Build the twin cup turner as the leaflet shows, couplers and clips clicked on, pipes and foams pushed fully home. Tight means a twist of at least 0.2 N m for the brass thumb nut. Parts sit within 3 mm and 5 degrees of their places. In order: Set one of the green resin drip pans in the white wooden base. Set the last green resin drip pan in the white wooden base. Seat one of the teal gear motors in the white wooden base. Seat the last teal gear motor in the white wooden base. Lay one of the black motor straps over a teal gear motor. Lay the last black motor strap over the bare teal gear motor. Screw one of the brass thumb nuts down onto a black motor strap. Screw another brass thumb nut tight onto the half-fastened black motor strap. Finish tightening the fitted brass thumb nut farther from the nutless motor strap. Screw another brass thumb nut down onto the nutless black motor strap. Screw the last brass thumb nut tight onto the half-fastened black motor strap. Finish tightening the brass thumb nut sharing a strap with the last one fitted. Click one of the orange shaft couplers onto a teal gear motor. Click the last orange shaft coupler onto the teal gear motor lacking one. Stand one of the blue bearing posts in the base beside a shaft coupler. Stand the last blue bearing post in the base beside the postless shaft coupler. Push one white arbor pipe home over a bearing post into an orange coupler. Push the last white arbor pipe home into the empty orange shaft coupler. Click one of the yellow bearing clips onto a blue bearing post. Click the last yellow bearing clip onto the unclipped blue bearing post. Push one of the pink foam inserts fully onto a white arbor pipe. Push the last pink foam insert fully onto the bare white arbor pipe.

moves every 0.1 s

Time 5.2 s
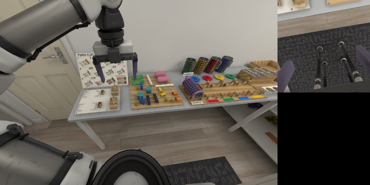C543 R479553325500600500598500519110e420531267

hold
Re498504504
Re496511511
hold
hold
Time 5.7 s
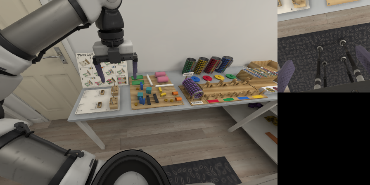C544 R479553325500600500598500519110e419534270

hold
hold
B505496500
B515488500
B527479500
B537472500
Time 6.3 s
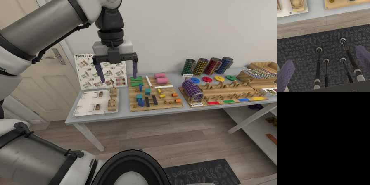C543 R479553325500600500598500519110e421534273

B544467500
B547465500
B547465500
B543467500
B537472500
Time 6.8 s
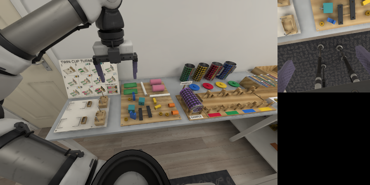C544 R479554325500600500598500519110e419534270

B528479500
B516487500
hold
hold
hold
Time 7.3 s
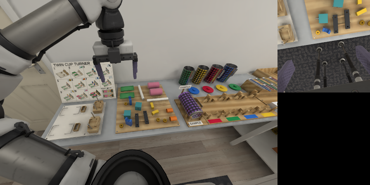C543 R479553325500600500598500519110e419534270

hold
hold
hold
hold
hold
R500505505500496500462
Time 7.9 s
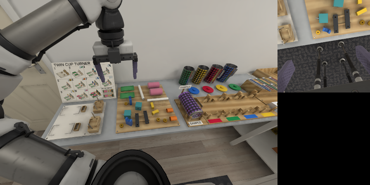C543 R479553325500600500598500519110e419534270

R500512512500491500500
R499523523500484500500
R499532533500477500500
R499538540500473500500e504503517
R499541543501470500500e502513526
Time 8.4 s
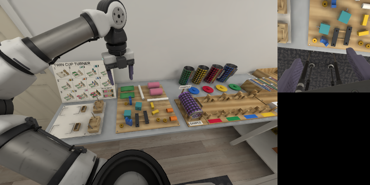C543 R479567339500600499587501550072e421534275

R499543544501469500500e503515529
R499543545501469500500e503522533
R499543545501469500500e505523533
R499544545500469500500
R499543544501468500500
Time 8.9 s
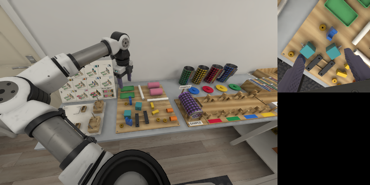C544 R478590363500600499545501589072e424544292

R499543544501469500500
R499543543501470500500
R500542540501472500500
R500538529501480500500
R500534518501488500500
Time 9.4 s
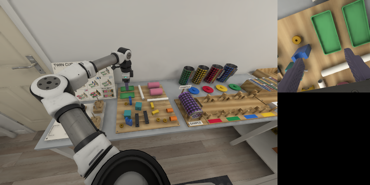C544 R477613383500600499496501600072e431552307

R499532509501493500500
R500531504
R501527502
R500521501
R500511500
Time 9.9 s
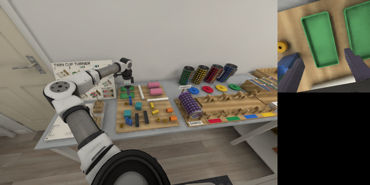C543 R477628386500600500489500599072e431560309

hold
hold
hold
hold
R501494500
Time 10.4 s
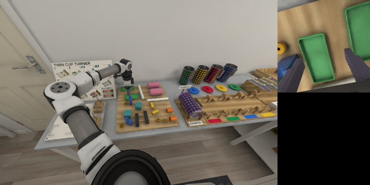C543 R477629386500600500489500599072e431560309

R503487499500499500489
R511480497
R518476494
R520482494
R516493495500499500500
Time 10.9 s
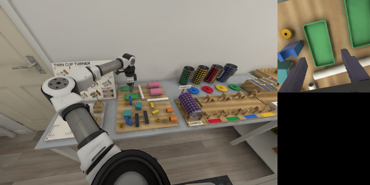C543 R483620384500600500489500599061e433555310

R510504497
R504509499
R501507500
R500503500
hold
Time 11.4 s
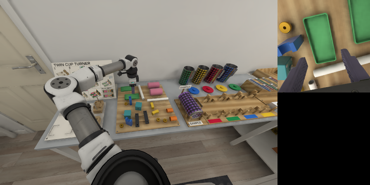C543 R487622383500600500488500599061e434556311

hold
R502507499500500500511
R504514498
R504523499
R502528499
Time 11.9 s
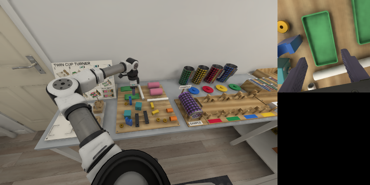C543 R488627383500600500488500599061e434559312

R501529499
R501528499
R500521500
R500513500
R500505500
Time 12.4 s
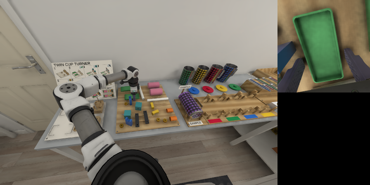C543 R488640382500600500488500599072e433565313

hold
hold
R500500500500500500480
hold
hold
hold
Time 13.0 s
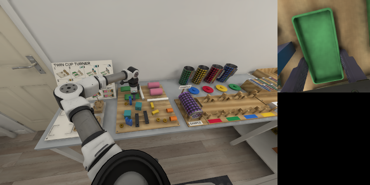C543 R488640382500600500488500599056e433565313

hold
hold
R500500500500500500496
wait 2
R500491500
R500481500
R499468500
R499459500
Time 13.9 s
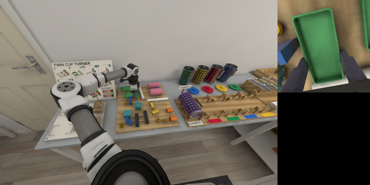C543 R488633382500600500488500599056e433561312

R497455500
R493457498
R479464492
R465474486
R452487482
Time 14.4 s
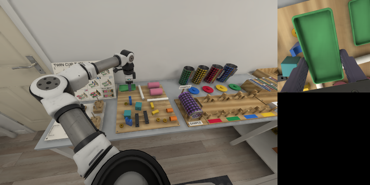C543 R479612379500600500488500599056e429551304

R445497480
R442502479
R442502479
R442502479
R442502479
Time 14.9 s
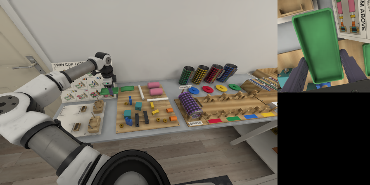C543 R448612368500600500488500599056e416552284

R442502478
R442501478
R442501479
R442502479
R442502479
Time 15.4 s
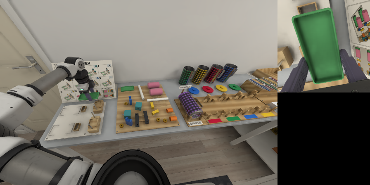C543 R420613357500600500488500599056e409555266

R443503479
R444506480
R448511481
R460518485
R474524490
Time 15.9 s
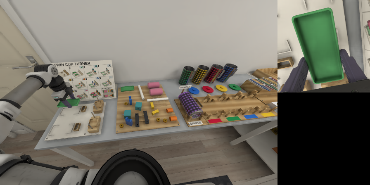C543 R389618346501600500488500599056e407560258

R485528495
R492529497
R496526499
R499520500
R500511500
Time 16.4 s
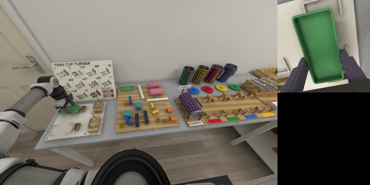C543 R384632344500600500488500599056e406567257

R500503500500501500500
R500500500
R500500500500500500500
R500500501
R496502504
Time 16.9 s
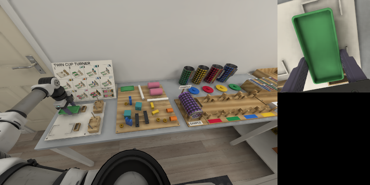C543 R384633345500600500488500599056e405568257

R493504507500499500500
R491508508
R491510508
R495510505
R498508501
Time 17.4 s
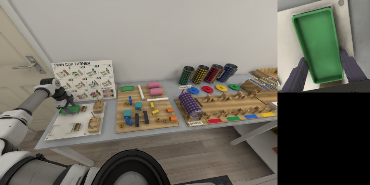C544 R380637348500600500487500599056e406571262

R500507500
R500506500
hold
hold
R500500500
hold
R500500500500500500510
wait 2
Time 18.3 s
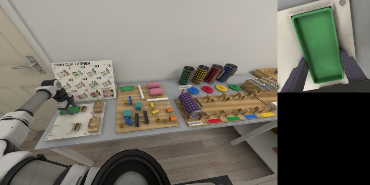C543 R380639348500600500488500599056e406572262

hold
hold
hold
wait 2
R500492500
R501481500
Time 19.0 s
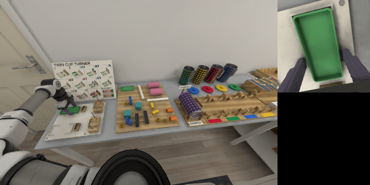C544 R380637348500600500488500599066e406571262

R502469501
R505461503500500500507
R512458508
R520461513
R531468520
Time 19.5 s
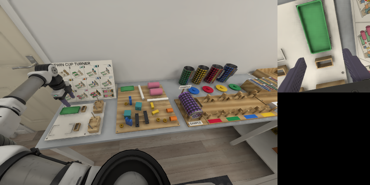C543 R387617352500600500487500599071e407561264

R541475526500499500500
R549483530
R551489532
R551491532
R551492532
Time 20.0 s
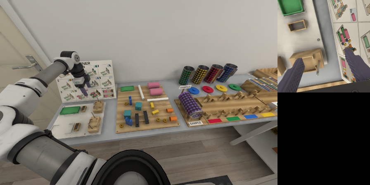C543 R413609369500600500487500599073e412555277

R551492532
R551492532
R551492532
R552492532
R552492532
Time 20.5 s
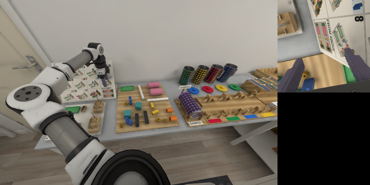C543 R439605385500600500487500599073e423553296

R551492532
R551497532
R550503532
R544513528
R534520522500499500500
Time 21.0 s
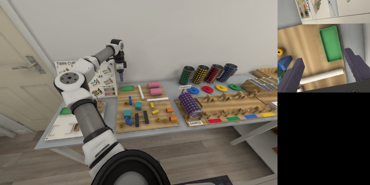C544 R467606402500600500486500599073e439554315

R524524515
R517525511
R511528507
R508530505
R506531503
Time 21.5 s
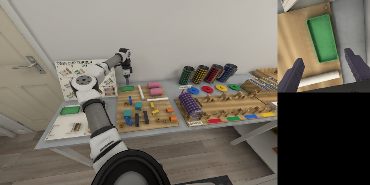C543 R475621407500600500486500599073e445562322

R503530502
R501526501
R500520500
R500511500
hold
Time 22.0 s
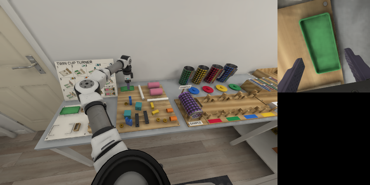C543 R475632407500600500486500599073e445568323

R500500500
hold
R500501500
R500504500
R501509500500499499500
R501515500
R501518500500499500500
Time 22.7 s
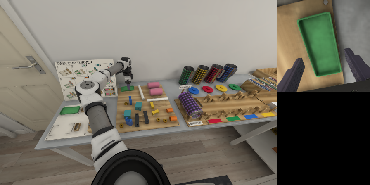C543 R475636407501600500485500599073e445570323

R501515500
R500510500
hold
hold
R500500500501500500480
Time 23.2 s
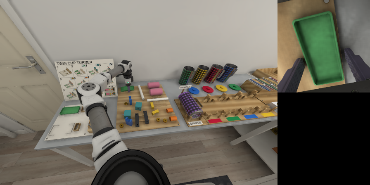C543 R475640407500600500484500599073e445572323

hold
hold
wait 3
R500500500500500500496
hold
hold
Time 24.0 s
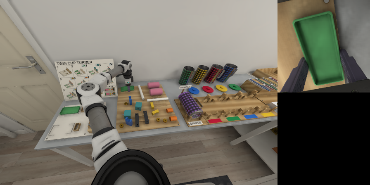C543 R475640407500600501484499599056e445572323

R500492500
R500482500
R500470500
R499461499
R497456497
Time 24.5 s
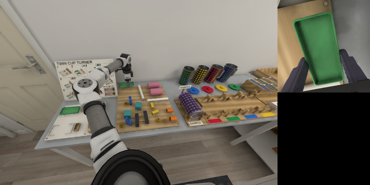C543 R475626407500600501484499599056e444566322

R495456495
R493457493
R489459490499500500500
R485462485
R481465481
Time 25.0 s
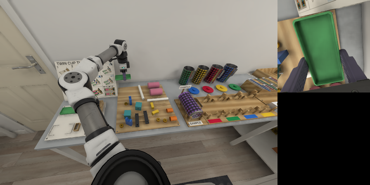C543 R469604401500600500484500599056e441555317

R475470475
R469475469
R463483464
R459491461
R458500459499501500500e471494457
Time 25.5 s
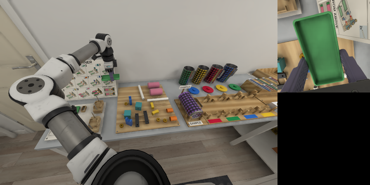C543 R450594383500600501485499599056e427548299

R458506458
R458511459
R458513460
R459514460500501500500
R459514459
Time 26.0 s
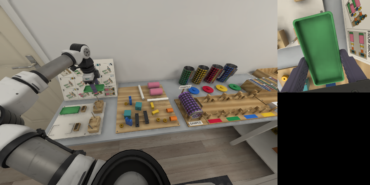C543 R428600360500600501486499599056e413549274

R459514459
R459515460
R459514460
R459514460499501500500
R459514460
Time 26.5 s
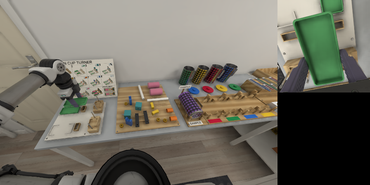C543 R405608339500600500487500599056e408554251

R459515460
R462519463
R466523467
R476526476
R485527485
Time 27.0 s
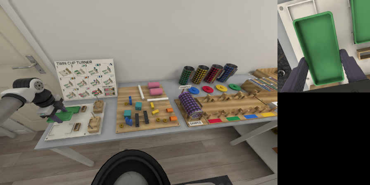C543 R388620322501600500487500599056e407561234

R491528492500501501500
R494528495
R497524497
R500519499
R501511500
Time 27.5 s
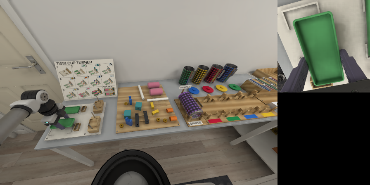C543 R386632320500600500488500599056e406568232

hold
hold
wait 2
R497501495
R494504490
R493507487
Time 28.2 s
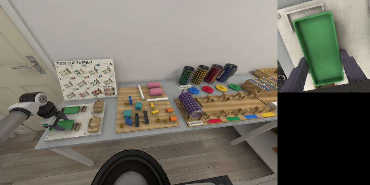C543 R385634317500600500488500599056e407569230

R493509487
R495508492
R499508497
R500507500
R500506500
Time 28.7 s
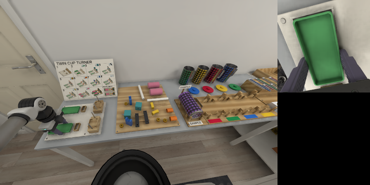C543 R383638314500600500488500599056e407571227

R500503500
hold
hold
R500500500500500500510
hold
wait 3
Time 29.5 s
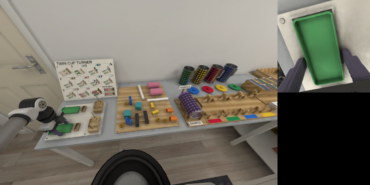C543 R383639314500600500488500599066e407571228

hold
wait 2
R500492500
R500481500
R503469501500501500500
R507461502500503500494
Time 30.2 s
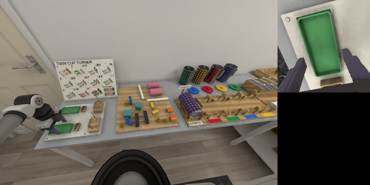C543 R384631314500600500489500599066e407567227

R517459504500508500500
R528464507500514500500
R542475510500522500500
R554485513500527499500
R559492515499530499500
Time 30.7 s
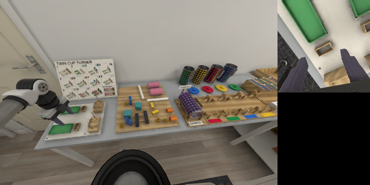C543 R398616318499600501515500599060e409559228

R560495515500531500500
R560495515500530500500
R560495515500530499500
R560495515500530499500
R559496515500530499500
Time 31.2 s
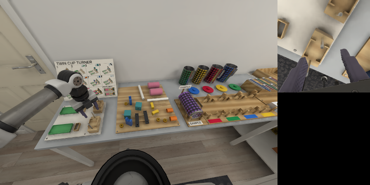C543 R434612327500600500570500571060e407558241

R559496515500530500500
R560496514500530500500
R560495514500530499500
R558497514499530499500
R549505512499525500500
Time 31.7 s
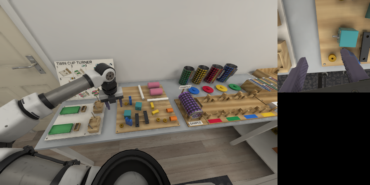C543 R466610335500600500598500522060e409557266

R539514510500520500500
R525522506501513499500
R514527503501507499500
R506525501
R502520501500501500500
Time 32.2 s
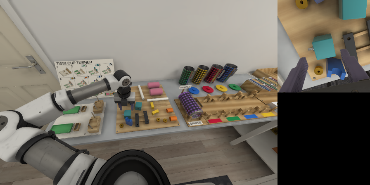C543 R479620338500600500600500500060e411562278

R500511500
R500504500
hold
hold
R500504500
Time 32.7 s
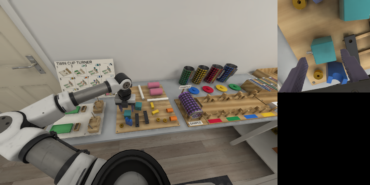C543 R479624338500600500600500499060e411564279

R500510500
R500515500
R500517500
R501514500
R500510500
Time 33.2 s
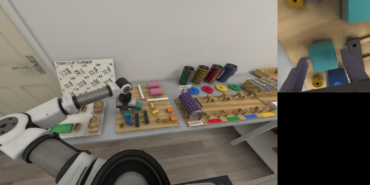C543 R479631338500600500600500499060e411567280

hold
hold
R500500500
R500500500500500500475
hold
hold
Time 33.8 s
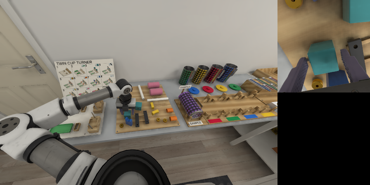C543 R479633338500600500600500499059e411568280

hold
hold
hold
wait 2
R500491500
R499481501
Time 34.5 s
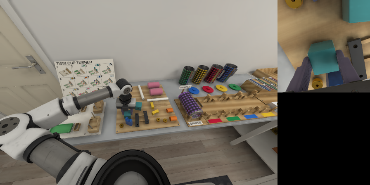C544 R479631338500600500600500499043e411567279

R494469502
R487461503500499500500
R475459507500498500500
R463461511500497500500
R455464514499497500500
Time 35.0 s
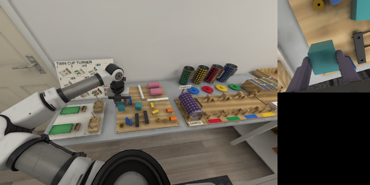C543 R469612341500600500600500502043e410559273

R451467515500497500500
R449468515500496500500
R448470515500496501500
R447478515500496501500e501491494
R449487515501497501500
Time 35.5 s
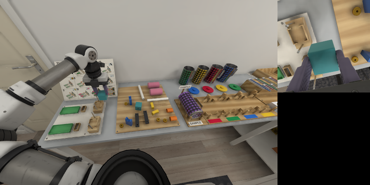C543 R444597348501600499600500508043e410555266

R459501512501497501500
R470515509
R481525506500499501500
R488529504500499500500
R494531501
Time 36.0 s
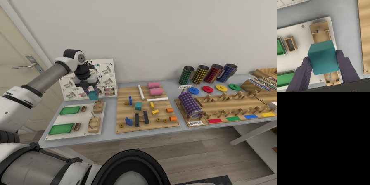C543 R426604353500600500599500512043e408560266

R497530501
R499526500
R500520500
R500511500
hold
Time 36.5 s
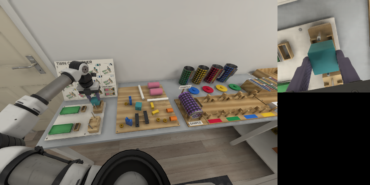C543 R425616353500600500599500512043e407566265

hold
hold
R500504500
R500510501500499500500
R500511501
R501508500
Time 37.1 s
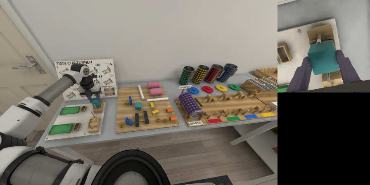C544 R425620354500600500599500513043e407568266

R501507500
R500507500
R500505500
hold
hold
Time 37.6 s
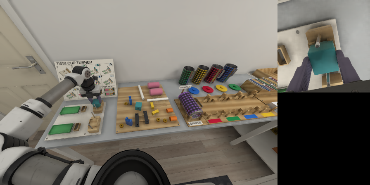C543 R425623354500600500599500513043e407569266

R500500500500500500511
hold
hold
hold
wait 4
R500492500
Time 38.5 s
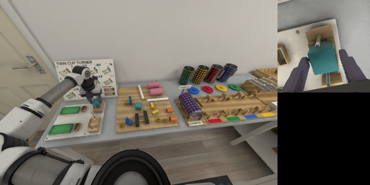C543 R425623354500600500599500513055e407569266

R501483500500499500506
R507474500500496500500
R516472500500492500500
R532482501500484500500
R546495501500476500500
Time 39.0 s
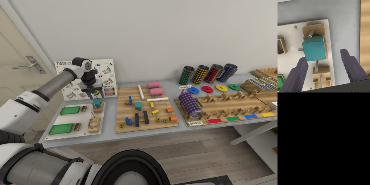C543 R433612354500600500596500526061e408562268

R555502501500472500500
R559504501500470500500
R560505501499469499500
R560505501500468499500
R560505501500468499500
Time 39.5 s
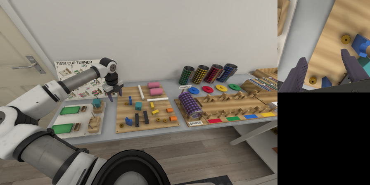C543 R464614354500600500568500574061e413557280

R560504501500469499500
R559504501500469500500
R555506501500471500500
R543512501500477499500
R529519501500484499500
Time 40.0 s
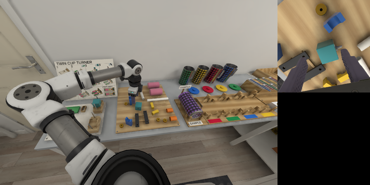C543 R494617355500600500521500598061e424552298

R515520501500491499500
R506518500
R501511500
R500503500
hold
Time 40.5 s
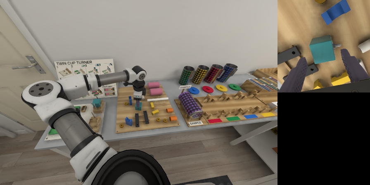C543 R498625355500600500514500599061e426554302

hold
R499509499
R498518499500500501500
R498519500
R500514500
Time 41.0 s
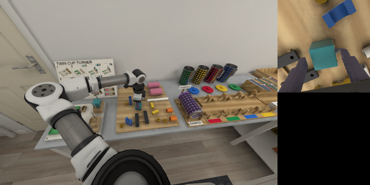C544 R497630355500600500514500599061e426557302

R500508500
R500503500
hold
R500500500500500500475
hold
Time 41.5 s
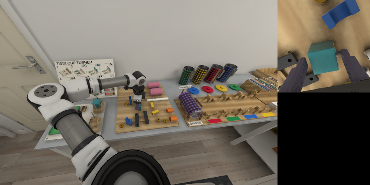C543 R497632355500600500514500599061e426558303

hold
hold
hold
hold
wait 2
R500491500
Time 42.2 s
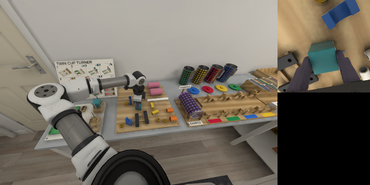C543 R497632355500600500514500599044e426558303

R499481499
R496468498501497500500
R492460496500493500500
R483457492500487500500
R475460487500480500500e485490471
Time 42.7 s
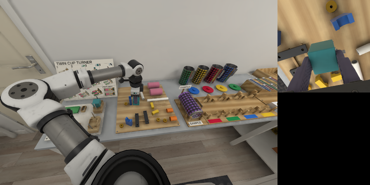C544 R492613352500600501499499600044e424549296

R463466480500471500500e479496461
R454474476499464500500e476500453
R449477474499461500500e477503449
R448479473499460500500
R448479474500460500500
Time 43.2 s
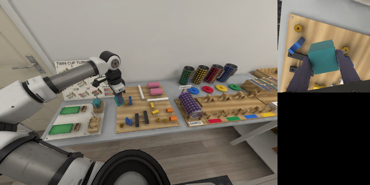C544 R466599339500600500435500576044e413548270

R448479474500460500500
R448480473500459500500
R449483474499460500500
R452492476499463500500e500502458
R457504478500467501500e496516466
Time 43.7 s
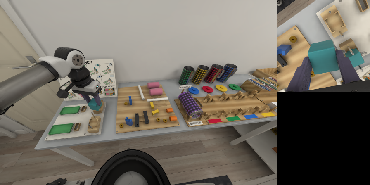C543 R439592325501600500401501513044e411544242

R468516484500475501500
R479523489500484500500
R487528493500490500500
R492530496500494500500
R496531498500496500500
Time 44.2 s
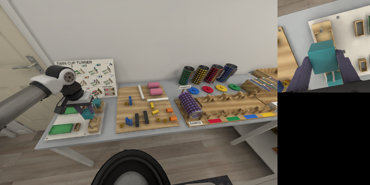C543 R430606320500600500401500488044e410551233

R498530499500498500500
R499525499
R500519500
R500511500
hold
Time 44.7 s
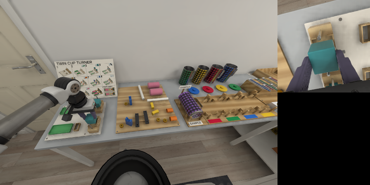C544 R430617320500600500401500487044e408557232

hold
hold
R500504499
R499509498499500501500
R499510499
R500507500
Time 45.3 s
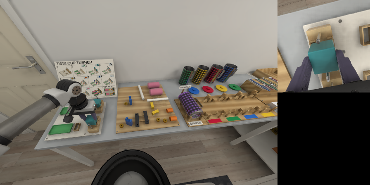C543 R429619319499600499401499487044e408558233

R501507500
R501507500
R500505500
hold
hold
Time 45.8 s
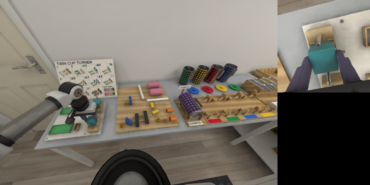C543 R429623320499600500401499487044e408559233

R500501500500500500511
hold
hold
hold
hold
hold
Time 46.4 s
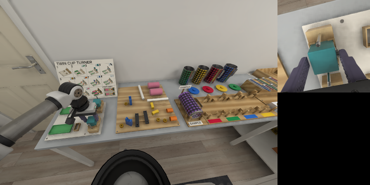C543 R429623320500600500401500487055e408559232

R500492500
R501483500500500500486
R506476501
R515474503
R530484506
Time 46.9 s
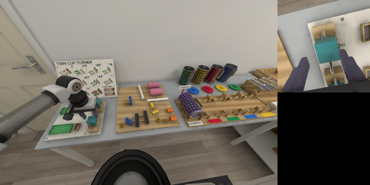C543 R433613320499600500401499487055e409554233

R544498508
R553506510
R556508510
R557509510
R557509510
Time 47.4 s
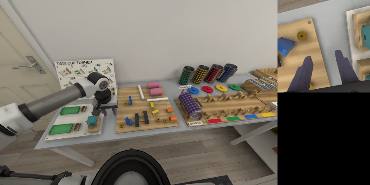C543 R460615325499600500401499488041e409549252

R557509510
R556508511e509502554
R556508511500501499500e510517559
R556509511e516515560
R556510510e523504557
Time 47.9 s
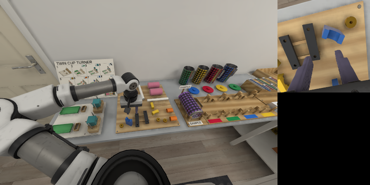C544 R491620331500600499401500488041e416551283

R553510509e529499553
R541515508
R526520505
R513521503501500499500
R505517501
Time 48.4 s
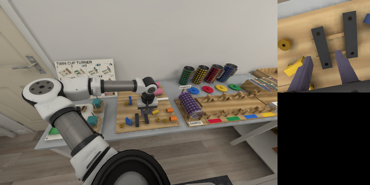C543 R510629335500600500401500488041e427553303

R501510500
hold
hold
hold
hold
R499508499
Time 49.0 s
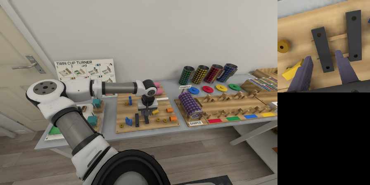C543 R510632335500600500401500488041e427555303

R499515498500499500500
R500516499
R500513500
R500508500
hold
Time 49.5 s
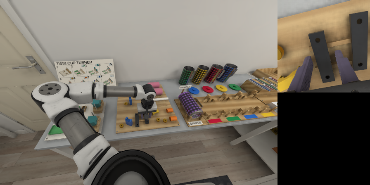C543 R510638334500600500401500487041e427558305

hold
R500500500500500500475
hold
hold
hold
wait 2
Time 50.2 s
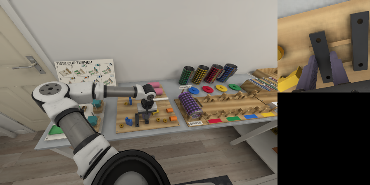C543 R510639334500600500401500487023e428558305

hold
hold
R500491500
R497481500500500500490
R486472503
R474469506
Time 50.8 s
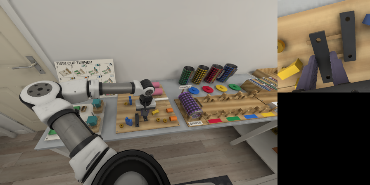C543 R506629335500600500401500487023e426554301

R459473509
R447481512
R442484513e478504459
R442485513
R442485513500500501500
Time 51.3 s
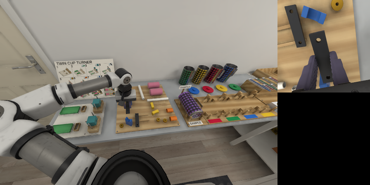C543 R477619341501600500401501487023e414553280

R442485513
R442485513
R441485513
R441485513
R442484513
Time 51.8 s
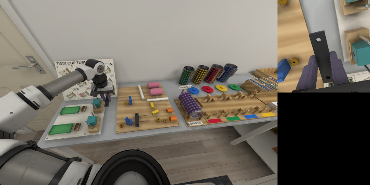C543 R448611348500600500401500487023e410553266

R443484513
R444487512
R454497510
R466508508
R481516505
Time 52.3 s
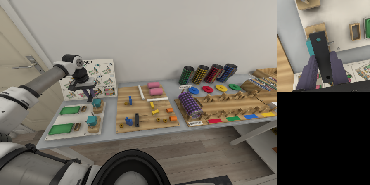C543 R421609353500600499401500487023e409555264

R493517502
R499511500
R501504500
hold
hold
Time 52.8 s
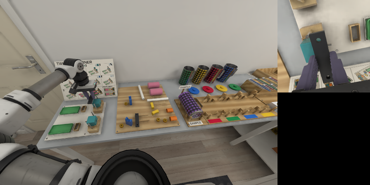C543 R420613354500600500401500487023e408557265

R506501500
R512502499
R513503499
R510505499
R506506499
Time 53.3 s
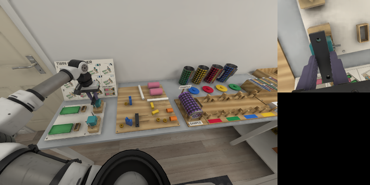C543 R425615353500600500401500487023e408557265

R502506500
R500507500
R500509500
R500509500
R500508500
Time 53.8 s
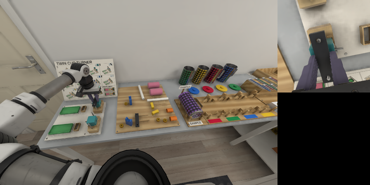C543 R425619353500600500401500487023e408559265

R500505500
hold
hold
R500501500500500500511
hold
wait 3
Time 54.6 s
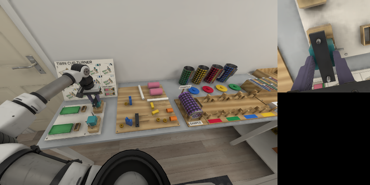C543 R425620353500600500401500487034e408560265

hold
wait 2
R500493500
R501485500500500500506
R508476497
R518474493
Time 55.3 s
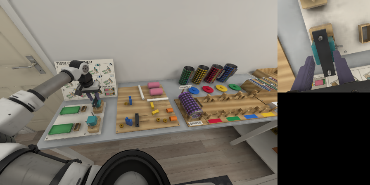C543 R427614353500600500401500487034e409557265

R533483488500501500500
R547496484e501496498
R554502481500501500500
R555504481500502499500
R556504480
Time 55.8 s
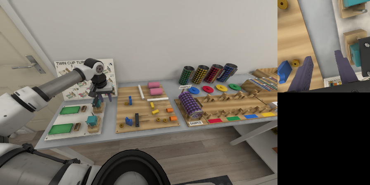C544 R448610345499600501401499489040e410552264

R557504480499501499500
R556504480499501500500
R556505481500502500500
R555505481
R553506481500501499500
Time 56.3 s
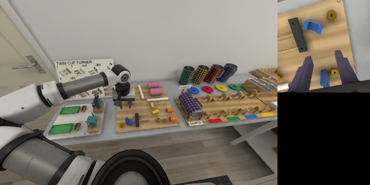C543 R481612334499600500400499492040e414547274

R542512485
R528518490
R514520495
R506517498
R502510500500501500500
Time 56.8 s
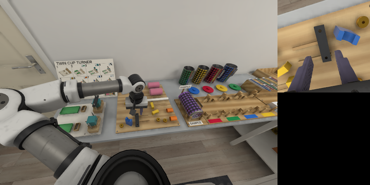C543 R495621329500600500400500492040e418548284

R500504500
hold
hold
R500505500
R500512500500500499500
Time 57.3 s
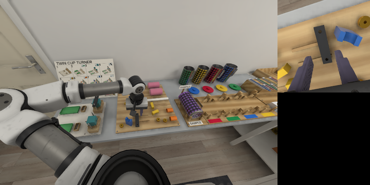C543 R495623329500600500400500493040e418548285

R500520500
R499525501
R499526500499500500500e499515508
R500523500e498515507
R500517500
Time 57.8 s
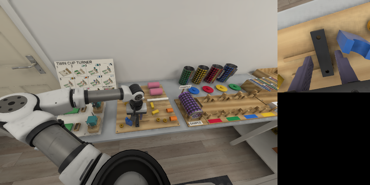C543 R495635329501600499400501493040e417555288

R500511500
R500505500
hold
R500500500
R500500500500500500475
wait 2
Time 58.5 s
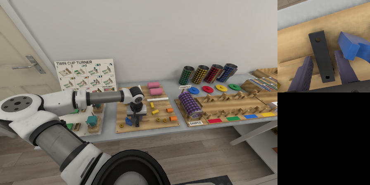C543 R495638329500600499400500493040e417557289

hold
hold
hold
hold
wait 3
R500492500
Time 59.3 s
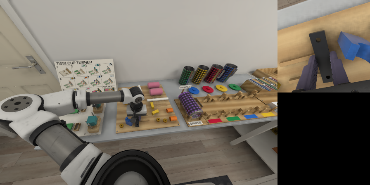C543 R495638329500600499400500493023e417557289

R499482500
R497471499
R493463499
R487460499
R479462498500499500500
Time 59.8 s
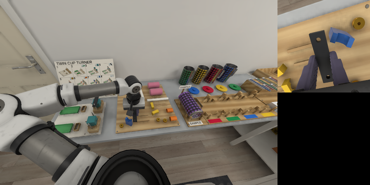C543 R492622329500600500400500493023e416549281

R467467495
R455471494500499500500
R447479494
R444486494500499501500e489510452
R443490493500498501500
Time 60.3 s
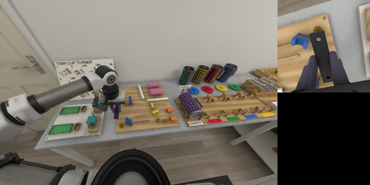C543 R464608325501600500400501491023e410549256

R442491493
R442491493500498501500
R442492493
R444494493500499501500
R448498494500499501500
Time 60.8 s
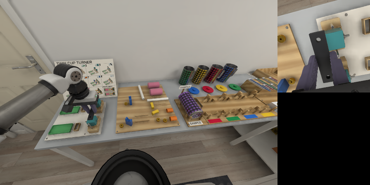C543 R433604321500600500401500488023e408554236

R462509496500499501500
R477519497
R489522499
R496519500
R500511500
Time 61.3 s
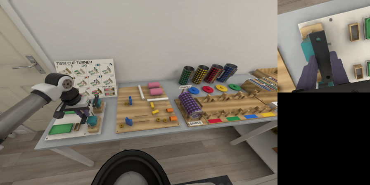C543 R424613320500600500401500488023e408560232

hold
hold
hold
R507502500
R514504499499499499500
R513505499
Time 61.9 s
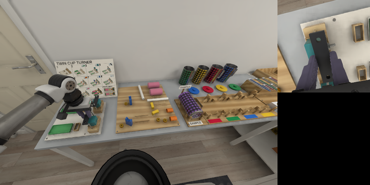C543 R427614320500600500401500487023e408560232

R508506499
R503508500
R501509500
R501510500
R500509500
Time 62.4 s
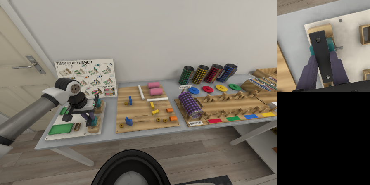C543 R429618320500600499401500487023e407562233

R500506500
hold
hold
R500501500500500500511
hold
hold
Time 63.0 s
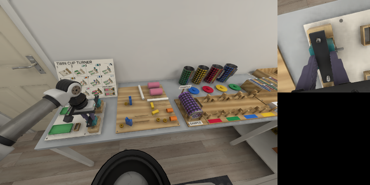C543 R429619320500600499401500487024e407562233

hold
hold
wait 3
R500493500
R501485500500499500505
R506477499500495500500
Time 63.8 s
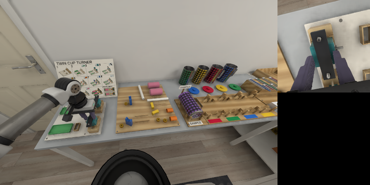C543 R430616320500600499401500486034e407561233

R514474499500489500500
R528484499500478500500
R542498500500467500500
R551505500500460500500
R555507499500457500500e503482523
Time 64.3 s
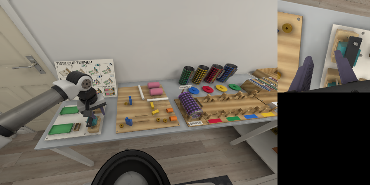C543 R447611319500600500418500443039e410550238

R554507498500457500500e499495529
R550508498500460499500e498504533
R538514499500470499500e496512530
R524520499500480500500e497510522
R512521500500490500500
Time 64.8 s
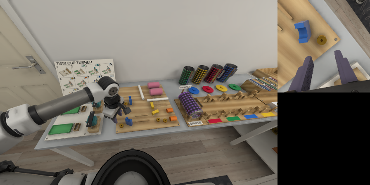C543 R470617319500600500467500406039e409551253

R504517500500496500500
R501510500
hold
hold
hold
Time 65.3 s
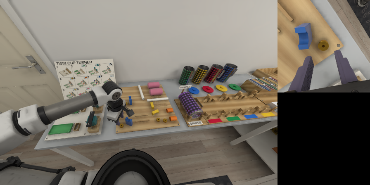C543 R471622319499600500470500405039e409552255

R500507500500500499500
R500514500
R500522500
R501527500
R501528500
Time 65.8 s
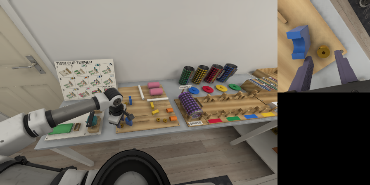C543 R471632319500600500470500405039e408556257

R500526500
R500520500
R500512500
R500505500
R500502500
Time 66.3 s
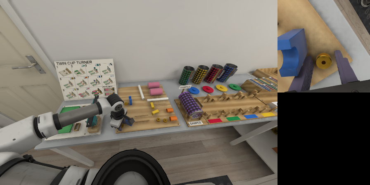C543 R471640319500600500470500405039e407560259

hold
R500500500500500500477
hold
hold
hold
hold
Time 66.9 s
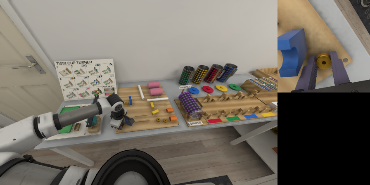C543 R471640319500600500470500405024e407560259

hold
hold
hold
R500492500500500500490
R500483500
R500472500
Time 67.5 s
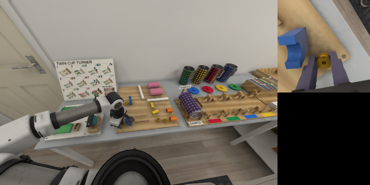C543 R471637319500600500470500405023e407558258

R500463500
R497459503500498500500e503485491
R493461507500494500500
R483470517500485500500
R473480528500477500500
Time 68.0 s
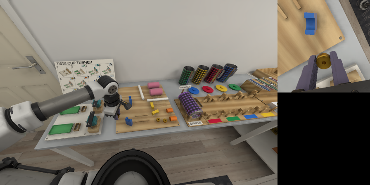C543 R467617322500600500481500402023e409550254

R465486536499470500500
R462488539500467500500e501501513
R460488540500466501500e499509517
R460489539500466501500e501504518
R460489540500465501500e505495520
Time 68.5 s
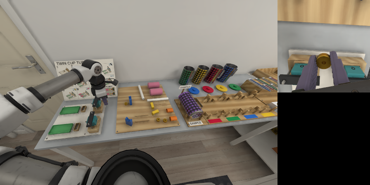C544 R445609345501600499546499411023e410550261

R460488540500465501500e507492522
R462489539500467501500e507495524
R464491536501470501500
R472501528501476501500
R481512519500483501500
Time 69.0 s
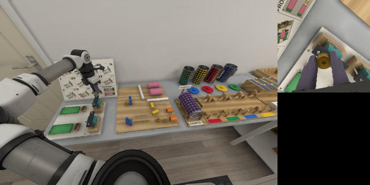C543 R427607363500600499585499448023e414548273

R490517510500491501500
R496516504
R500510501
hold
hold
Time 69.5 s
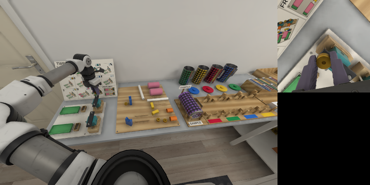C543 R426612365500600499588500452023e413550276

hold
R497503496500500499500
R496507492
R497508494500500499500
R499507497
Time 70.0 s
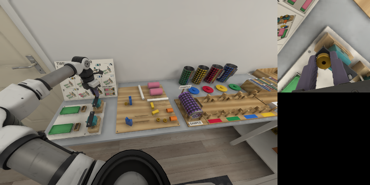C543 R424615363501600499588499452023e412551274

R499506499
R499506500
R500504500
hold
hold
R500502500500523500500
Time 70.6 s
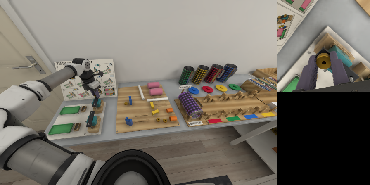C543 R424616362501600499588499452023e412552274

R500502500500546500500
R500502500500555500500
R499502500500556500500
R499502501500557500500
R500502501501557500500
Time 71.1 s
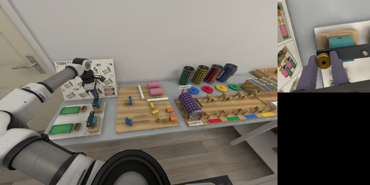C543 R424616362500600499511499401023e411557274

R500502501501556500500
R500502501500556500500
R500502501500557500500
R500502501500557499500e498512502
R500502502500556499500
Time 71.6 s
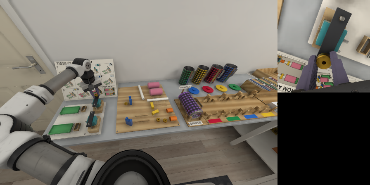C543 R424616362500600499420499440023e410561274

R500502502501556500500
R501502502501557500500
R501502502501557499500
R501502502500557499500
R501502501500556500500
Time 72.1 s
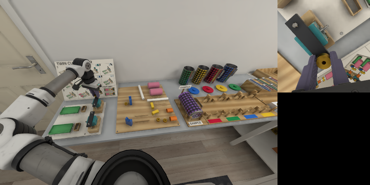C543 R424617362499600499408499539023e409565274

R501502501501556499500
R502502501500557499500
R502502501500557500500
R502502501500557500500
R502502501500557499500
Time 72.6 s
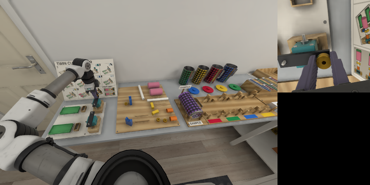C543 R424617362499600500487500599023e409567274

R502502500500557499500
R502502500500556499500
R502502500500556499500
R501502500500557499500
R501502500500557499500
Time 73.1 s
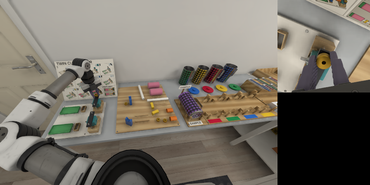C543 R424617362500600500579500561023e409570274

R501502500500557499500
R501502500500553499500e500507502
R501502500500533499500
R501501500500512499500
hold
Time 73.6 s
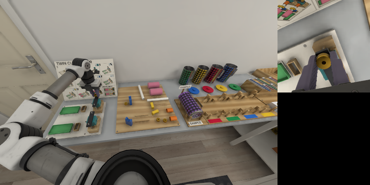C543 R424616362501600500600499495023e409571275

hold
R500502500500501500510
R500502500500501500509
R500502500500500499500
hold
R500500500
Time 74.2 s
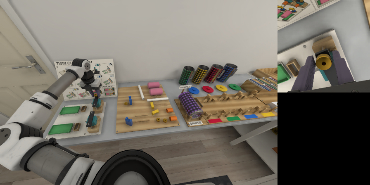C544 R424617362501600500600499494032e409572275

hold
R500499500500488500500
R500500500500466500500
R500500500500450500500
R500500500500445500500
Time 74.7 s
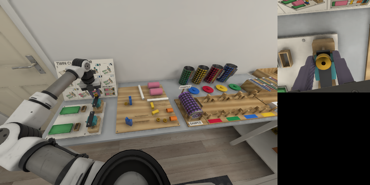C543 R424617362501600500593499536032e409571274

R500499500499444500500
R501499500499444500500e500499499
R501500500500444500500
R500501500500444500500
R499500500500444500500
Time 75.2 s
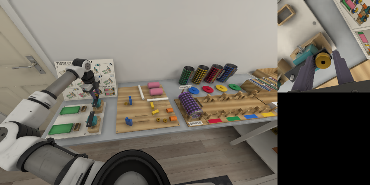C543 R424617362500600500515500599032e409569274

R500499500500445500500
R500500500500445500500
R500500500500444500500
R500500500500444500500
R500500500500444500500
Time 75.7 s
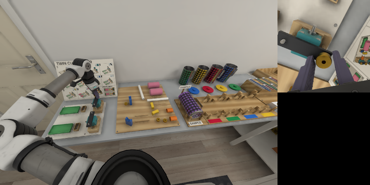C543 R424617362499600500422499563032e409566274

R500500501500444500500
R500499501500444500500e501496501
R500499500500445500500
R500500500500445500500
R500500500500444500500
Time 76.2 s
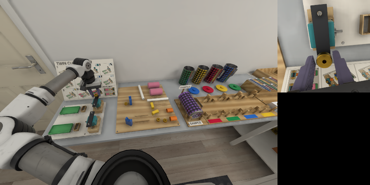C543 R424617363499600499407499464032e410563274

R500500500500444500500
R499499500500444500500
R499500500500444500500
R500500500500444500500e501495499
R500500499500445500500
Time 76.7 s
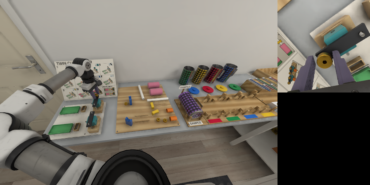C543 R424616363500600499484499401032e411559274

R500500499500445500500
R500500500500444500500
R500499500500444500500
R500499500500444500500
R500500500500457499481
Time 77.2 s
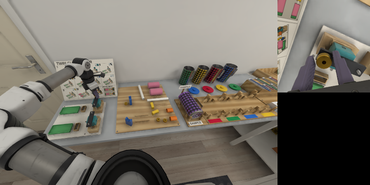C543 R424616362500600500578499437032e412553273

R500500500500479499500
hold
hold
hold
hold
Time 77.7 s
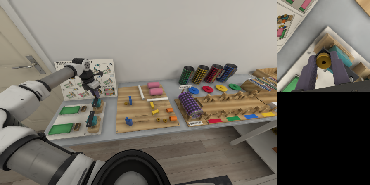C543 R424616362501600500588499452025e412552273

R500500500500513500500
R500500500500535501500
R500500500500550501500e497511501
R500500500500555500500
R500500501500556500500
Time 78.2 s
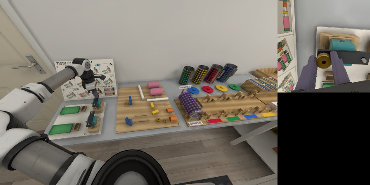C543 R424616362500600499531499405025e411556274

R500500501501556500500
R500500501501555500500
R500500501500555500500
R500500501501556500500
R500500501501556500500
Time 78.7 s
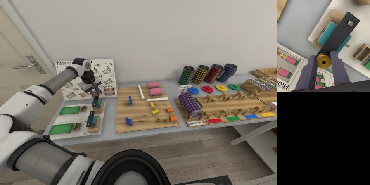C543 R424616362499600499434499425025e410560274

R500500501500556500500
R500500502500556499500
R501500502501556499500
R501500502501556500500
R501500502501556500500
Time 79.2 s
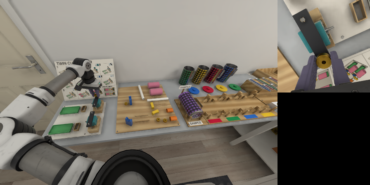C543 R424616362499600499402499520025e410564274

R501500501501556499500e498511499
R501500501501556499500
R501500501501556499500
R501500501500556500500
R502500501500556500500
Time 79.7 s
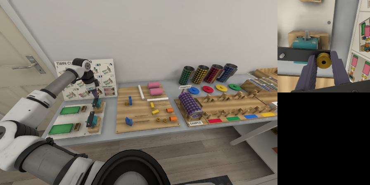C543 R424617362499600500468500595025e409568274

R502500501500556500500
R502500501500556499500
R501500500500556499500
R501500500500556500500
R501500500500556500500
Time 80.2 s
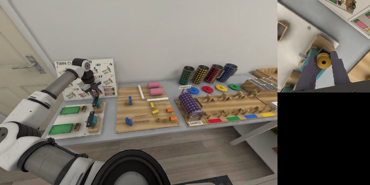C543 R424617362500600500566500575025e409570274

R501500500500556499500
R501500500500556499500
R501500500501555500500
R501500500501543500500
R501500500500521499500
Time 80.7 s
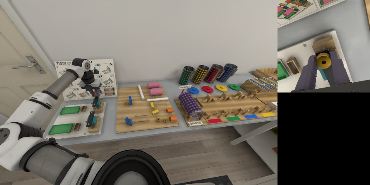C543 R424617362501600500600499495025e409571275

hold
hold
R500500500500500500510
R500500500500500500507
hold
hold
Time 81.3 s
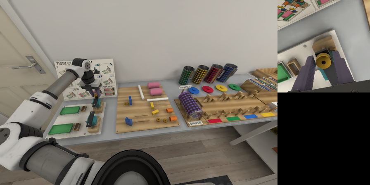C543 R424617362501600500600499494032e409571275

R500500500500496500500
R500500500500477500500
R500500500500456500500e500500500
R500500500500446500500
R500500500500445499500
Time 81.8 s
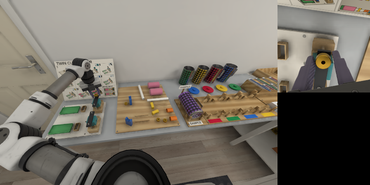C543 R424616362500600500589499547032e409571275

R500500500500445499500
R500500500500444500500
R500500500500444500500
R500500500500444500500
R500500500499444500500e500499500
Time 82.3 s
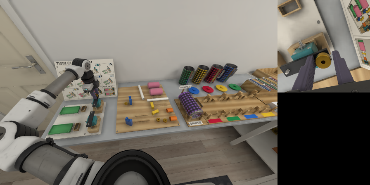C543 R424616362500600501504499600032e409568274

R501500500499445500500
R501500500500445500500
R500500500500444500500
R499500500500444500500
R500500500500444500500
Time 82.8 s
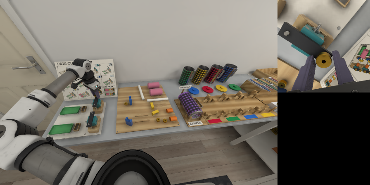C543 R424617362500600500416500554032e409567274

R500500500500444500500
R500500500500444500500
R500500500500445500500
R500500500500445500500
R499500500500444500500
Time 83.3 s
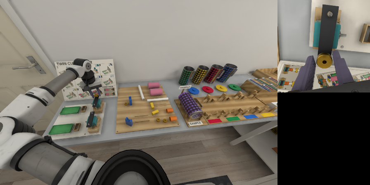C543 R424617362500600499416499446032e410563274

R499500500500444500500
R500499500500444500500
R500500500500444500500e501496499
R500500500500445500500
R500500500500445500500
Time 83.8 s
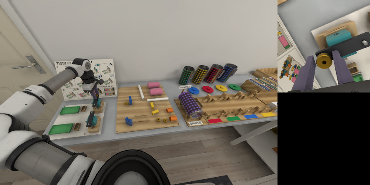C544 R424617362500600499505499400032e410559274

R500499500500444500500
R500500500500444500500
R500500500499444500500
R500500500500448499481
R500500500500468500500
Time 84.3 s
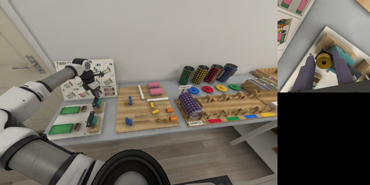C543 R424617362501600500586499449032e412554274

R499500499500488500500
R500500500
hold
hold
R500500500500505500500
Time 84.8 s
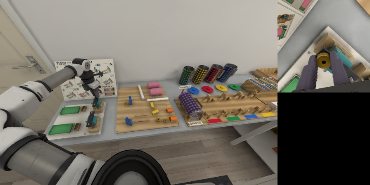C543 R424617362501600500588499453023e412553273

R500500500500524500500
R500500500500544500500
R500500501500553500500e497513501
R500500501500555500500
R500500501500556500500
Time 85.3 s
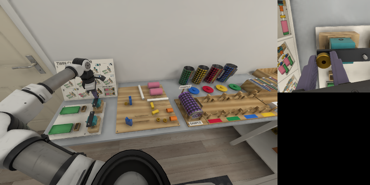C543 R424617362501600499532499405023e411557274

R500500501500556500500
R500500501501556500500
R500500501501556500500
R500500501501556500500
R500500501501556500500
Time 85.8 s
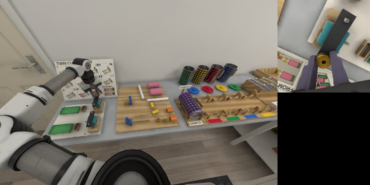C543 R424617362500600499426499433023e410561274

R500500501501556500500
R501500501500555500500
R501500501500555500500
R501500501501556500500
R501500501501556499500
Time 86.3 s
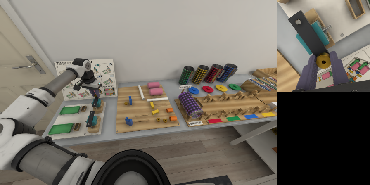C543 R424617362499600500402499519023e409565274

R501500501500556500500
R501500501500556500500
R501500501500556500500
R501500501500556499500e499509500
R501500501500556499500
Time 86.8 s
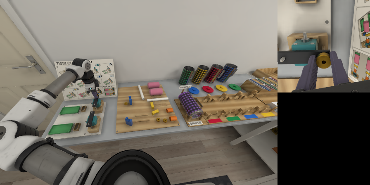C543 R424617362500600500478500597023e409568274

R501500501500556500500
R501500500501556500500
R501500500501556500500
R501500500500556500500
R501500500500556500500
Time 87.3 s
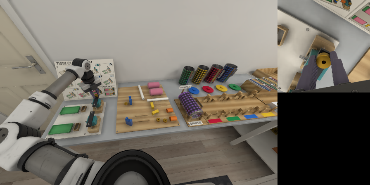C543 R424617362500600500573500568023e409570274

R501500500500556500500
R501500500500556500500
R501500500500552500500
R500500500500533500500
hold
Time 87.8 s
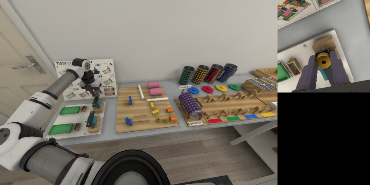C543 R424617362501600500600499495023e409571275

hold
hold
R501500500500500500510
R501500500500500500509
hold
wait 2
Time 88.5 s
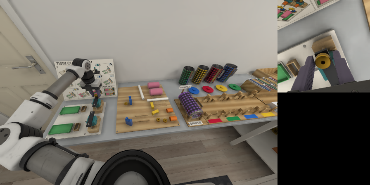C543 R424617362501600500600499494032e409571275

hold
R499500500500488500500
R500500500500465500500
R500500500500450500500e500500500
R500500500500445500500
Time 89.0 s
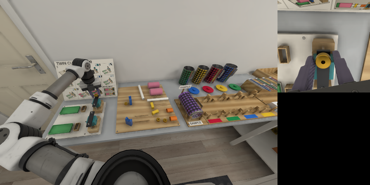C543 R424617362500600500589500546032e409571274

R500500500500444499500
R500500500500444500500
R500500500500444500500
R500500500500445500500
R500500500500445500500
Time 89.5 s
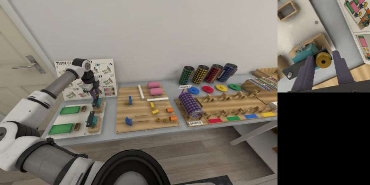C543 R424617362500600501515499599032e409569274

R500500500500444500500e500499500
R500500500500444500500
R500500501500444499500
R500500501500444499500
R500500500500444500500
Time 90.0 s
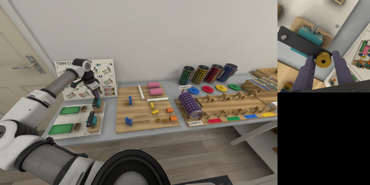C543 R424617363500600500416500554032e409567274

R500500500500445500500
R500500500500445500500
R500500500499444500500
R500499500499444500500
R500500500500444500500
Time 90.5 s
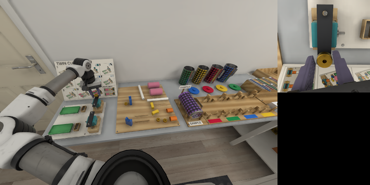C543 R424617363500600499411499455032e410563274

R499500500500444500500e500497498
R499500500500444500500
R500500500500445500500
R500500500500445500500
R500500500500444500500
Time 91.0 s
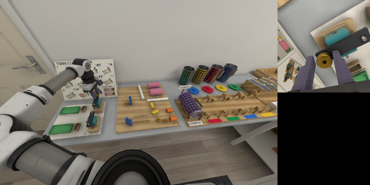C543 R424617363500600499494499400032e410560274

R500500500500444500500
R500499499499444500500
R500500499499444500500
R500500500500445500500
R500500500500457500481e501496499
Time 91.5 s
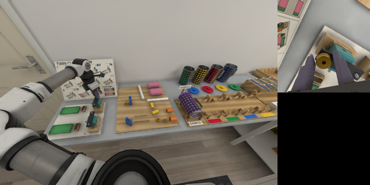C543 R424617362501600499577499437032e411555274

R500500500500479500500
R500500500
R500500500500500500500
hold
hold
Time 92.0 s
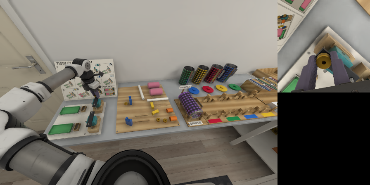C543 R424617362501600500588499452025e411555273

R500500500500512500500
R500500500500535500500
R500500500500550500500
R500500500500555500500
R500500501500556500500
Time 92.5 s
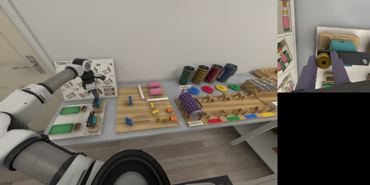C543 R424617362500600499531499405025e411558274

R500500501500556500500
R500500501500555500500
R500500501500556500500
R500500501500556500500
R500500501501556500500
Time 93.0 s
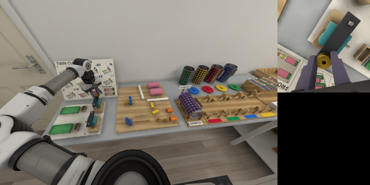C543 R424617362500600499434499425025e410561274

R500500501501556500500
R500500502500556500500
R501500502500556500500e499510502
R501500502501555499500
R501500502501556499500
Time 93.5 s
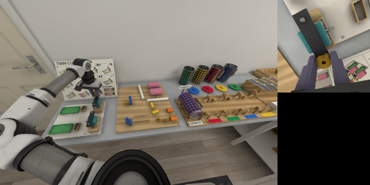C543 R424617362499600499400499509025e409566274

R501500501501556500500
R501500501501556500500
R501500501500556499500
R501500501500556500500
R502500501501556500500
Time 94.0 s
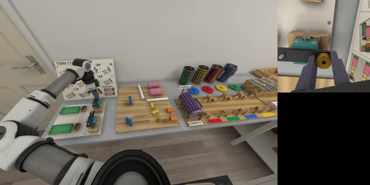C543 R424617362499600500458500591025e409568274

R502500501500556499500
R502500501500556499500
R501500500501556500500
R501500500501556500500
R501500500500556500500
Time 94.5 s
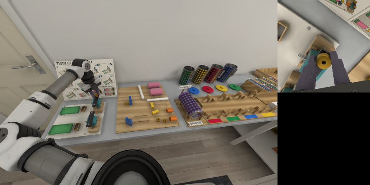C543 R424617362500600500566500575025e409570274

R501500500500556500500
R501500500500556499500
R501500500500556500500
R501500500500543500500
R501500500500521500500
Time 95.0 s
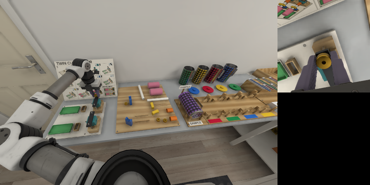C543 R424617362501600500600499499025e409571275

hold
hold
R500500500500500500510
hold
hold
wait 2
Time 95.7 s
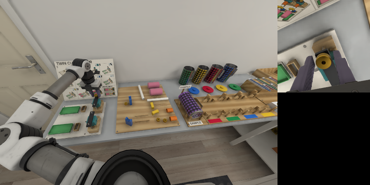C543 R424617362501600500600499493035e409571275

hold
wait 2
R500492500
R501483500500499500504
R504475500500495500500e502491504
R509473500500489500500
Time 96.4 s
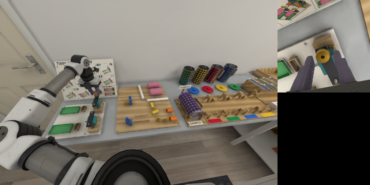C543 R425612362501600500600499495035e409569275

R519486501500478500500
R529501501500467500500
R537511501500458500500
R541515500500453500500
R543516501500451499500
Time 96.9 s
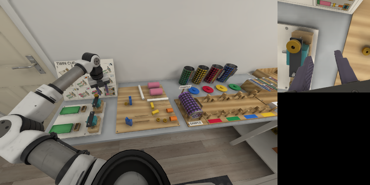C543 R441611363500600500582500557039e411567279

R543517501500450499500
R543517501499449500500
R543516501499449500500
R542515500500451499500
R538516500500455499500
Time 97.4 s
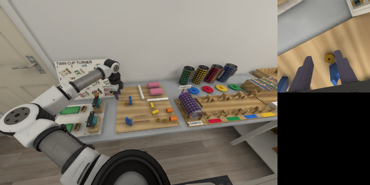C543 R464620363500600500503500600039e415566288

R528520501500466500500
R519524501500478500500
R509523500500488499500
R503518500
R500510500500499500500
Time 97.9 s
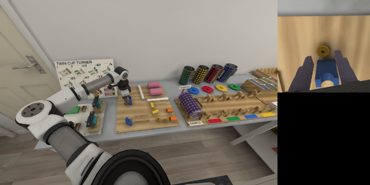C543 R473631363500600500466500594039e417569293

R500503500
R500500500
hold
R500501500
R500504499
R500509499
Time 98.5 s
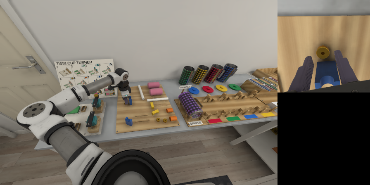C543 R473633363500600500466500594039e417570293

R499514499501500500500
R499517499
R499514499
R500509500
hold
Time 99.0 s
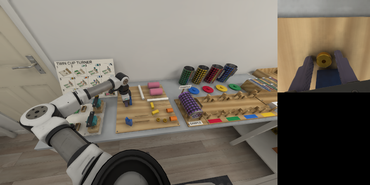C543 R473639363500600501466499594039e417573293

hold
R500500500500500500477
hold
hold
hold
hold
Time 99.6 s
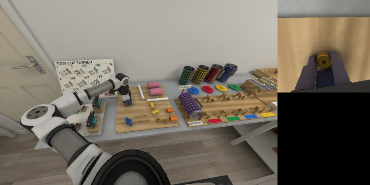C543 R473640363500600501466499594025e417573293

hold
hold
hold
R500491500
R499482500500497500500
R494474498500486500500e498491495
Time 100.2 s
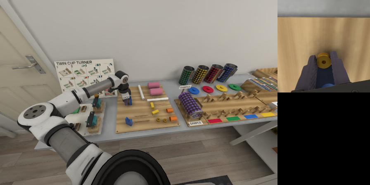C543 R473635363500600501462499592025e417571293

R488471496500472500500e496487490
R482476494500459500500
R479482492500450500500
R478486492499447499500
R477487492499446500500
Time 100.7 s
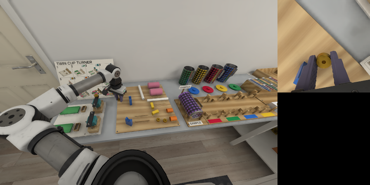C543 R462624359500600500406500533025e413564285

R477487492500446500500
R478487492500446500500
R478487492500446500500
R477487492500446500500
R477487492500447500500
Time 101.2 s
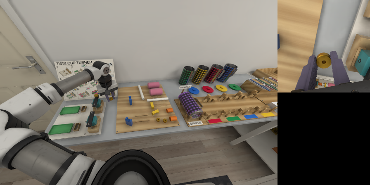C543 R451617355500600500416500445025e411555274

R478487492499447500500e500485484
R478487492499446500500e500487484
R477487492500446500500e500488483
R477487492500446500500e498496485
R478487492500446500500e499495486
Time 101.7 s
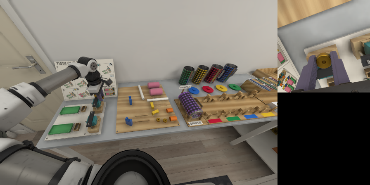C543 R438609350500600500512500401025e411549265

R478487492499446500500e498498486
R478488492499448500500e498501488
R481497493500455500500e498501489
R486507495500465501500
R492514497500480501500
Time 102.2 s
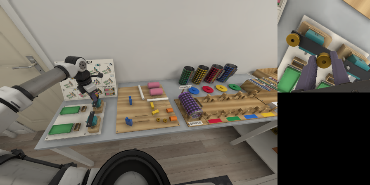C543 R428608347500600500580500440025e410548259

R497517499500492500500
R499512500
R500504500
hold
hold
R498503497
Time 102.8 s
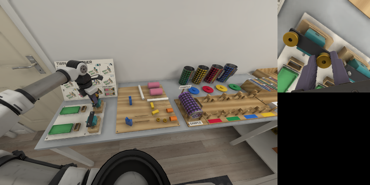C543 R428612347500600500582500443025e410550259

R496506493
R496507494
R498506498
R500506500
R500506500
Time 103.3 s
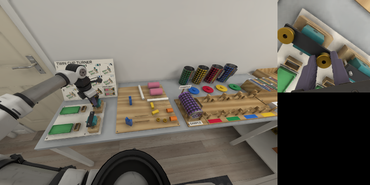C543 R426616345500600500582500443025e409551257

R500503500
hold
R500502500
hold
R500502500500504499500
R500502500500525499500
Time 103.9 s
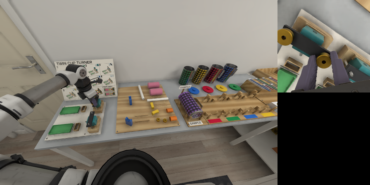C543 R426616345501600500578499437025e409552257

R500502500500547500500
R500502500500557500500
R500502500500560500500
R500502500500561500500
R500502501500561500500e496518501
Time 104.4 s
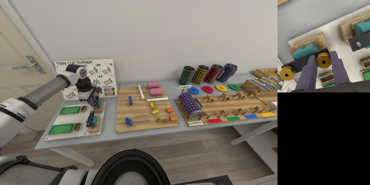C543 R426616344500600499483499401025e407558257

R500502501500560500500
R500502501501560500500
R500502501501560500500
R500502501500561500500
R500502501500561499500
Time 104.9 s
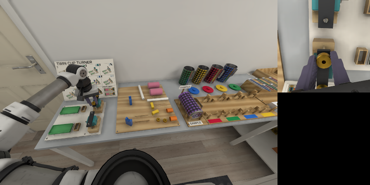C543 R426616344500600499404499472025e406564257

R501502501500560499500
R501502501501560500500
R501502501501561500500
R501502501500561500500
R501502501500561500500
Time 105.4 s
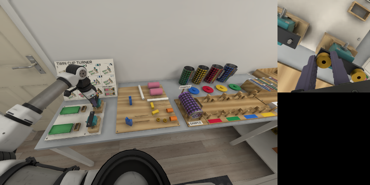C543 R426616344499600500433500574025e405568258

R501502501500561499500
R501502501500560499500
R501502500500560500500
R500502500501560500490e499512500
R500502501501561500500
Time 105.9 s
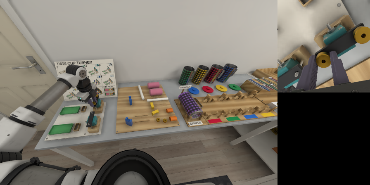C543 R426617344500600500537500593023e405573258

R500502501500561500500e501491500
R500502501500560500500
R500502501501560500500
R500502501501560500500
R500502501501556500500
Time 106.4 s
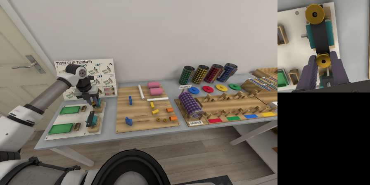C543 R426616344500600500600500509023e405571258

R500502501500536500500
R501502501500514500500
hold
hold
R501502501500500499510
R501502501500500499509
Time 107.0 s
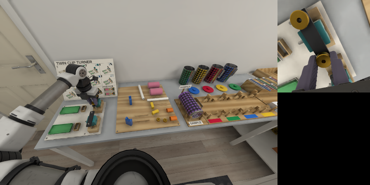C543 R426616344500600499599500487023e405572259

hold
hold
hold
hold
R499499500500496500500
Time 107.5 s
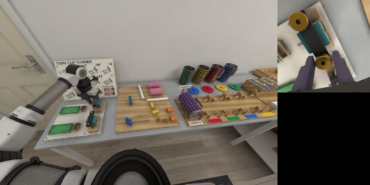C543 R427616345501600499599499487032e405572259

R499500500500477500500
R500500500500456500500
R500500500500446500500
R500500500500445500500
R500500500500445500500
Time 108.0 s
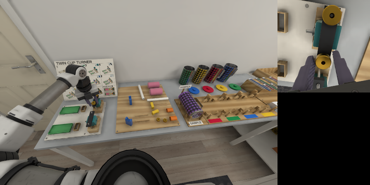C543 R426616345501600500581499558032e405570258

R500500500500444500500
R500500500500444500500
R500500500500444500500
R500499500500444500500
R500500500500444500500
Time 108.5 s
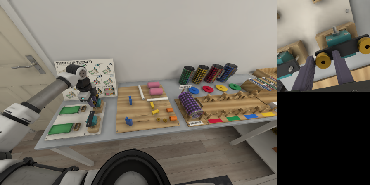C543 R426616345500600501490499600032e406565257

R500500500500445500500e501493501
R501500500500445500500
R501500500500444500500
R500500500500444500500
R499500500500444500500
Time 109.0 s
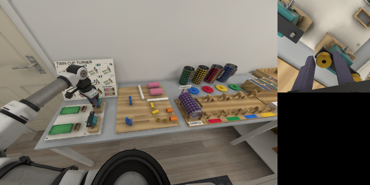C543 R426616345499600500409499542032e407561257

R500500500500444500500
R500499500500445500500
R500500500500445500500e502492499
R500500500500444500500
R500500500500444500500
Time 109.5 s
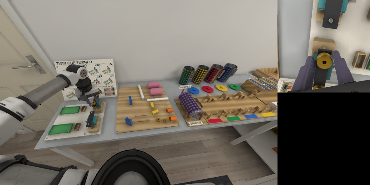C543 R427616345500600499418499442032e408555257

R500500500500444500500
R500500500500444500500
R499499500500445500500
R500500500500445500500e501497500
R500500500500444500500e498505500
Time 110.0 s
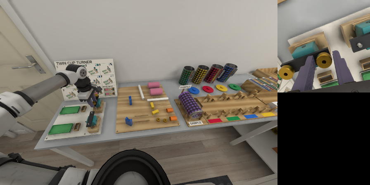C543 R426616345500600499508499400032e410549257

R500500500500444500500
R500499500500444500500
R500500500500448500481
R500501500500468500500
R500500500500489500500
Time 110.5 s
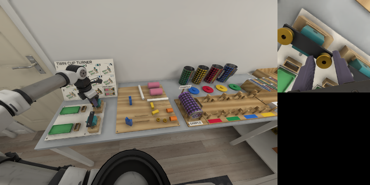C543 R426616345500600500584500445032e411545257

hold
hold
hold
R500500500500504500500e498505501
R500500500500523500500
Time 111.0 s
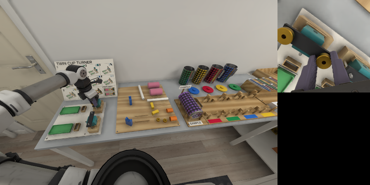C543 R426617345500600500581500441025e411545257

R500500500500544500500
R500500500500554500500
R500500500500555500500
R500500500500555500500
R500500501500556500500
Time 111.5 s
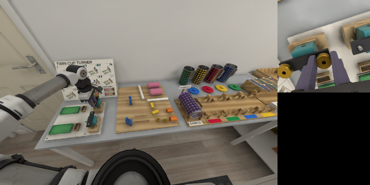C543 R426617344500600499505499400025e409552257

R500500501500556500500
R500500501500556500500e496516501
R500500501500556500500
R500500501500556500500
R500500501501556500500
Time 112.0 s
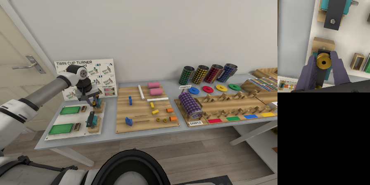C543 R426617344500600499410499455025e407559257

R500500501501556500500
R501500501500555500500
R501500501500555500500
R501500501501556500500
R501500501501556500500
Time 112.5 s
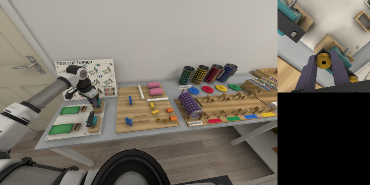C543 R426617344499600500416499555025e406564257

R501500501500556500500
R501500501500556500500
R501500501500556500500
R501500501500556500500
R501500501500556499500
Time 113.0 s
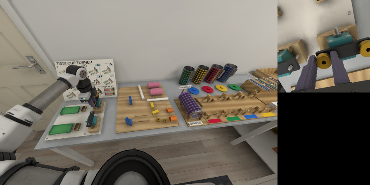C543 R426617344500600500505500600025e405568257

R501500501500556499500
R501500500500556500500
R501500500500556500500e499510501
R501500500500556500500
R501500500500556500500
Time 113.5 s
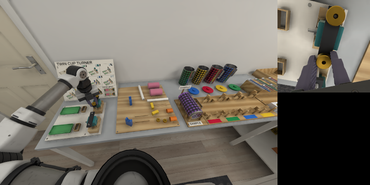C544 R426617344500600500584500555025e405573258

R501500500500556500500
R501500500500552500500
R501500500500532500500
R501500500500512500500
hold
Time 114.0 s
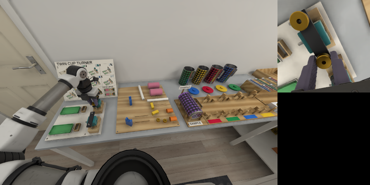C543 R426617345500600500599500487025e405575259

hold
R500500500500499500510
R500500500500499500507
hold
hold
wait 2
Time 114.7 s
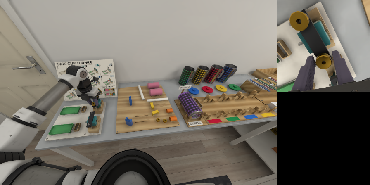C543 R426617345500600500599500487032e405575259

R500500500500497500500
R500500500500477500500
R500500500500456500500
R500500500500446500500
R500500500500444499500
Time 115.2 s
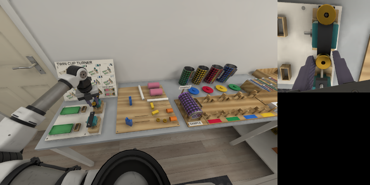C543 R426618345500600500587500550032e405573258

R500499500500444499500
R500499500500445500500e500498498
R500500500499445500500
R500500500499444500500
R500500500500444500500
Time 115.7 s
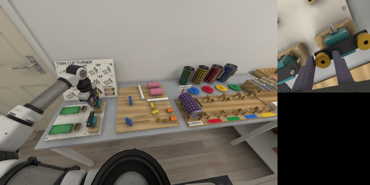C543 R426617345500600500501500600032e405570258

R500500499500444500500
R500500500500444500500
R500500500500444500500
R500500500500445500500
R500500500500445500500
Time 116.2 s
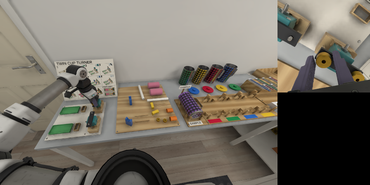C543 R426617345500600500414500551032e406565257

R500500500500444500500
R500500500500444500500
R500500500500444500500e501495500
R500500500500444500500
R500500500500445500500
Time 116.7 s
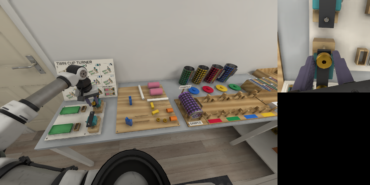C543 R426617345500600500413500451032e407561257

R500500500500445500500
R500500500500444500500
R500500500500444500500
R500499500500444500500
R500500500500444500500
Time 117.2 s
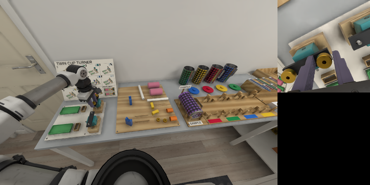C543 R426617345500600500499500400032e408554257

R500500500500445500500
R500500500500445500500
R500500500500444499500
R500500500500448499481e504489501
R500500500500467500500
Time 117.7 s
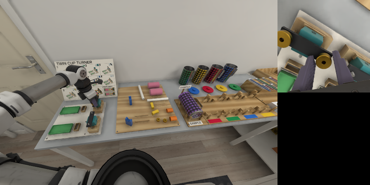C543 R426617345501600500582499443032e411547257

hold
hold
hold
hold
R500500500500504500500
R500500500500523500500
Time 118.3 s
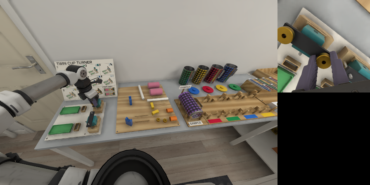C543 R426617345500600500584500446023e411546257

R500500500500544500500
R500500500500554500500
R500500500500555500500
R500500501500555500500
R500500501500556500500e495517500
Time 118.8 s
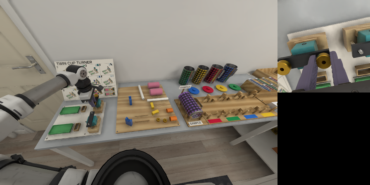C543 R426617344500600500505500400023e409552257

R500500501500556500500
R500500501500556500500
R500500501500556500500
R500500501501556500500
R500500501501556500500
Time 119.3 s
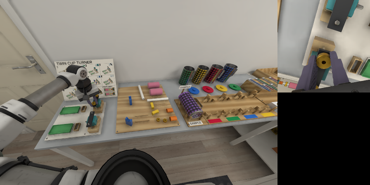C543 R426617344500600500416500446023e407560257

R501500501501556500500
R501500501501555500500
R501500501500556500500
R501500501500556500500
R501500501501556500500
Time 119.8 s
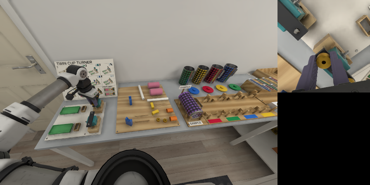C543 R426617344499600500407500536023e406564257

R501500501501556499500
R501500501500556499500
R501500501500556500500
R501500501500556500500
R501500501500556500500e499511502
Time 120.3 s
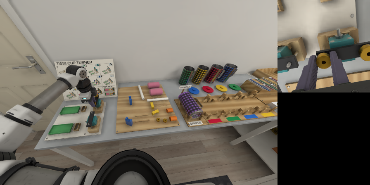C543 R426617344500600500495500600023e405568257

R501500501500556500500
R501500501500556500500
R501500500500556500500
R501500500500555500500
R501500500500555499500
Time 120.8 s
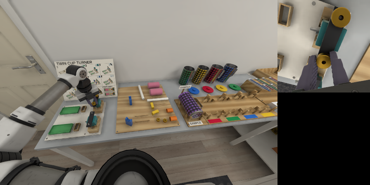C543 R426617344500600500578500563023e405572258

R501500500500556499500
R501500500500552500500
R501500500500533500500
hold
R501500500500502499500
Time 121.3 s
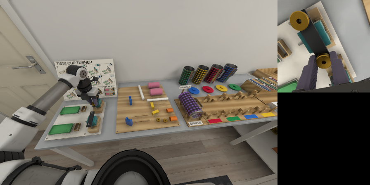C543 R426617345500600499599500487023e405574259

hold
hold
R501500500500500500510
R501500500500500500509
hold
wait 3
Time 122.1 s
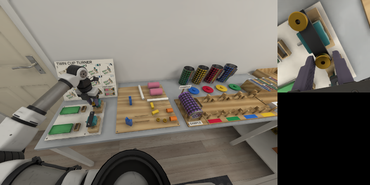C543 R427617345500600499599500487032e405574259

R499500500500496499500
R499500500500477500500
R500500500500456500500
R500500500500446500500
R500500500500444500500e500497498
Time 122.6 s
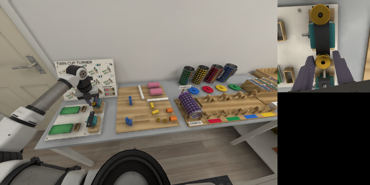C543 R426617345501600500595499530032e405572258

R500500500500444500500
R500500500500444500500
R500500500500444500500
R500500500500445500500
R500500500500445500500e500496498
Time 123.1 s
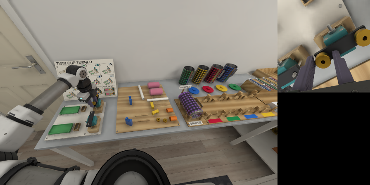C543 R426617345500600500511500599032e405569258

R500500500500444500500
R500500500500444500500
R500500500500444500500
R500500500500444500500
R500500500500445500500
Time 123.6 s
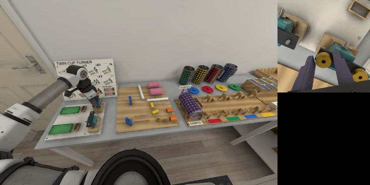C543 R426617345499600500420499559032e406565257

R500500500500445500500
R500499500500444500500
R500499500500444500500e501494499
R500500500500444500500
R500500500500444500500
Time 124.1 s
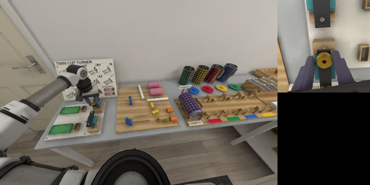C543 R426617345499600500404499470032e407561257

R500500500500444500500
R500500500500445500500
R500500500500445500500
R500500500500444500500
R500500500500444500500e502491499
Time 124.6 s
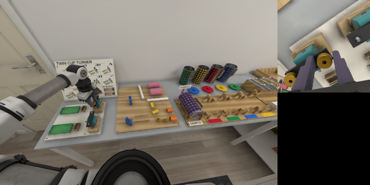C543 R427617345500600499488499401032e408554257

R500500500500444500500
R500500500500444500500
R500500500500445500500
R500500500500449500481
R500500500500467500500
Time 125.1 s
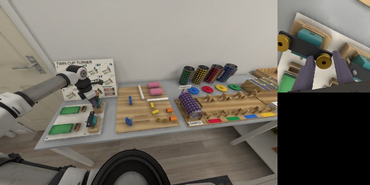C543 R426617345500600500578500438032e410548257

R500500500
hold
hold
hold
R500500500500504500500
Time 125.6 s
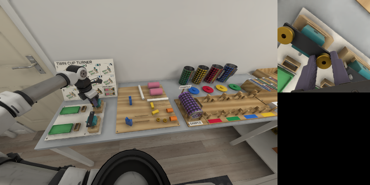C543 R426617345500600500584500446025e411547257

R500500500500523500500
R500500500500544500500
R500500500500554500500e495516500
R500500500500555500500
R500500500500555500500
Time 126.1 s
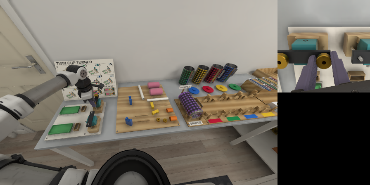C543 R427617344500600499525499403025e409552257

R500500501500556500500
R500500501500556500500
R500500501500556500500
R500500501500556500500
R500500501500556500500
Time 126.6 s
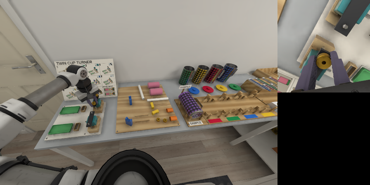C543 R426617344500600499429499430025e407558257

R500500501500556500500
R500500501500556500500
R501500501501556500500
R501500501501556500500e498513501
R501500501500556500500
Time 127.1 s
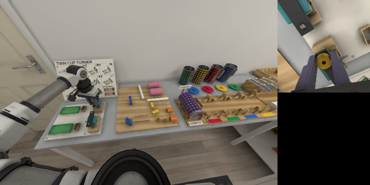C543 R426617344499600500404499526025e406564257

R501500501500556500500
R501500501500556500500
R501500501500555500500
R501500501500556500500
R501500501500556499500
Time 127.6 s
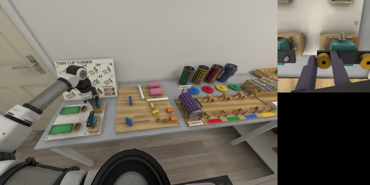C543 R426617344500600500474500597025e405568257

R501500501500556499500
R501500501500556500500
R501500501500556500500
R501500500500556500500
R501500500500556500500
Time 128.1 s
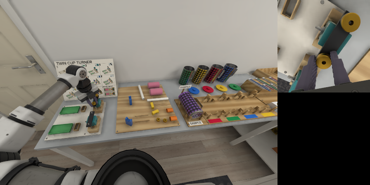C543 R426617345500600500571500571025e405572258

R501500500500556500500
R501500500500555500500
R501500500500552500500
R501500500500533500500
hold
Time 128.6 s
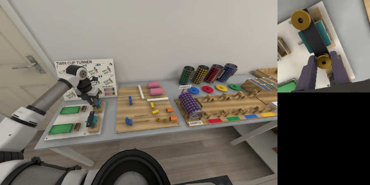C543 R426617345500600500599500489025e405574259

R501500500500502500500
hold
hold
R500500500500500500510
R500500500500500500507
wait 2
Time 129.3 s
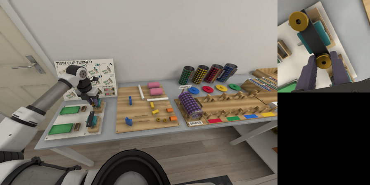C543 R426617345500600500599500486025e405574259

hold
hold
R500500500500496500500
R500500500500476500500e500503501
R500500500500456500500
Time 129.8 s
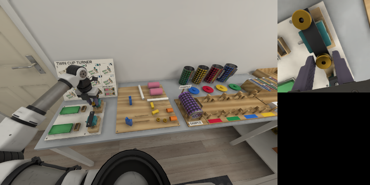C543 R426617345500600500600500502032e405574259

R500500500500446500500
R500499500500444500500
R500500500500444500500
R500500500500444500500
R500500500500444500500
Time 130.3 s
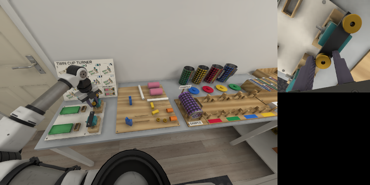C543 R426617345500600500550500586032e405571258

R500500500500445500500
R500500499500445500500
R500500499500444500500
R500500500501444500500
R500500500501444500500
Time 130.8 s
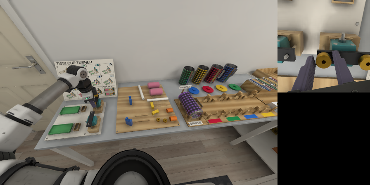C543 R426617345500600500460500592032e406567257

R500499500500444500500e501494501
R501500500500445499500
R501500501500445499500
R500500500500444500500
R500500500500444500500
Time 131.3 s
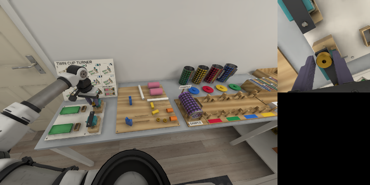C543 R427617345500600500401500512032e406563257

R500500500500448500481
R499500500500467500500
hold
hold
R501500500500500500500
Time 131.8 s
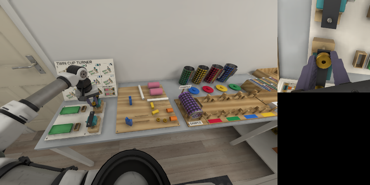C543 R426617345499600500412500453025e407561257

hold
R501500500500504500500
R501500500500524500500
R501500500500545500500
R501500500500554500500e498513502
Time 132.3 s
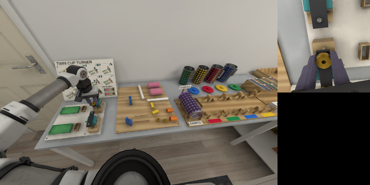C543 R426617345500600500401500485024e406562257

R501500500500556500500
R501500500500557500500
R501500500500557500500
R501500500500557500500
R501500500500553500500
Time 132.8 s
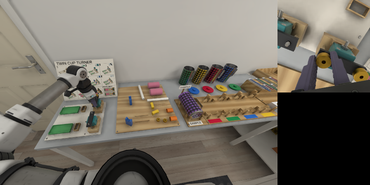C543 R426617344500600500437500577024e406567257

R501500500500534500500
R500500500500513500500
hold
hold
R500500500500515500500
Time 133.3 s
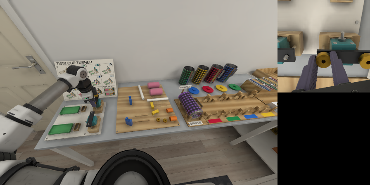C543 R427617345500600500463500593023e405568257

R500500500500529500500
R500500500500534500500
R500500500500535500500
R499500501500536500500
R499500501500536500500
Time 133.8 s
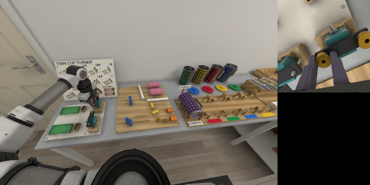C543 R427617344501600500521500598023e405570258

R500500501501536500500
R500500501501536500500
R500500501501537500500
R500500501500534500500
R501500501500522500500
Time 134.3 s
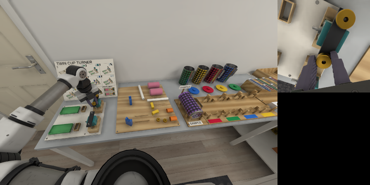C543 R426617344501600500575500566025e405572258

hold
hold
hold
R501500500500500500510
hold
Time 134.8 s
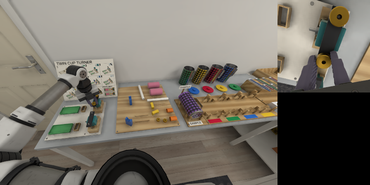C543 R426617344500600500580500560025e405572258

hold
hold
hold
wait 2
R500491500
R499482501500499500500e501485499
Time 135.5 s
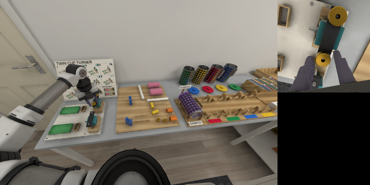C544 R427615345500600500580500560035e405571258

R499474502500491500500e503472499
R499472504500481500500e504472501
R499481507500467500500e504480505
R499493510500454500500
R499499511500448500500
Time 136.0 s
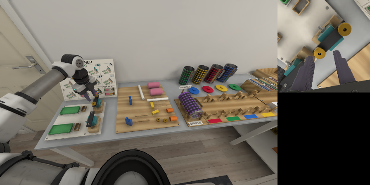C543 R426605348500600500534500594035e407560260

R499500511500447500500
R498500511500447500500
R498501511500447500500
R499500511500447500500
R499500511500447500500e503497510
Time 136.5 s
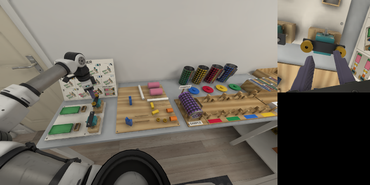C543 R425605354500600500440500580035e409554265

R499500511500447500500
R498500511500446500500
R498499511500446500500
R498500511501447500500
R498502511500450500500
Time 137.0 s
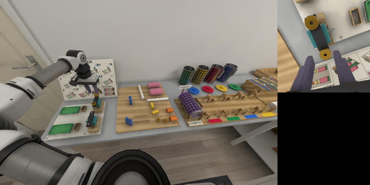C543 R424605360500600500400500493035e412550270

R499503510500454500500
R500508507500467500500
R500515503500481500500
R500518501500491500500
R500518500
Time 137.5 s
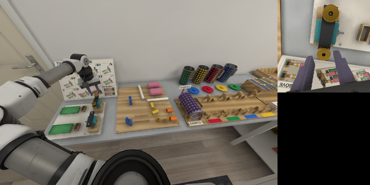C543 R424612363500600500413500451035e413549273

R500516500
R500514500
R500509500
hold
hold
hold
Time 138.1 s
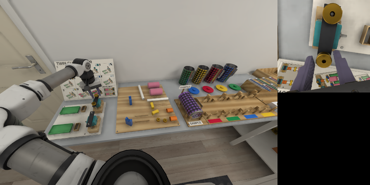C543 R424617363500600500413500451035e412552274

hold
R500500500500500500478
hold
hold
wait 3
R500500500500503500500
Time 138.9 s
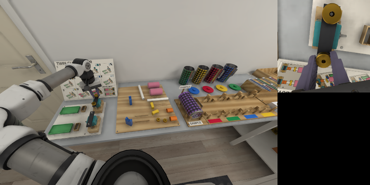C543 R424617363500600500412500452024e412552274

R500500500500522500500
R500500500500543500500
R500500500501553500500
R500500500501555500500
R500500500500555500500
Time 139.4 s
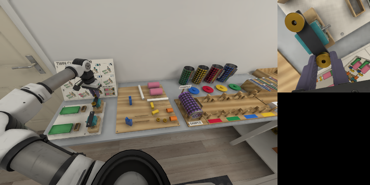C543 R424617363500600500405500532023e411556273

R500500500500555500500
R499500501500555500500
R499500501500552500500
R499500501500533500500
hold
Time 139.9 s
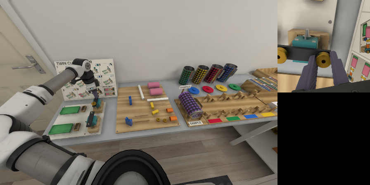C543 R424617362501600500456501590023e410560274

hold
hold
R499500501501516501500
R499500501501531501500
R499500501500536500500
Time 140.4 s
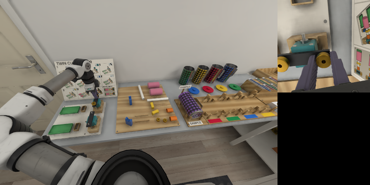C543 R424617362500600500482500598024e410561274

R499500501500536500500
R500500502501537500500
R500500502501537500500
R500500501500536500500
R500500501500536500500
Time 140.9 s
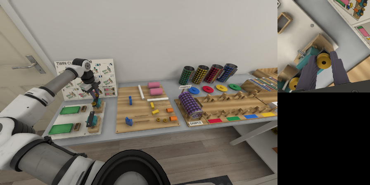C543 R424617362500600499547500588024e409563274

R501500501500535500500
R501500501501533500500
R500500501501521500500
R500500501500508500500
hold
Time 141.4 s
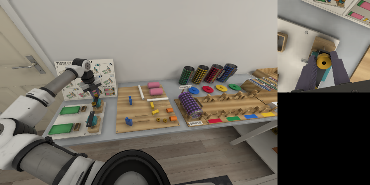C543 R424617363500600500576500565025e409565274

R501500500500501500500
R501500500500501500510
hold
hold
hold
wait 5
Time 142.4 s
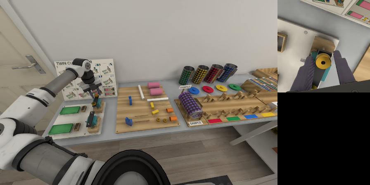C543 R424617363500600500576500564035e409565274

R500492500
R501483500500499500504
R506474498500498500500
R515473495500496500500
R530484491500491500500
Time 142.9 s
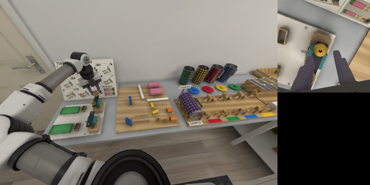C543 R427607362500600500574500567038e410560274

R545499486500487500500
R553507484500485500500
R556509482500484500500
R557510482500484499500
R557511482499484499500
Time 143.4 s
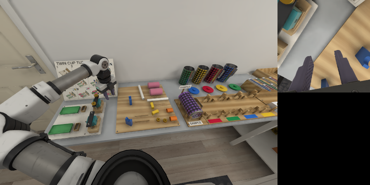C543 R455610353500600500553500585039e411557274

R557511482499484499500
R557510482500484499500
R557510482500483500500
R557510482500483500500
R557510482500484499500
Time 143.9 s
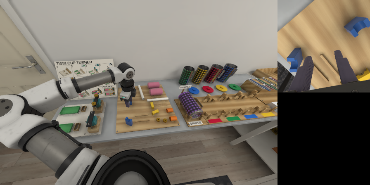C543 R486615343499600500525500597039e417552286

R556509482500484499500
R556509483499483499500
R556510483499483499500e529502541
R556510482500484500500e531511544
R553511483500485500500e535507541
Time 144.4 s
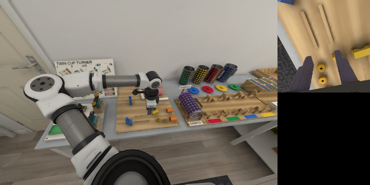C543 R516621334499600500495500600039e432551306

R542516487500488499500
R528521491500491499500
R514521495
R505518499
R501511500500500500500
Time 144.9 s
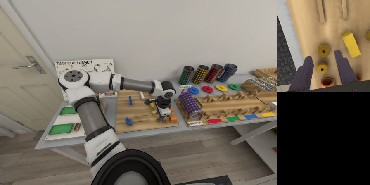C543 R530631329500600500482500598039e443554318

hold
hold
hold
hold
R500504500
R499509500
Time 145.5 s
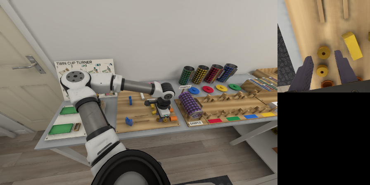C543 R530632329500600500482500598039e443554318

R499515500500499500500
R499517500
R500514500
R500509500
R500504500
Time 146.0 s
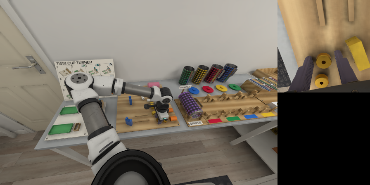C543 R530640329500600500481500598039e443558319

R500501500
hold
R500500500500500500477
hold
hold
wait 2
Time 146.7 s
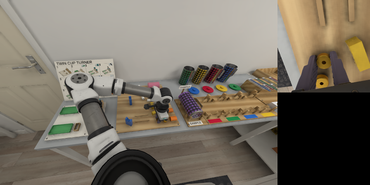C543 R530640329500600500481500598023e443558319

hold
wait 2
R500492500500500500490
R498482500500498500500
R490475500500489500500
R481472501500478500500
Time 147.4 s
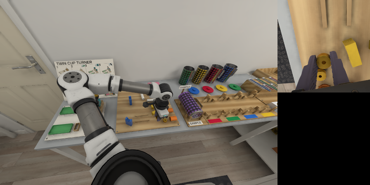C543 R528633329500600500474500597023e441554317

R469477501500465500500
R459484500500455500500e466496464
R454488500500449500500e463505460
R453488501500448500500e468498457
R454488501500448501500e473493456
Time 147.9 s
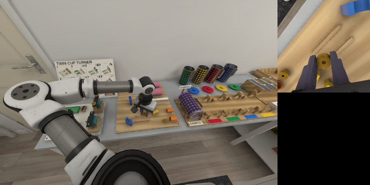C544 R504623330500600501407500537023e424551296

R454488501499448501500e475502458
R454488501499448500500e478501456
R454488501500447500500e484492455
R454488501500448501500e486497458
R454488500500448501500e487505461
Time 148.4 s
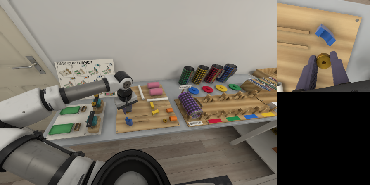C543 R479617330500600500418500443023e413549272

R454488501500448500500
R454488501500448500500e496492463
R454488501499448500500e495502469
R454488501499448500500e497501472
R453488501500448501500e502490474
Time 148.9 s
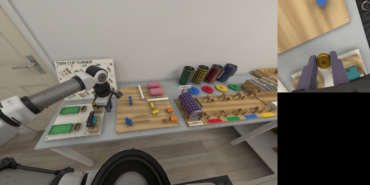C544 R456611330501600500493500400023e409550253

R454487500500448501500e502494478
R455488500500449500500e500502482
R457491501500452500500e501499485
R466499501499461500500
R476508501500472501500
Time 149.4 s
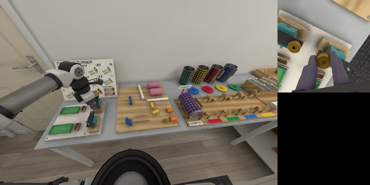C543 R432606331501600500577499436023e410548244

R486516500500484501500
R495517500500494500500
R500511500
hold
hold
hold
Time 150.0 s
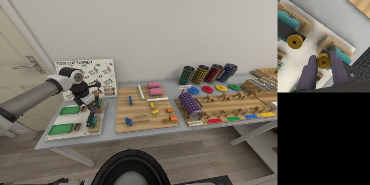C543 R430612331500600500582500443023e409549243

R498503497
R496506494501500500500
R496507495
R498507497
R500507499
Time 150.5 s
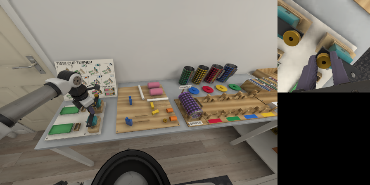C543 R428615329500600501582500443023e409550241

R500506500
hold
R500502500
hold
hold
R500502500500525500500
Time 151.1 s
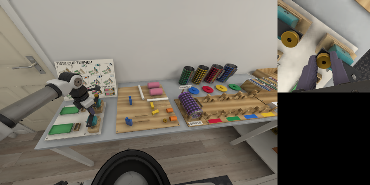C543 R428616329500600501580500440023e409551241

R500502500500550500500
R500502500500560500500e494521500
R500502500500560500500
R500502500500560500500
R500502500501561500500
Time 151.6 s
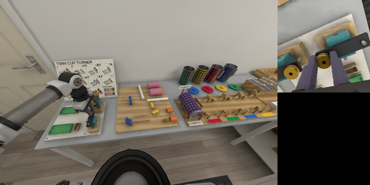C543 R429616329501600500494500400023e407559241

R500502500500561500500
R500502501500560500500
R500502501501560500500
R500502501501561499500
R500502501500561499500e498515504
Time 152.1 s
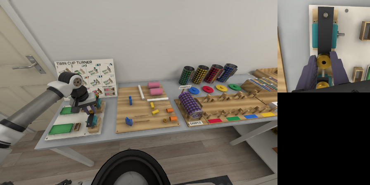C543 R428616328500600499404500473023e406565242

R500502501500561500500
R500502501501561499500
R501502502500561499500
R501502502500561500500
R501502501500561499500e500497499
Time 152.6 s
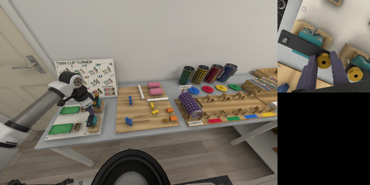C543 R428616329499600499434501575023e405571243

R501502501500560499500
R501502501500560500500
R501502501500561499500
R501502501500561499500
R502502501500561500500e501491499
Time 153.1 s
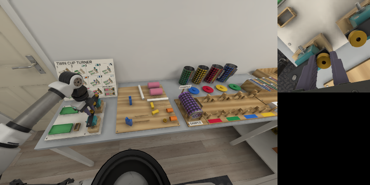C543 R428616329499600499528501596023e405572244

R502502501500561500500
R501502500500561499500
R501502500500561499500
R501502500500560500500
R501502500500556500500
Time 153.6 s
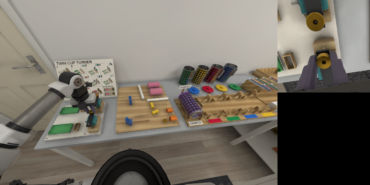C543 R428616329499600500600501506023e405572243

R501502500500536499500
R501502500500514500500
hold
hold
R500502500500500499510
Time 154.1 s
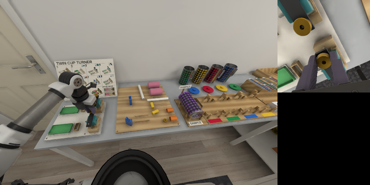C543 R428616329499600501599501485023e405574243

R500502500500500499509
R500502500500500500500
hold
R500500500500488500500
R500500500500465500500
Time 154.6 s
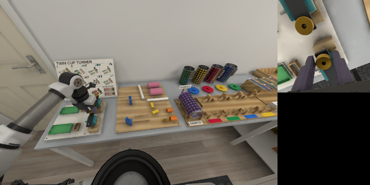C543 R428616329500600501600500499032e405574243

R500500500500450500500
R500500499500445500500
R500499500500444500500
R500500500500444499500
R500500500500444499500
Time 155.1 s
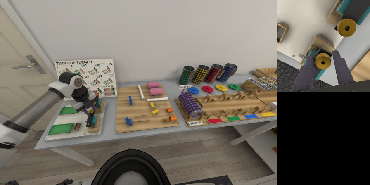C543 R428616329500600500552500585032e405569242

R500500500499444500500
R500500500499445500500
R500500500500445500500
R500500499500444500500
R500499499500444500500
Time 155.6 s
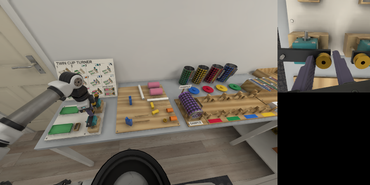C543 R428616329500600499453501588032e406563242

R500499500500444500500
R500500500500444500500
R500500500500445500500
R500500500500445500500
R500500500500444500500
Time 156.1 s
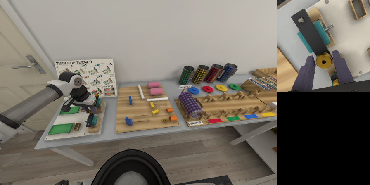C543 R428616329500600499400500504032e408555241

R500500500500444500500
R500500500500444500500
R500500500500444500500
R501500500500445500500e500498499
R501499500500445500500e498504499
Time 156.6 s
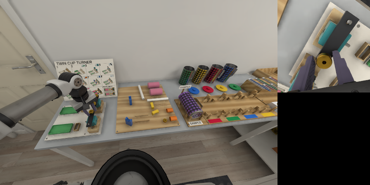C543 R428616329501600500438500421032e409549241

R500500500500444500500
R500500500500444500500e500502500
R500500501500445500500
R500500501500445500500e500501501
R500499500499444500500e498504500
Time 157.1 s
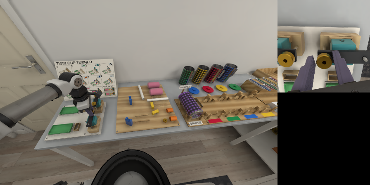C543 R428616329500600501546501411032e410549241

R500500500500444499500
R499500500500457500481
R500500500500479500500
hold
hold
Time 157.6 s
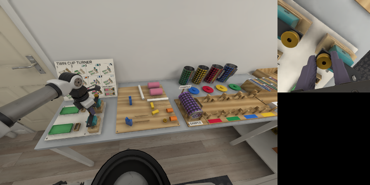C543 R428616329500600501583500444025e410547241

hold
hold
R500500500500512500500
R500500499500534500500
R500500500500550500500e494518500
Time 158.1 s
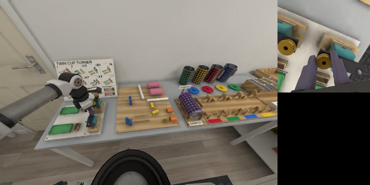C544 R429616329501600501560500420025e410549241

R500500500500555500500
R500500500500556500500
R499500500500556500500
R499500500501556500500
R499500501501556500500
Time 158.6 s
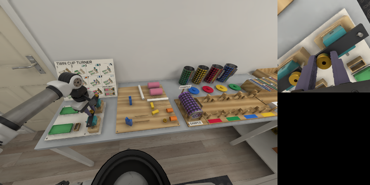C543 R429616328501600500471500404025e407558241

R499500501501556500500
R499500501501555500500
R500500501501555500500e497516502
R500500502501556500500
R500500502501556500500
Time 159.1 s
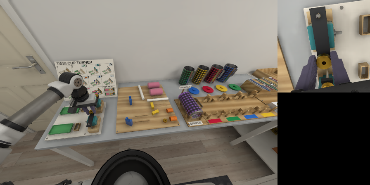C543 R428617328500600499401500487025e406565242

R500500502501556500500
R500500502501556499500
R501500502501556499500
R501500502501556499500
R501500502501556499500
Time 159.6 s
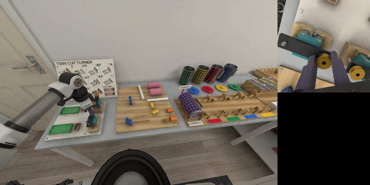C543 R428617328500600499439501579025e405570243

R501500502501556499500e500502501
R502500501500556500500e501492501
R502500501500556500500
R502500501500556499500
R502500501500556499500
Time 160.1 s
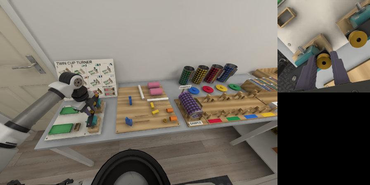C543 R428616329499600499528501596025e405571243

R502500501500556499500
R502500500500556500500e501493500
R502500500500556500500e501488497
R502500500500556499500
R501500500500556499500
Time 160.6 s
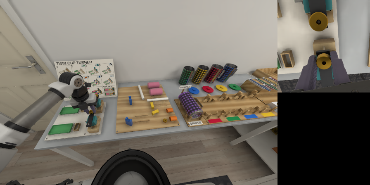C543 R428616329499600500597501524025e405570243

R501500500500543500500
R501500500500521500500
hold
hold
R500500500500500500510
R500500500500500500507
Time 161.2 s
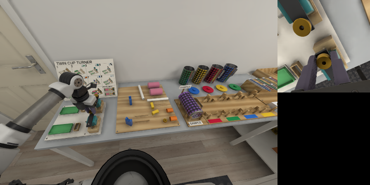C543 R428616329499600500599501484025e405572243

hold
hold
R500500500500496500500
R500500499500477500500
R500500499500456500500
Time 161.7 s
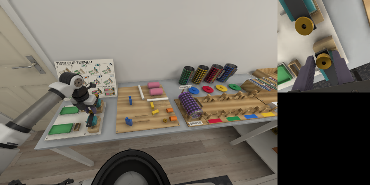C543 R428617329499600500600501499032e405571243

R500500500500446499500
R500500500500444499500
R500500500500444500500
R500500500499444500500
R500500500499445500500
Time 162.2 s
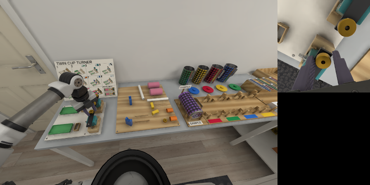C543 R428617329500600500561500579032e405566242

R500500500500445500500
R500500499500444500500
R500500500500444499500
R500500500500444500500
R500500500500444500500
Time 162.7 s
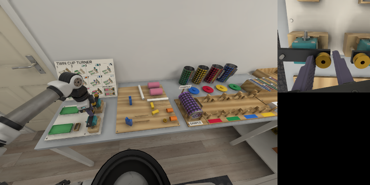C543 R428617329500600499453501588032e407559242

R500500499500444500500
R500500500500445500500
R500500500500445500500
R500499500500444499500
R500499500500444499500
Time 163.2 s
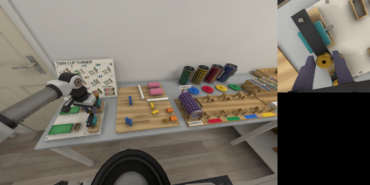C543 R428616329501600500400501504032e409551241

R500500500500444500500e503491500
R500500500500445500500e500501500
R500500500500445500500e500500500
R500500500499444500500e500500501
R501500500499444500500e499502501
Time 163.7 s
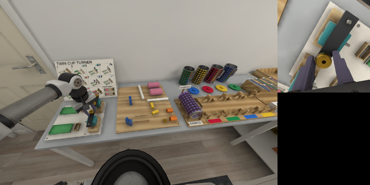C543 R428617329501600501438501422032e410549241

R500500501500444500500
R500500501500444500500e499502500
R500500500500445500500e499503500
R500500500500445499500
R500500500500444499500
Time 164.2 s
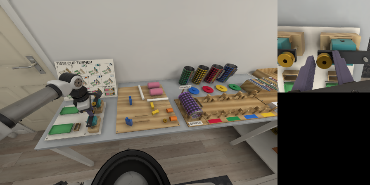C544 R428617329500600501546501411032e410548240

R500500500500448500481
R500500500499467500500
hold
hold
hold
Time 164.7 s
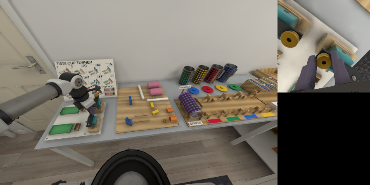C543 R428617329500600500583500444024e412543241

hold
R500500500500504500500
R500500500501523500500
R500500500501544500500e494517498
R500500500500554501500
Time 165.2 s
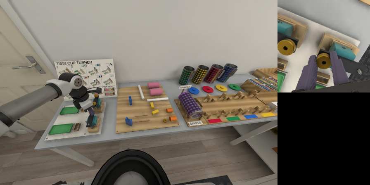C543 R428617329501600501560500420023e410546241

R500500500500555501500
R500500500501556500500
R500500500501556500500
R500500500501556500500e495519500
R500500501501556500500
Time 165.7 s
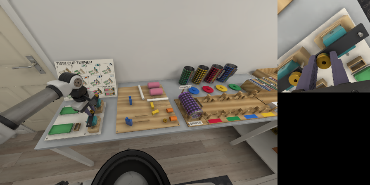C543 R429617328501600500461500408023e408555241

R500500501501555500500
R500500501501555500500
R500500501501556500500
R500500501501556500500
R500500501501556499500
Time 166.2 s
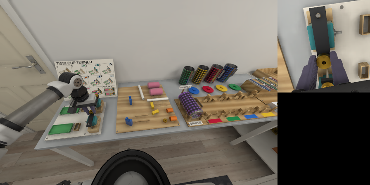C543 R428617328500600499401500487023e406562241

R500500501501556499500
R501500502501556499500
R501500502501556500500
R501500502501556500500
R501500501501556499500
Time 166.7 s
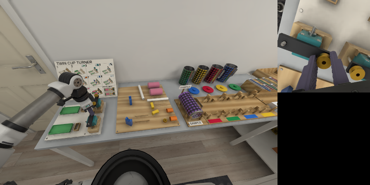C543 R428617328500600499439501579023e405568242

R501500501501556499500
R501500501501556500500
R501500501501556500500
R502500501500555500500e500495499
R502500501500555500500
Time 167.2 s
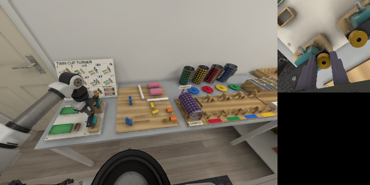C543 R428617329500600499538501593023e405571243

R502500501501556500500
R501500500501556500500
R501500500500556500500
R501500500500556500500
R501500500500552500500
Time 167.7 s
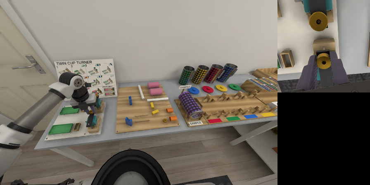C543 R428617329499600500599500514023e405574243

R501500500500533500500
R501500500500512500500
hold
hold
R500500500500500500510
R500500500500500500509
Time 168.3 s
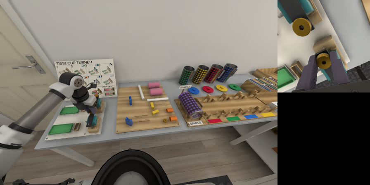C543 R428617329500600500599500484023e405575244

hold
hold
R500500500500487500500
R500500500500465500500
R500500500500450500500
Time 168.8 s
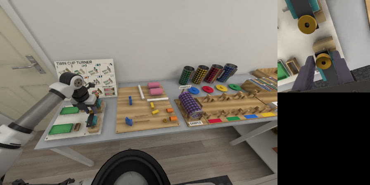C543 R428617329499600500600500508032e405574243

R500500500500445500500
R500500499500444500500
R500500499500444500500
R500500500500445499500
R500500500500445499500
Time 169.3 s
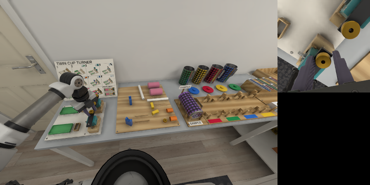C543 R428617329500600500544500590032e405569243

R500500500500444500500
R500500500500444500500
R500500500500444500500
R500500500500444500500
R500500500500444500500
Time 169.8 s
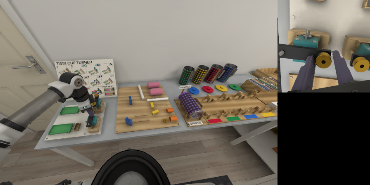C543 R428617329500600500453500588032e406563242

R500500500500445499500
R500500499500445499500
R500500500500444500500
R500500500499444500500
R500500500499444500500
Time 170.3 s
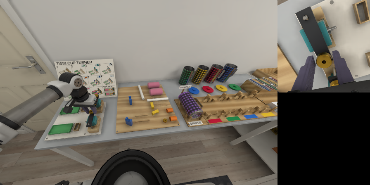C543 R428617329501600499400501493032e407556241

R500500500500444500500e503489498
R500499500500445500500
R500500500500445500500
R500500500500444500500e503491500
R501500500500444500500e500501500
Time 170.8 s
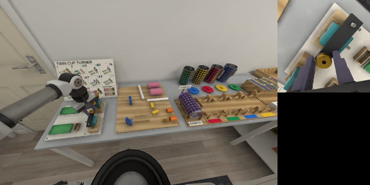C543 R428617329501600500456501410032e409549241

R500500500500444500500
R500500501500445500500e500501500
R500499501500445500500e499503501
R500500500500444500500
R500500500499444500500
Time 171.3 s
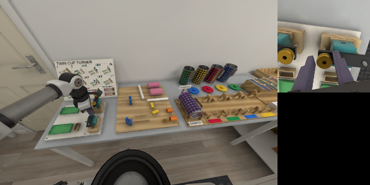C543 R428617329500600501546501411032e410548241

R500500500500457500481
R500500500500479500500
hold
hold
R500500500
hold
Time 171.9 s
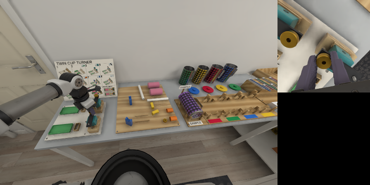C543 R428617329500600501583501444025e411544241

R500500500500512500500e497508499
R500500500500535500500
R500500500500550500500
R500500500500555500500
R500500500500556500500
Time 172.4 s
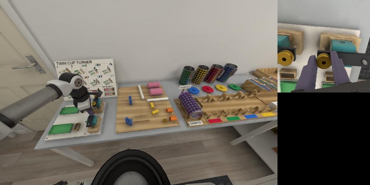C543 R428617329500600501542500409025e409550241

R500500500500556500500
R500500500500556500500
R500500501500555500500
R500500501500555500500e495519502
R500500501500556500500
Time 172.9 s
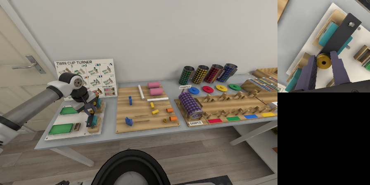C543 R428617329500600500435500424025e407559241

R500500501500556500500
R500500501501556500500
R500500501501556500500
R500500501500556500500
R501500501500556500500
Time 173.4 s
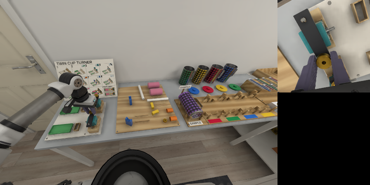C543 R428617328500600499402500518025e406566242

R501500501500556499500
R501500501501556499500
R501500501501556499500
R501500501500556500500
R501500501500556500500
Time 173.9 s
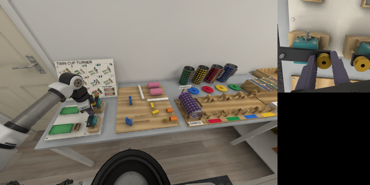C543 R428617328500600499467500594025e405570243

R501500501500556500500
R501500501500556500500e501494501
R501500501500556500500
R501500501500555500500
R501500500500556500500
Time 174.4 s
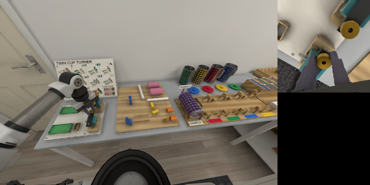C543 R428616329499600500556501583025e405571243

R501500500500556500500
R501500500500556500500
R501500500500556500500
R501500500500543500500
R501500500500521500500
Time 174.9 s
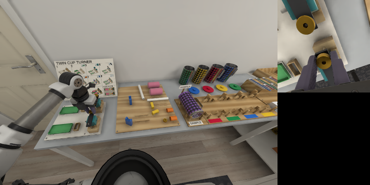C543 R428616329499600500599501490025e405575243

hold
hold
R500500500500500500510
hold
hold
hold
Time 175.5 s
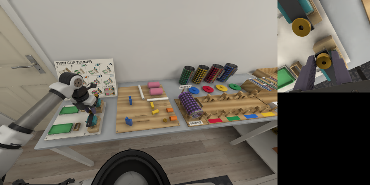C543 R428616329499600500599501484035e405575243

hold
hold
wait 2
R500492500
R502482500500499500504
R507474500500496500500e501478501
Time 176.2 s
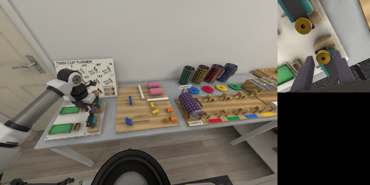C543 R429611329499600500599501486035e405573244

R516473500500492499500e504463502
R532484500500485500500e504467506
R546499500500478500500e503481514
R555507500500473499500e503486521
R559510499500471499500
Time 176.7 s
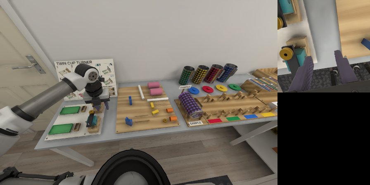C543 R451608329499600500597501523039e406560249

R561510499500470500500
R561510499499470499500e507491540
R560510500500470499500e510491544
R560510500500470499500
R561510499500470499500
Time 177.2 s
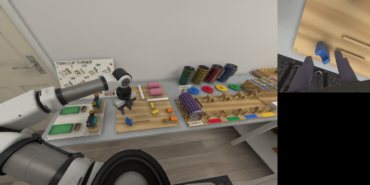C543 R480613329499600500574501567039e412551271

R561510500500469499500e524487553
R561510500500469499500e528498558
R561510500500470499500e531507560
R560510500500470500500e538501557
R560510500500470500500e543503554
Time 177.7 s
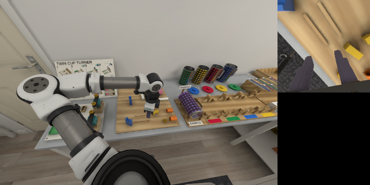C543 R516619328499600500521500598039e428549302

R560510500500470499500e546508550
R557511500500472499500e548505543
R544515500501478500500e542502532
R529520500501485500500e529504521
R515522500500492499500
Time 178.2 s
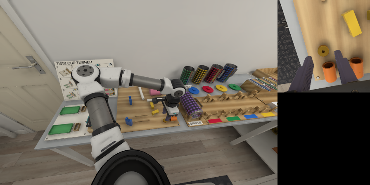C543 R540628328499600500482500598039e451551322

R505519500500497499500
R501511500
R500503500
hold
hold
R500505500
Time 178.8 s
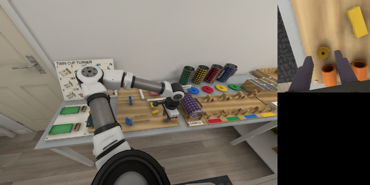C543 R541632328500600500480500598039e453553324

R500510499
R500515499500499500500
R499517500
R499514500
R500509500
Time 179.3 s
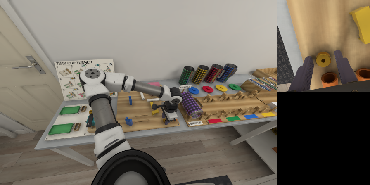C543 R541639328500600500479500598039e454557325

hold
R500501500
R500500500500500500477
hold
hold
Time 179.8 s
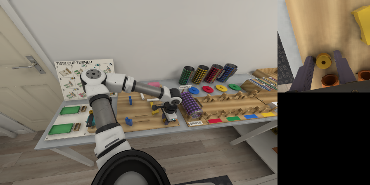C543 R541640328500600500480500598029e454557326

hold
hold
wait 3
R500492500
R498483500500498500500
R490475498500490500500
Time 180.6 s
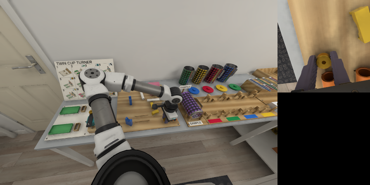C544 R540636328500600500478500598025e453555325

R480472497500480500500
R467477496500467500500e467486473
R456484494500456500500e456500467
R451487493499450500500e455500460
R449488493499448500500e457495453
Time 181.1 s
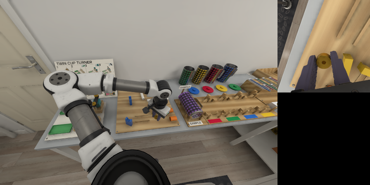C544 R522625325501600500423500564025e434551309

R449488493500448501500e458503451
R449488493500448501500e462502447
R449488493499448500500
R450488493499448500500e476490440
R450488493499448501500e477503443
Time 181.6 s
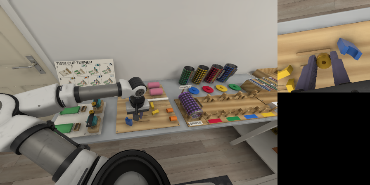C543 R494618322501600500404501471025e415549278

R449488493499448501500e483503443
R449488494500448500500e490495441
R449487494500448501500e497488443
R450487493499449501500e498498450
R450488493499449500500e499505454
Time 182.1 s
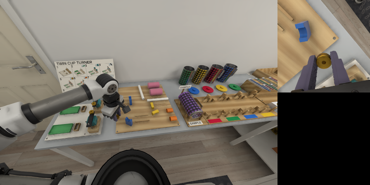C543 R466612318500600500471500404025e410548248

R449488493500448500500e504499457
R449488493500448501500e509489461
R451488493500450501500
R454490494500453500500
R463499495499463500500
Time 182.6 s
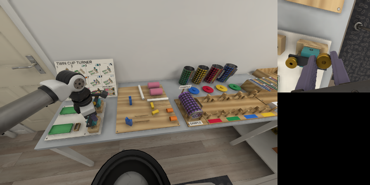C543 R439605314501600500561500421025e414544227

R474509497499474500500
R486516499500486501500
R495517499500495501500
R499511500
R501504500500500500500
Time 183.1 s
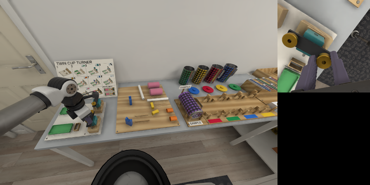C543 R432612313500600499579500439025e415543225

hold
hold
R497503497
R495506494
R496507495501500499500
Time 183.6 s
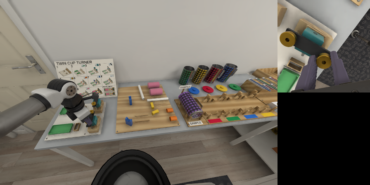C543 R431613311500600500579500439025e415544224

R499506498
R500506499500500500500
R500506500e498504502
Re498505501
hold
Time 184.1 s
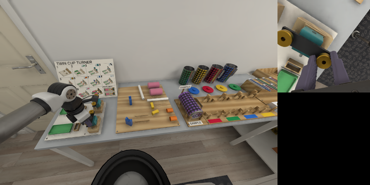C543 R431616311500600500579500439025e414546223

hold
hold
R500502500500525500500
R500502500500549500500
R500502500500558500500
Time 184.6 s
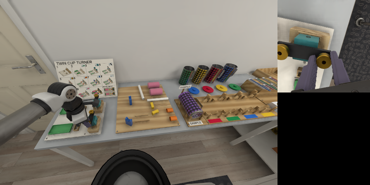C543 R431616311501600500544500410025e413550223

R500502500500559500500
R500502500500560500500
R500502500500560500500
R500502501501560500500e494524502
R500502501501560500500
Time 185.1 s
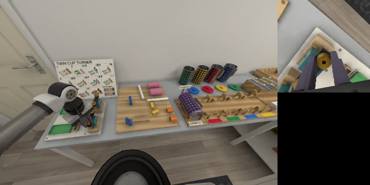C543 R430616311500600499449499414025e410560223

R500502501500560500500
R500502501500560499500
R501502501501560499500
R501502501501559500500
R501502501501559500500
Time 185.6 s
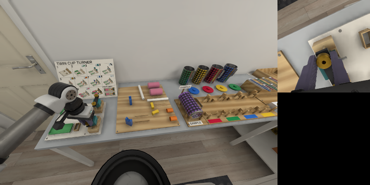C543 R430616311499600500400499507025e408568224

R501502501500560499500
R501502501500560499500e500499499
R501502501500560499500
R502502501500560500500
R502502501500560500500e499505501
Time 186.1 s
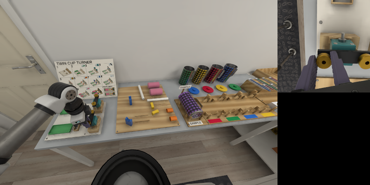C543 R430616311499600500461500592025e408571225

R502502501500560499500e501493499
R502502501500560499500
R502502500500560499500
R502502500501560499500e501501499
R501502500501560499500e502493498
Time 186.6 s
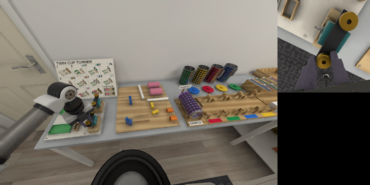C543 R430616311500600500565500576025e408570224

R501502500500560500500
R501502500500560500500
R501502500500556499500
R501501500500535500500
R501501500500513500500
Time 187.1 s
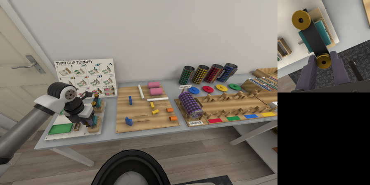C543 R430616311500600500599500489025e407573225

hold
hold
R501502500500500500510
R501502500500500500507
hold
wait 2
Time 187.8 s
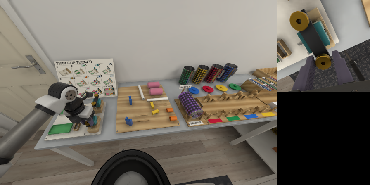C543 R431616311500600500599500488032e407574225

R500500500
R500499500500496499500
R500499500500477499500
R499500500500456500500
R499500500500446501500
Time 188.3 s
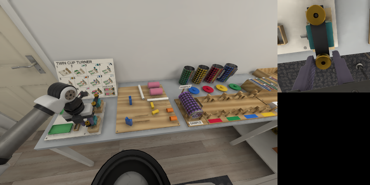C543 R431616311501600500598499522032e408572225

R500500500500445500500
R500500499500445500500
R500500499500444500500
R500500500500444500500
R500500500500444499500
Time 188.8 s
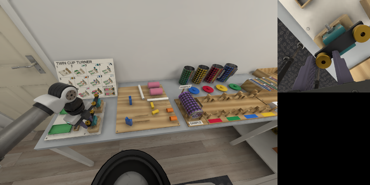C543 R430616311499600500520500598032e409564223

R500500500500444499500
R500500500500444500500
R500499500500445500500
R500499500500445500500
R500500500500444500500
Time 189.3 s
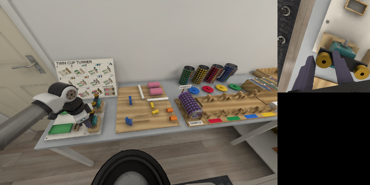C543 R431616311499600500426500567032e411555223

R500500500500444500500
R500500500500444500500
R500500500500444500500e501494500
R500500500500444500500e499501500
R500500501500445500500
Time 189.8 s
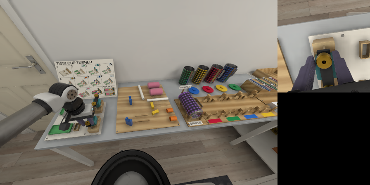C543 R431616311500600499405499469032e413550223

R500500500500445500500e500500500
R500499500500444500500e499502499
R500500500500444500500e499503501
R500500500500444500500e500501500
R500500500500445500500e502496500
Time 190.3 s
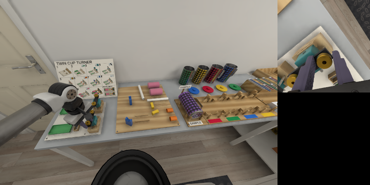C543 R431616311500600500479500402032e413550223

R500500500500445500500e500501500
R500500500500444500500e500501500
R500500500500444500500
R500500500500444500500e505487500
R500500500500448500481e500500500
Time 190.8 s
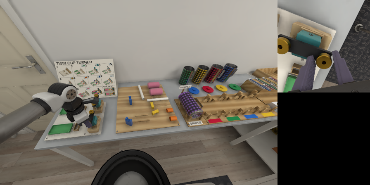C543 R430616311500600500567500425032e414546223

R500500500500468499500
R500500500500489499500
R500500500500498500500
hold
hold
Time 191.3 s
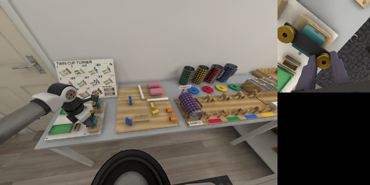C543 R431616311501600500585500448025e414547223

R500500500500504500500
R500500500500523500500
R500500500500544500500e493519500
R500500500500554500500
R500500500500556500500
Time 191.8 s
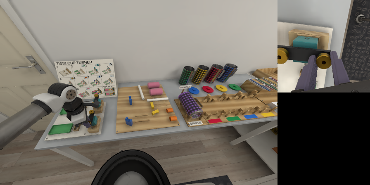C543 R431616311501600500536499407025e412553223

R500500500500556500500
R500500500501556500500
R500500501501555500500
R500500501500555500500
R500500501501556500500e496519501
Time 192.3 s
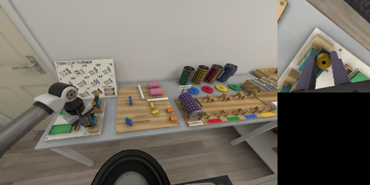C543 R431616311500600499446499416024e409562224

R500500501501556500500
R501500501501556500500
R501500501501556500500
R501500501500556500500
R501500501500556500500
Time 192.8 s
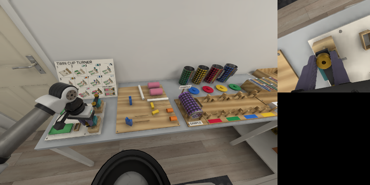C543 R430617311499600499400499504024e408570225

R501500501501556499500e501498499
R501500501501556499500
R501500501500556500500
R501500501500556500500
R501500501501556499500e501498499
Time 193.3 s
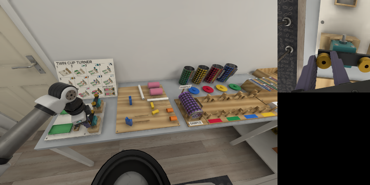C543 R430616311499600500463500593024e408572225

R502500501500556499500e501490498
R502500501500555500500
R501500500501556500500
R501500500500556499500e500501500
R501500500500556500500e501493499
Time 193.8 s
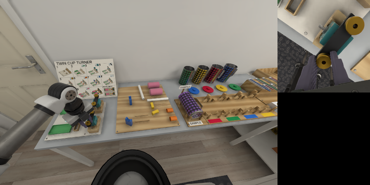C544 R430616311500600500553500585024e408571224

R501500500500556500500
R501500500500556500500
R501500500500556499500
R501500500500552499500
R501500500500532500500
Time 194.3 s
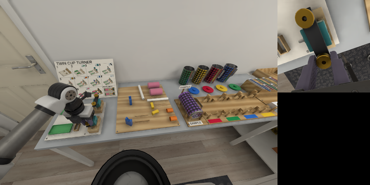C543 R430617311500600500600500492024e407575225

R501500500500512500500
hold
hold
R501500500500499500510
R501500500500499500508
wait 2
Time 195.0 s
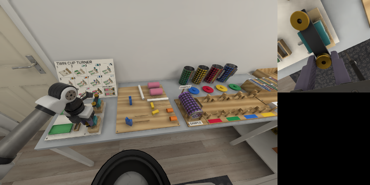C543 R431617311500600500599500488032e407576226

hold
hold
R499500500500496500500
R499500500500477500500
R500500500500456500500
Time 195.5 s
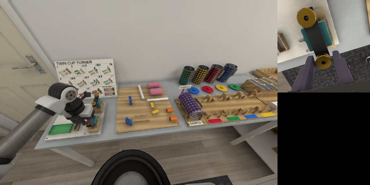C543 R430617311500600500599500512032e407575225

R500500500500446500500
R500500500500445500500
R500500500500444500500
R500500499500444500500
R500500499500444499500
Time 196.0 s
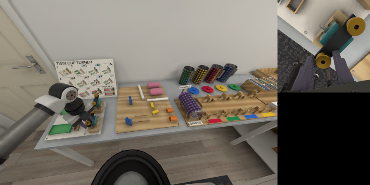C543 R431617311500600500549500587032e408568224

R500500500500444499500
R500500501500445500500
R500500500500445500500
R500500500500444500500
R500499500500444500500
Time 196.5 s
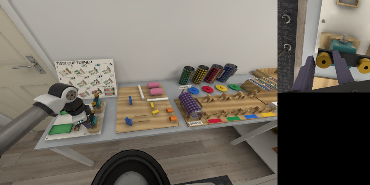C543 R431617311500600500441500581032e410560223

R500499500500444500500
R500500500500444500500
R500500500500445500500e506479500
R500500500500445500500
R500500500500444500500e503491500
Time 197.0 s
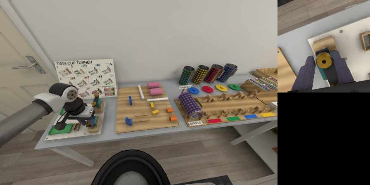C543 R431617311499600500401499490032e413550223

R500500500500444499500e500501499
R500500500500444499500e500501500
R500500500500444500500e499503500
R500500500500445500500
R500500500500445500500e501499501
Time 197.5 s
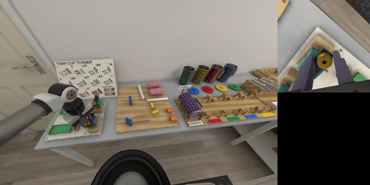C543 R431617311501600500450500414032e413549223

R500500500499444500500e499502501
R500500500499444500500
R500500500500444500500e500500500
R500500500500445500500e500501499
R500500500500445500500
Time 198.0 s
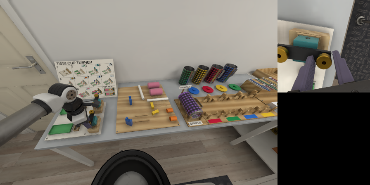C543 R431617311501600500558500418032e413549223

R500500500499448500481e506484501
R500500500500467500500
R500500500500488500500
hold
R500500500
hold
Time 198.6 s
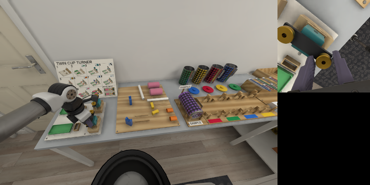C543 R431616311500600500585500448032e415544223

hold
hold
hold
hold
R500500500500504500500
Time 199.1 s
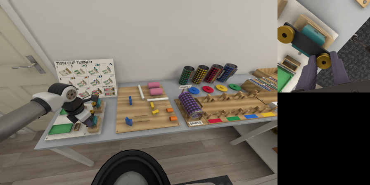C543 R431616311500600500585500447024e415544223

R500500500500523500500
R500500500500544500500
R500500500500554500500
R500500500500555500500
R500500500501556500500e493523499
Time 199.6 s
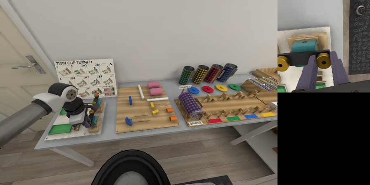C543 R431616311500600499516499401023e412551223

R500500500501556500500
R500500501500556500500
R500500501500556500500
R500500501501555500500
R500500501501555500500
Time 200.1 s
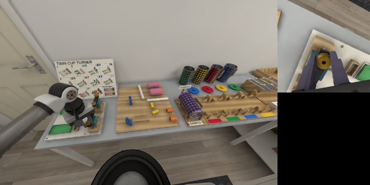C543 R430617311500600499423499436023e410561223

R501500501501556499500
R501500501501556499500
R501500501501556499500
R501500501501556499500e497519501
R501500501501556499500
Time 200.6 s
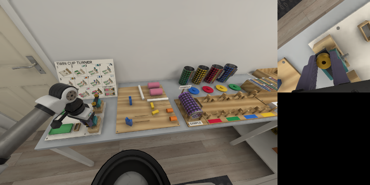C543 R430617311499600500406500535023e408570224

R501500501501556499500
R501500501500556499500e500498499
R501500501500556500500e501492499
R501500501500556500500
R502500501500556499500
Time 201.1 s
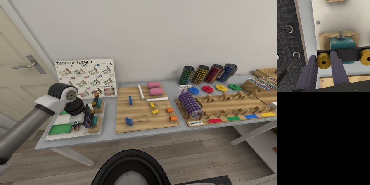C543 R430617311499600500483500599023e408571225

R502500501500556499500e500496499
R502500500500556499500e501492499
R501500500500555500500
R501500500500555500500
R501500500500556499500e500497499
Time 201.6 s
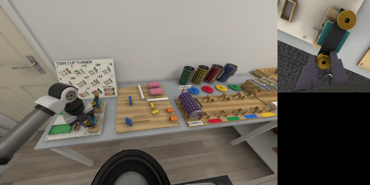C544 R430617311500600500569500572023e408573225

R501500500500556499500e501491498
R501500500501556500500
R501500500501552500500
R501500500500533499500
hold
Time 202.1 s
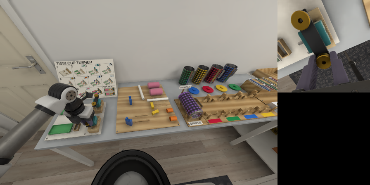C543 R430617311500600500599500490023e408573225

hold
R501500500500500500500
hold
R501500500500500500510
R501500500500500500509
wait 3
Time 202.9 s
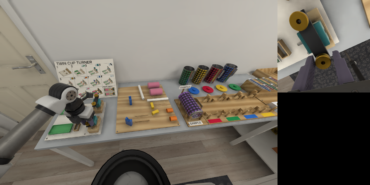C543 R431617311500600500599500488032e407573225

hold
R499500500500496500500
R499500500500477500500
R500500500500456500500
R500500500500446500500
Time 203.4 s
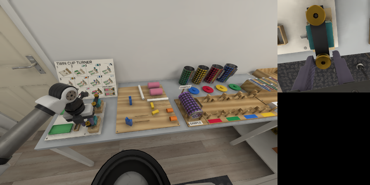C543 R431617311500600500598500522032e408571225

R500500499500444500500
R500500500500444500500
R500500500500445500500
R500500500500445500500
R500500499500444500500
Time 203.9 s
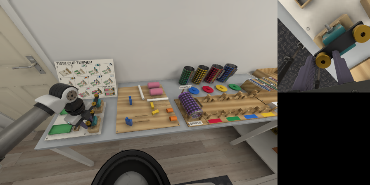C543 R431617311499600500531500595032e409564224

R500500500501444500500
R500500500501444500500
R500499500500444499500
R500499500500444499500
R500500500500445500500
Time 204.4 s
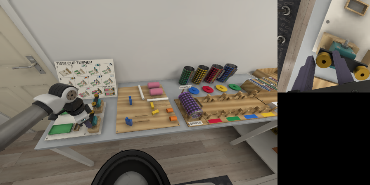C543 R431617311500600500433500574032e411555223

R500500500500445500500
R500500500500444500500
R500500500500444500500e501496501
R500500500500444500500
R500500500500444500500e500501500
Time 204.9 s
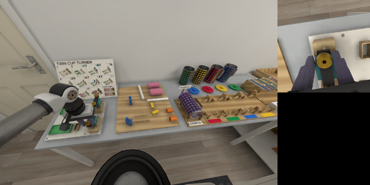C543 R431617311500600500405499469032e413549223

R500500500500445500500e499504500
R500500501500445500500
R500500500500444500500e500500501
R500500500500444500500e499503499
R500500500500444500500e499504500
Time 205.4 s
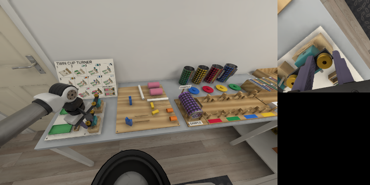C543 R431617311500600500479500402032e413549223

R500500500500444500500e499503499
R500500500500445500500
R500500500500445500500e500500500
R500500500500444500500e500501500
R500500500500448499481
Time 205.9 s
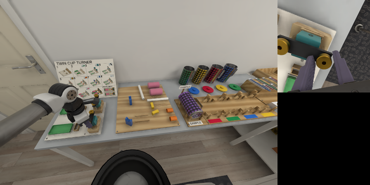C543 R431617311500600500573500432032e413549223

R500500500500467500500
R500500500
hold
R500500500499504499500
R500500500499523499500
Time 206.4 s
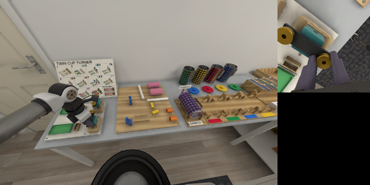C543 R431617311500600500584500446025e414547223

R500500500500544500500e494517501
R500500500500554500500
R500500500500556500500
R500500500500556500500
R500500500500556500500
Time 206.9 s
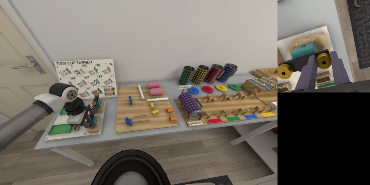C543 R431617311500600499505499400025e411556223

R500500501500556500500e494521501
R500500501500556500500
R500500501500555500500
R500500501500555500500
R500500501500556499500
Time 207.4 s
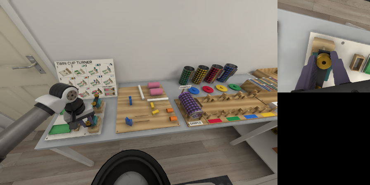C543 R431617311499600499417499445025e409565224

R500500501500556499500
R501500501501556500500
R501500501501556500500
R501500502500556500500
R501500501500556500500e500499499
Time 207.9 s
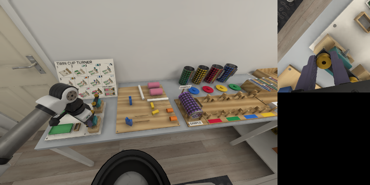C543 R430617311499600499416499554025e408571225

R501500501500556499500e501494499
R502500501500556499500
R502500501500556499500
R502500501500556499500e500500501
R502500501500556499500e501492499
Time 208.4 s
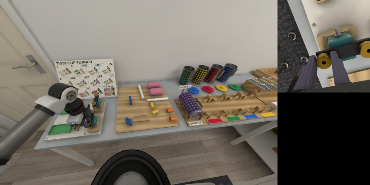C543 R430617311499600500504500600025e408571224

R502500500500556499500
R502500500500556499500
R502500500500556500500e500500500
R502500500500556500500e501491499
R502500500500556500500
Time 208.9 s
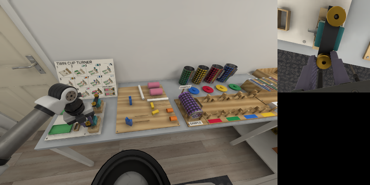C543 R430617311500600501588500547025e408571224

R501500500500556500500
R501500500500552500500
R501500500500532500500
R501500500499512500500
hold
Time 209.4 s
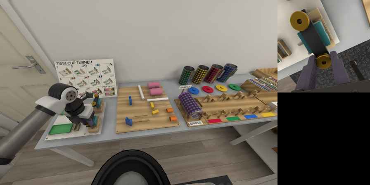C543 R430617311500600500599500488025e407574225

R501500500500500500500
R501500500500499500510
R501500500500500500507
hold
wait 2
R500500500
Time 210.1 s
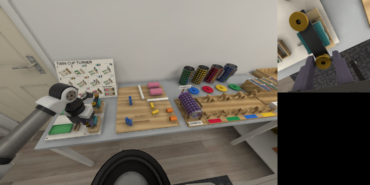C543 R431617311500600500599500488032e407574225

R499500500500496500500
R500500500500476500500
R500500499500455500500
R500500499500446500500
R500500500500444500500
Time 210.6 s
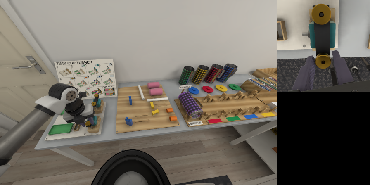C543 R431617311500600500591500542032e408571224

R500500500500443500500
R500500500500443500500
R500500500500444500500
R500500500500444500500
R500500500500444499500
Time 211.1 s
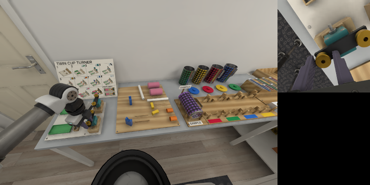C543 R431617311499600500519500598032e409563224

R500500500500444500500
R500500500500444500500
R500500500500444500500
R500500500500443500500
R500500500500443500500
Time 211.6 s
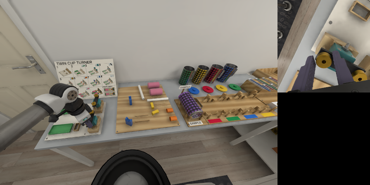C543 R431617311499600500424500565032e411554223

R500500500500444500500
R500500500500444500500e503491500
R500499500500444500500e501498499
R500500500500448500481
R500500500500467500500
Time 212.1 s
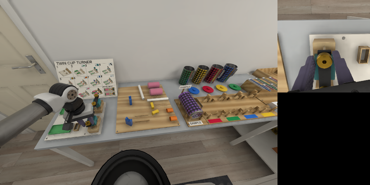C543 R431617311500600499406500467032e413549223

R500500500500488500500
hold
R501500501500504500500
R501500501500525500500
R501500501500547500500
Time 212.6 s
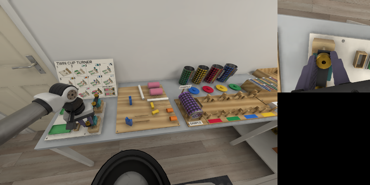C543 R430617311500600499408499461024e413549223

R501500501501557500500
R501500501501559500500
R501500501500560499500
R501500500500560499500
R501500500500560500500
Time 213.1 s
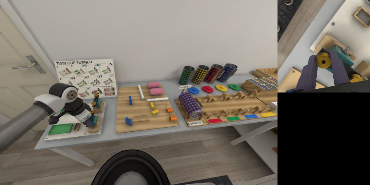C544 R430617311500600500422500563024e410559223

R501500500500555500500
R501500500500535500500
hold
hold
hold
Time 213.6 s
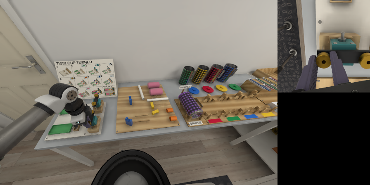C543 R430617311499600500464500593023e409563224

R500500500500515500500
R500500500500529500500
R500500500500534500500
R501500500500535500500
R500500500500536500500
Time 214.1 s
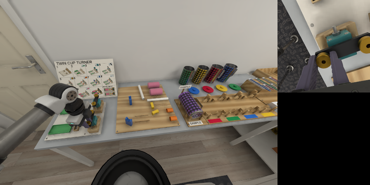C543 R430617311499600500510500599023e408567224

R500500500500536499500
R500500501500535499500
R500500501500536500500
R500500501501537500500
R501500501501534500500
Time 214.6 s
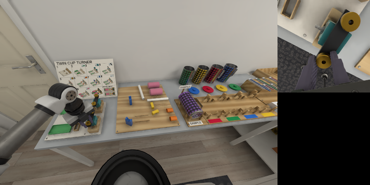C543 R430617311500600500563500577024e408571224

R501500500500522500500
R501500500500509500500
R500500501
hold
R500500501501501500510
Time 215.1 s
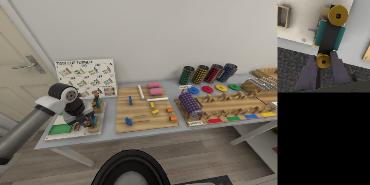C543 R430617311500600500581500559025e408572225

hold
R500500501500500500500
hold
hold
hold
hold
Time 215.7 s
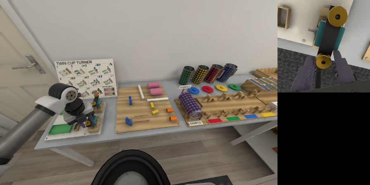C543 R430617311500600500581500558035e408572225

R501492500
R500482500500499500500e502481499
R499474502500491500500e504467499
R499472504500481500500e505465501
R499481507500467500500
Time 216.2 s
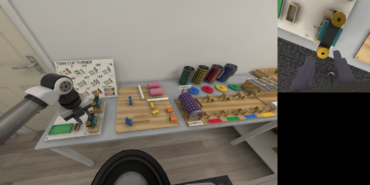C543 R430606312500600500568500574035e409561225

R499493510500455500500
R498499511500449500500
R499500511500448500500e501488509
R499500511500448500500e501489509
R498500511500448500500
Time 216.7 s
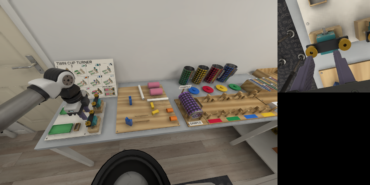C543 R430605318500600500480500598035e410552230

R498500511500447500500
R499500511500447500500e502489509
R499500511500447500500e496504511
R498500511500447500500e497503510
R498500511501448500500e498502510
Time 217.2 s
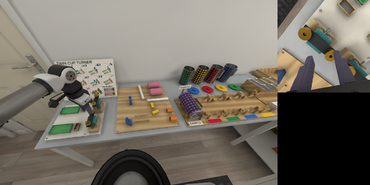C543 R429605324500600499407500536035e411548235

R499500511500448500500e498502510
R499501511500450500500e500496511
R499504510500455500500e497504509
R499509506500468500500e495512506
R499516503500482500500
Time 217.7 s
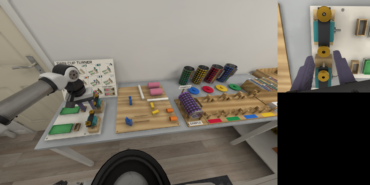C543 R428608329500600500408500462035e409550241

R500518502500492500500
R501517501
R500516500
R500514500
R500508500
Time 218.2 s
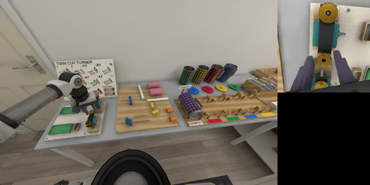C543 R428617329500600500409500458035e408554241

hold
hold
R500500499500500500478
hold
R500500500
hold
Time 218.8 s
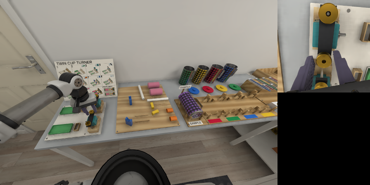C543 R428617329500600500409500458034e408554241

hold
hold
R500500500500504500500
R500500500500523500500
R500500500501543500500
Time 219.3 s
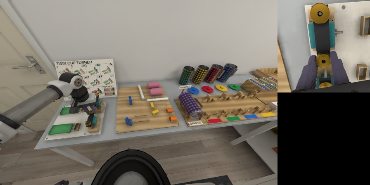C543 R428617329500600500402500480023e408555241

R500500501501553500500
R500500500500555500500
R500500500500555500500
R500500500500556500500
R500500501500556500500
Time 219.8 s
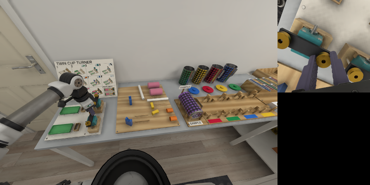C543 R428617329500600500432500573023e406562242

R499500501500552500500
R499500501500533500500
R499500501501513500500
hold
hold
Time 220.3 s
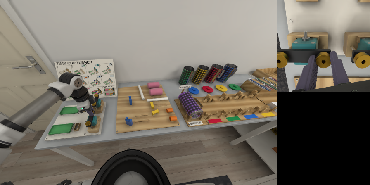C543 R428617329500600500465500594023e406565242

R499500501500516500500
R499500501500530500500
R499500501501535500500
R499500501501536500500
R500500501500537500500
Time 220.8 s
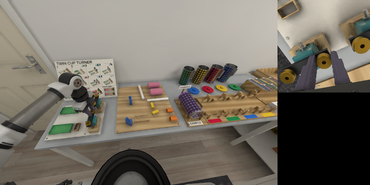C543 R428617329500600500517500599025e405568242

R501500501500537500500
R501500501501536500500
R500500501501536500500
R500500501500535500500
R501500501500533500500
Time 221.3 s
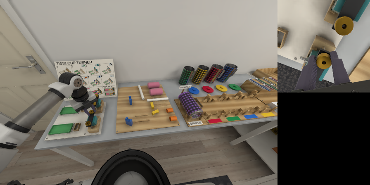C543 R428617329500600499573500568025e405571243

R501500501500521500500
R501500500500509500500
hold
hold
R501501500500500500510
hold
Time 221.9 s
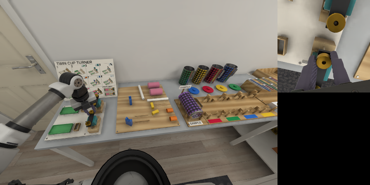C543 R428617329500600499582500558025e405571243

hold
hold
R500500500
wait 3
R500492500
R501482500500500500509
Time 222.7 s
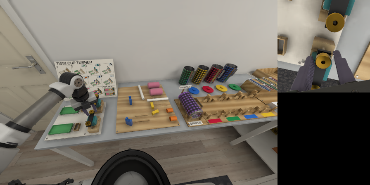C543 R428616329500600499582500558035e405571243

R506474501500498500500e503474501
R515472503500496500500e504468504
R532482505500492500500e504474512
R547496507500488500500
R556505508500486500500
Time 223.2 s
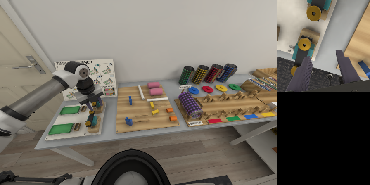C543 R441606331500600500574500567044e407558249

R559507509500486500500
R560507509500486499500
R559507509500485499500e508496544
R559507508500485499500e511496546
R559507508500485499500e516491547
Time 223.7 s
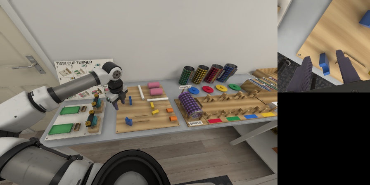C543 R473610336500600500554500584044e411553271

R559507508500485500500e522488550
R559507509500485500500
R559507509500485500500
R559507509501485499500e533498550
R559507509501485499500e537501549
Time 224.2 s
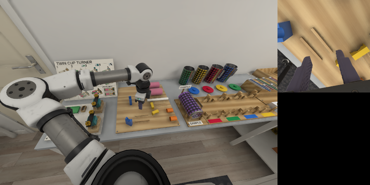C543 R506614340500600500528500596044e426548299

R559507509500484499500e542501547
R559506509500485500500e542511546
R559507509500485500500e546513543
R559508509500485499500
R556508508501486500500
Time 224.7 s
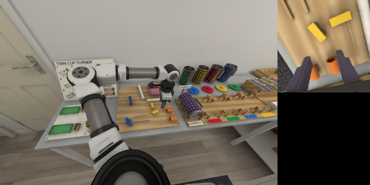C544 R538618345500600499500501600044e451551323

R544513507501489500500
R530519505501492499500
R515521503
R505518501
R500511500500500500500
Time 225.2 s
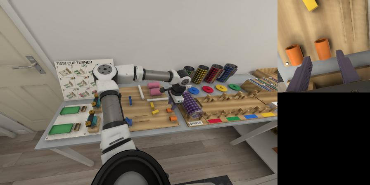C543 R553626347500600500488500599044e465555330

hold
hold
hold
hold
R500506500500499500500
R500513499
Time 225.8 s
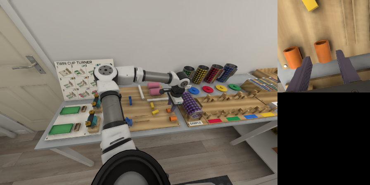C543 R552630347500600500487500599044e465556330

R500520499
R500523500
R500518500
R500511500
R500505500
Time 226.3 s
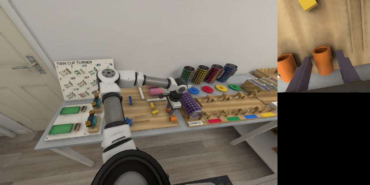C543 R553638347500600500487500599044e466560332

hold
hold
R500500500500500500481
hold
hold
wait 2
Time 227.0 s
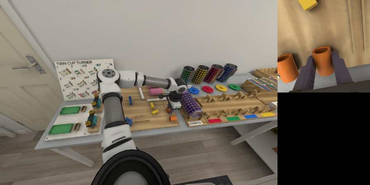C543 R553639347500600500487500599029e466560332

hold
hold
R499501500500500500495
hold
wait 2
R500493500
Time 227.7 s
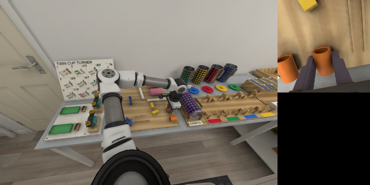C543 R552639347500600500487500599029e466560332

R499483500
R494472500
R486466501
R470470501
R455478501
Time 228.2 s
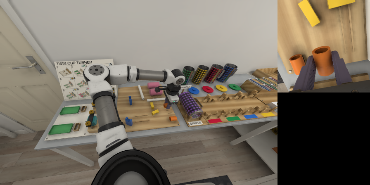C543 R543624347500600500487500599029e458553327

R446486502
R442491502
R441493502
R442494502
R442494502
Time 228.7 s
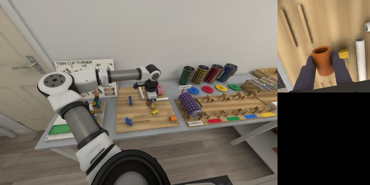C543 R511619349500600500487500599029e434551309

R442493501
R442493502
R442493502
R441493502
R441493502
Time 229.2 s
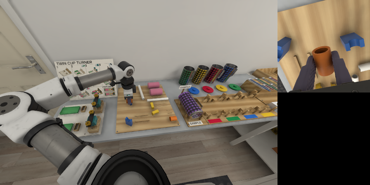C543 R479615349500600500487500599029e417553287

R442494502
R442494502
R442493502
R442493502
R442493503
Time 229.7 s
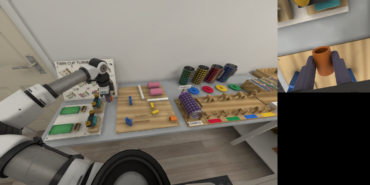C543 R448612350500600500487500599029e410555270

R442493502
R442493502
R442495502500501501500
R446502502
R452510502
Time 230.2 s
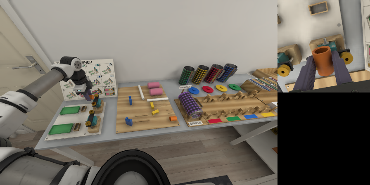C543 R417610351500600499488501599029e408557262

R465518501
R478523501
R487527501
R493528500
R497525500
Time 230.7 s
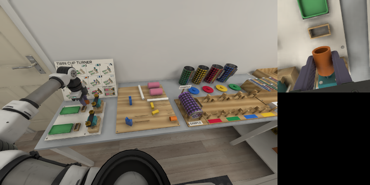C543 R408624352500600499488501599029e407564262

R499519500
R501510500
hold
R500500500
hold
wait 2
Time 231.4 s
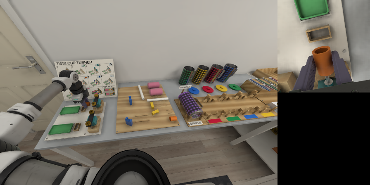C543 R408627352500600500488500599029e406567262

R504499500501500500500
R508499500501499499500
R508499500
R507500501
R508500501
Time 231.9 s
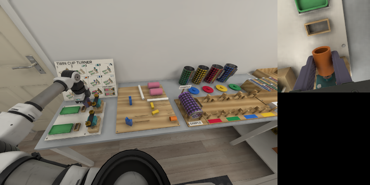C543 R411627352500600500487500599029e406567262

R509500501
R509500502
R506500501
R505501501
R506501501
hold
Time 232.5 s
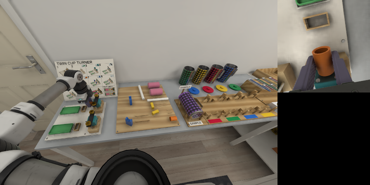C543 R414627352500600500487500599029e406566262

R505501501
R501501501
R497501500
hold
hold
R498501501500500500511
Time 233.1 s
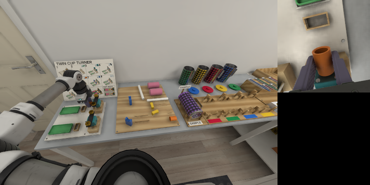C543 R413627352501600500487500599029e406567262

hold
hold
hold
hold
hold
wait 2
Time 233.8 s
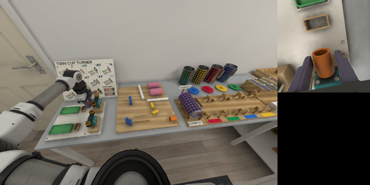C543 R413627352500600500487500599040e406567262

R500492500
R500482500
R502471499
R508465499500500500504
R523471497
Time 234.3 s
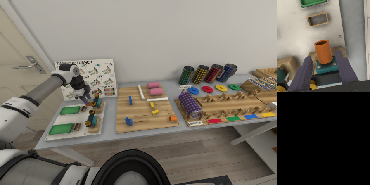C543 R414616352500600500487500599040e407561262

R538483495
R549494492
R555501491
R558504491
R558504492e503499514
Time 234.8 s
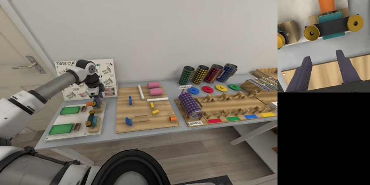C543 R440612348500600500487499599044e408556264

R558503492
R558503492
R558503491
R558504491
R557504491
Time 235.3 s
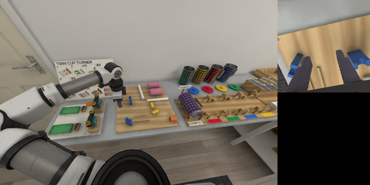C543 R472614343500600501487499599044e412554276

R557503492
R558503492
R558504491
R558504491
R558503491
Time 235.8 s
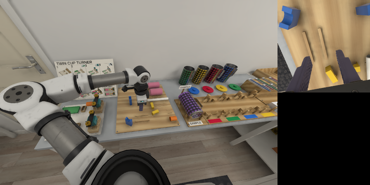C543 R504616339500600501487499599044e424549297

R558503492
R557503492e538506543
R557503492e541516544
R557504492
R557504491
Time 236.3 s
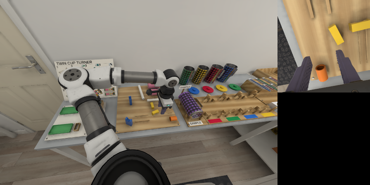C544 R532618335500600500487500599044e446551319

R554505492
R541512494499501500500
R527519496
R514521498500500499500
R505518500
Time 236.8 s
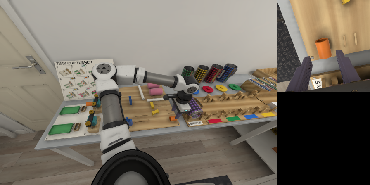C544 R554625331500600500487500599044e465554330

R500510500
R500503500
hold
hold
R499506500
R499513499
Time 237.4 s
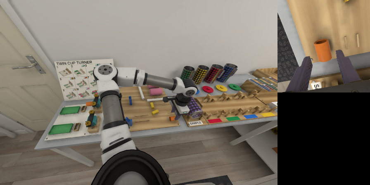C543 R555628331500600500487500599044e465555330

R500519499
R500522500
R500519500
R500512500
R500505500
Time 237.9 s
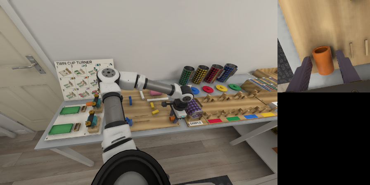C543 R555638331500600500487500599044e466560332

hold
hold
R500500500500500500481
hold
hold
hold
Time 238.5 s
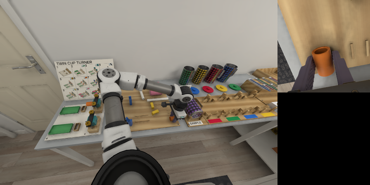C543 R555639331500600500487500599029e466560332

hold
hold
R500500500500500500495
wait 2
R500492500
R498481500
R491470499
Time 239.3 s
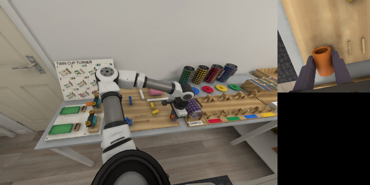C543 R554633331500600500487500599029e466558331

R482465498
R465471497
R449481496
R441488494
R439491494
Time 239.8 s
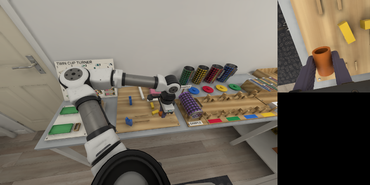C543 R530621329501600500487500599029e444551318

R438493494
R438493494e450506448
R439493495e455509445
R439493495
R438493495
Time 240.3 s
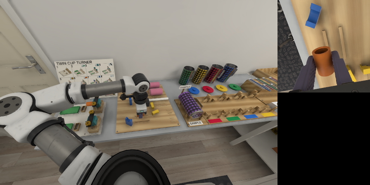C543 R500617326501600500487500599029e418554288

R438493495
R439493494
R439493495
R438493495500500501500
R438492495
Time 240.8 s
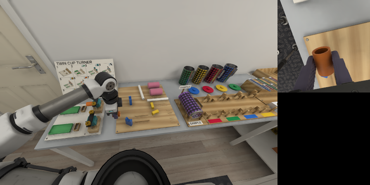C543 R463613322500600500487500599029e407560255

R439492495
R439493495
R438493495
R438494495
R440499495
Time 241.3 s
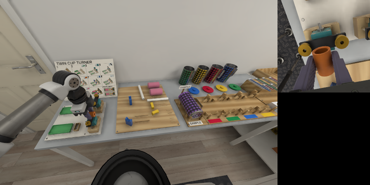C543 R430609319500600500487500599029e406565235

R445506496
R458515497
R472522499
R484527500
R491529500
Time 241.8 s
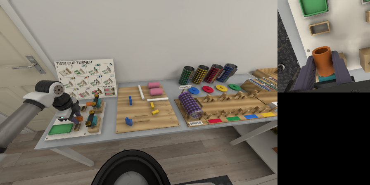C543 R412620318500600500487500599029e407571229

R496526500
R499521500
R500512500
hold
hold
hold
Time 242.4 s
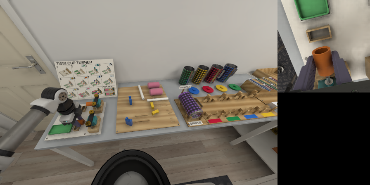C543 R412627318500600500487500599029e407575228

R504499500501501500500
R508499501
R509500501
R507500501
R507500501
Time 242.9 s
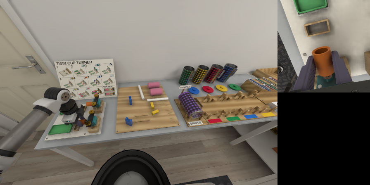C543 R415627318500600501488499599029e407575228

R509500501
R508500501
R506500501
R506500501
R506501501
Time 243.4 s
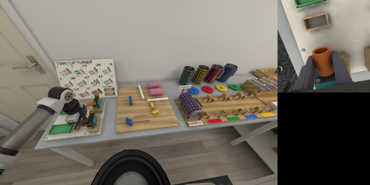C543 R418627318499600501488499599029e407575229

hold
hold
R502501500
R498501500
R498501500
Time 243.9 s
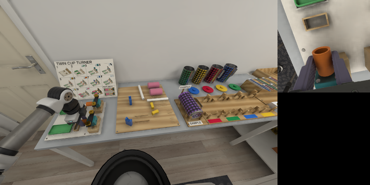C543 R417627318499600501488499599029e406575229

R498501500
hold
hold
R498501500500500500511
hold
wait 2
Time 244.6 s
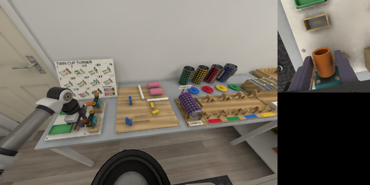C543 R417627318500600501488499599040e407575229

hold
hold
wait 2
R500492500
R501482500
R503471502
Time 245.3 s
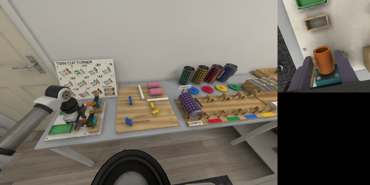C543 R417625318500600501488499599040e407573229

R506465505500500500514
R518471514
R531483523500499500500
R541493530e496494540
R546498533500498500500
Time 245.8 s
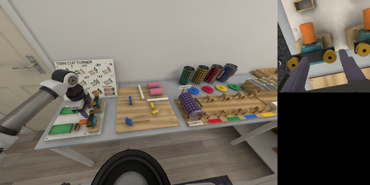C543 R429611328500600501487499599054e406566241

R548500534
R547500535500498499500
R547500535500498499500
R547500535500498500500
R547500535
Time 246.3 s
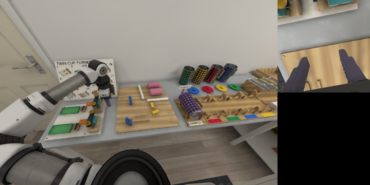C543 R455611347500600500483500599054e409562270

R547500534500499500500
R547500534500498500500
R545502533
R535509526501499499500
R523516517501499499500
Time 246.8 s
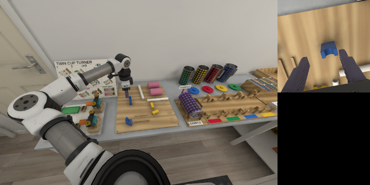C544 R479613364500600500481500598054e420560296

R512520509
R504518503
R501510501
R499503500
hold
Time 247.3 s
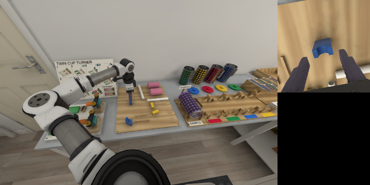C543 R482620366500600500480500598054e422563299

hold
R500506499500499500500
R499514499
R499522499499499501500
R499525500
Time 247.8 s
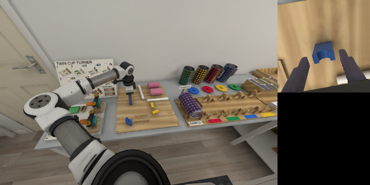C543 R482624366500600500479500598054e421565299

R500520500500500500500
R500513500
hold
R500501500
R500500500500500500477
hold
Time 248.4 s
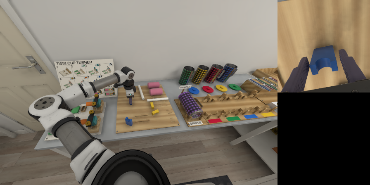C543 R482632366500600500479500598054e421568300

hold
hold
hold
hold
hold
hold
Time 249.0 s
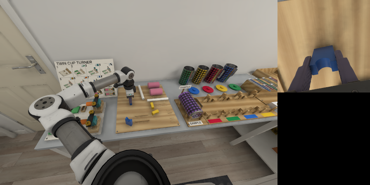C543 R482632366500600499479501598040e421568300

R500491500
R499482500
R495470499
R490463498
R481461496
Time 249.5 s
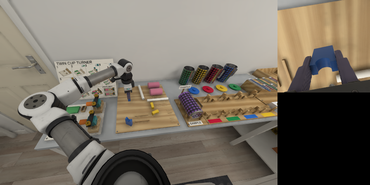C543 R478618365500600500479500598040e421563297

R471465494500501500500
R458473493
R448481491500502500500
R443487489
R442490489500502500500
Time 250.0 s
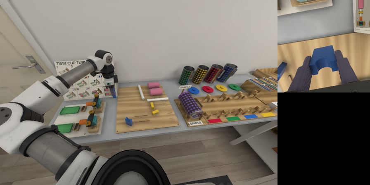C543 R453606360500600500481500598040e414558282

R441492490500502501500
R441492490500502501500
R442492489
R442492489500501500500
R442496489500502501500
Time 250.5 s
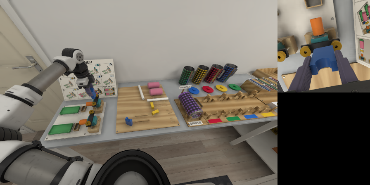C543 R421602355500600500485500599040e409559268

R444501489500502501500
R453510491
R465518494500501500500
R476524496
R485526497
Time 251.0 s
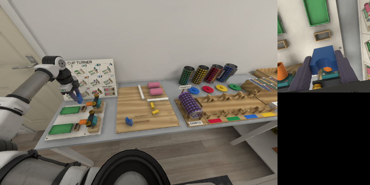C543 R401610351500600500487500599040e407563262

R491528499e497519497
R495529499e497519499
R498526500e498515499
R499520500e499510499
R500511500e500503497
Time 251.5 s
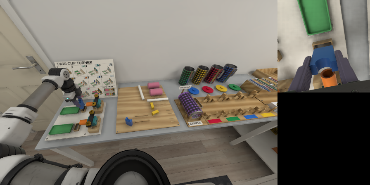C543 R399624350500600500487500599040e406572261

Re500501500
hold
hold
R499505499500501501500
R499509498
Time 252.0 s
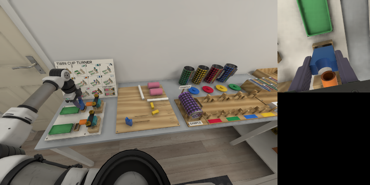C543 R398625350499600500488500599040e406572261

R499509499500501501500
R499507500
R500508500
R500510500
R499510500
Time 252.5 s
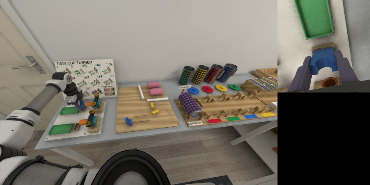C543 R398629350499600500488500599040e405574260

R499508500
hold
R500502500
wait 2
R499502500500500500511
hold
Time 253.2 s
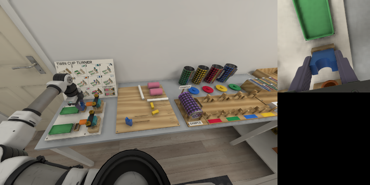C543 R398631350499600500488500599040e405576260

hold
hold
hold
R500500500
hold
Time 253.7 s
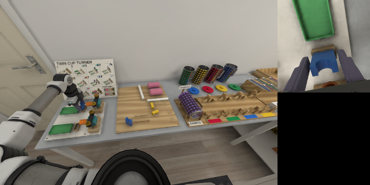C543 R398631350499600500488500599051e405576260

hold
hold
R500492500
R501483500
R502471500
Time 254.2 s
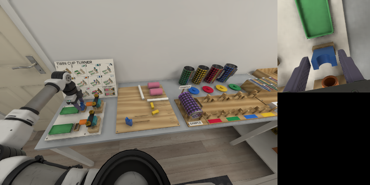C543 R398628350499600500488500599051e405574260

R504463499500503500504
R514465495500511500500
R527474491500520500500
R542485487500530500500
R552494484500537500500
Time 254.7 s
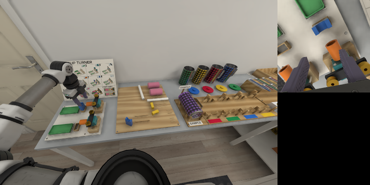C543 R413612346498600501524499597055e406566257

R555499482499540499500
R556500481499541499500
R557500481499541499500
R558499482499542499500
R558499482500542499500e502493506
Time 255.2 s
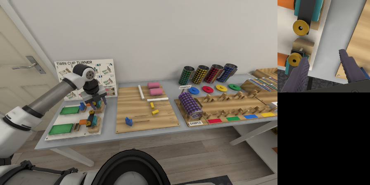C543 R440612337499600501581500559055e405568255

R557499482500541499500e503488509
R557499481499541500500e502495516
R557499482499541499500e503501524
R555500483499540499500
R551502484500537499500
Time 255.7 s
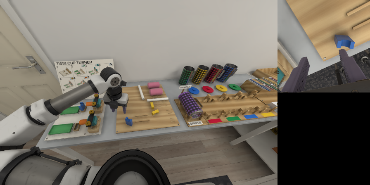C543 R473611326499600500598501480055e407565264

R538510487500528499500
R524518492499517500500
R512521497499508500500
R505519499500503499500
R501511499
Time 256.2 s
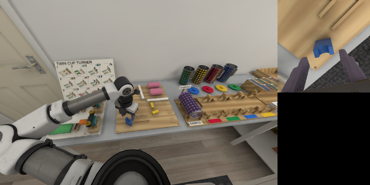C543 R482620323500600500590500457055e408570273

R500503500500500500500
hold
hold
R500506501
R500514501
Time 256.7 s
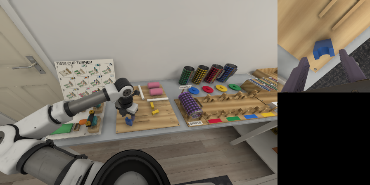C543 R482622323500600500590500457055e408571273

R501521501
R500524500
R500519500501501500500
R500512500
R500506500500500500500
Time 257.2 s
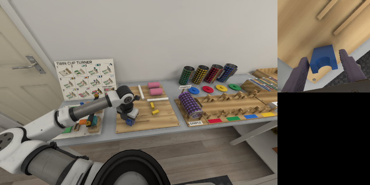C543 R483631323500600500590500457055e408576273

hold
hold
R500500500500500500477
hold
hold
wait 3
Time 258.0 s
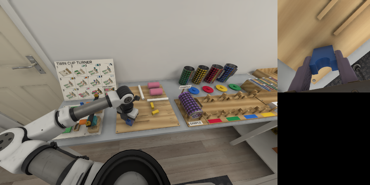C543 R483632323500600500590500457040e408576273

hold
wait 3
R500491500
R499482500
R497471500500497500500
R493462500500494500500
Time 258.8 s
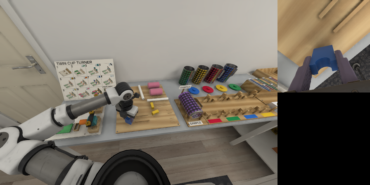C543 R482624323500600500591500458040e408572272

R484460498500488500500
R474463498500480500500
R460472497500469500500
R449481496500461500500
R443488495500456500500
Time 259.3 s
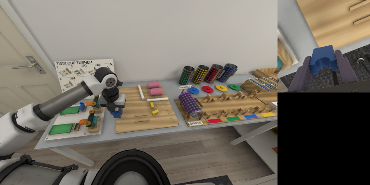C543 R465607322500600501600500503040e406564255

R441491495500455500500
R441492496500455500500
R441492496499455500500
R441492495499455500500e507486472
R441492495500455501500
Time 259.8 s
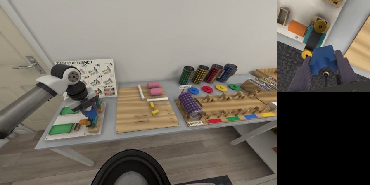C543 R433602319501600500563500578040e408559234

R442495495500455501500
R445500496500458501500
R455510497500466501500
R468519497500475501500
R480525498500484501500
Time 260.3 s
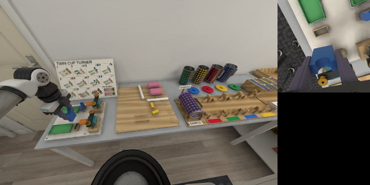C543 R407605317500600500498500600040e409557228

R487528499500490500500
R493529500501495500500
R496529500500497500500
R499525500
R500519501
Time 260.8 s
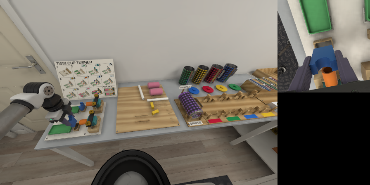C543 R403620316500600500487500599040e408564227

R500511500
hold
hold
hold
R500504500501500501500
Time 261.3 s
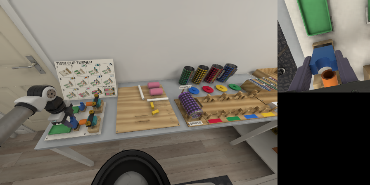C543 R403623317500600500487500599040e408565227

R500508499
R500509499
R500507500500500501500
R500508500
R500510500
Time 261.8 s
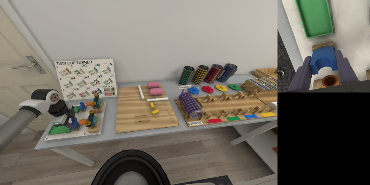C543 R403628316498600501487499599040e408567226

R500510500
R500508500
R500504500
hold
hold
R500501500500500500511
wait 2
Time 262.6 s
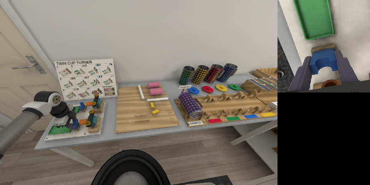C543 R402631316498600501487499599040e408569226

hold
hold
hold
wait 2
R500491500
R500481500
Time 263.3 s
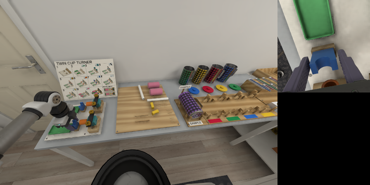C543 R403630316498600501487499599051e408568226

R500468501500501500500
R503460504500502500484
R513461512500506500500
R524469521500510500500
R534484532500515500500
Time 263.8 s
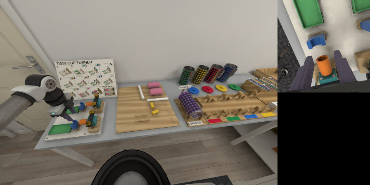C543 R408611321498600501496499600035e408559231

R542497540500518499500
R545504543500520499500
R546505542500520500500
R546504542500520500500
R545504543500520500500
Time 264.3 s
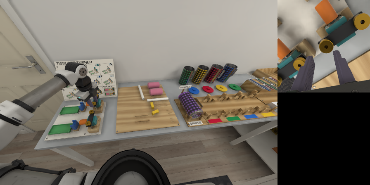C543 R429611341499600501528499596035e407559257

R545505543500520500500
R545505542500520500500
R545504542500520499500
R545504542500519499500
R546504542500519500500
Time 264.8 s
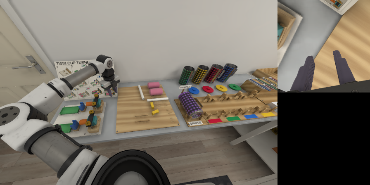C543 R454614365500600500562500579035e415561287

R546504542501520500500
R545504543501520500500
R545505543501520500500
R545505542500520500500
R545504542500520500500
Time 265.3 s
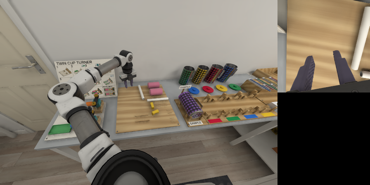C543 R481616390500600499588500547035e434563314

R542506540501519500500
R538511536501517500500
R527519526501512500500
R515524516501507500500
R505524508
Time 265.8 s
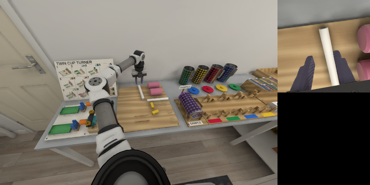C543 R499624406500600500598500522035e454569328

R501520503
R500512501
hold
hold
hold
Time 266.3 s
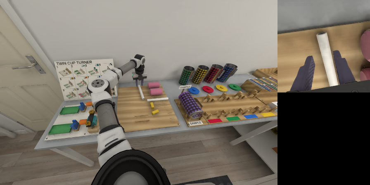C543 R499630407500600500598500522035e454571329

R502504498
R503510496
R503517496
R502520498
R501516499
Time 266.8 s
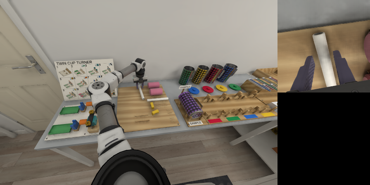C543 R500637405500600500598500522035e454574328

R501510499500501500500
R500505500
hold
hold
R500500500500500500479
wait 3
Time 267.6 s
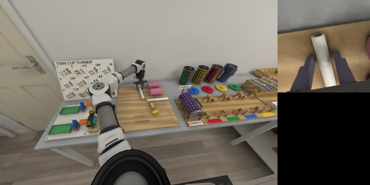C543 R500639405500600500598500521035e454576328

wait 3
R500500500500500500492
hold
hold
R500491500
R500481499
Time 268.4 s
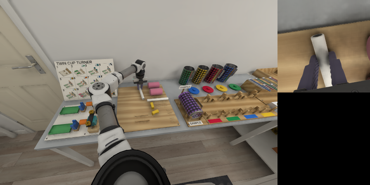C544 R500638405500600500598500521020e454575328

R497469498500499500500
R492461497500497500500
R484460493500495500500
R475463489499492500500
R463471484499489500500
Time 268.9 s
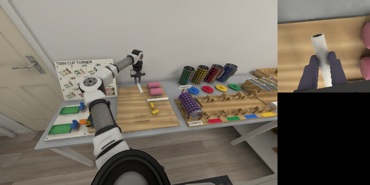C543 R494619402500600500596500528020e448565325

R453479480500486500500
R447487477500483500500
R445493476499483500500
R445496476499483500500
R445496476500483500500
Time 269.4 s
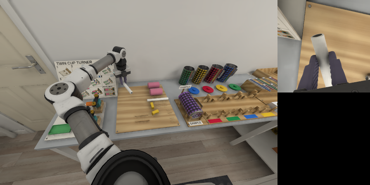C543 R466612390500600500583500555020e430561308

R444495476500483500500
R444495476500483500500
R445496477500483500500
R445496477499483500500
R444495476499483500500
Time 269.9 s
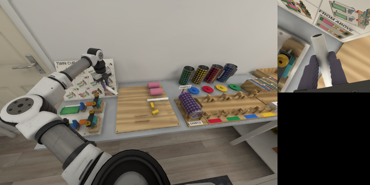C543 R436610377500600500561500579020e417560290

R444495476500483500500
R445495476500483500500
R445495477500483500500
R445496477500483501500
R444496476500483501500
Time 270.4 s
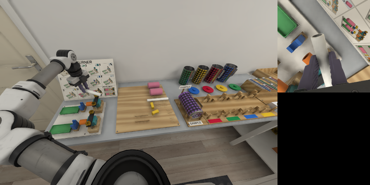C543 R408607366500600500536500593020e411559275

R444495476500483500500
R445495476500483500500
R445497476500483501500
R446499477500483501500
R453507480500485500500
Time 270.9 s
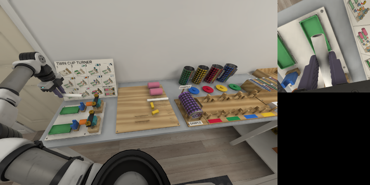C543 R375605351500600500501500600020e409559268

R464516484500489500500
R476523490500493501500
R485527494500496501500
R493530497500498500500
R497530499500499500500
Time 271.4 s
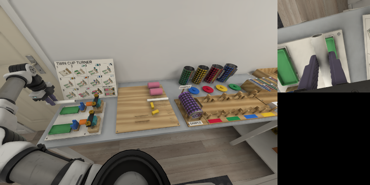C543 R363616346500600500488500599020e407565268

R499526500
R500519500
R501511500
hold
hold
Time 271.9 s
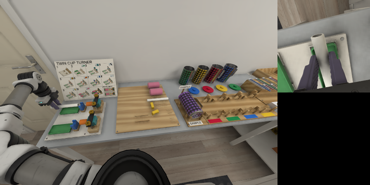C543 R363626346499600500488500599020e407569267

hold
R504499500
R509499500
R510499500
R508499501
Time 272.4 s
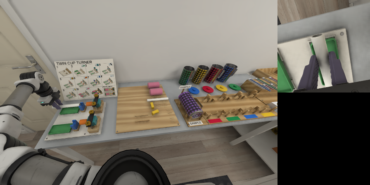C543 R366626346499600500488500599020e407569265

hold
hold
hold
hold
R507500501500500500508
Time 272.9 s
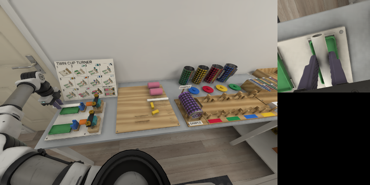C543 R367626346500600500488500599020e407569265

R514500502
R520500502
R522500502
R518500502
R514500502
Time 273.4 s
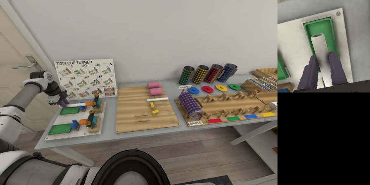C543 R376626347499600500488500599020e406568262

R512501502
R512501501
R512500501
R511500501
R509500501
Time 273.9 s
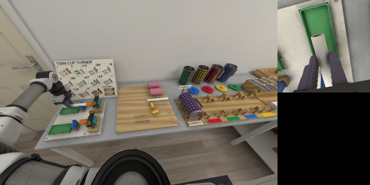C543 R383626348499600500488500599020e406568261

R506500501500500499500
hold
hold
R504500501500501499513
hold
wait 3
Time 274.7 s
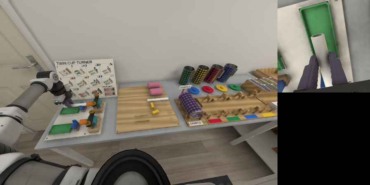C543 R383626348499600500488500599020e406567261

hold
hold
hold
hold
hold
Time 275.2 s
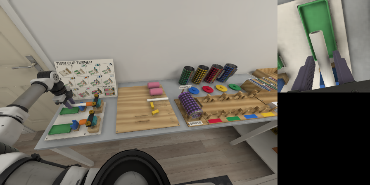C543 R384626348500600500488500599033e406568261

R500491500
R501481500500500500503
R506470501
R514466503
R532475506
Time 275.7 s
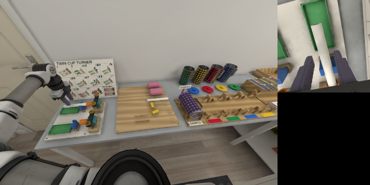C543 R387615349500600500488500599036e407562261

R549488509
R558497510
R560499510
R561501510
R562501511
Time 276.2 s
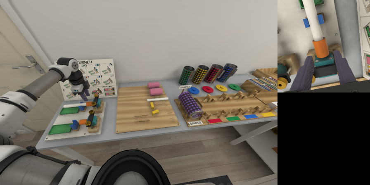C543 R417612354499600500488500599036e408558264

R561501511e505500522
R561501510
R561501510
R561500511
R561501511
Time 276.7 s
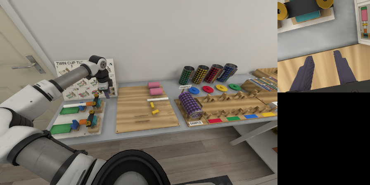C543 R450612360499600500488500599036e413556278

R561501510
R561501510
R561501511500500499500
R561501511
R561500510
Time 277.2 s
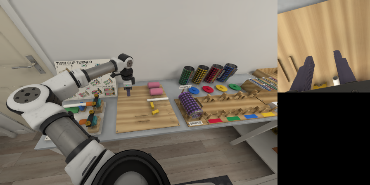C543 R484613366500600500488500599036e424554298

R561500510
R561501511
R560502511
R557503510
R546510508
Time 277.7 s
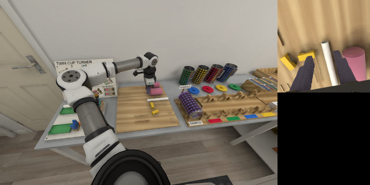C543 R513613371500600500488500599036e444553318

R531518505
R516522503
R506519501
R501511500
hold
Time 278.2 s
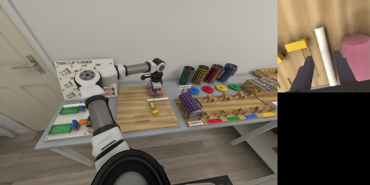C543 R525622373500600500488500599036e450557324

R499500500
hold
hold
hold
R500506500
R499513500
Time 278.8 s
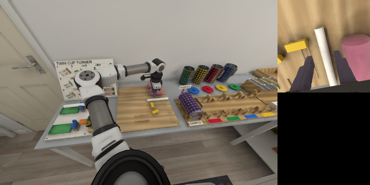C543 R525623373500600500488500599036e450558324

R499520500499499500500
R499525500
R500527499
R500524499
R500517500
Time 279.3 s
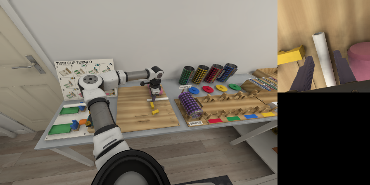C543 R525635372500600499487501599036e450564325

R500511500
R500505500
R500502500
hold
R500500500500500500477
hold
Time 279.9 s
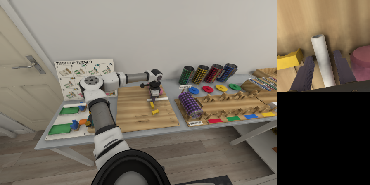C543 R525639373500600499487501599036e450565325

hold
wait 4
R500500500500500500492
hold
hold
R500491500
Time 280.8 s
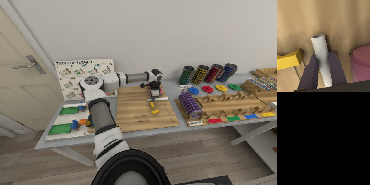C543 R525639373500600499487501599020e450565325

R499481500
R495469498
R489462496
R478462491
R465468486
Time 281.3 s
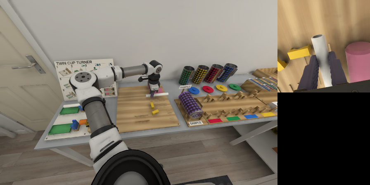C543 R520623370500600500487500599020e445557320

R453479483500500500500
R446488480
R443493478
R443494478
R443494478
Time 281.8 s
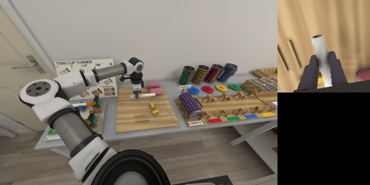C543 R491616360500600500487500599020e425553299

R443494479
R443494479
R443494478
R443494478
R443494478
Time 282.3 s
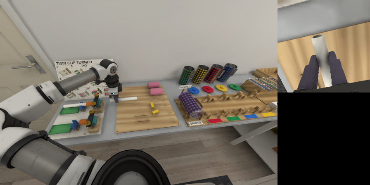C543 R463613349500600500487500599020e411554272

R443494479
R443494479500500501500
R443494479
R443494479
R443494478
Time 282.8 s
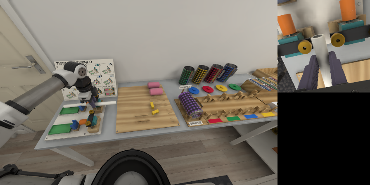C543 R429609336500600500488500599020e407556249

R443494478
R443494478
R443494479
R443494479
R443494478
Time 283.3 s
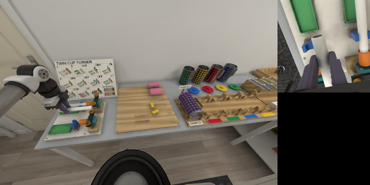C543 R398606324500600500488500599020e407559235

R443495478
R445499479
R453508482500500501500
R463517486
R475523491
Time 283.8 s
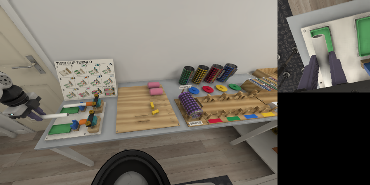C543 R371608314500600500488500599020e407562232

R486527495
R493530498
R497531499
R499526500
R500520500
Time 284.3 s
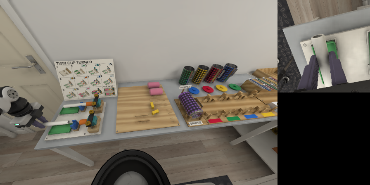C543 R367623312500600500488500599020e406569231

R500511501
hold
hold
hold
R505500500
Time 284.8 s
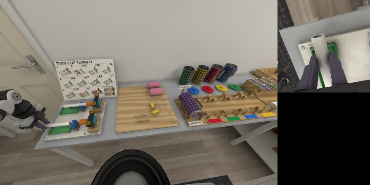C543 R367626312500600500487500599020e406571231

R509500500
R509499501
R507499501
R505500501
hold
hold
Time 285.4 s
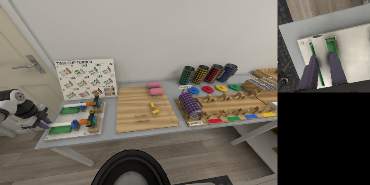C543 R370626312498600500487500599020e407570230

R501501500
R499501500
R496501500
R494501499
hold
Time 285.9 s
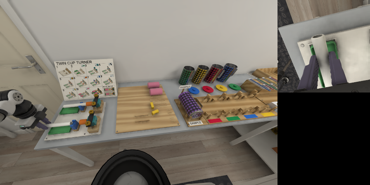C543 R368626312500600500488500599020e406571231

R498500500
hold
hold
R503499500
R506498501501499501500
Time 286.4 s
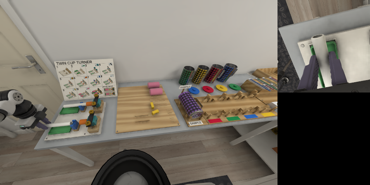C543 R368626312499600500487500599020e406571231

R507498501
R506499501500500500500
hold
R504500501
hold
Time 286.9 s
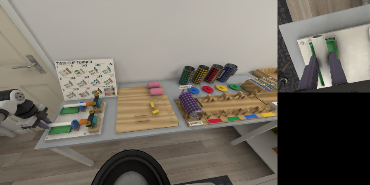C543 R370626312498600500486499599020e407570229

hold
R501501501
R498502500
R495502500
R494501499
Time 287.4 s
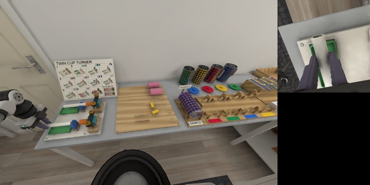C543 R368626312499600500487499599020e407571230

R496500499
hold
hold
hold
R503500501
R506501501
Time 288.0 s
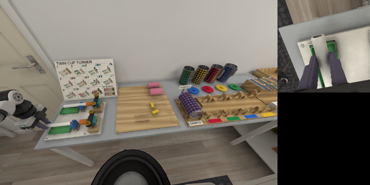C543 R368626312499600500487499599020e407571230

R507501500
R507500500
hold
hold
hold
R501500501
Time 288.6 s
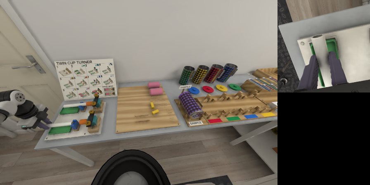C543 R370626312498600500486499599020e407570229

R498500501
R496500500
R494500499500500499500
R496500499
hold
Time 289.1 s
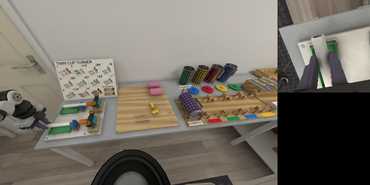C543 R368626312499600500487500599020e406571230

hold
R502498500
R505497501499500501500
R507497501
R507499501
R504500500
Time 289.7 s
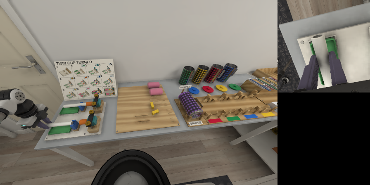C543 R370625312498600499487500599020e407570230

hold
hold
R507500501500500499508
R514500502
R519500502
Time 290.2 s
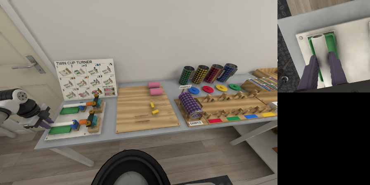C543 R373625313499600500487500599020e407570229

R522500502
R519501502
R514501502
R511500502
R512500502
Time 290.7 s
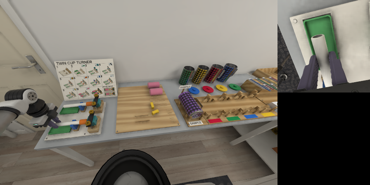C543 R382626314499600499487500599020e407569227

R512500501
R511500501
R508500501
R506499501
R504500501
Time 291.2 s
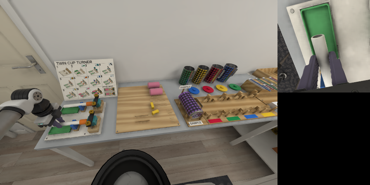C543 R387626314498600499487500599020e408569227

R504500501
hold
hold
R504500501500501499513
hold
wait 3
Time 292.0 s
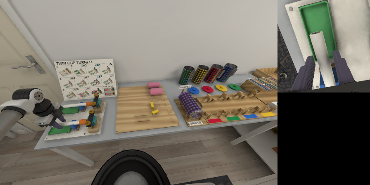C543 R388626314499600499487500599033e407569227

hold
hold
hold
R500492500
R500483500
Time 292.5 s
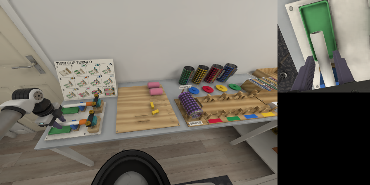C543 R388624314499600499487500599033e408568227

R504471501500501500500
R510465502500503500528
R525471505500506500500
R540482508500510500500
R550493511500513500500
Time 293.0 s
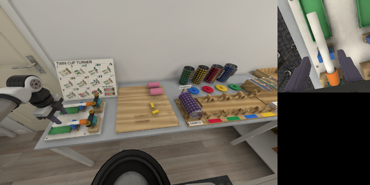C543 R396611316499600500494500600049e408561228

R555500512500514499500
R558504512500515499500
R558504512500515499500
R558504511500515499500
R558504511500515499500
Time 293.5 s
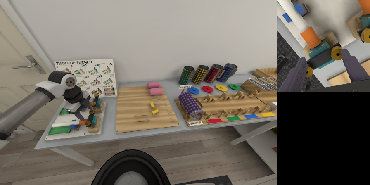C543 R426611322499600500521500598061e407560236

R557504512500515500500
R557503512500515500500
R557503512500515499500
R557504511500515499500
R557504511500515499500
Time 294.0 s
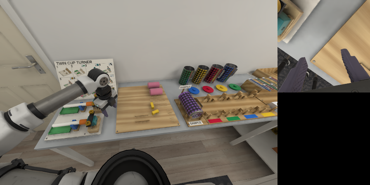C543 R460613329499600500551500586061e407558257

R558503512500515499500
R558503512500515500500
R557504511500515500500
R557504511500515499500
R557503512500515499500
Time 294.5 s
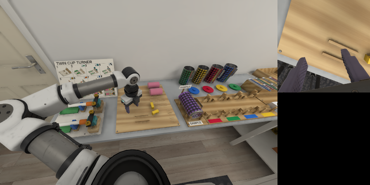C543 R488615335499600500571501571061e416556287

R557503512500514499500
R556504512500514500500
R554507511500514500500
R549510510500513499500
R534517507500509499500
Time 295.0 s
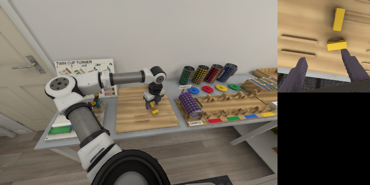C543 R521619342500600499588501547061e436557313

R519522504501505499500
R509522502
R503518500500501500500
R500511500
hold
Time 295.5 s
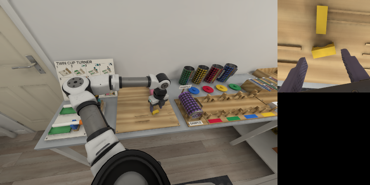C543 R527628343500600500590500543061e441561318

hold
hold
R500505500
R500511501
R500517501
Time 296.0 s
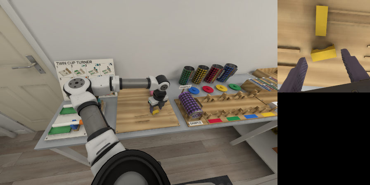C543 R527632343500600500590500543061e441563319

R500519500
R500516500
R500510500
R500505500
hold
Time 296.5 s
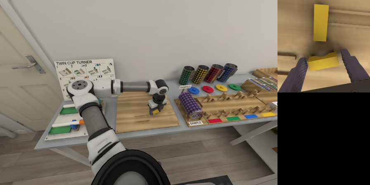C543 R527638343500600500590500543061e441566320

hold
R499500500501500499477
hold
R500500500500500500500
hold
hold
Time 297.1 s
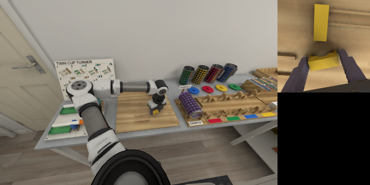C543 R527638343500600500590500543047e440566319

hold
hold
hold
R500492500
R498483500
R492473500500498500500
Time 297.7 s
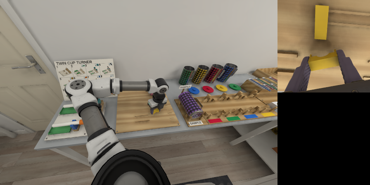C543 R526634343500600500590500543046e440564319

R483467501500495500500
R466472502500490500500
R452481503500486500500
R444487504499484500500e463498459
R442489504499484500500
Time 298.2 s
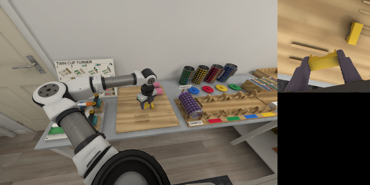C543 R506622344501600500580499560046e426559303

R442490503500484501500
R442490503500484501500
R443490504500484501500
R443490504500484500500
R442490503500484500500
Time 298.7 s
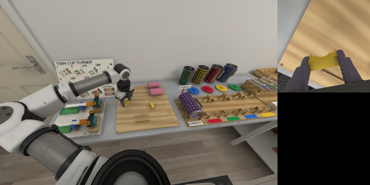C543 R475616346500600500559499581046e413558280

R442490503500484501500
R442490504500484501500
R442491504500484501500
R442491504500483500500
R443490504500483500500
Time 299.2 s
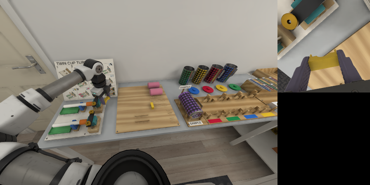C543 R443611348500600500531500595046e409557265

R443490503500484501500
R442490503500484501500
R442490504500484501500
R443492503500484501500
R450499503500486501500
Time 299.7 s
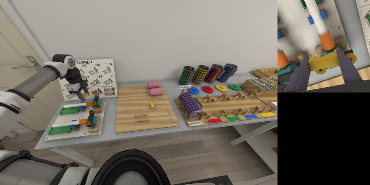C543 R415606349500600500504500600046e408556260

R460509503500489501500
R474519502500493501500
R485525501500496500500
R493524500500498500500
R498519501
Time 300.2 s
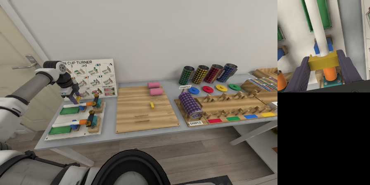C543 R399614350500600499488501599046e407561261

R500510500
R501503500
hold
hold
R500505500501500500500
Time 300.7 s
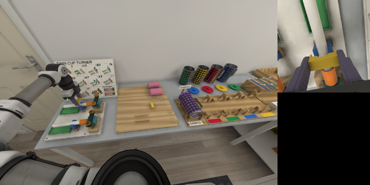C543 R399618350500600500488500599046e407562261

R500510499
R499511499
R499508499
R500508500
R500508500
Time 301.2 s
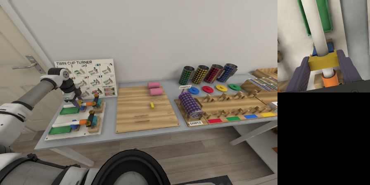C543 R399623350500600501488499599046e406565260

R500509500
R500510500
R500512500
R500515500
R500516500
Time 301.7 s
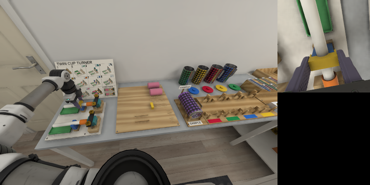C543 R398625351499600501488499599046e406566261

R500514500
R500510500
R500506500
R500502500
R500498500
R500497500
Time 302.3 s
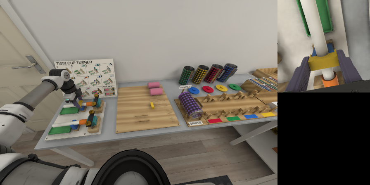C543 R399624350500600500488500599046e406565260

hold
hold
hold
R500502500500499500500
R499503501500499500511
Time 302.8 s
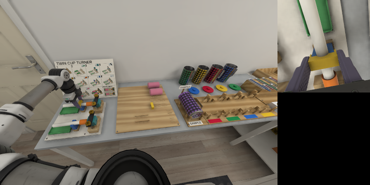C543 R399624350500600501488499599046e406565260

hold
R500501500
hold
R500501500
hold
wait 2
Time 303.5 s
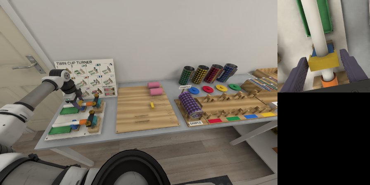C543 R398625350500600500487499599057e406565260

R500492500
R501482500500500501504
R505471500
R512466500500500500500
R528474502
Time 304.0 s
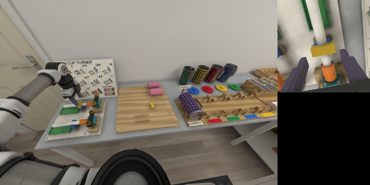C543 R401613350499600501487499599060e407560260

R544489503
R555499504
R559504503
R560505503500499499500
R560505504
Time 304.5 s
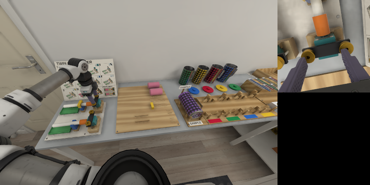C543 R429612352499600501487499599061e409556264

R560505504
R561505504499500499500
R561505504
R560505503
R560505503
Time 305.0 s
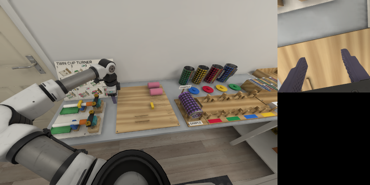C543 R462615354499600500486500599061e413554279

R561505504
R560505504500499499500
R560506503
R560505503
R560505504
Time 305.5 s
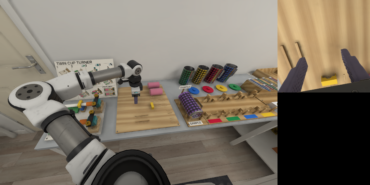C543 R495617356500600500485500599061e425552300

R559505504
R556507504
R544514503
R529520502
R515521500
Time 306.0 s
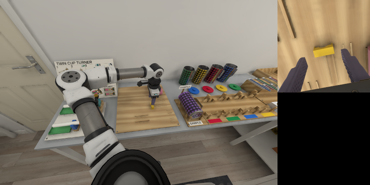C543 R521624358500600500485500599061e442554317

R505519500
R501511500
hold
hold
hold
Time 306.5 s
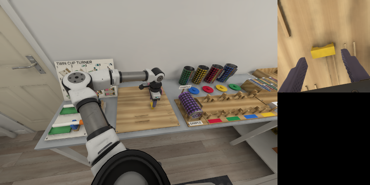C543 R523629358500600500485500599061e443556319

R499505500500499500500
R499511499
R500517499
R500519500
R500516500
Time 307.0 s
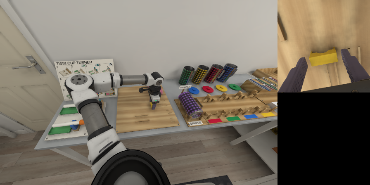C543 R523636358500600500485500599061e443559319

R500510500
R500505500
R500501500
hold
R500500500500500500477
R500500500
hold
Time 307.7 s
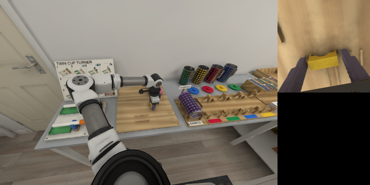C543 R522638358500600500485500599061e443561320

hold
hold
hold
hold
hold
R500491500
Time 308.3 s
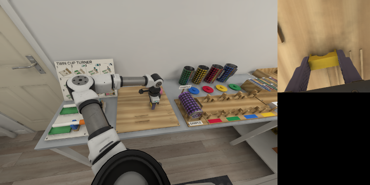C543 R522638358500600500485500599046e443560320

R498481499
R490471496
R479466493
R463472488
R449482483
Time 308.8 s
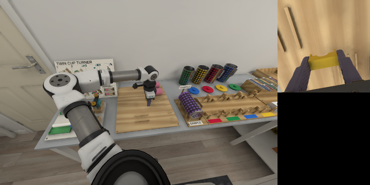C543 R510623353500600501485499599046e435553311

R442488480
R442489480
R442489480499501501500
R442490480
R442490480
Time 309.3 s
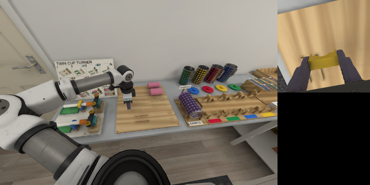C543 R482618344500600500485500599046e416551283

R442490481500500500500
R442490480
R442490480
R442490480
R442489481500501501500
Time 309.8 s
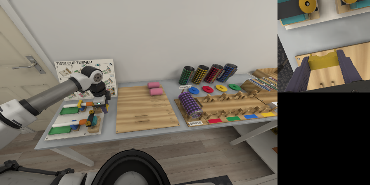C543 R450612333500600500486500599046e408553253

R442489481
R442490481
R442490480
R442491480
R446496482
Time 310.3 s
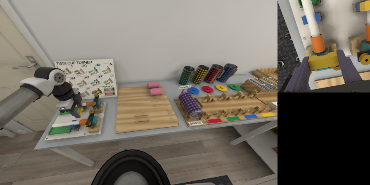C543 R415606321500600500486500599046e408556233

R453504484
R467516489
R482524494
R492525498
R497521500
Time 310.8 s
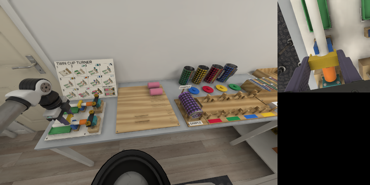C543 R403616316500600500486500599046e408562227

R500511500500501500500
hold
hold
R500500500
R500501500
R500505500500499501500
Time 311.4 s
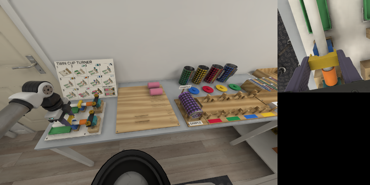C543 R403618316500600500487500599046e408564227

R500509500
R499510499
R499509499
R500507500
R501507501
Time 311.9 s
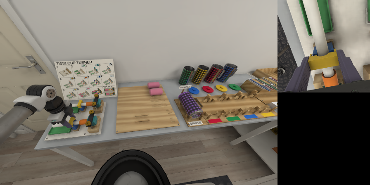C543 R403622316499600500486500599046e408566226

R500509500
R500510500
R500512499
R500515500
R499515500
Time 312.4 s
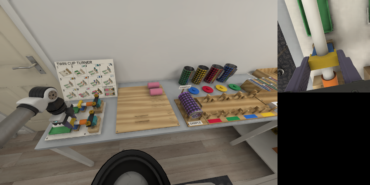C543 R402624317499600500486499599047e407567227

R499514500
R499510500
R500506500
R500502500
R500498500
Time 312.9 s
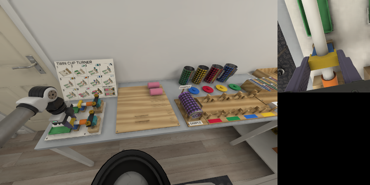C543 R403624317499600500486500599047e408567227

R500497500
hold
hold
hold
R500502500
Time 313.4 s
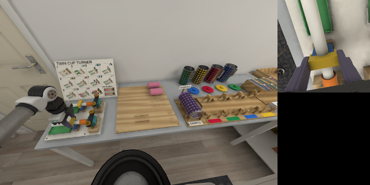C543 R403623316499600500486500599046e408566226

R499504500501500499511
hold
hold
hold
hold
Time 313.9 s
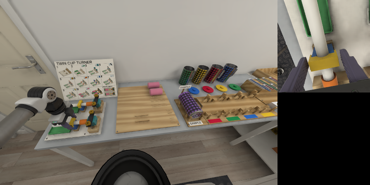C543 R402624316500600501486499599058e408567226

hold
hold
hold
R500492500
R501483501500500500540
R504473503500498500540
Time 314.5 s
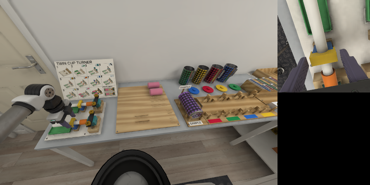C543 R403621316500600501486499599057e408565226

R509468507500497500540
R522475516500493500540
R534488525500488500534
R543497532500485500500
R546500535500484500500
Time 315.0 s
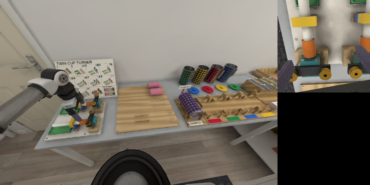C543 R419611329499600501467499594110e408557237

R547501535500484500500
R548501535500484499500
R548501535500483499500
R547501535500483500500
R547500535500484500500
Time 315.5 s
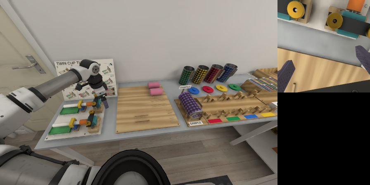C543 R445611348499600500440500580110e410552262

R547501535500484499500
R547501535501484499500
R547501535501484500500
R547500535500483500500
R547500535500483500500
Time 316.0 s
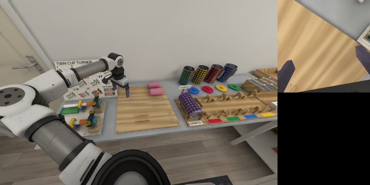C543 R468612365499600499420500560110e420548289

R547500535501484500500
R547501535501484500500
R547501535501484500500
R547501535501484500500
R547500536501484499500
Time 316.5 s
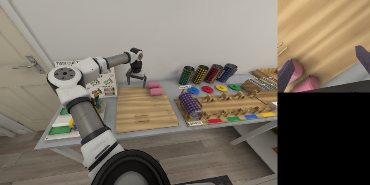C543 R494612384499600500406499533110e440548313

R547500536500484499500
R547501535500484500500
R547501535501484500500
R546501535501484500500
R544502534501484500500
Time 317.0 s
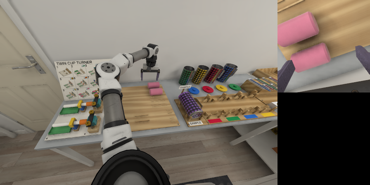C543 R519612403500600499400500503110e467553330

R535510527501488500500
R523517518501492500500
R511520510501496500500
R504517504
R500511501
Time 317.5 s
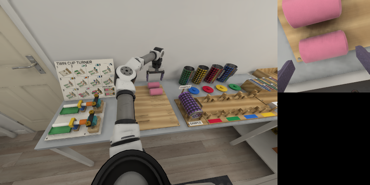C543 R531620412500600500401500489110e483560336

hold
hold
hold
R499505500500499500500
R499511499500498500500
R499518499
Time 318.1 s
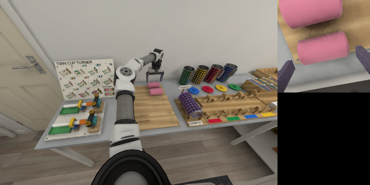C543 R531623412500600500401500488110e482561336

R500521500500499500500
R500518500
R500511500
R499505500
R500502500
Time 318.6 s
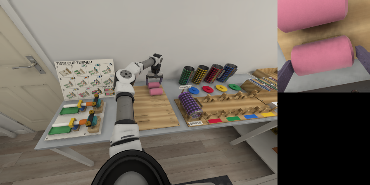C543 R531631412500600500401500487110e482565336

hold
R500500500500500500478
hold
hold
hold
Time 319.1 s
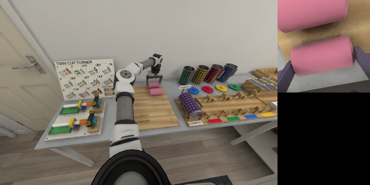C543 R531631412500600500401500487099e481565336

hold
hold
hold
hold
hold
R500492500
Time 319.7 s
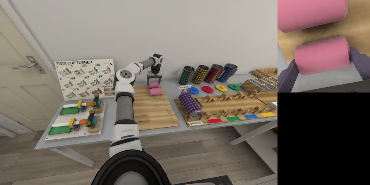C543 R531631412500600500401500487088e481565336

R500482500
R497469499
R491461496
R478462492
R466469486
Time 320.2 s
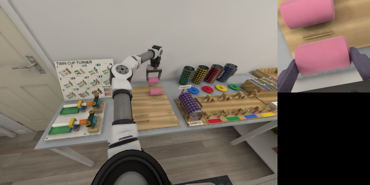C543 R526615410500600501401500487088e477556334

R454479482
R446488479499500500500
R443494478
R443495478
R443495478
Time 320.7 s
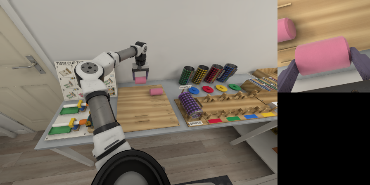C543 R498608399500600500401500487088e451548321

R444494478
R444494478e461503470
R443495478e462510470
R443495479
R444495479
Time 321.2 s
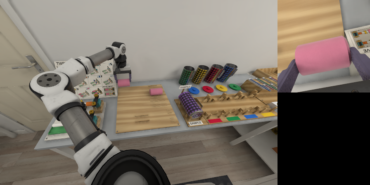C544 R467605387500600500401500487088e431549304

R444494478
R443494478
R443494478
R443495478
R443495478
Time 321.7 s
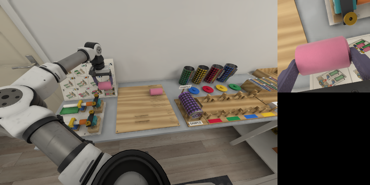C543 R439602376500600500401500487088e419548287

R444495478
R444494478
R443494479
R443494479
R444495478
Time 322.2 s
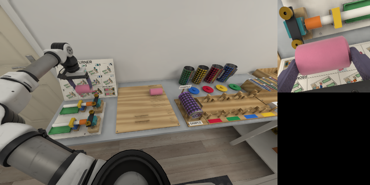C543 R405599363500600500401500487088e413549274

R444494478
R443494478
R443495478
R444497479
R449503481e500503505
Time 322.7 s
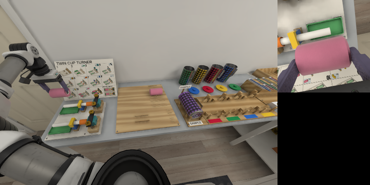C543 R374596351501600500401501487088e411551270

R456511483
R469519488
R481526493
R491529497
R496530499
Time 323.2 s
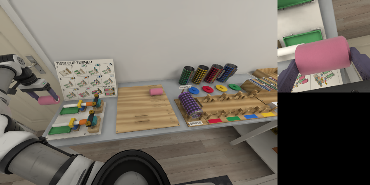C543 R360605345501600500401501487088e410557272

R498531499
R499531500
R501527500
R501520500
R500510500
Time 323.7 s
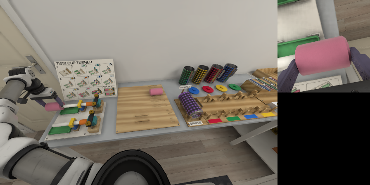C543 R359622345500600500401500487088e408564270

R500503500
hold
hold
R504499501500501499500
R508499502
R509499501
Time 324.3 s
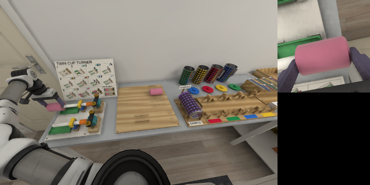C543 R360622345501600500401501488088e408564269

R507500501
R504500500
hold
hold
hold
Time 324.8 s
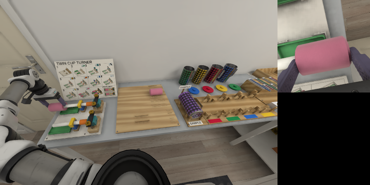C543 R363622346501600500401501488088e408564268

R508500502
R516500502500500500516
R521499502
R523499503
R521500503
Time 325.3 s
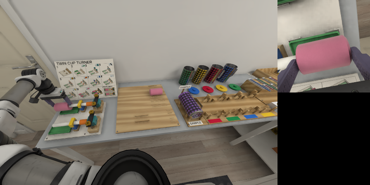C543 R372622347501600500401501488099e407562265

R517501502500500499500
R514501501
R513500501
R509500501
R505500501
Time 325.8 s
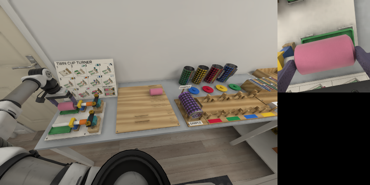C543 R378622348501600500401501488104e407562263

R503500501
R503500501
hold
hold
R502500500500500500506
hold
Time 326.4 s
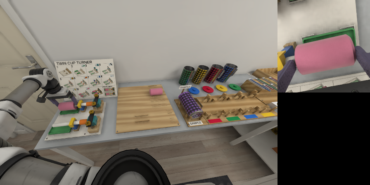C543 R379622348501600500401501488105e407561262

hold
hold
hold
hold
hold
hold
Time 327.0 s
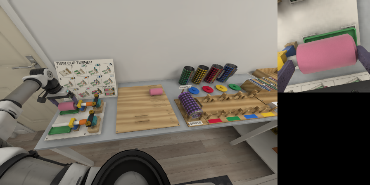C543 R380622348501600500401501488110e407561262

hold
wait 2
R500491500
R501481500
R506471502
R515468505
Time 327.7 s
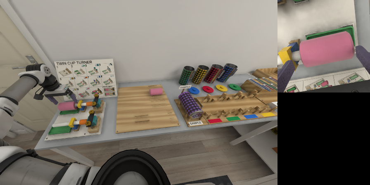C543 R380617348501600500401501488110e408558262

R533478510
R548492514
R557499516
R560501516
R560502517
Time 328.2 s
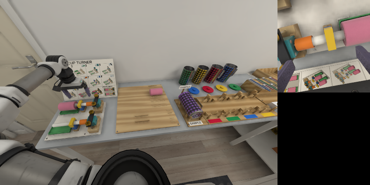C543 R406609355501600500401501488110e410552265

R560502517
R560501517
R560501517
R560501517
R560502517
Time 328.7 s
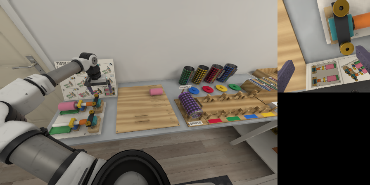C543 R439610365501600500401501488110e415549278

R560502517
R560502517
R560501517e519503536
R560501517500500500500e519513539
R560502517e523511539
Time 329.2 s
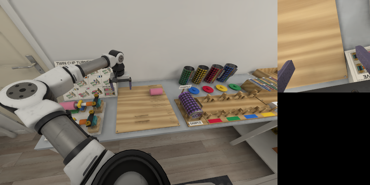C543 R471611374500600500401500488110e424550297

R560502517e529503538
R560501517e533501537
R560501517
R560502517
R560501517
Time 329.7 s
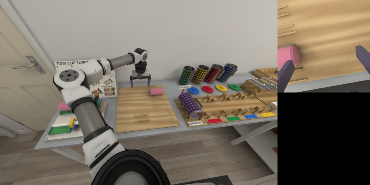C543 R504612383500600500401500487110e443551317

R560501517
R557503517501500500500
R547509514
R534516509
R518519505
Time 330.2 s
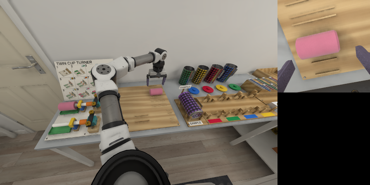C543 R531616391500600500401500487110e465555330

R506519502
R501511501
R501504500500500500500
hold
hold
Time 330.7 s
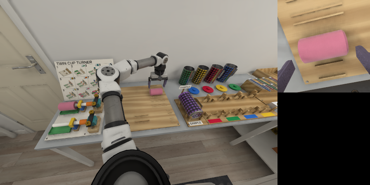C543 R533621391500600500401500487110e466557331

R499505499
R500511498
R500518498
R500520499
R500516499
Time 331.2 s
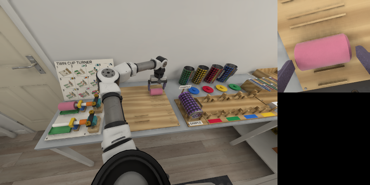C543 R533628391500600500401500487110e466560332

R500511499
R500505500
hold
R500500500
R500500500500500500478
hold
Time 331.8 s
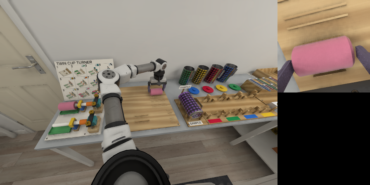C543 R533631391500600500401500487110e466562332

hold
hold
hold
hold
hold
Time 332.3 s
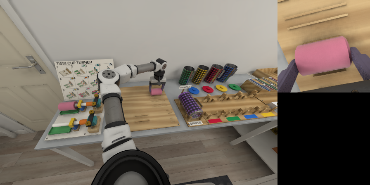C543 R533631391500600500401500487090e466562332

hold
hold
R500492500
R499481500
R496468498
R491461495
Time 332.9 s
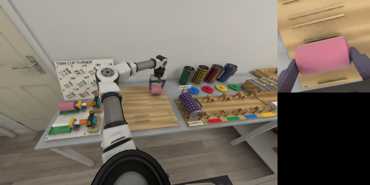C543 R533625391500600500401500487088e465558331

R478462490
R465469484
R454480479
R448489476
R444493474
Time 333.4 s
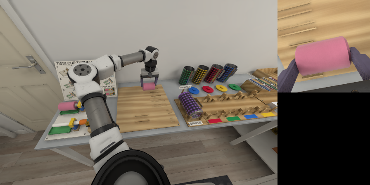C543 R513609381500600501401500487089e447549319

R443494474
R444495474
R444495474
R444495474
R444495474e469503456
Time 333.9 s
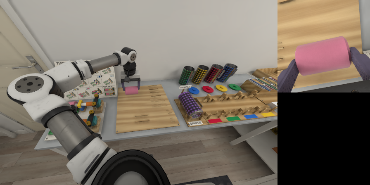C543 R482606367500600501401500487089e426546297

R444495474
R444495474
R444494474
R444494474
R444495474
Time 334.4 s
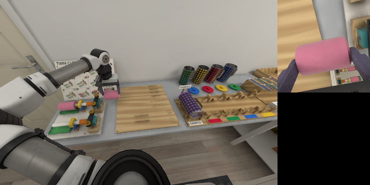C543 R452602353500600500401500487088e413548271

R444495475
R444494475
R444494474
R444495474
R444495474
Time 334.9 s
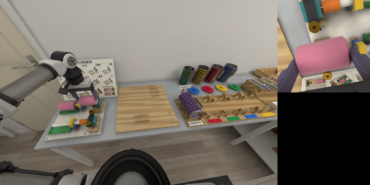C543 R421599339501600500401501487089e409551250

R444494475
R444494474
R444495474
R444495474
R444495474
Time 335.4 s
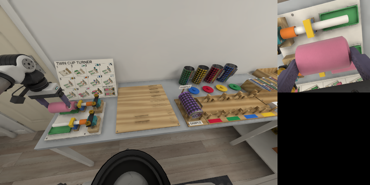C543 R391596324501600500401501487088e409553238

R445496475
R449502477
R456511480
R468520485
R480525491
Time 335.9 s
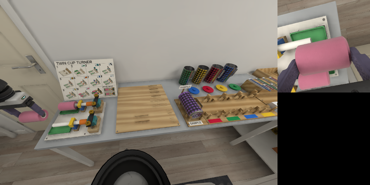C543 R367599313501600500401501487089e408557235

R490529496
R496531499
R499532500
R500531500
R500526500
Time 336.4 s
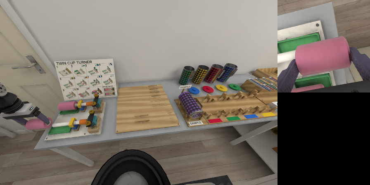C543 R363617311501600500401500487088e407565233

R500521500
R500511500
R500504500
hold
hold
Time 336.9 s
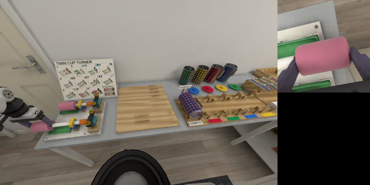C543 R363622312500600500401500487088e406568233

R504499500
R508498500
R509499500500500499500
R508500501
hold
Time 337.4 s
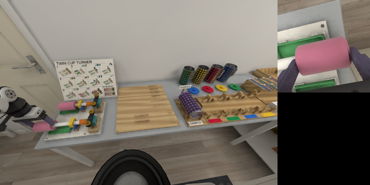C543 R366622312501600500401501487089e407567232

hold
hold
R508500501
R516500502500500500516
R521499502
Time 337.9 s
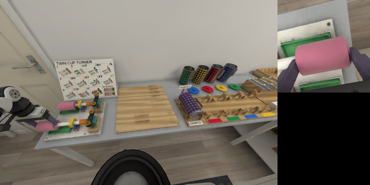C543 R370622312501600500401501487089e407567230

R523500502
R521500502e501502494
R518500503e500504497
R515500502e500501499
R513500502
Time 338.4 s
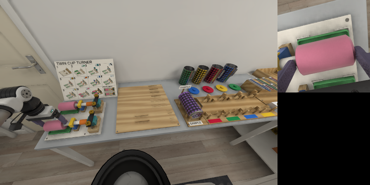C543 R381622313501600500401501487105e407568228

R509500501
R505500501
R503500500
R503500500
hold
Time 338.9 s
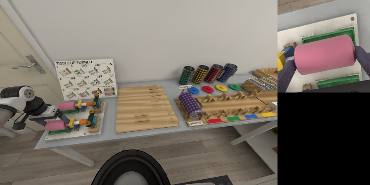C543 R383622314501600500401501487105e408567227

hold
R501500500500500500505
hold
hold
hold
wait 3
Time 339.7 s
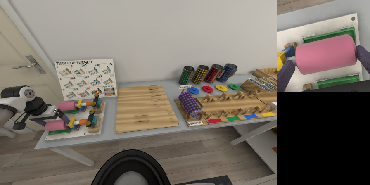C543 R384622314501600500401501487110e408567227

R500493500
R500482500
R500467500
R500454499
R501449494
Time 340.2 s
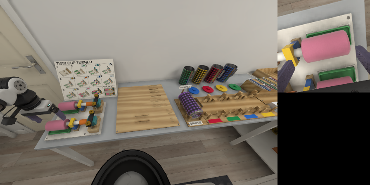C543 R384609314501600500401501487110e409561228

R502452489
R502464489
R502478492
R501491496
R500497498
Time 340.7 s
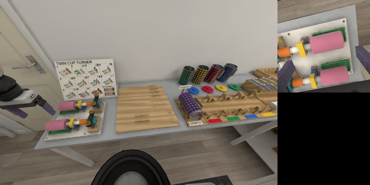C543 R384592309501600500401501487110e411553225

hold
hold
hold
hold
hold
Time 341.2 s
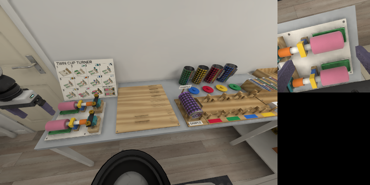C543 R384592309501600500401501487110e411552225

hold
hold
hold
hold
hold
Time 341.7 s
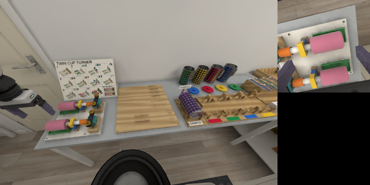C543 R384592309501600500401501487110e411552225

done
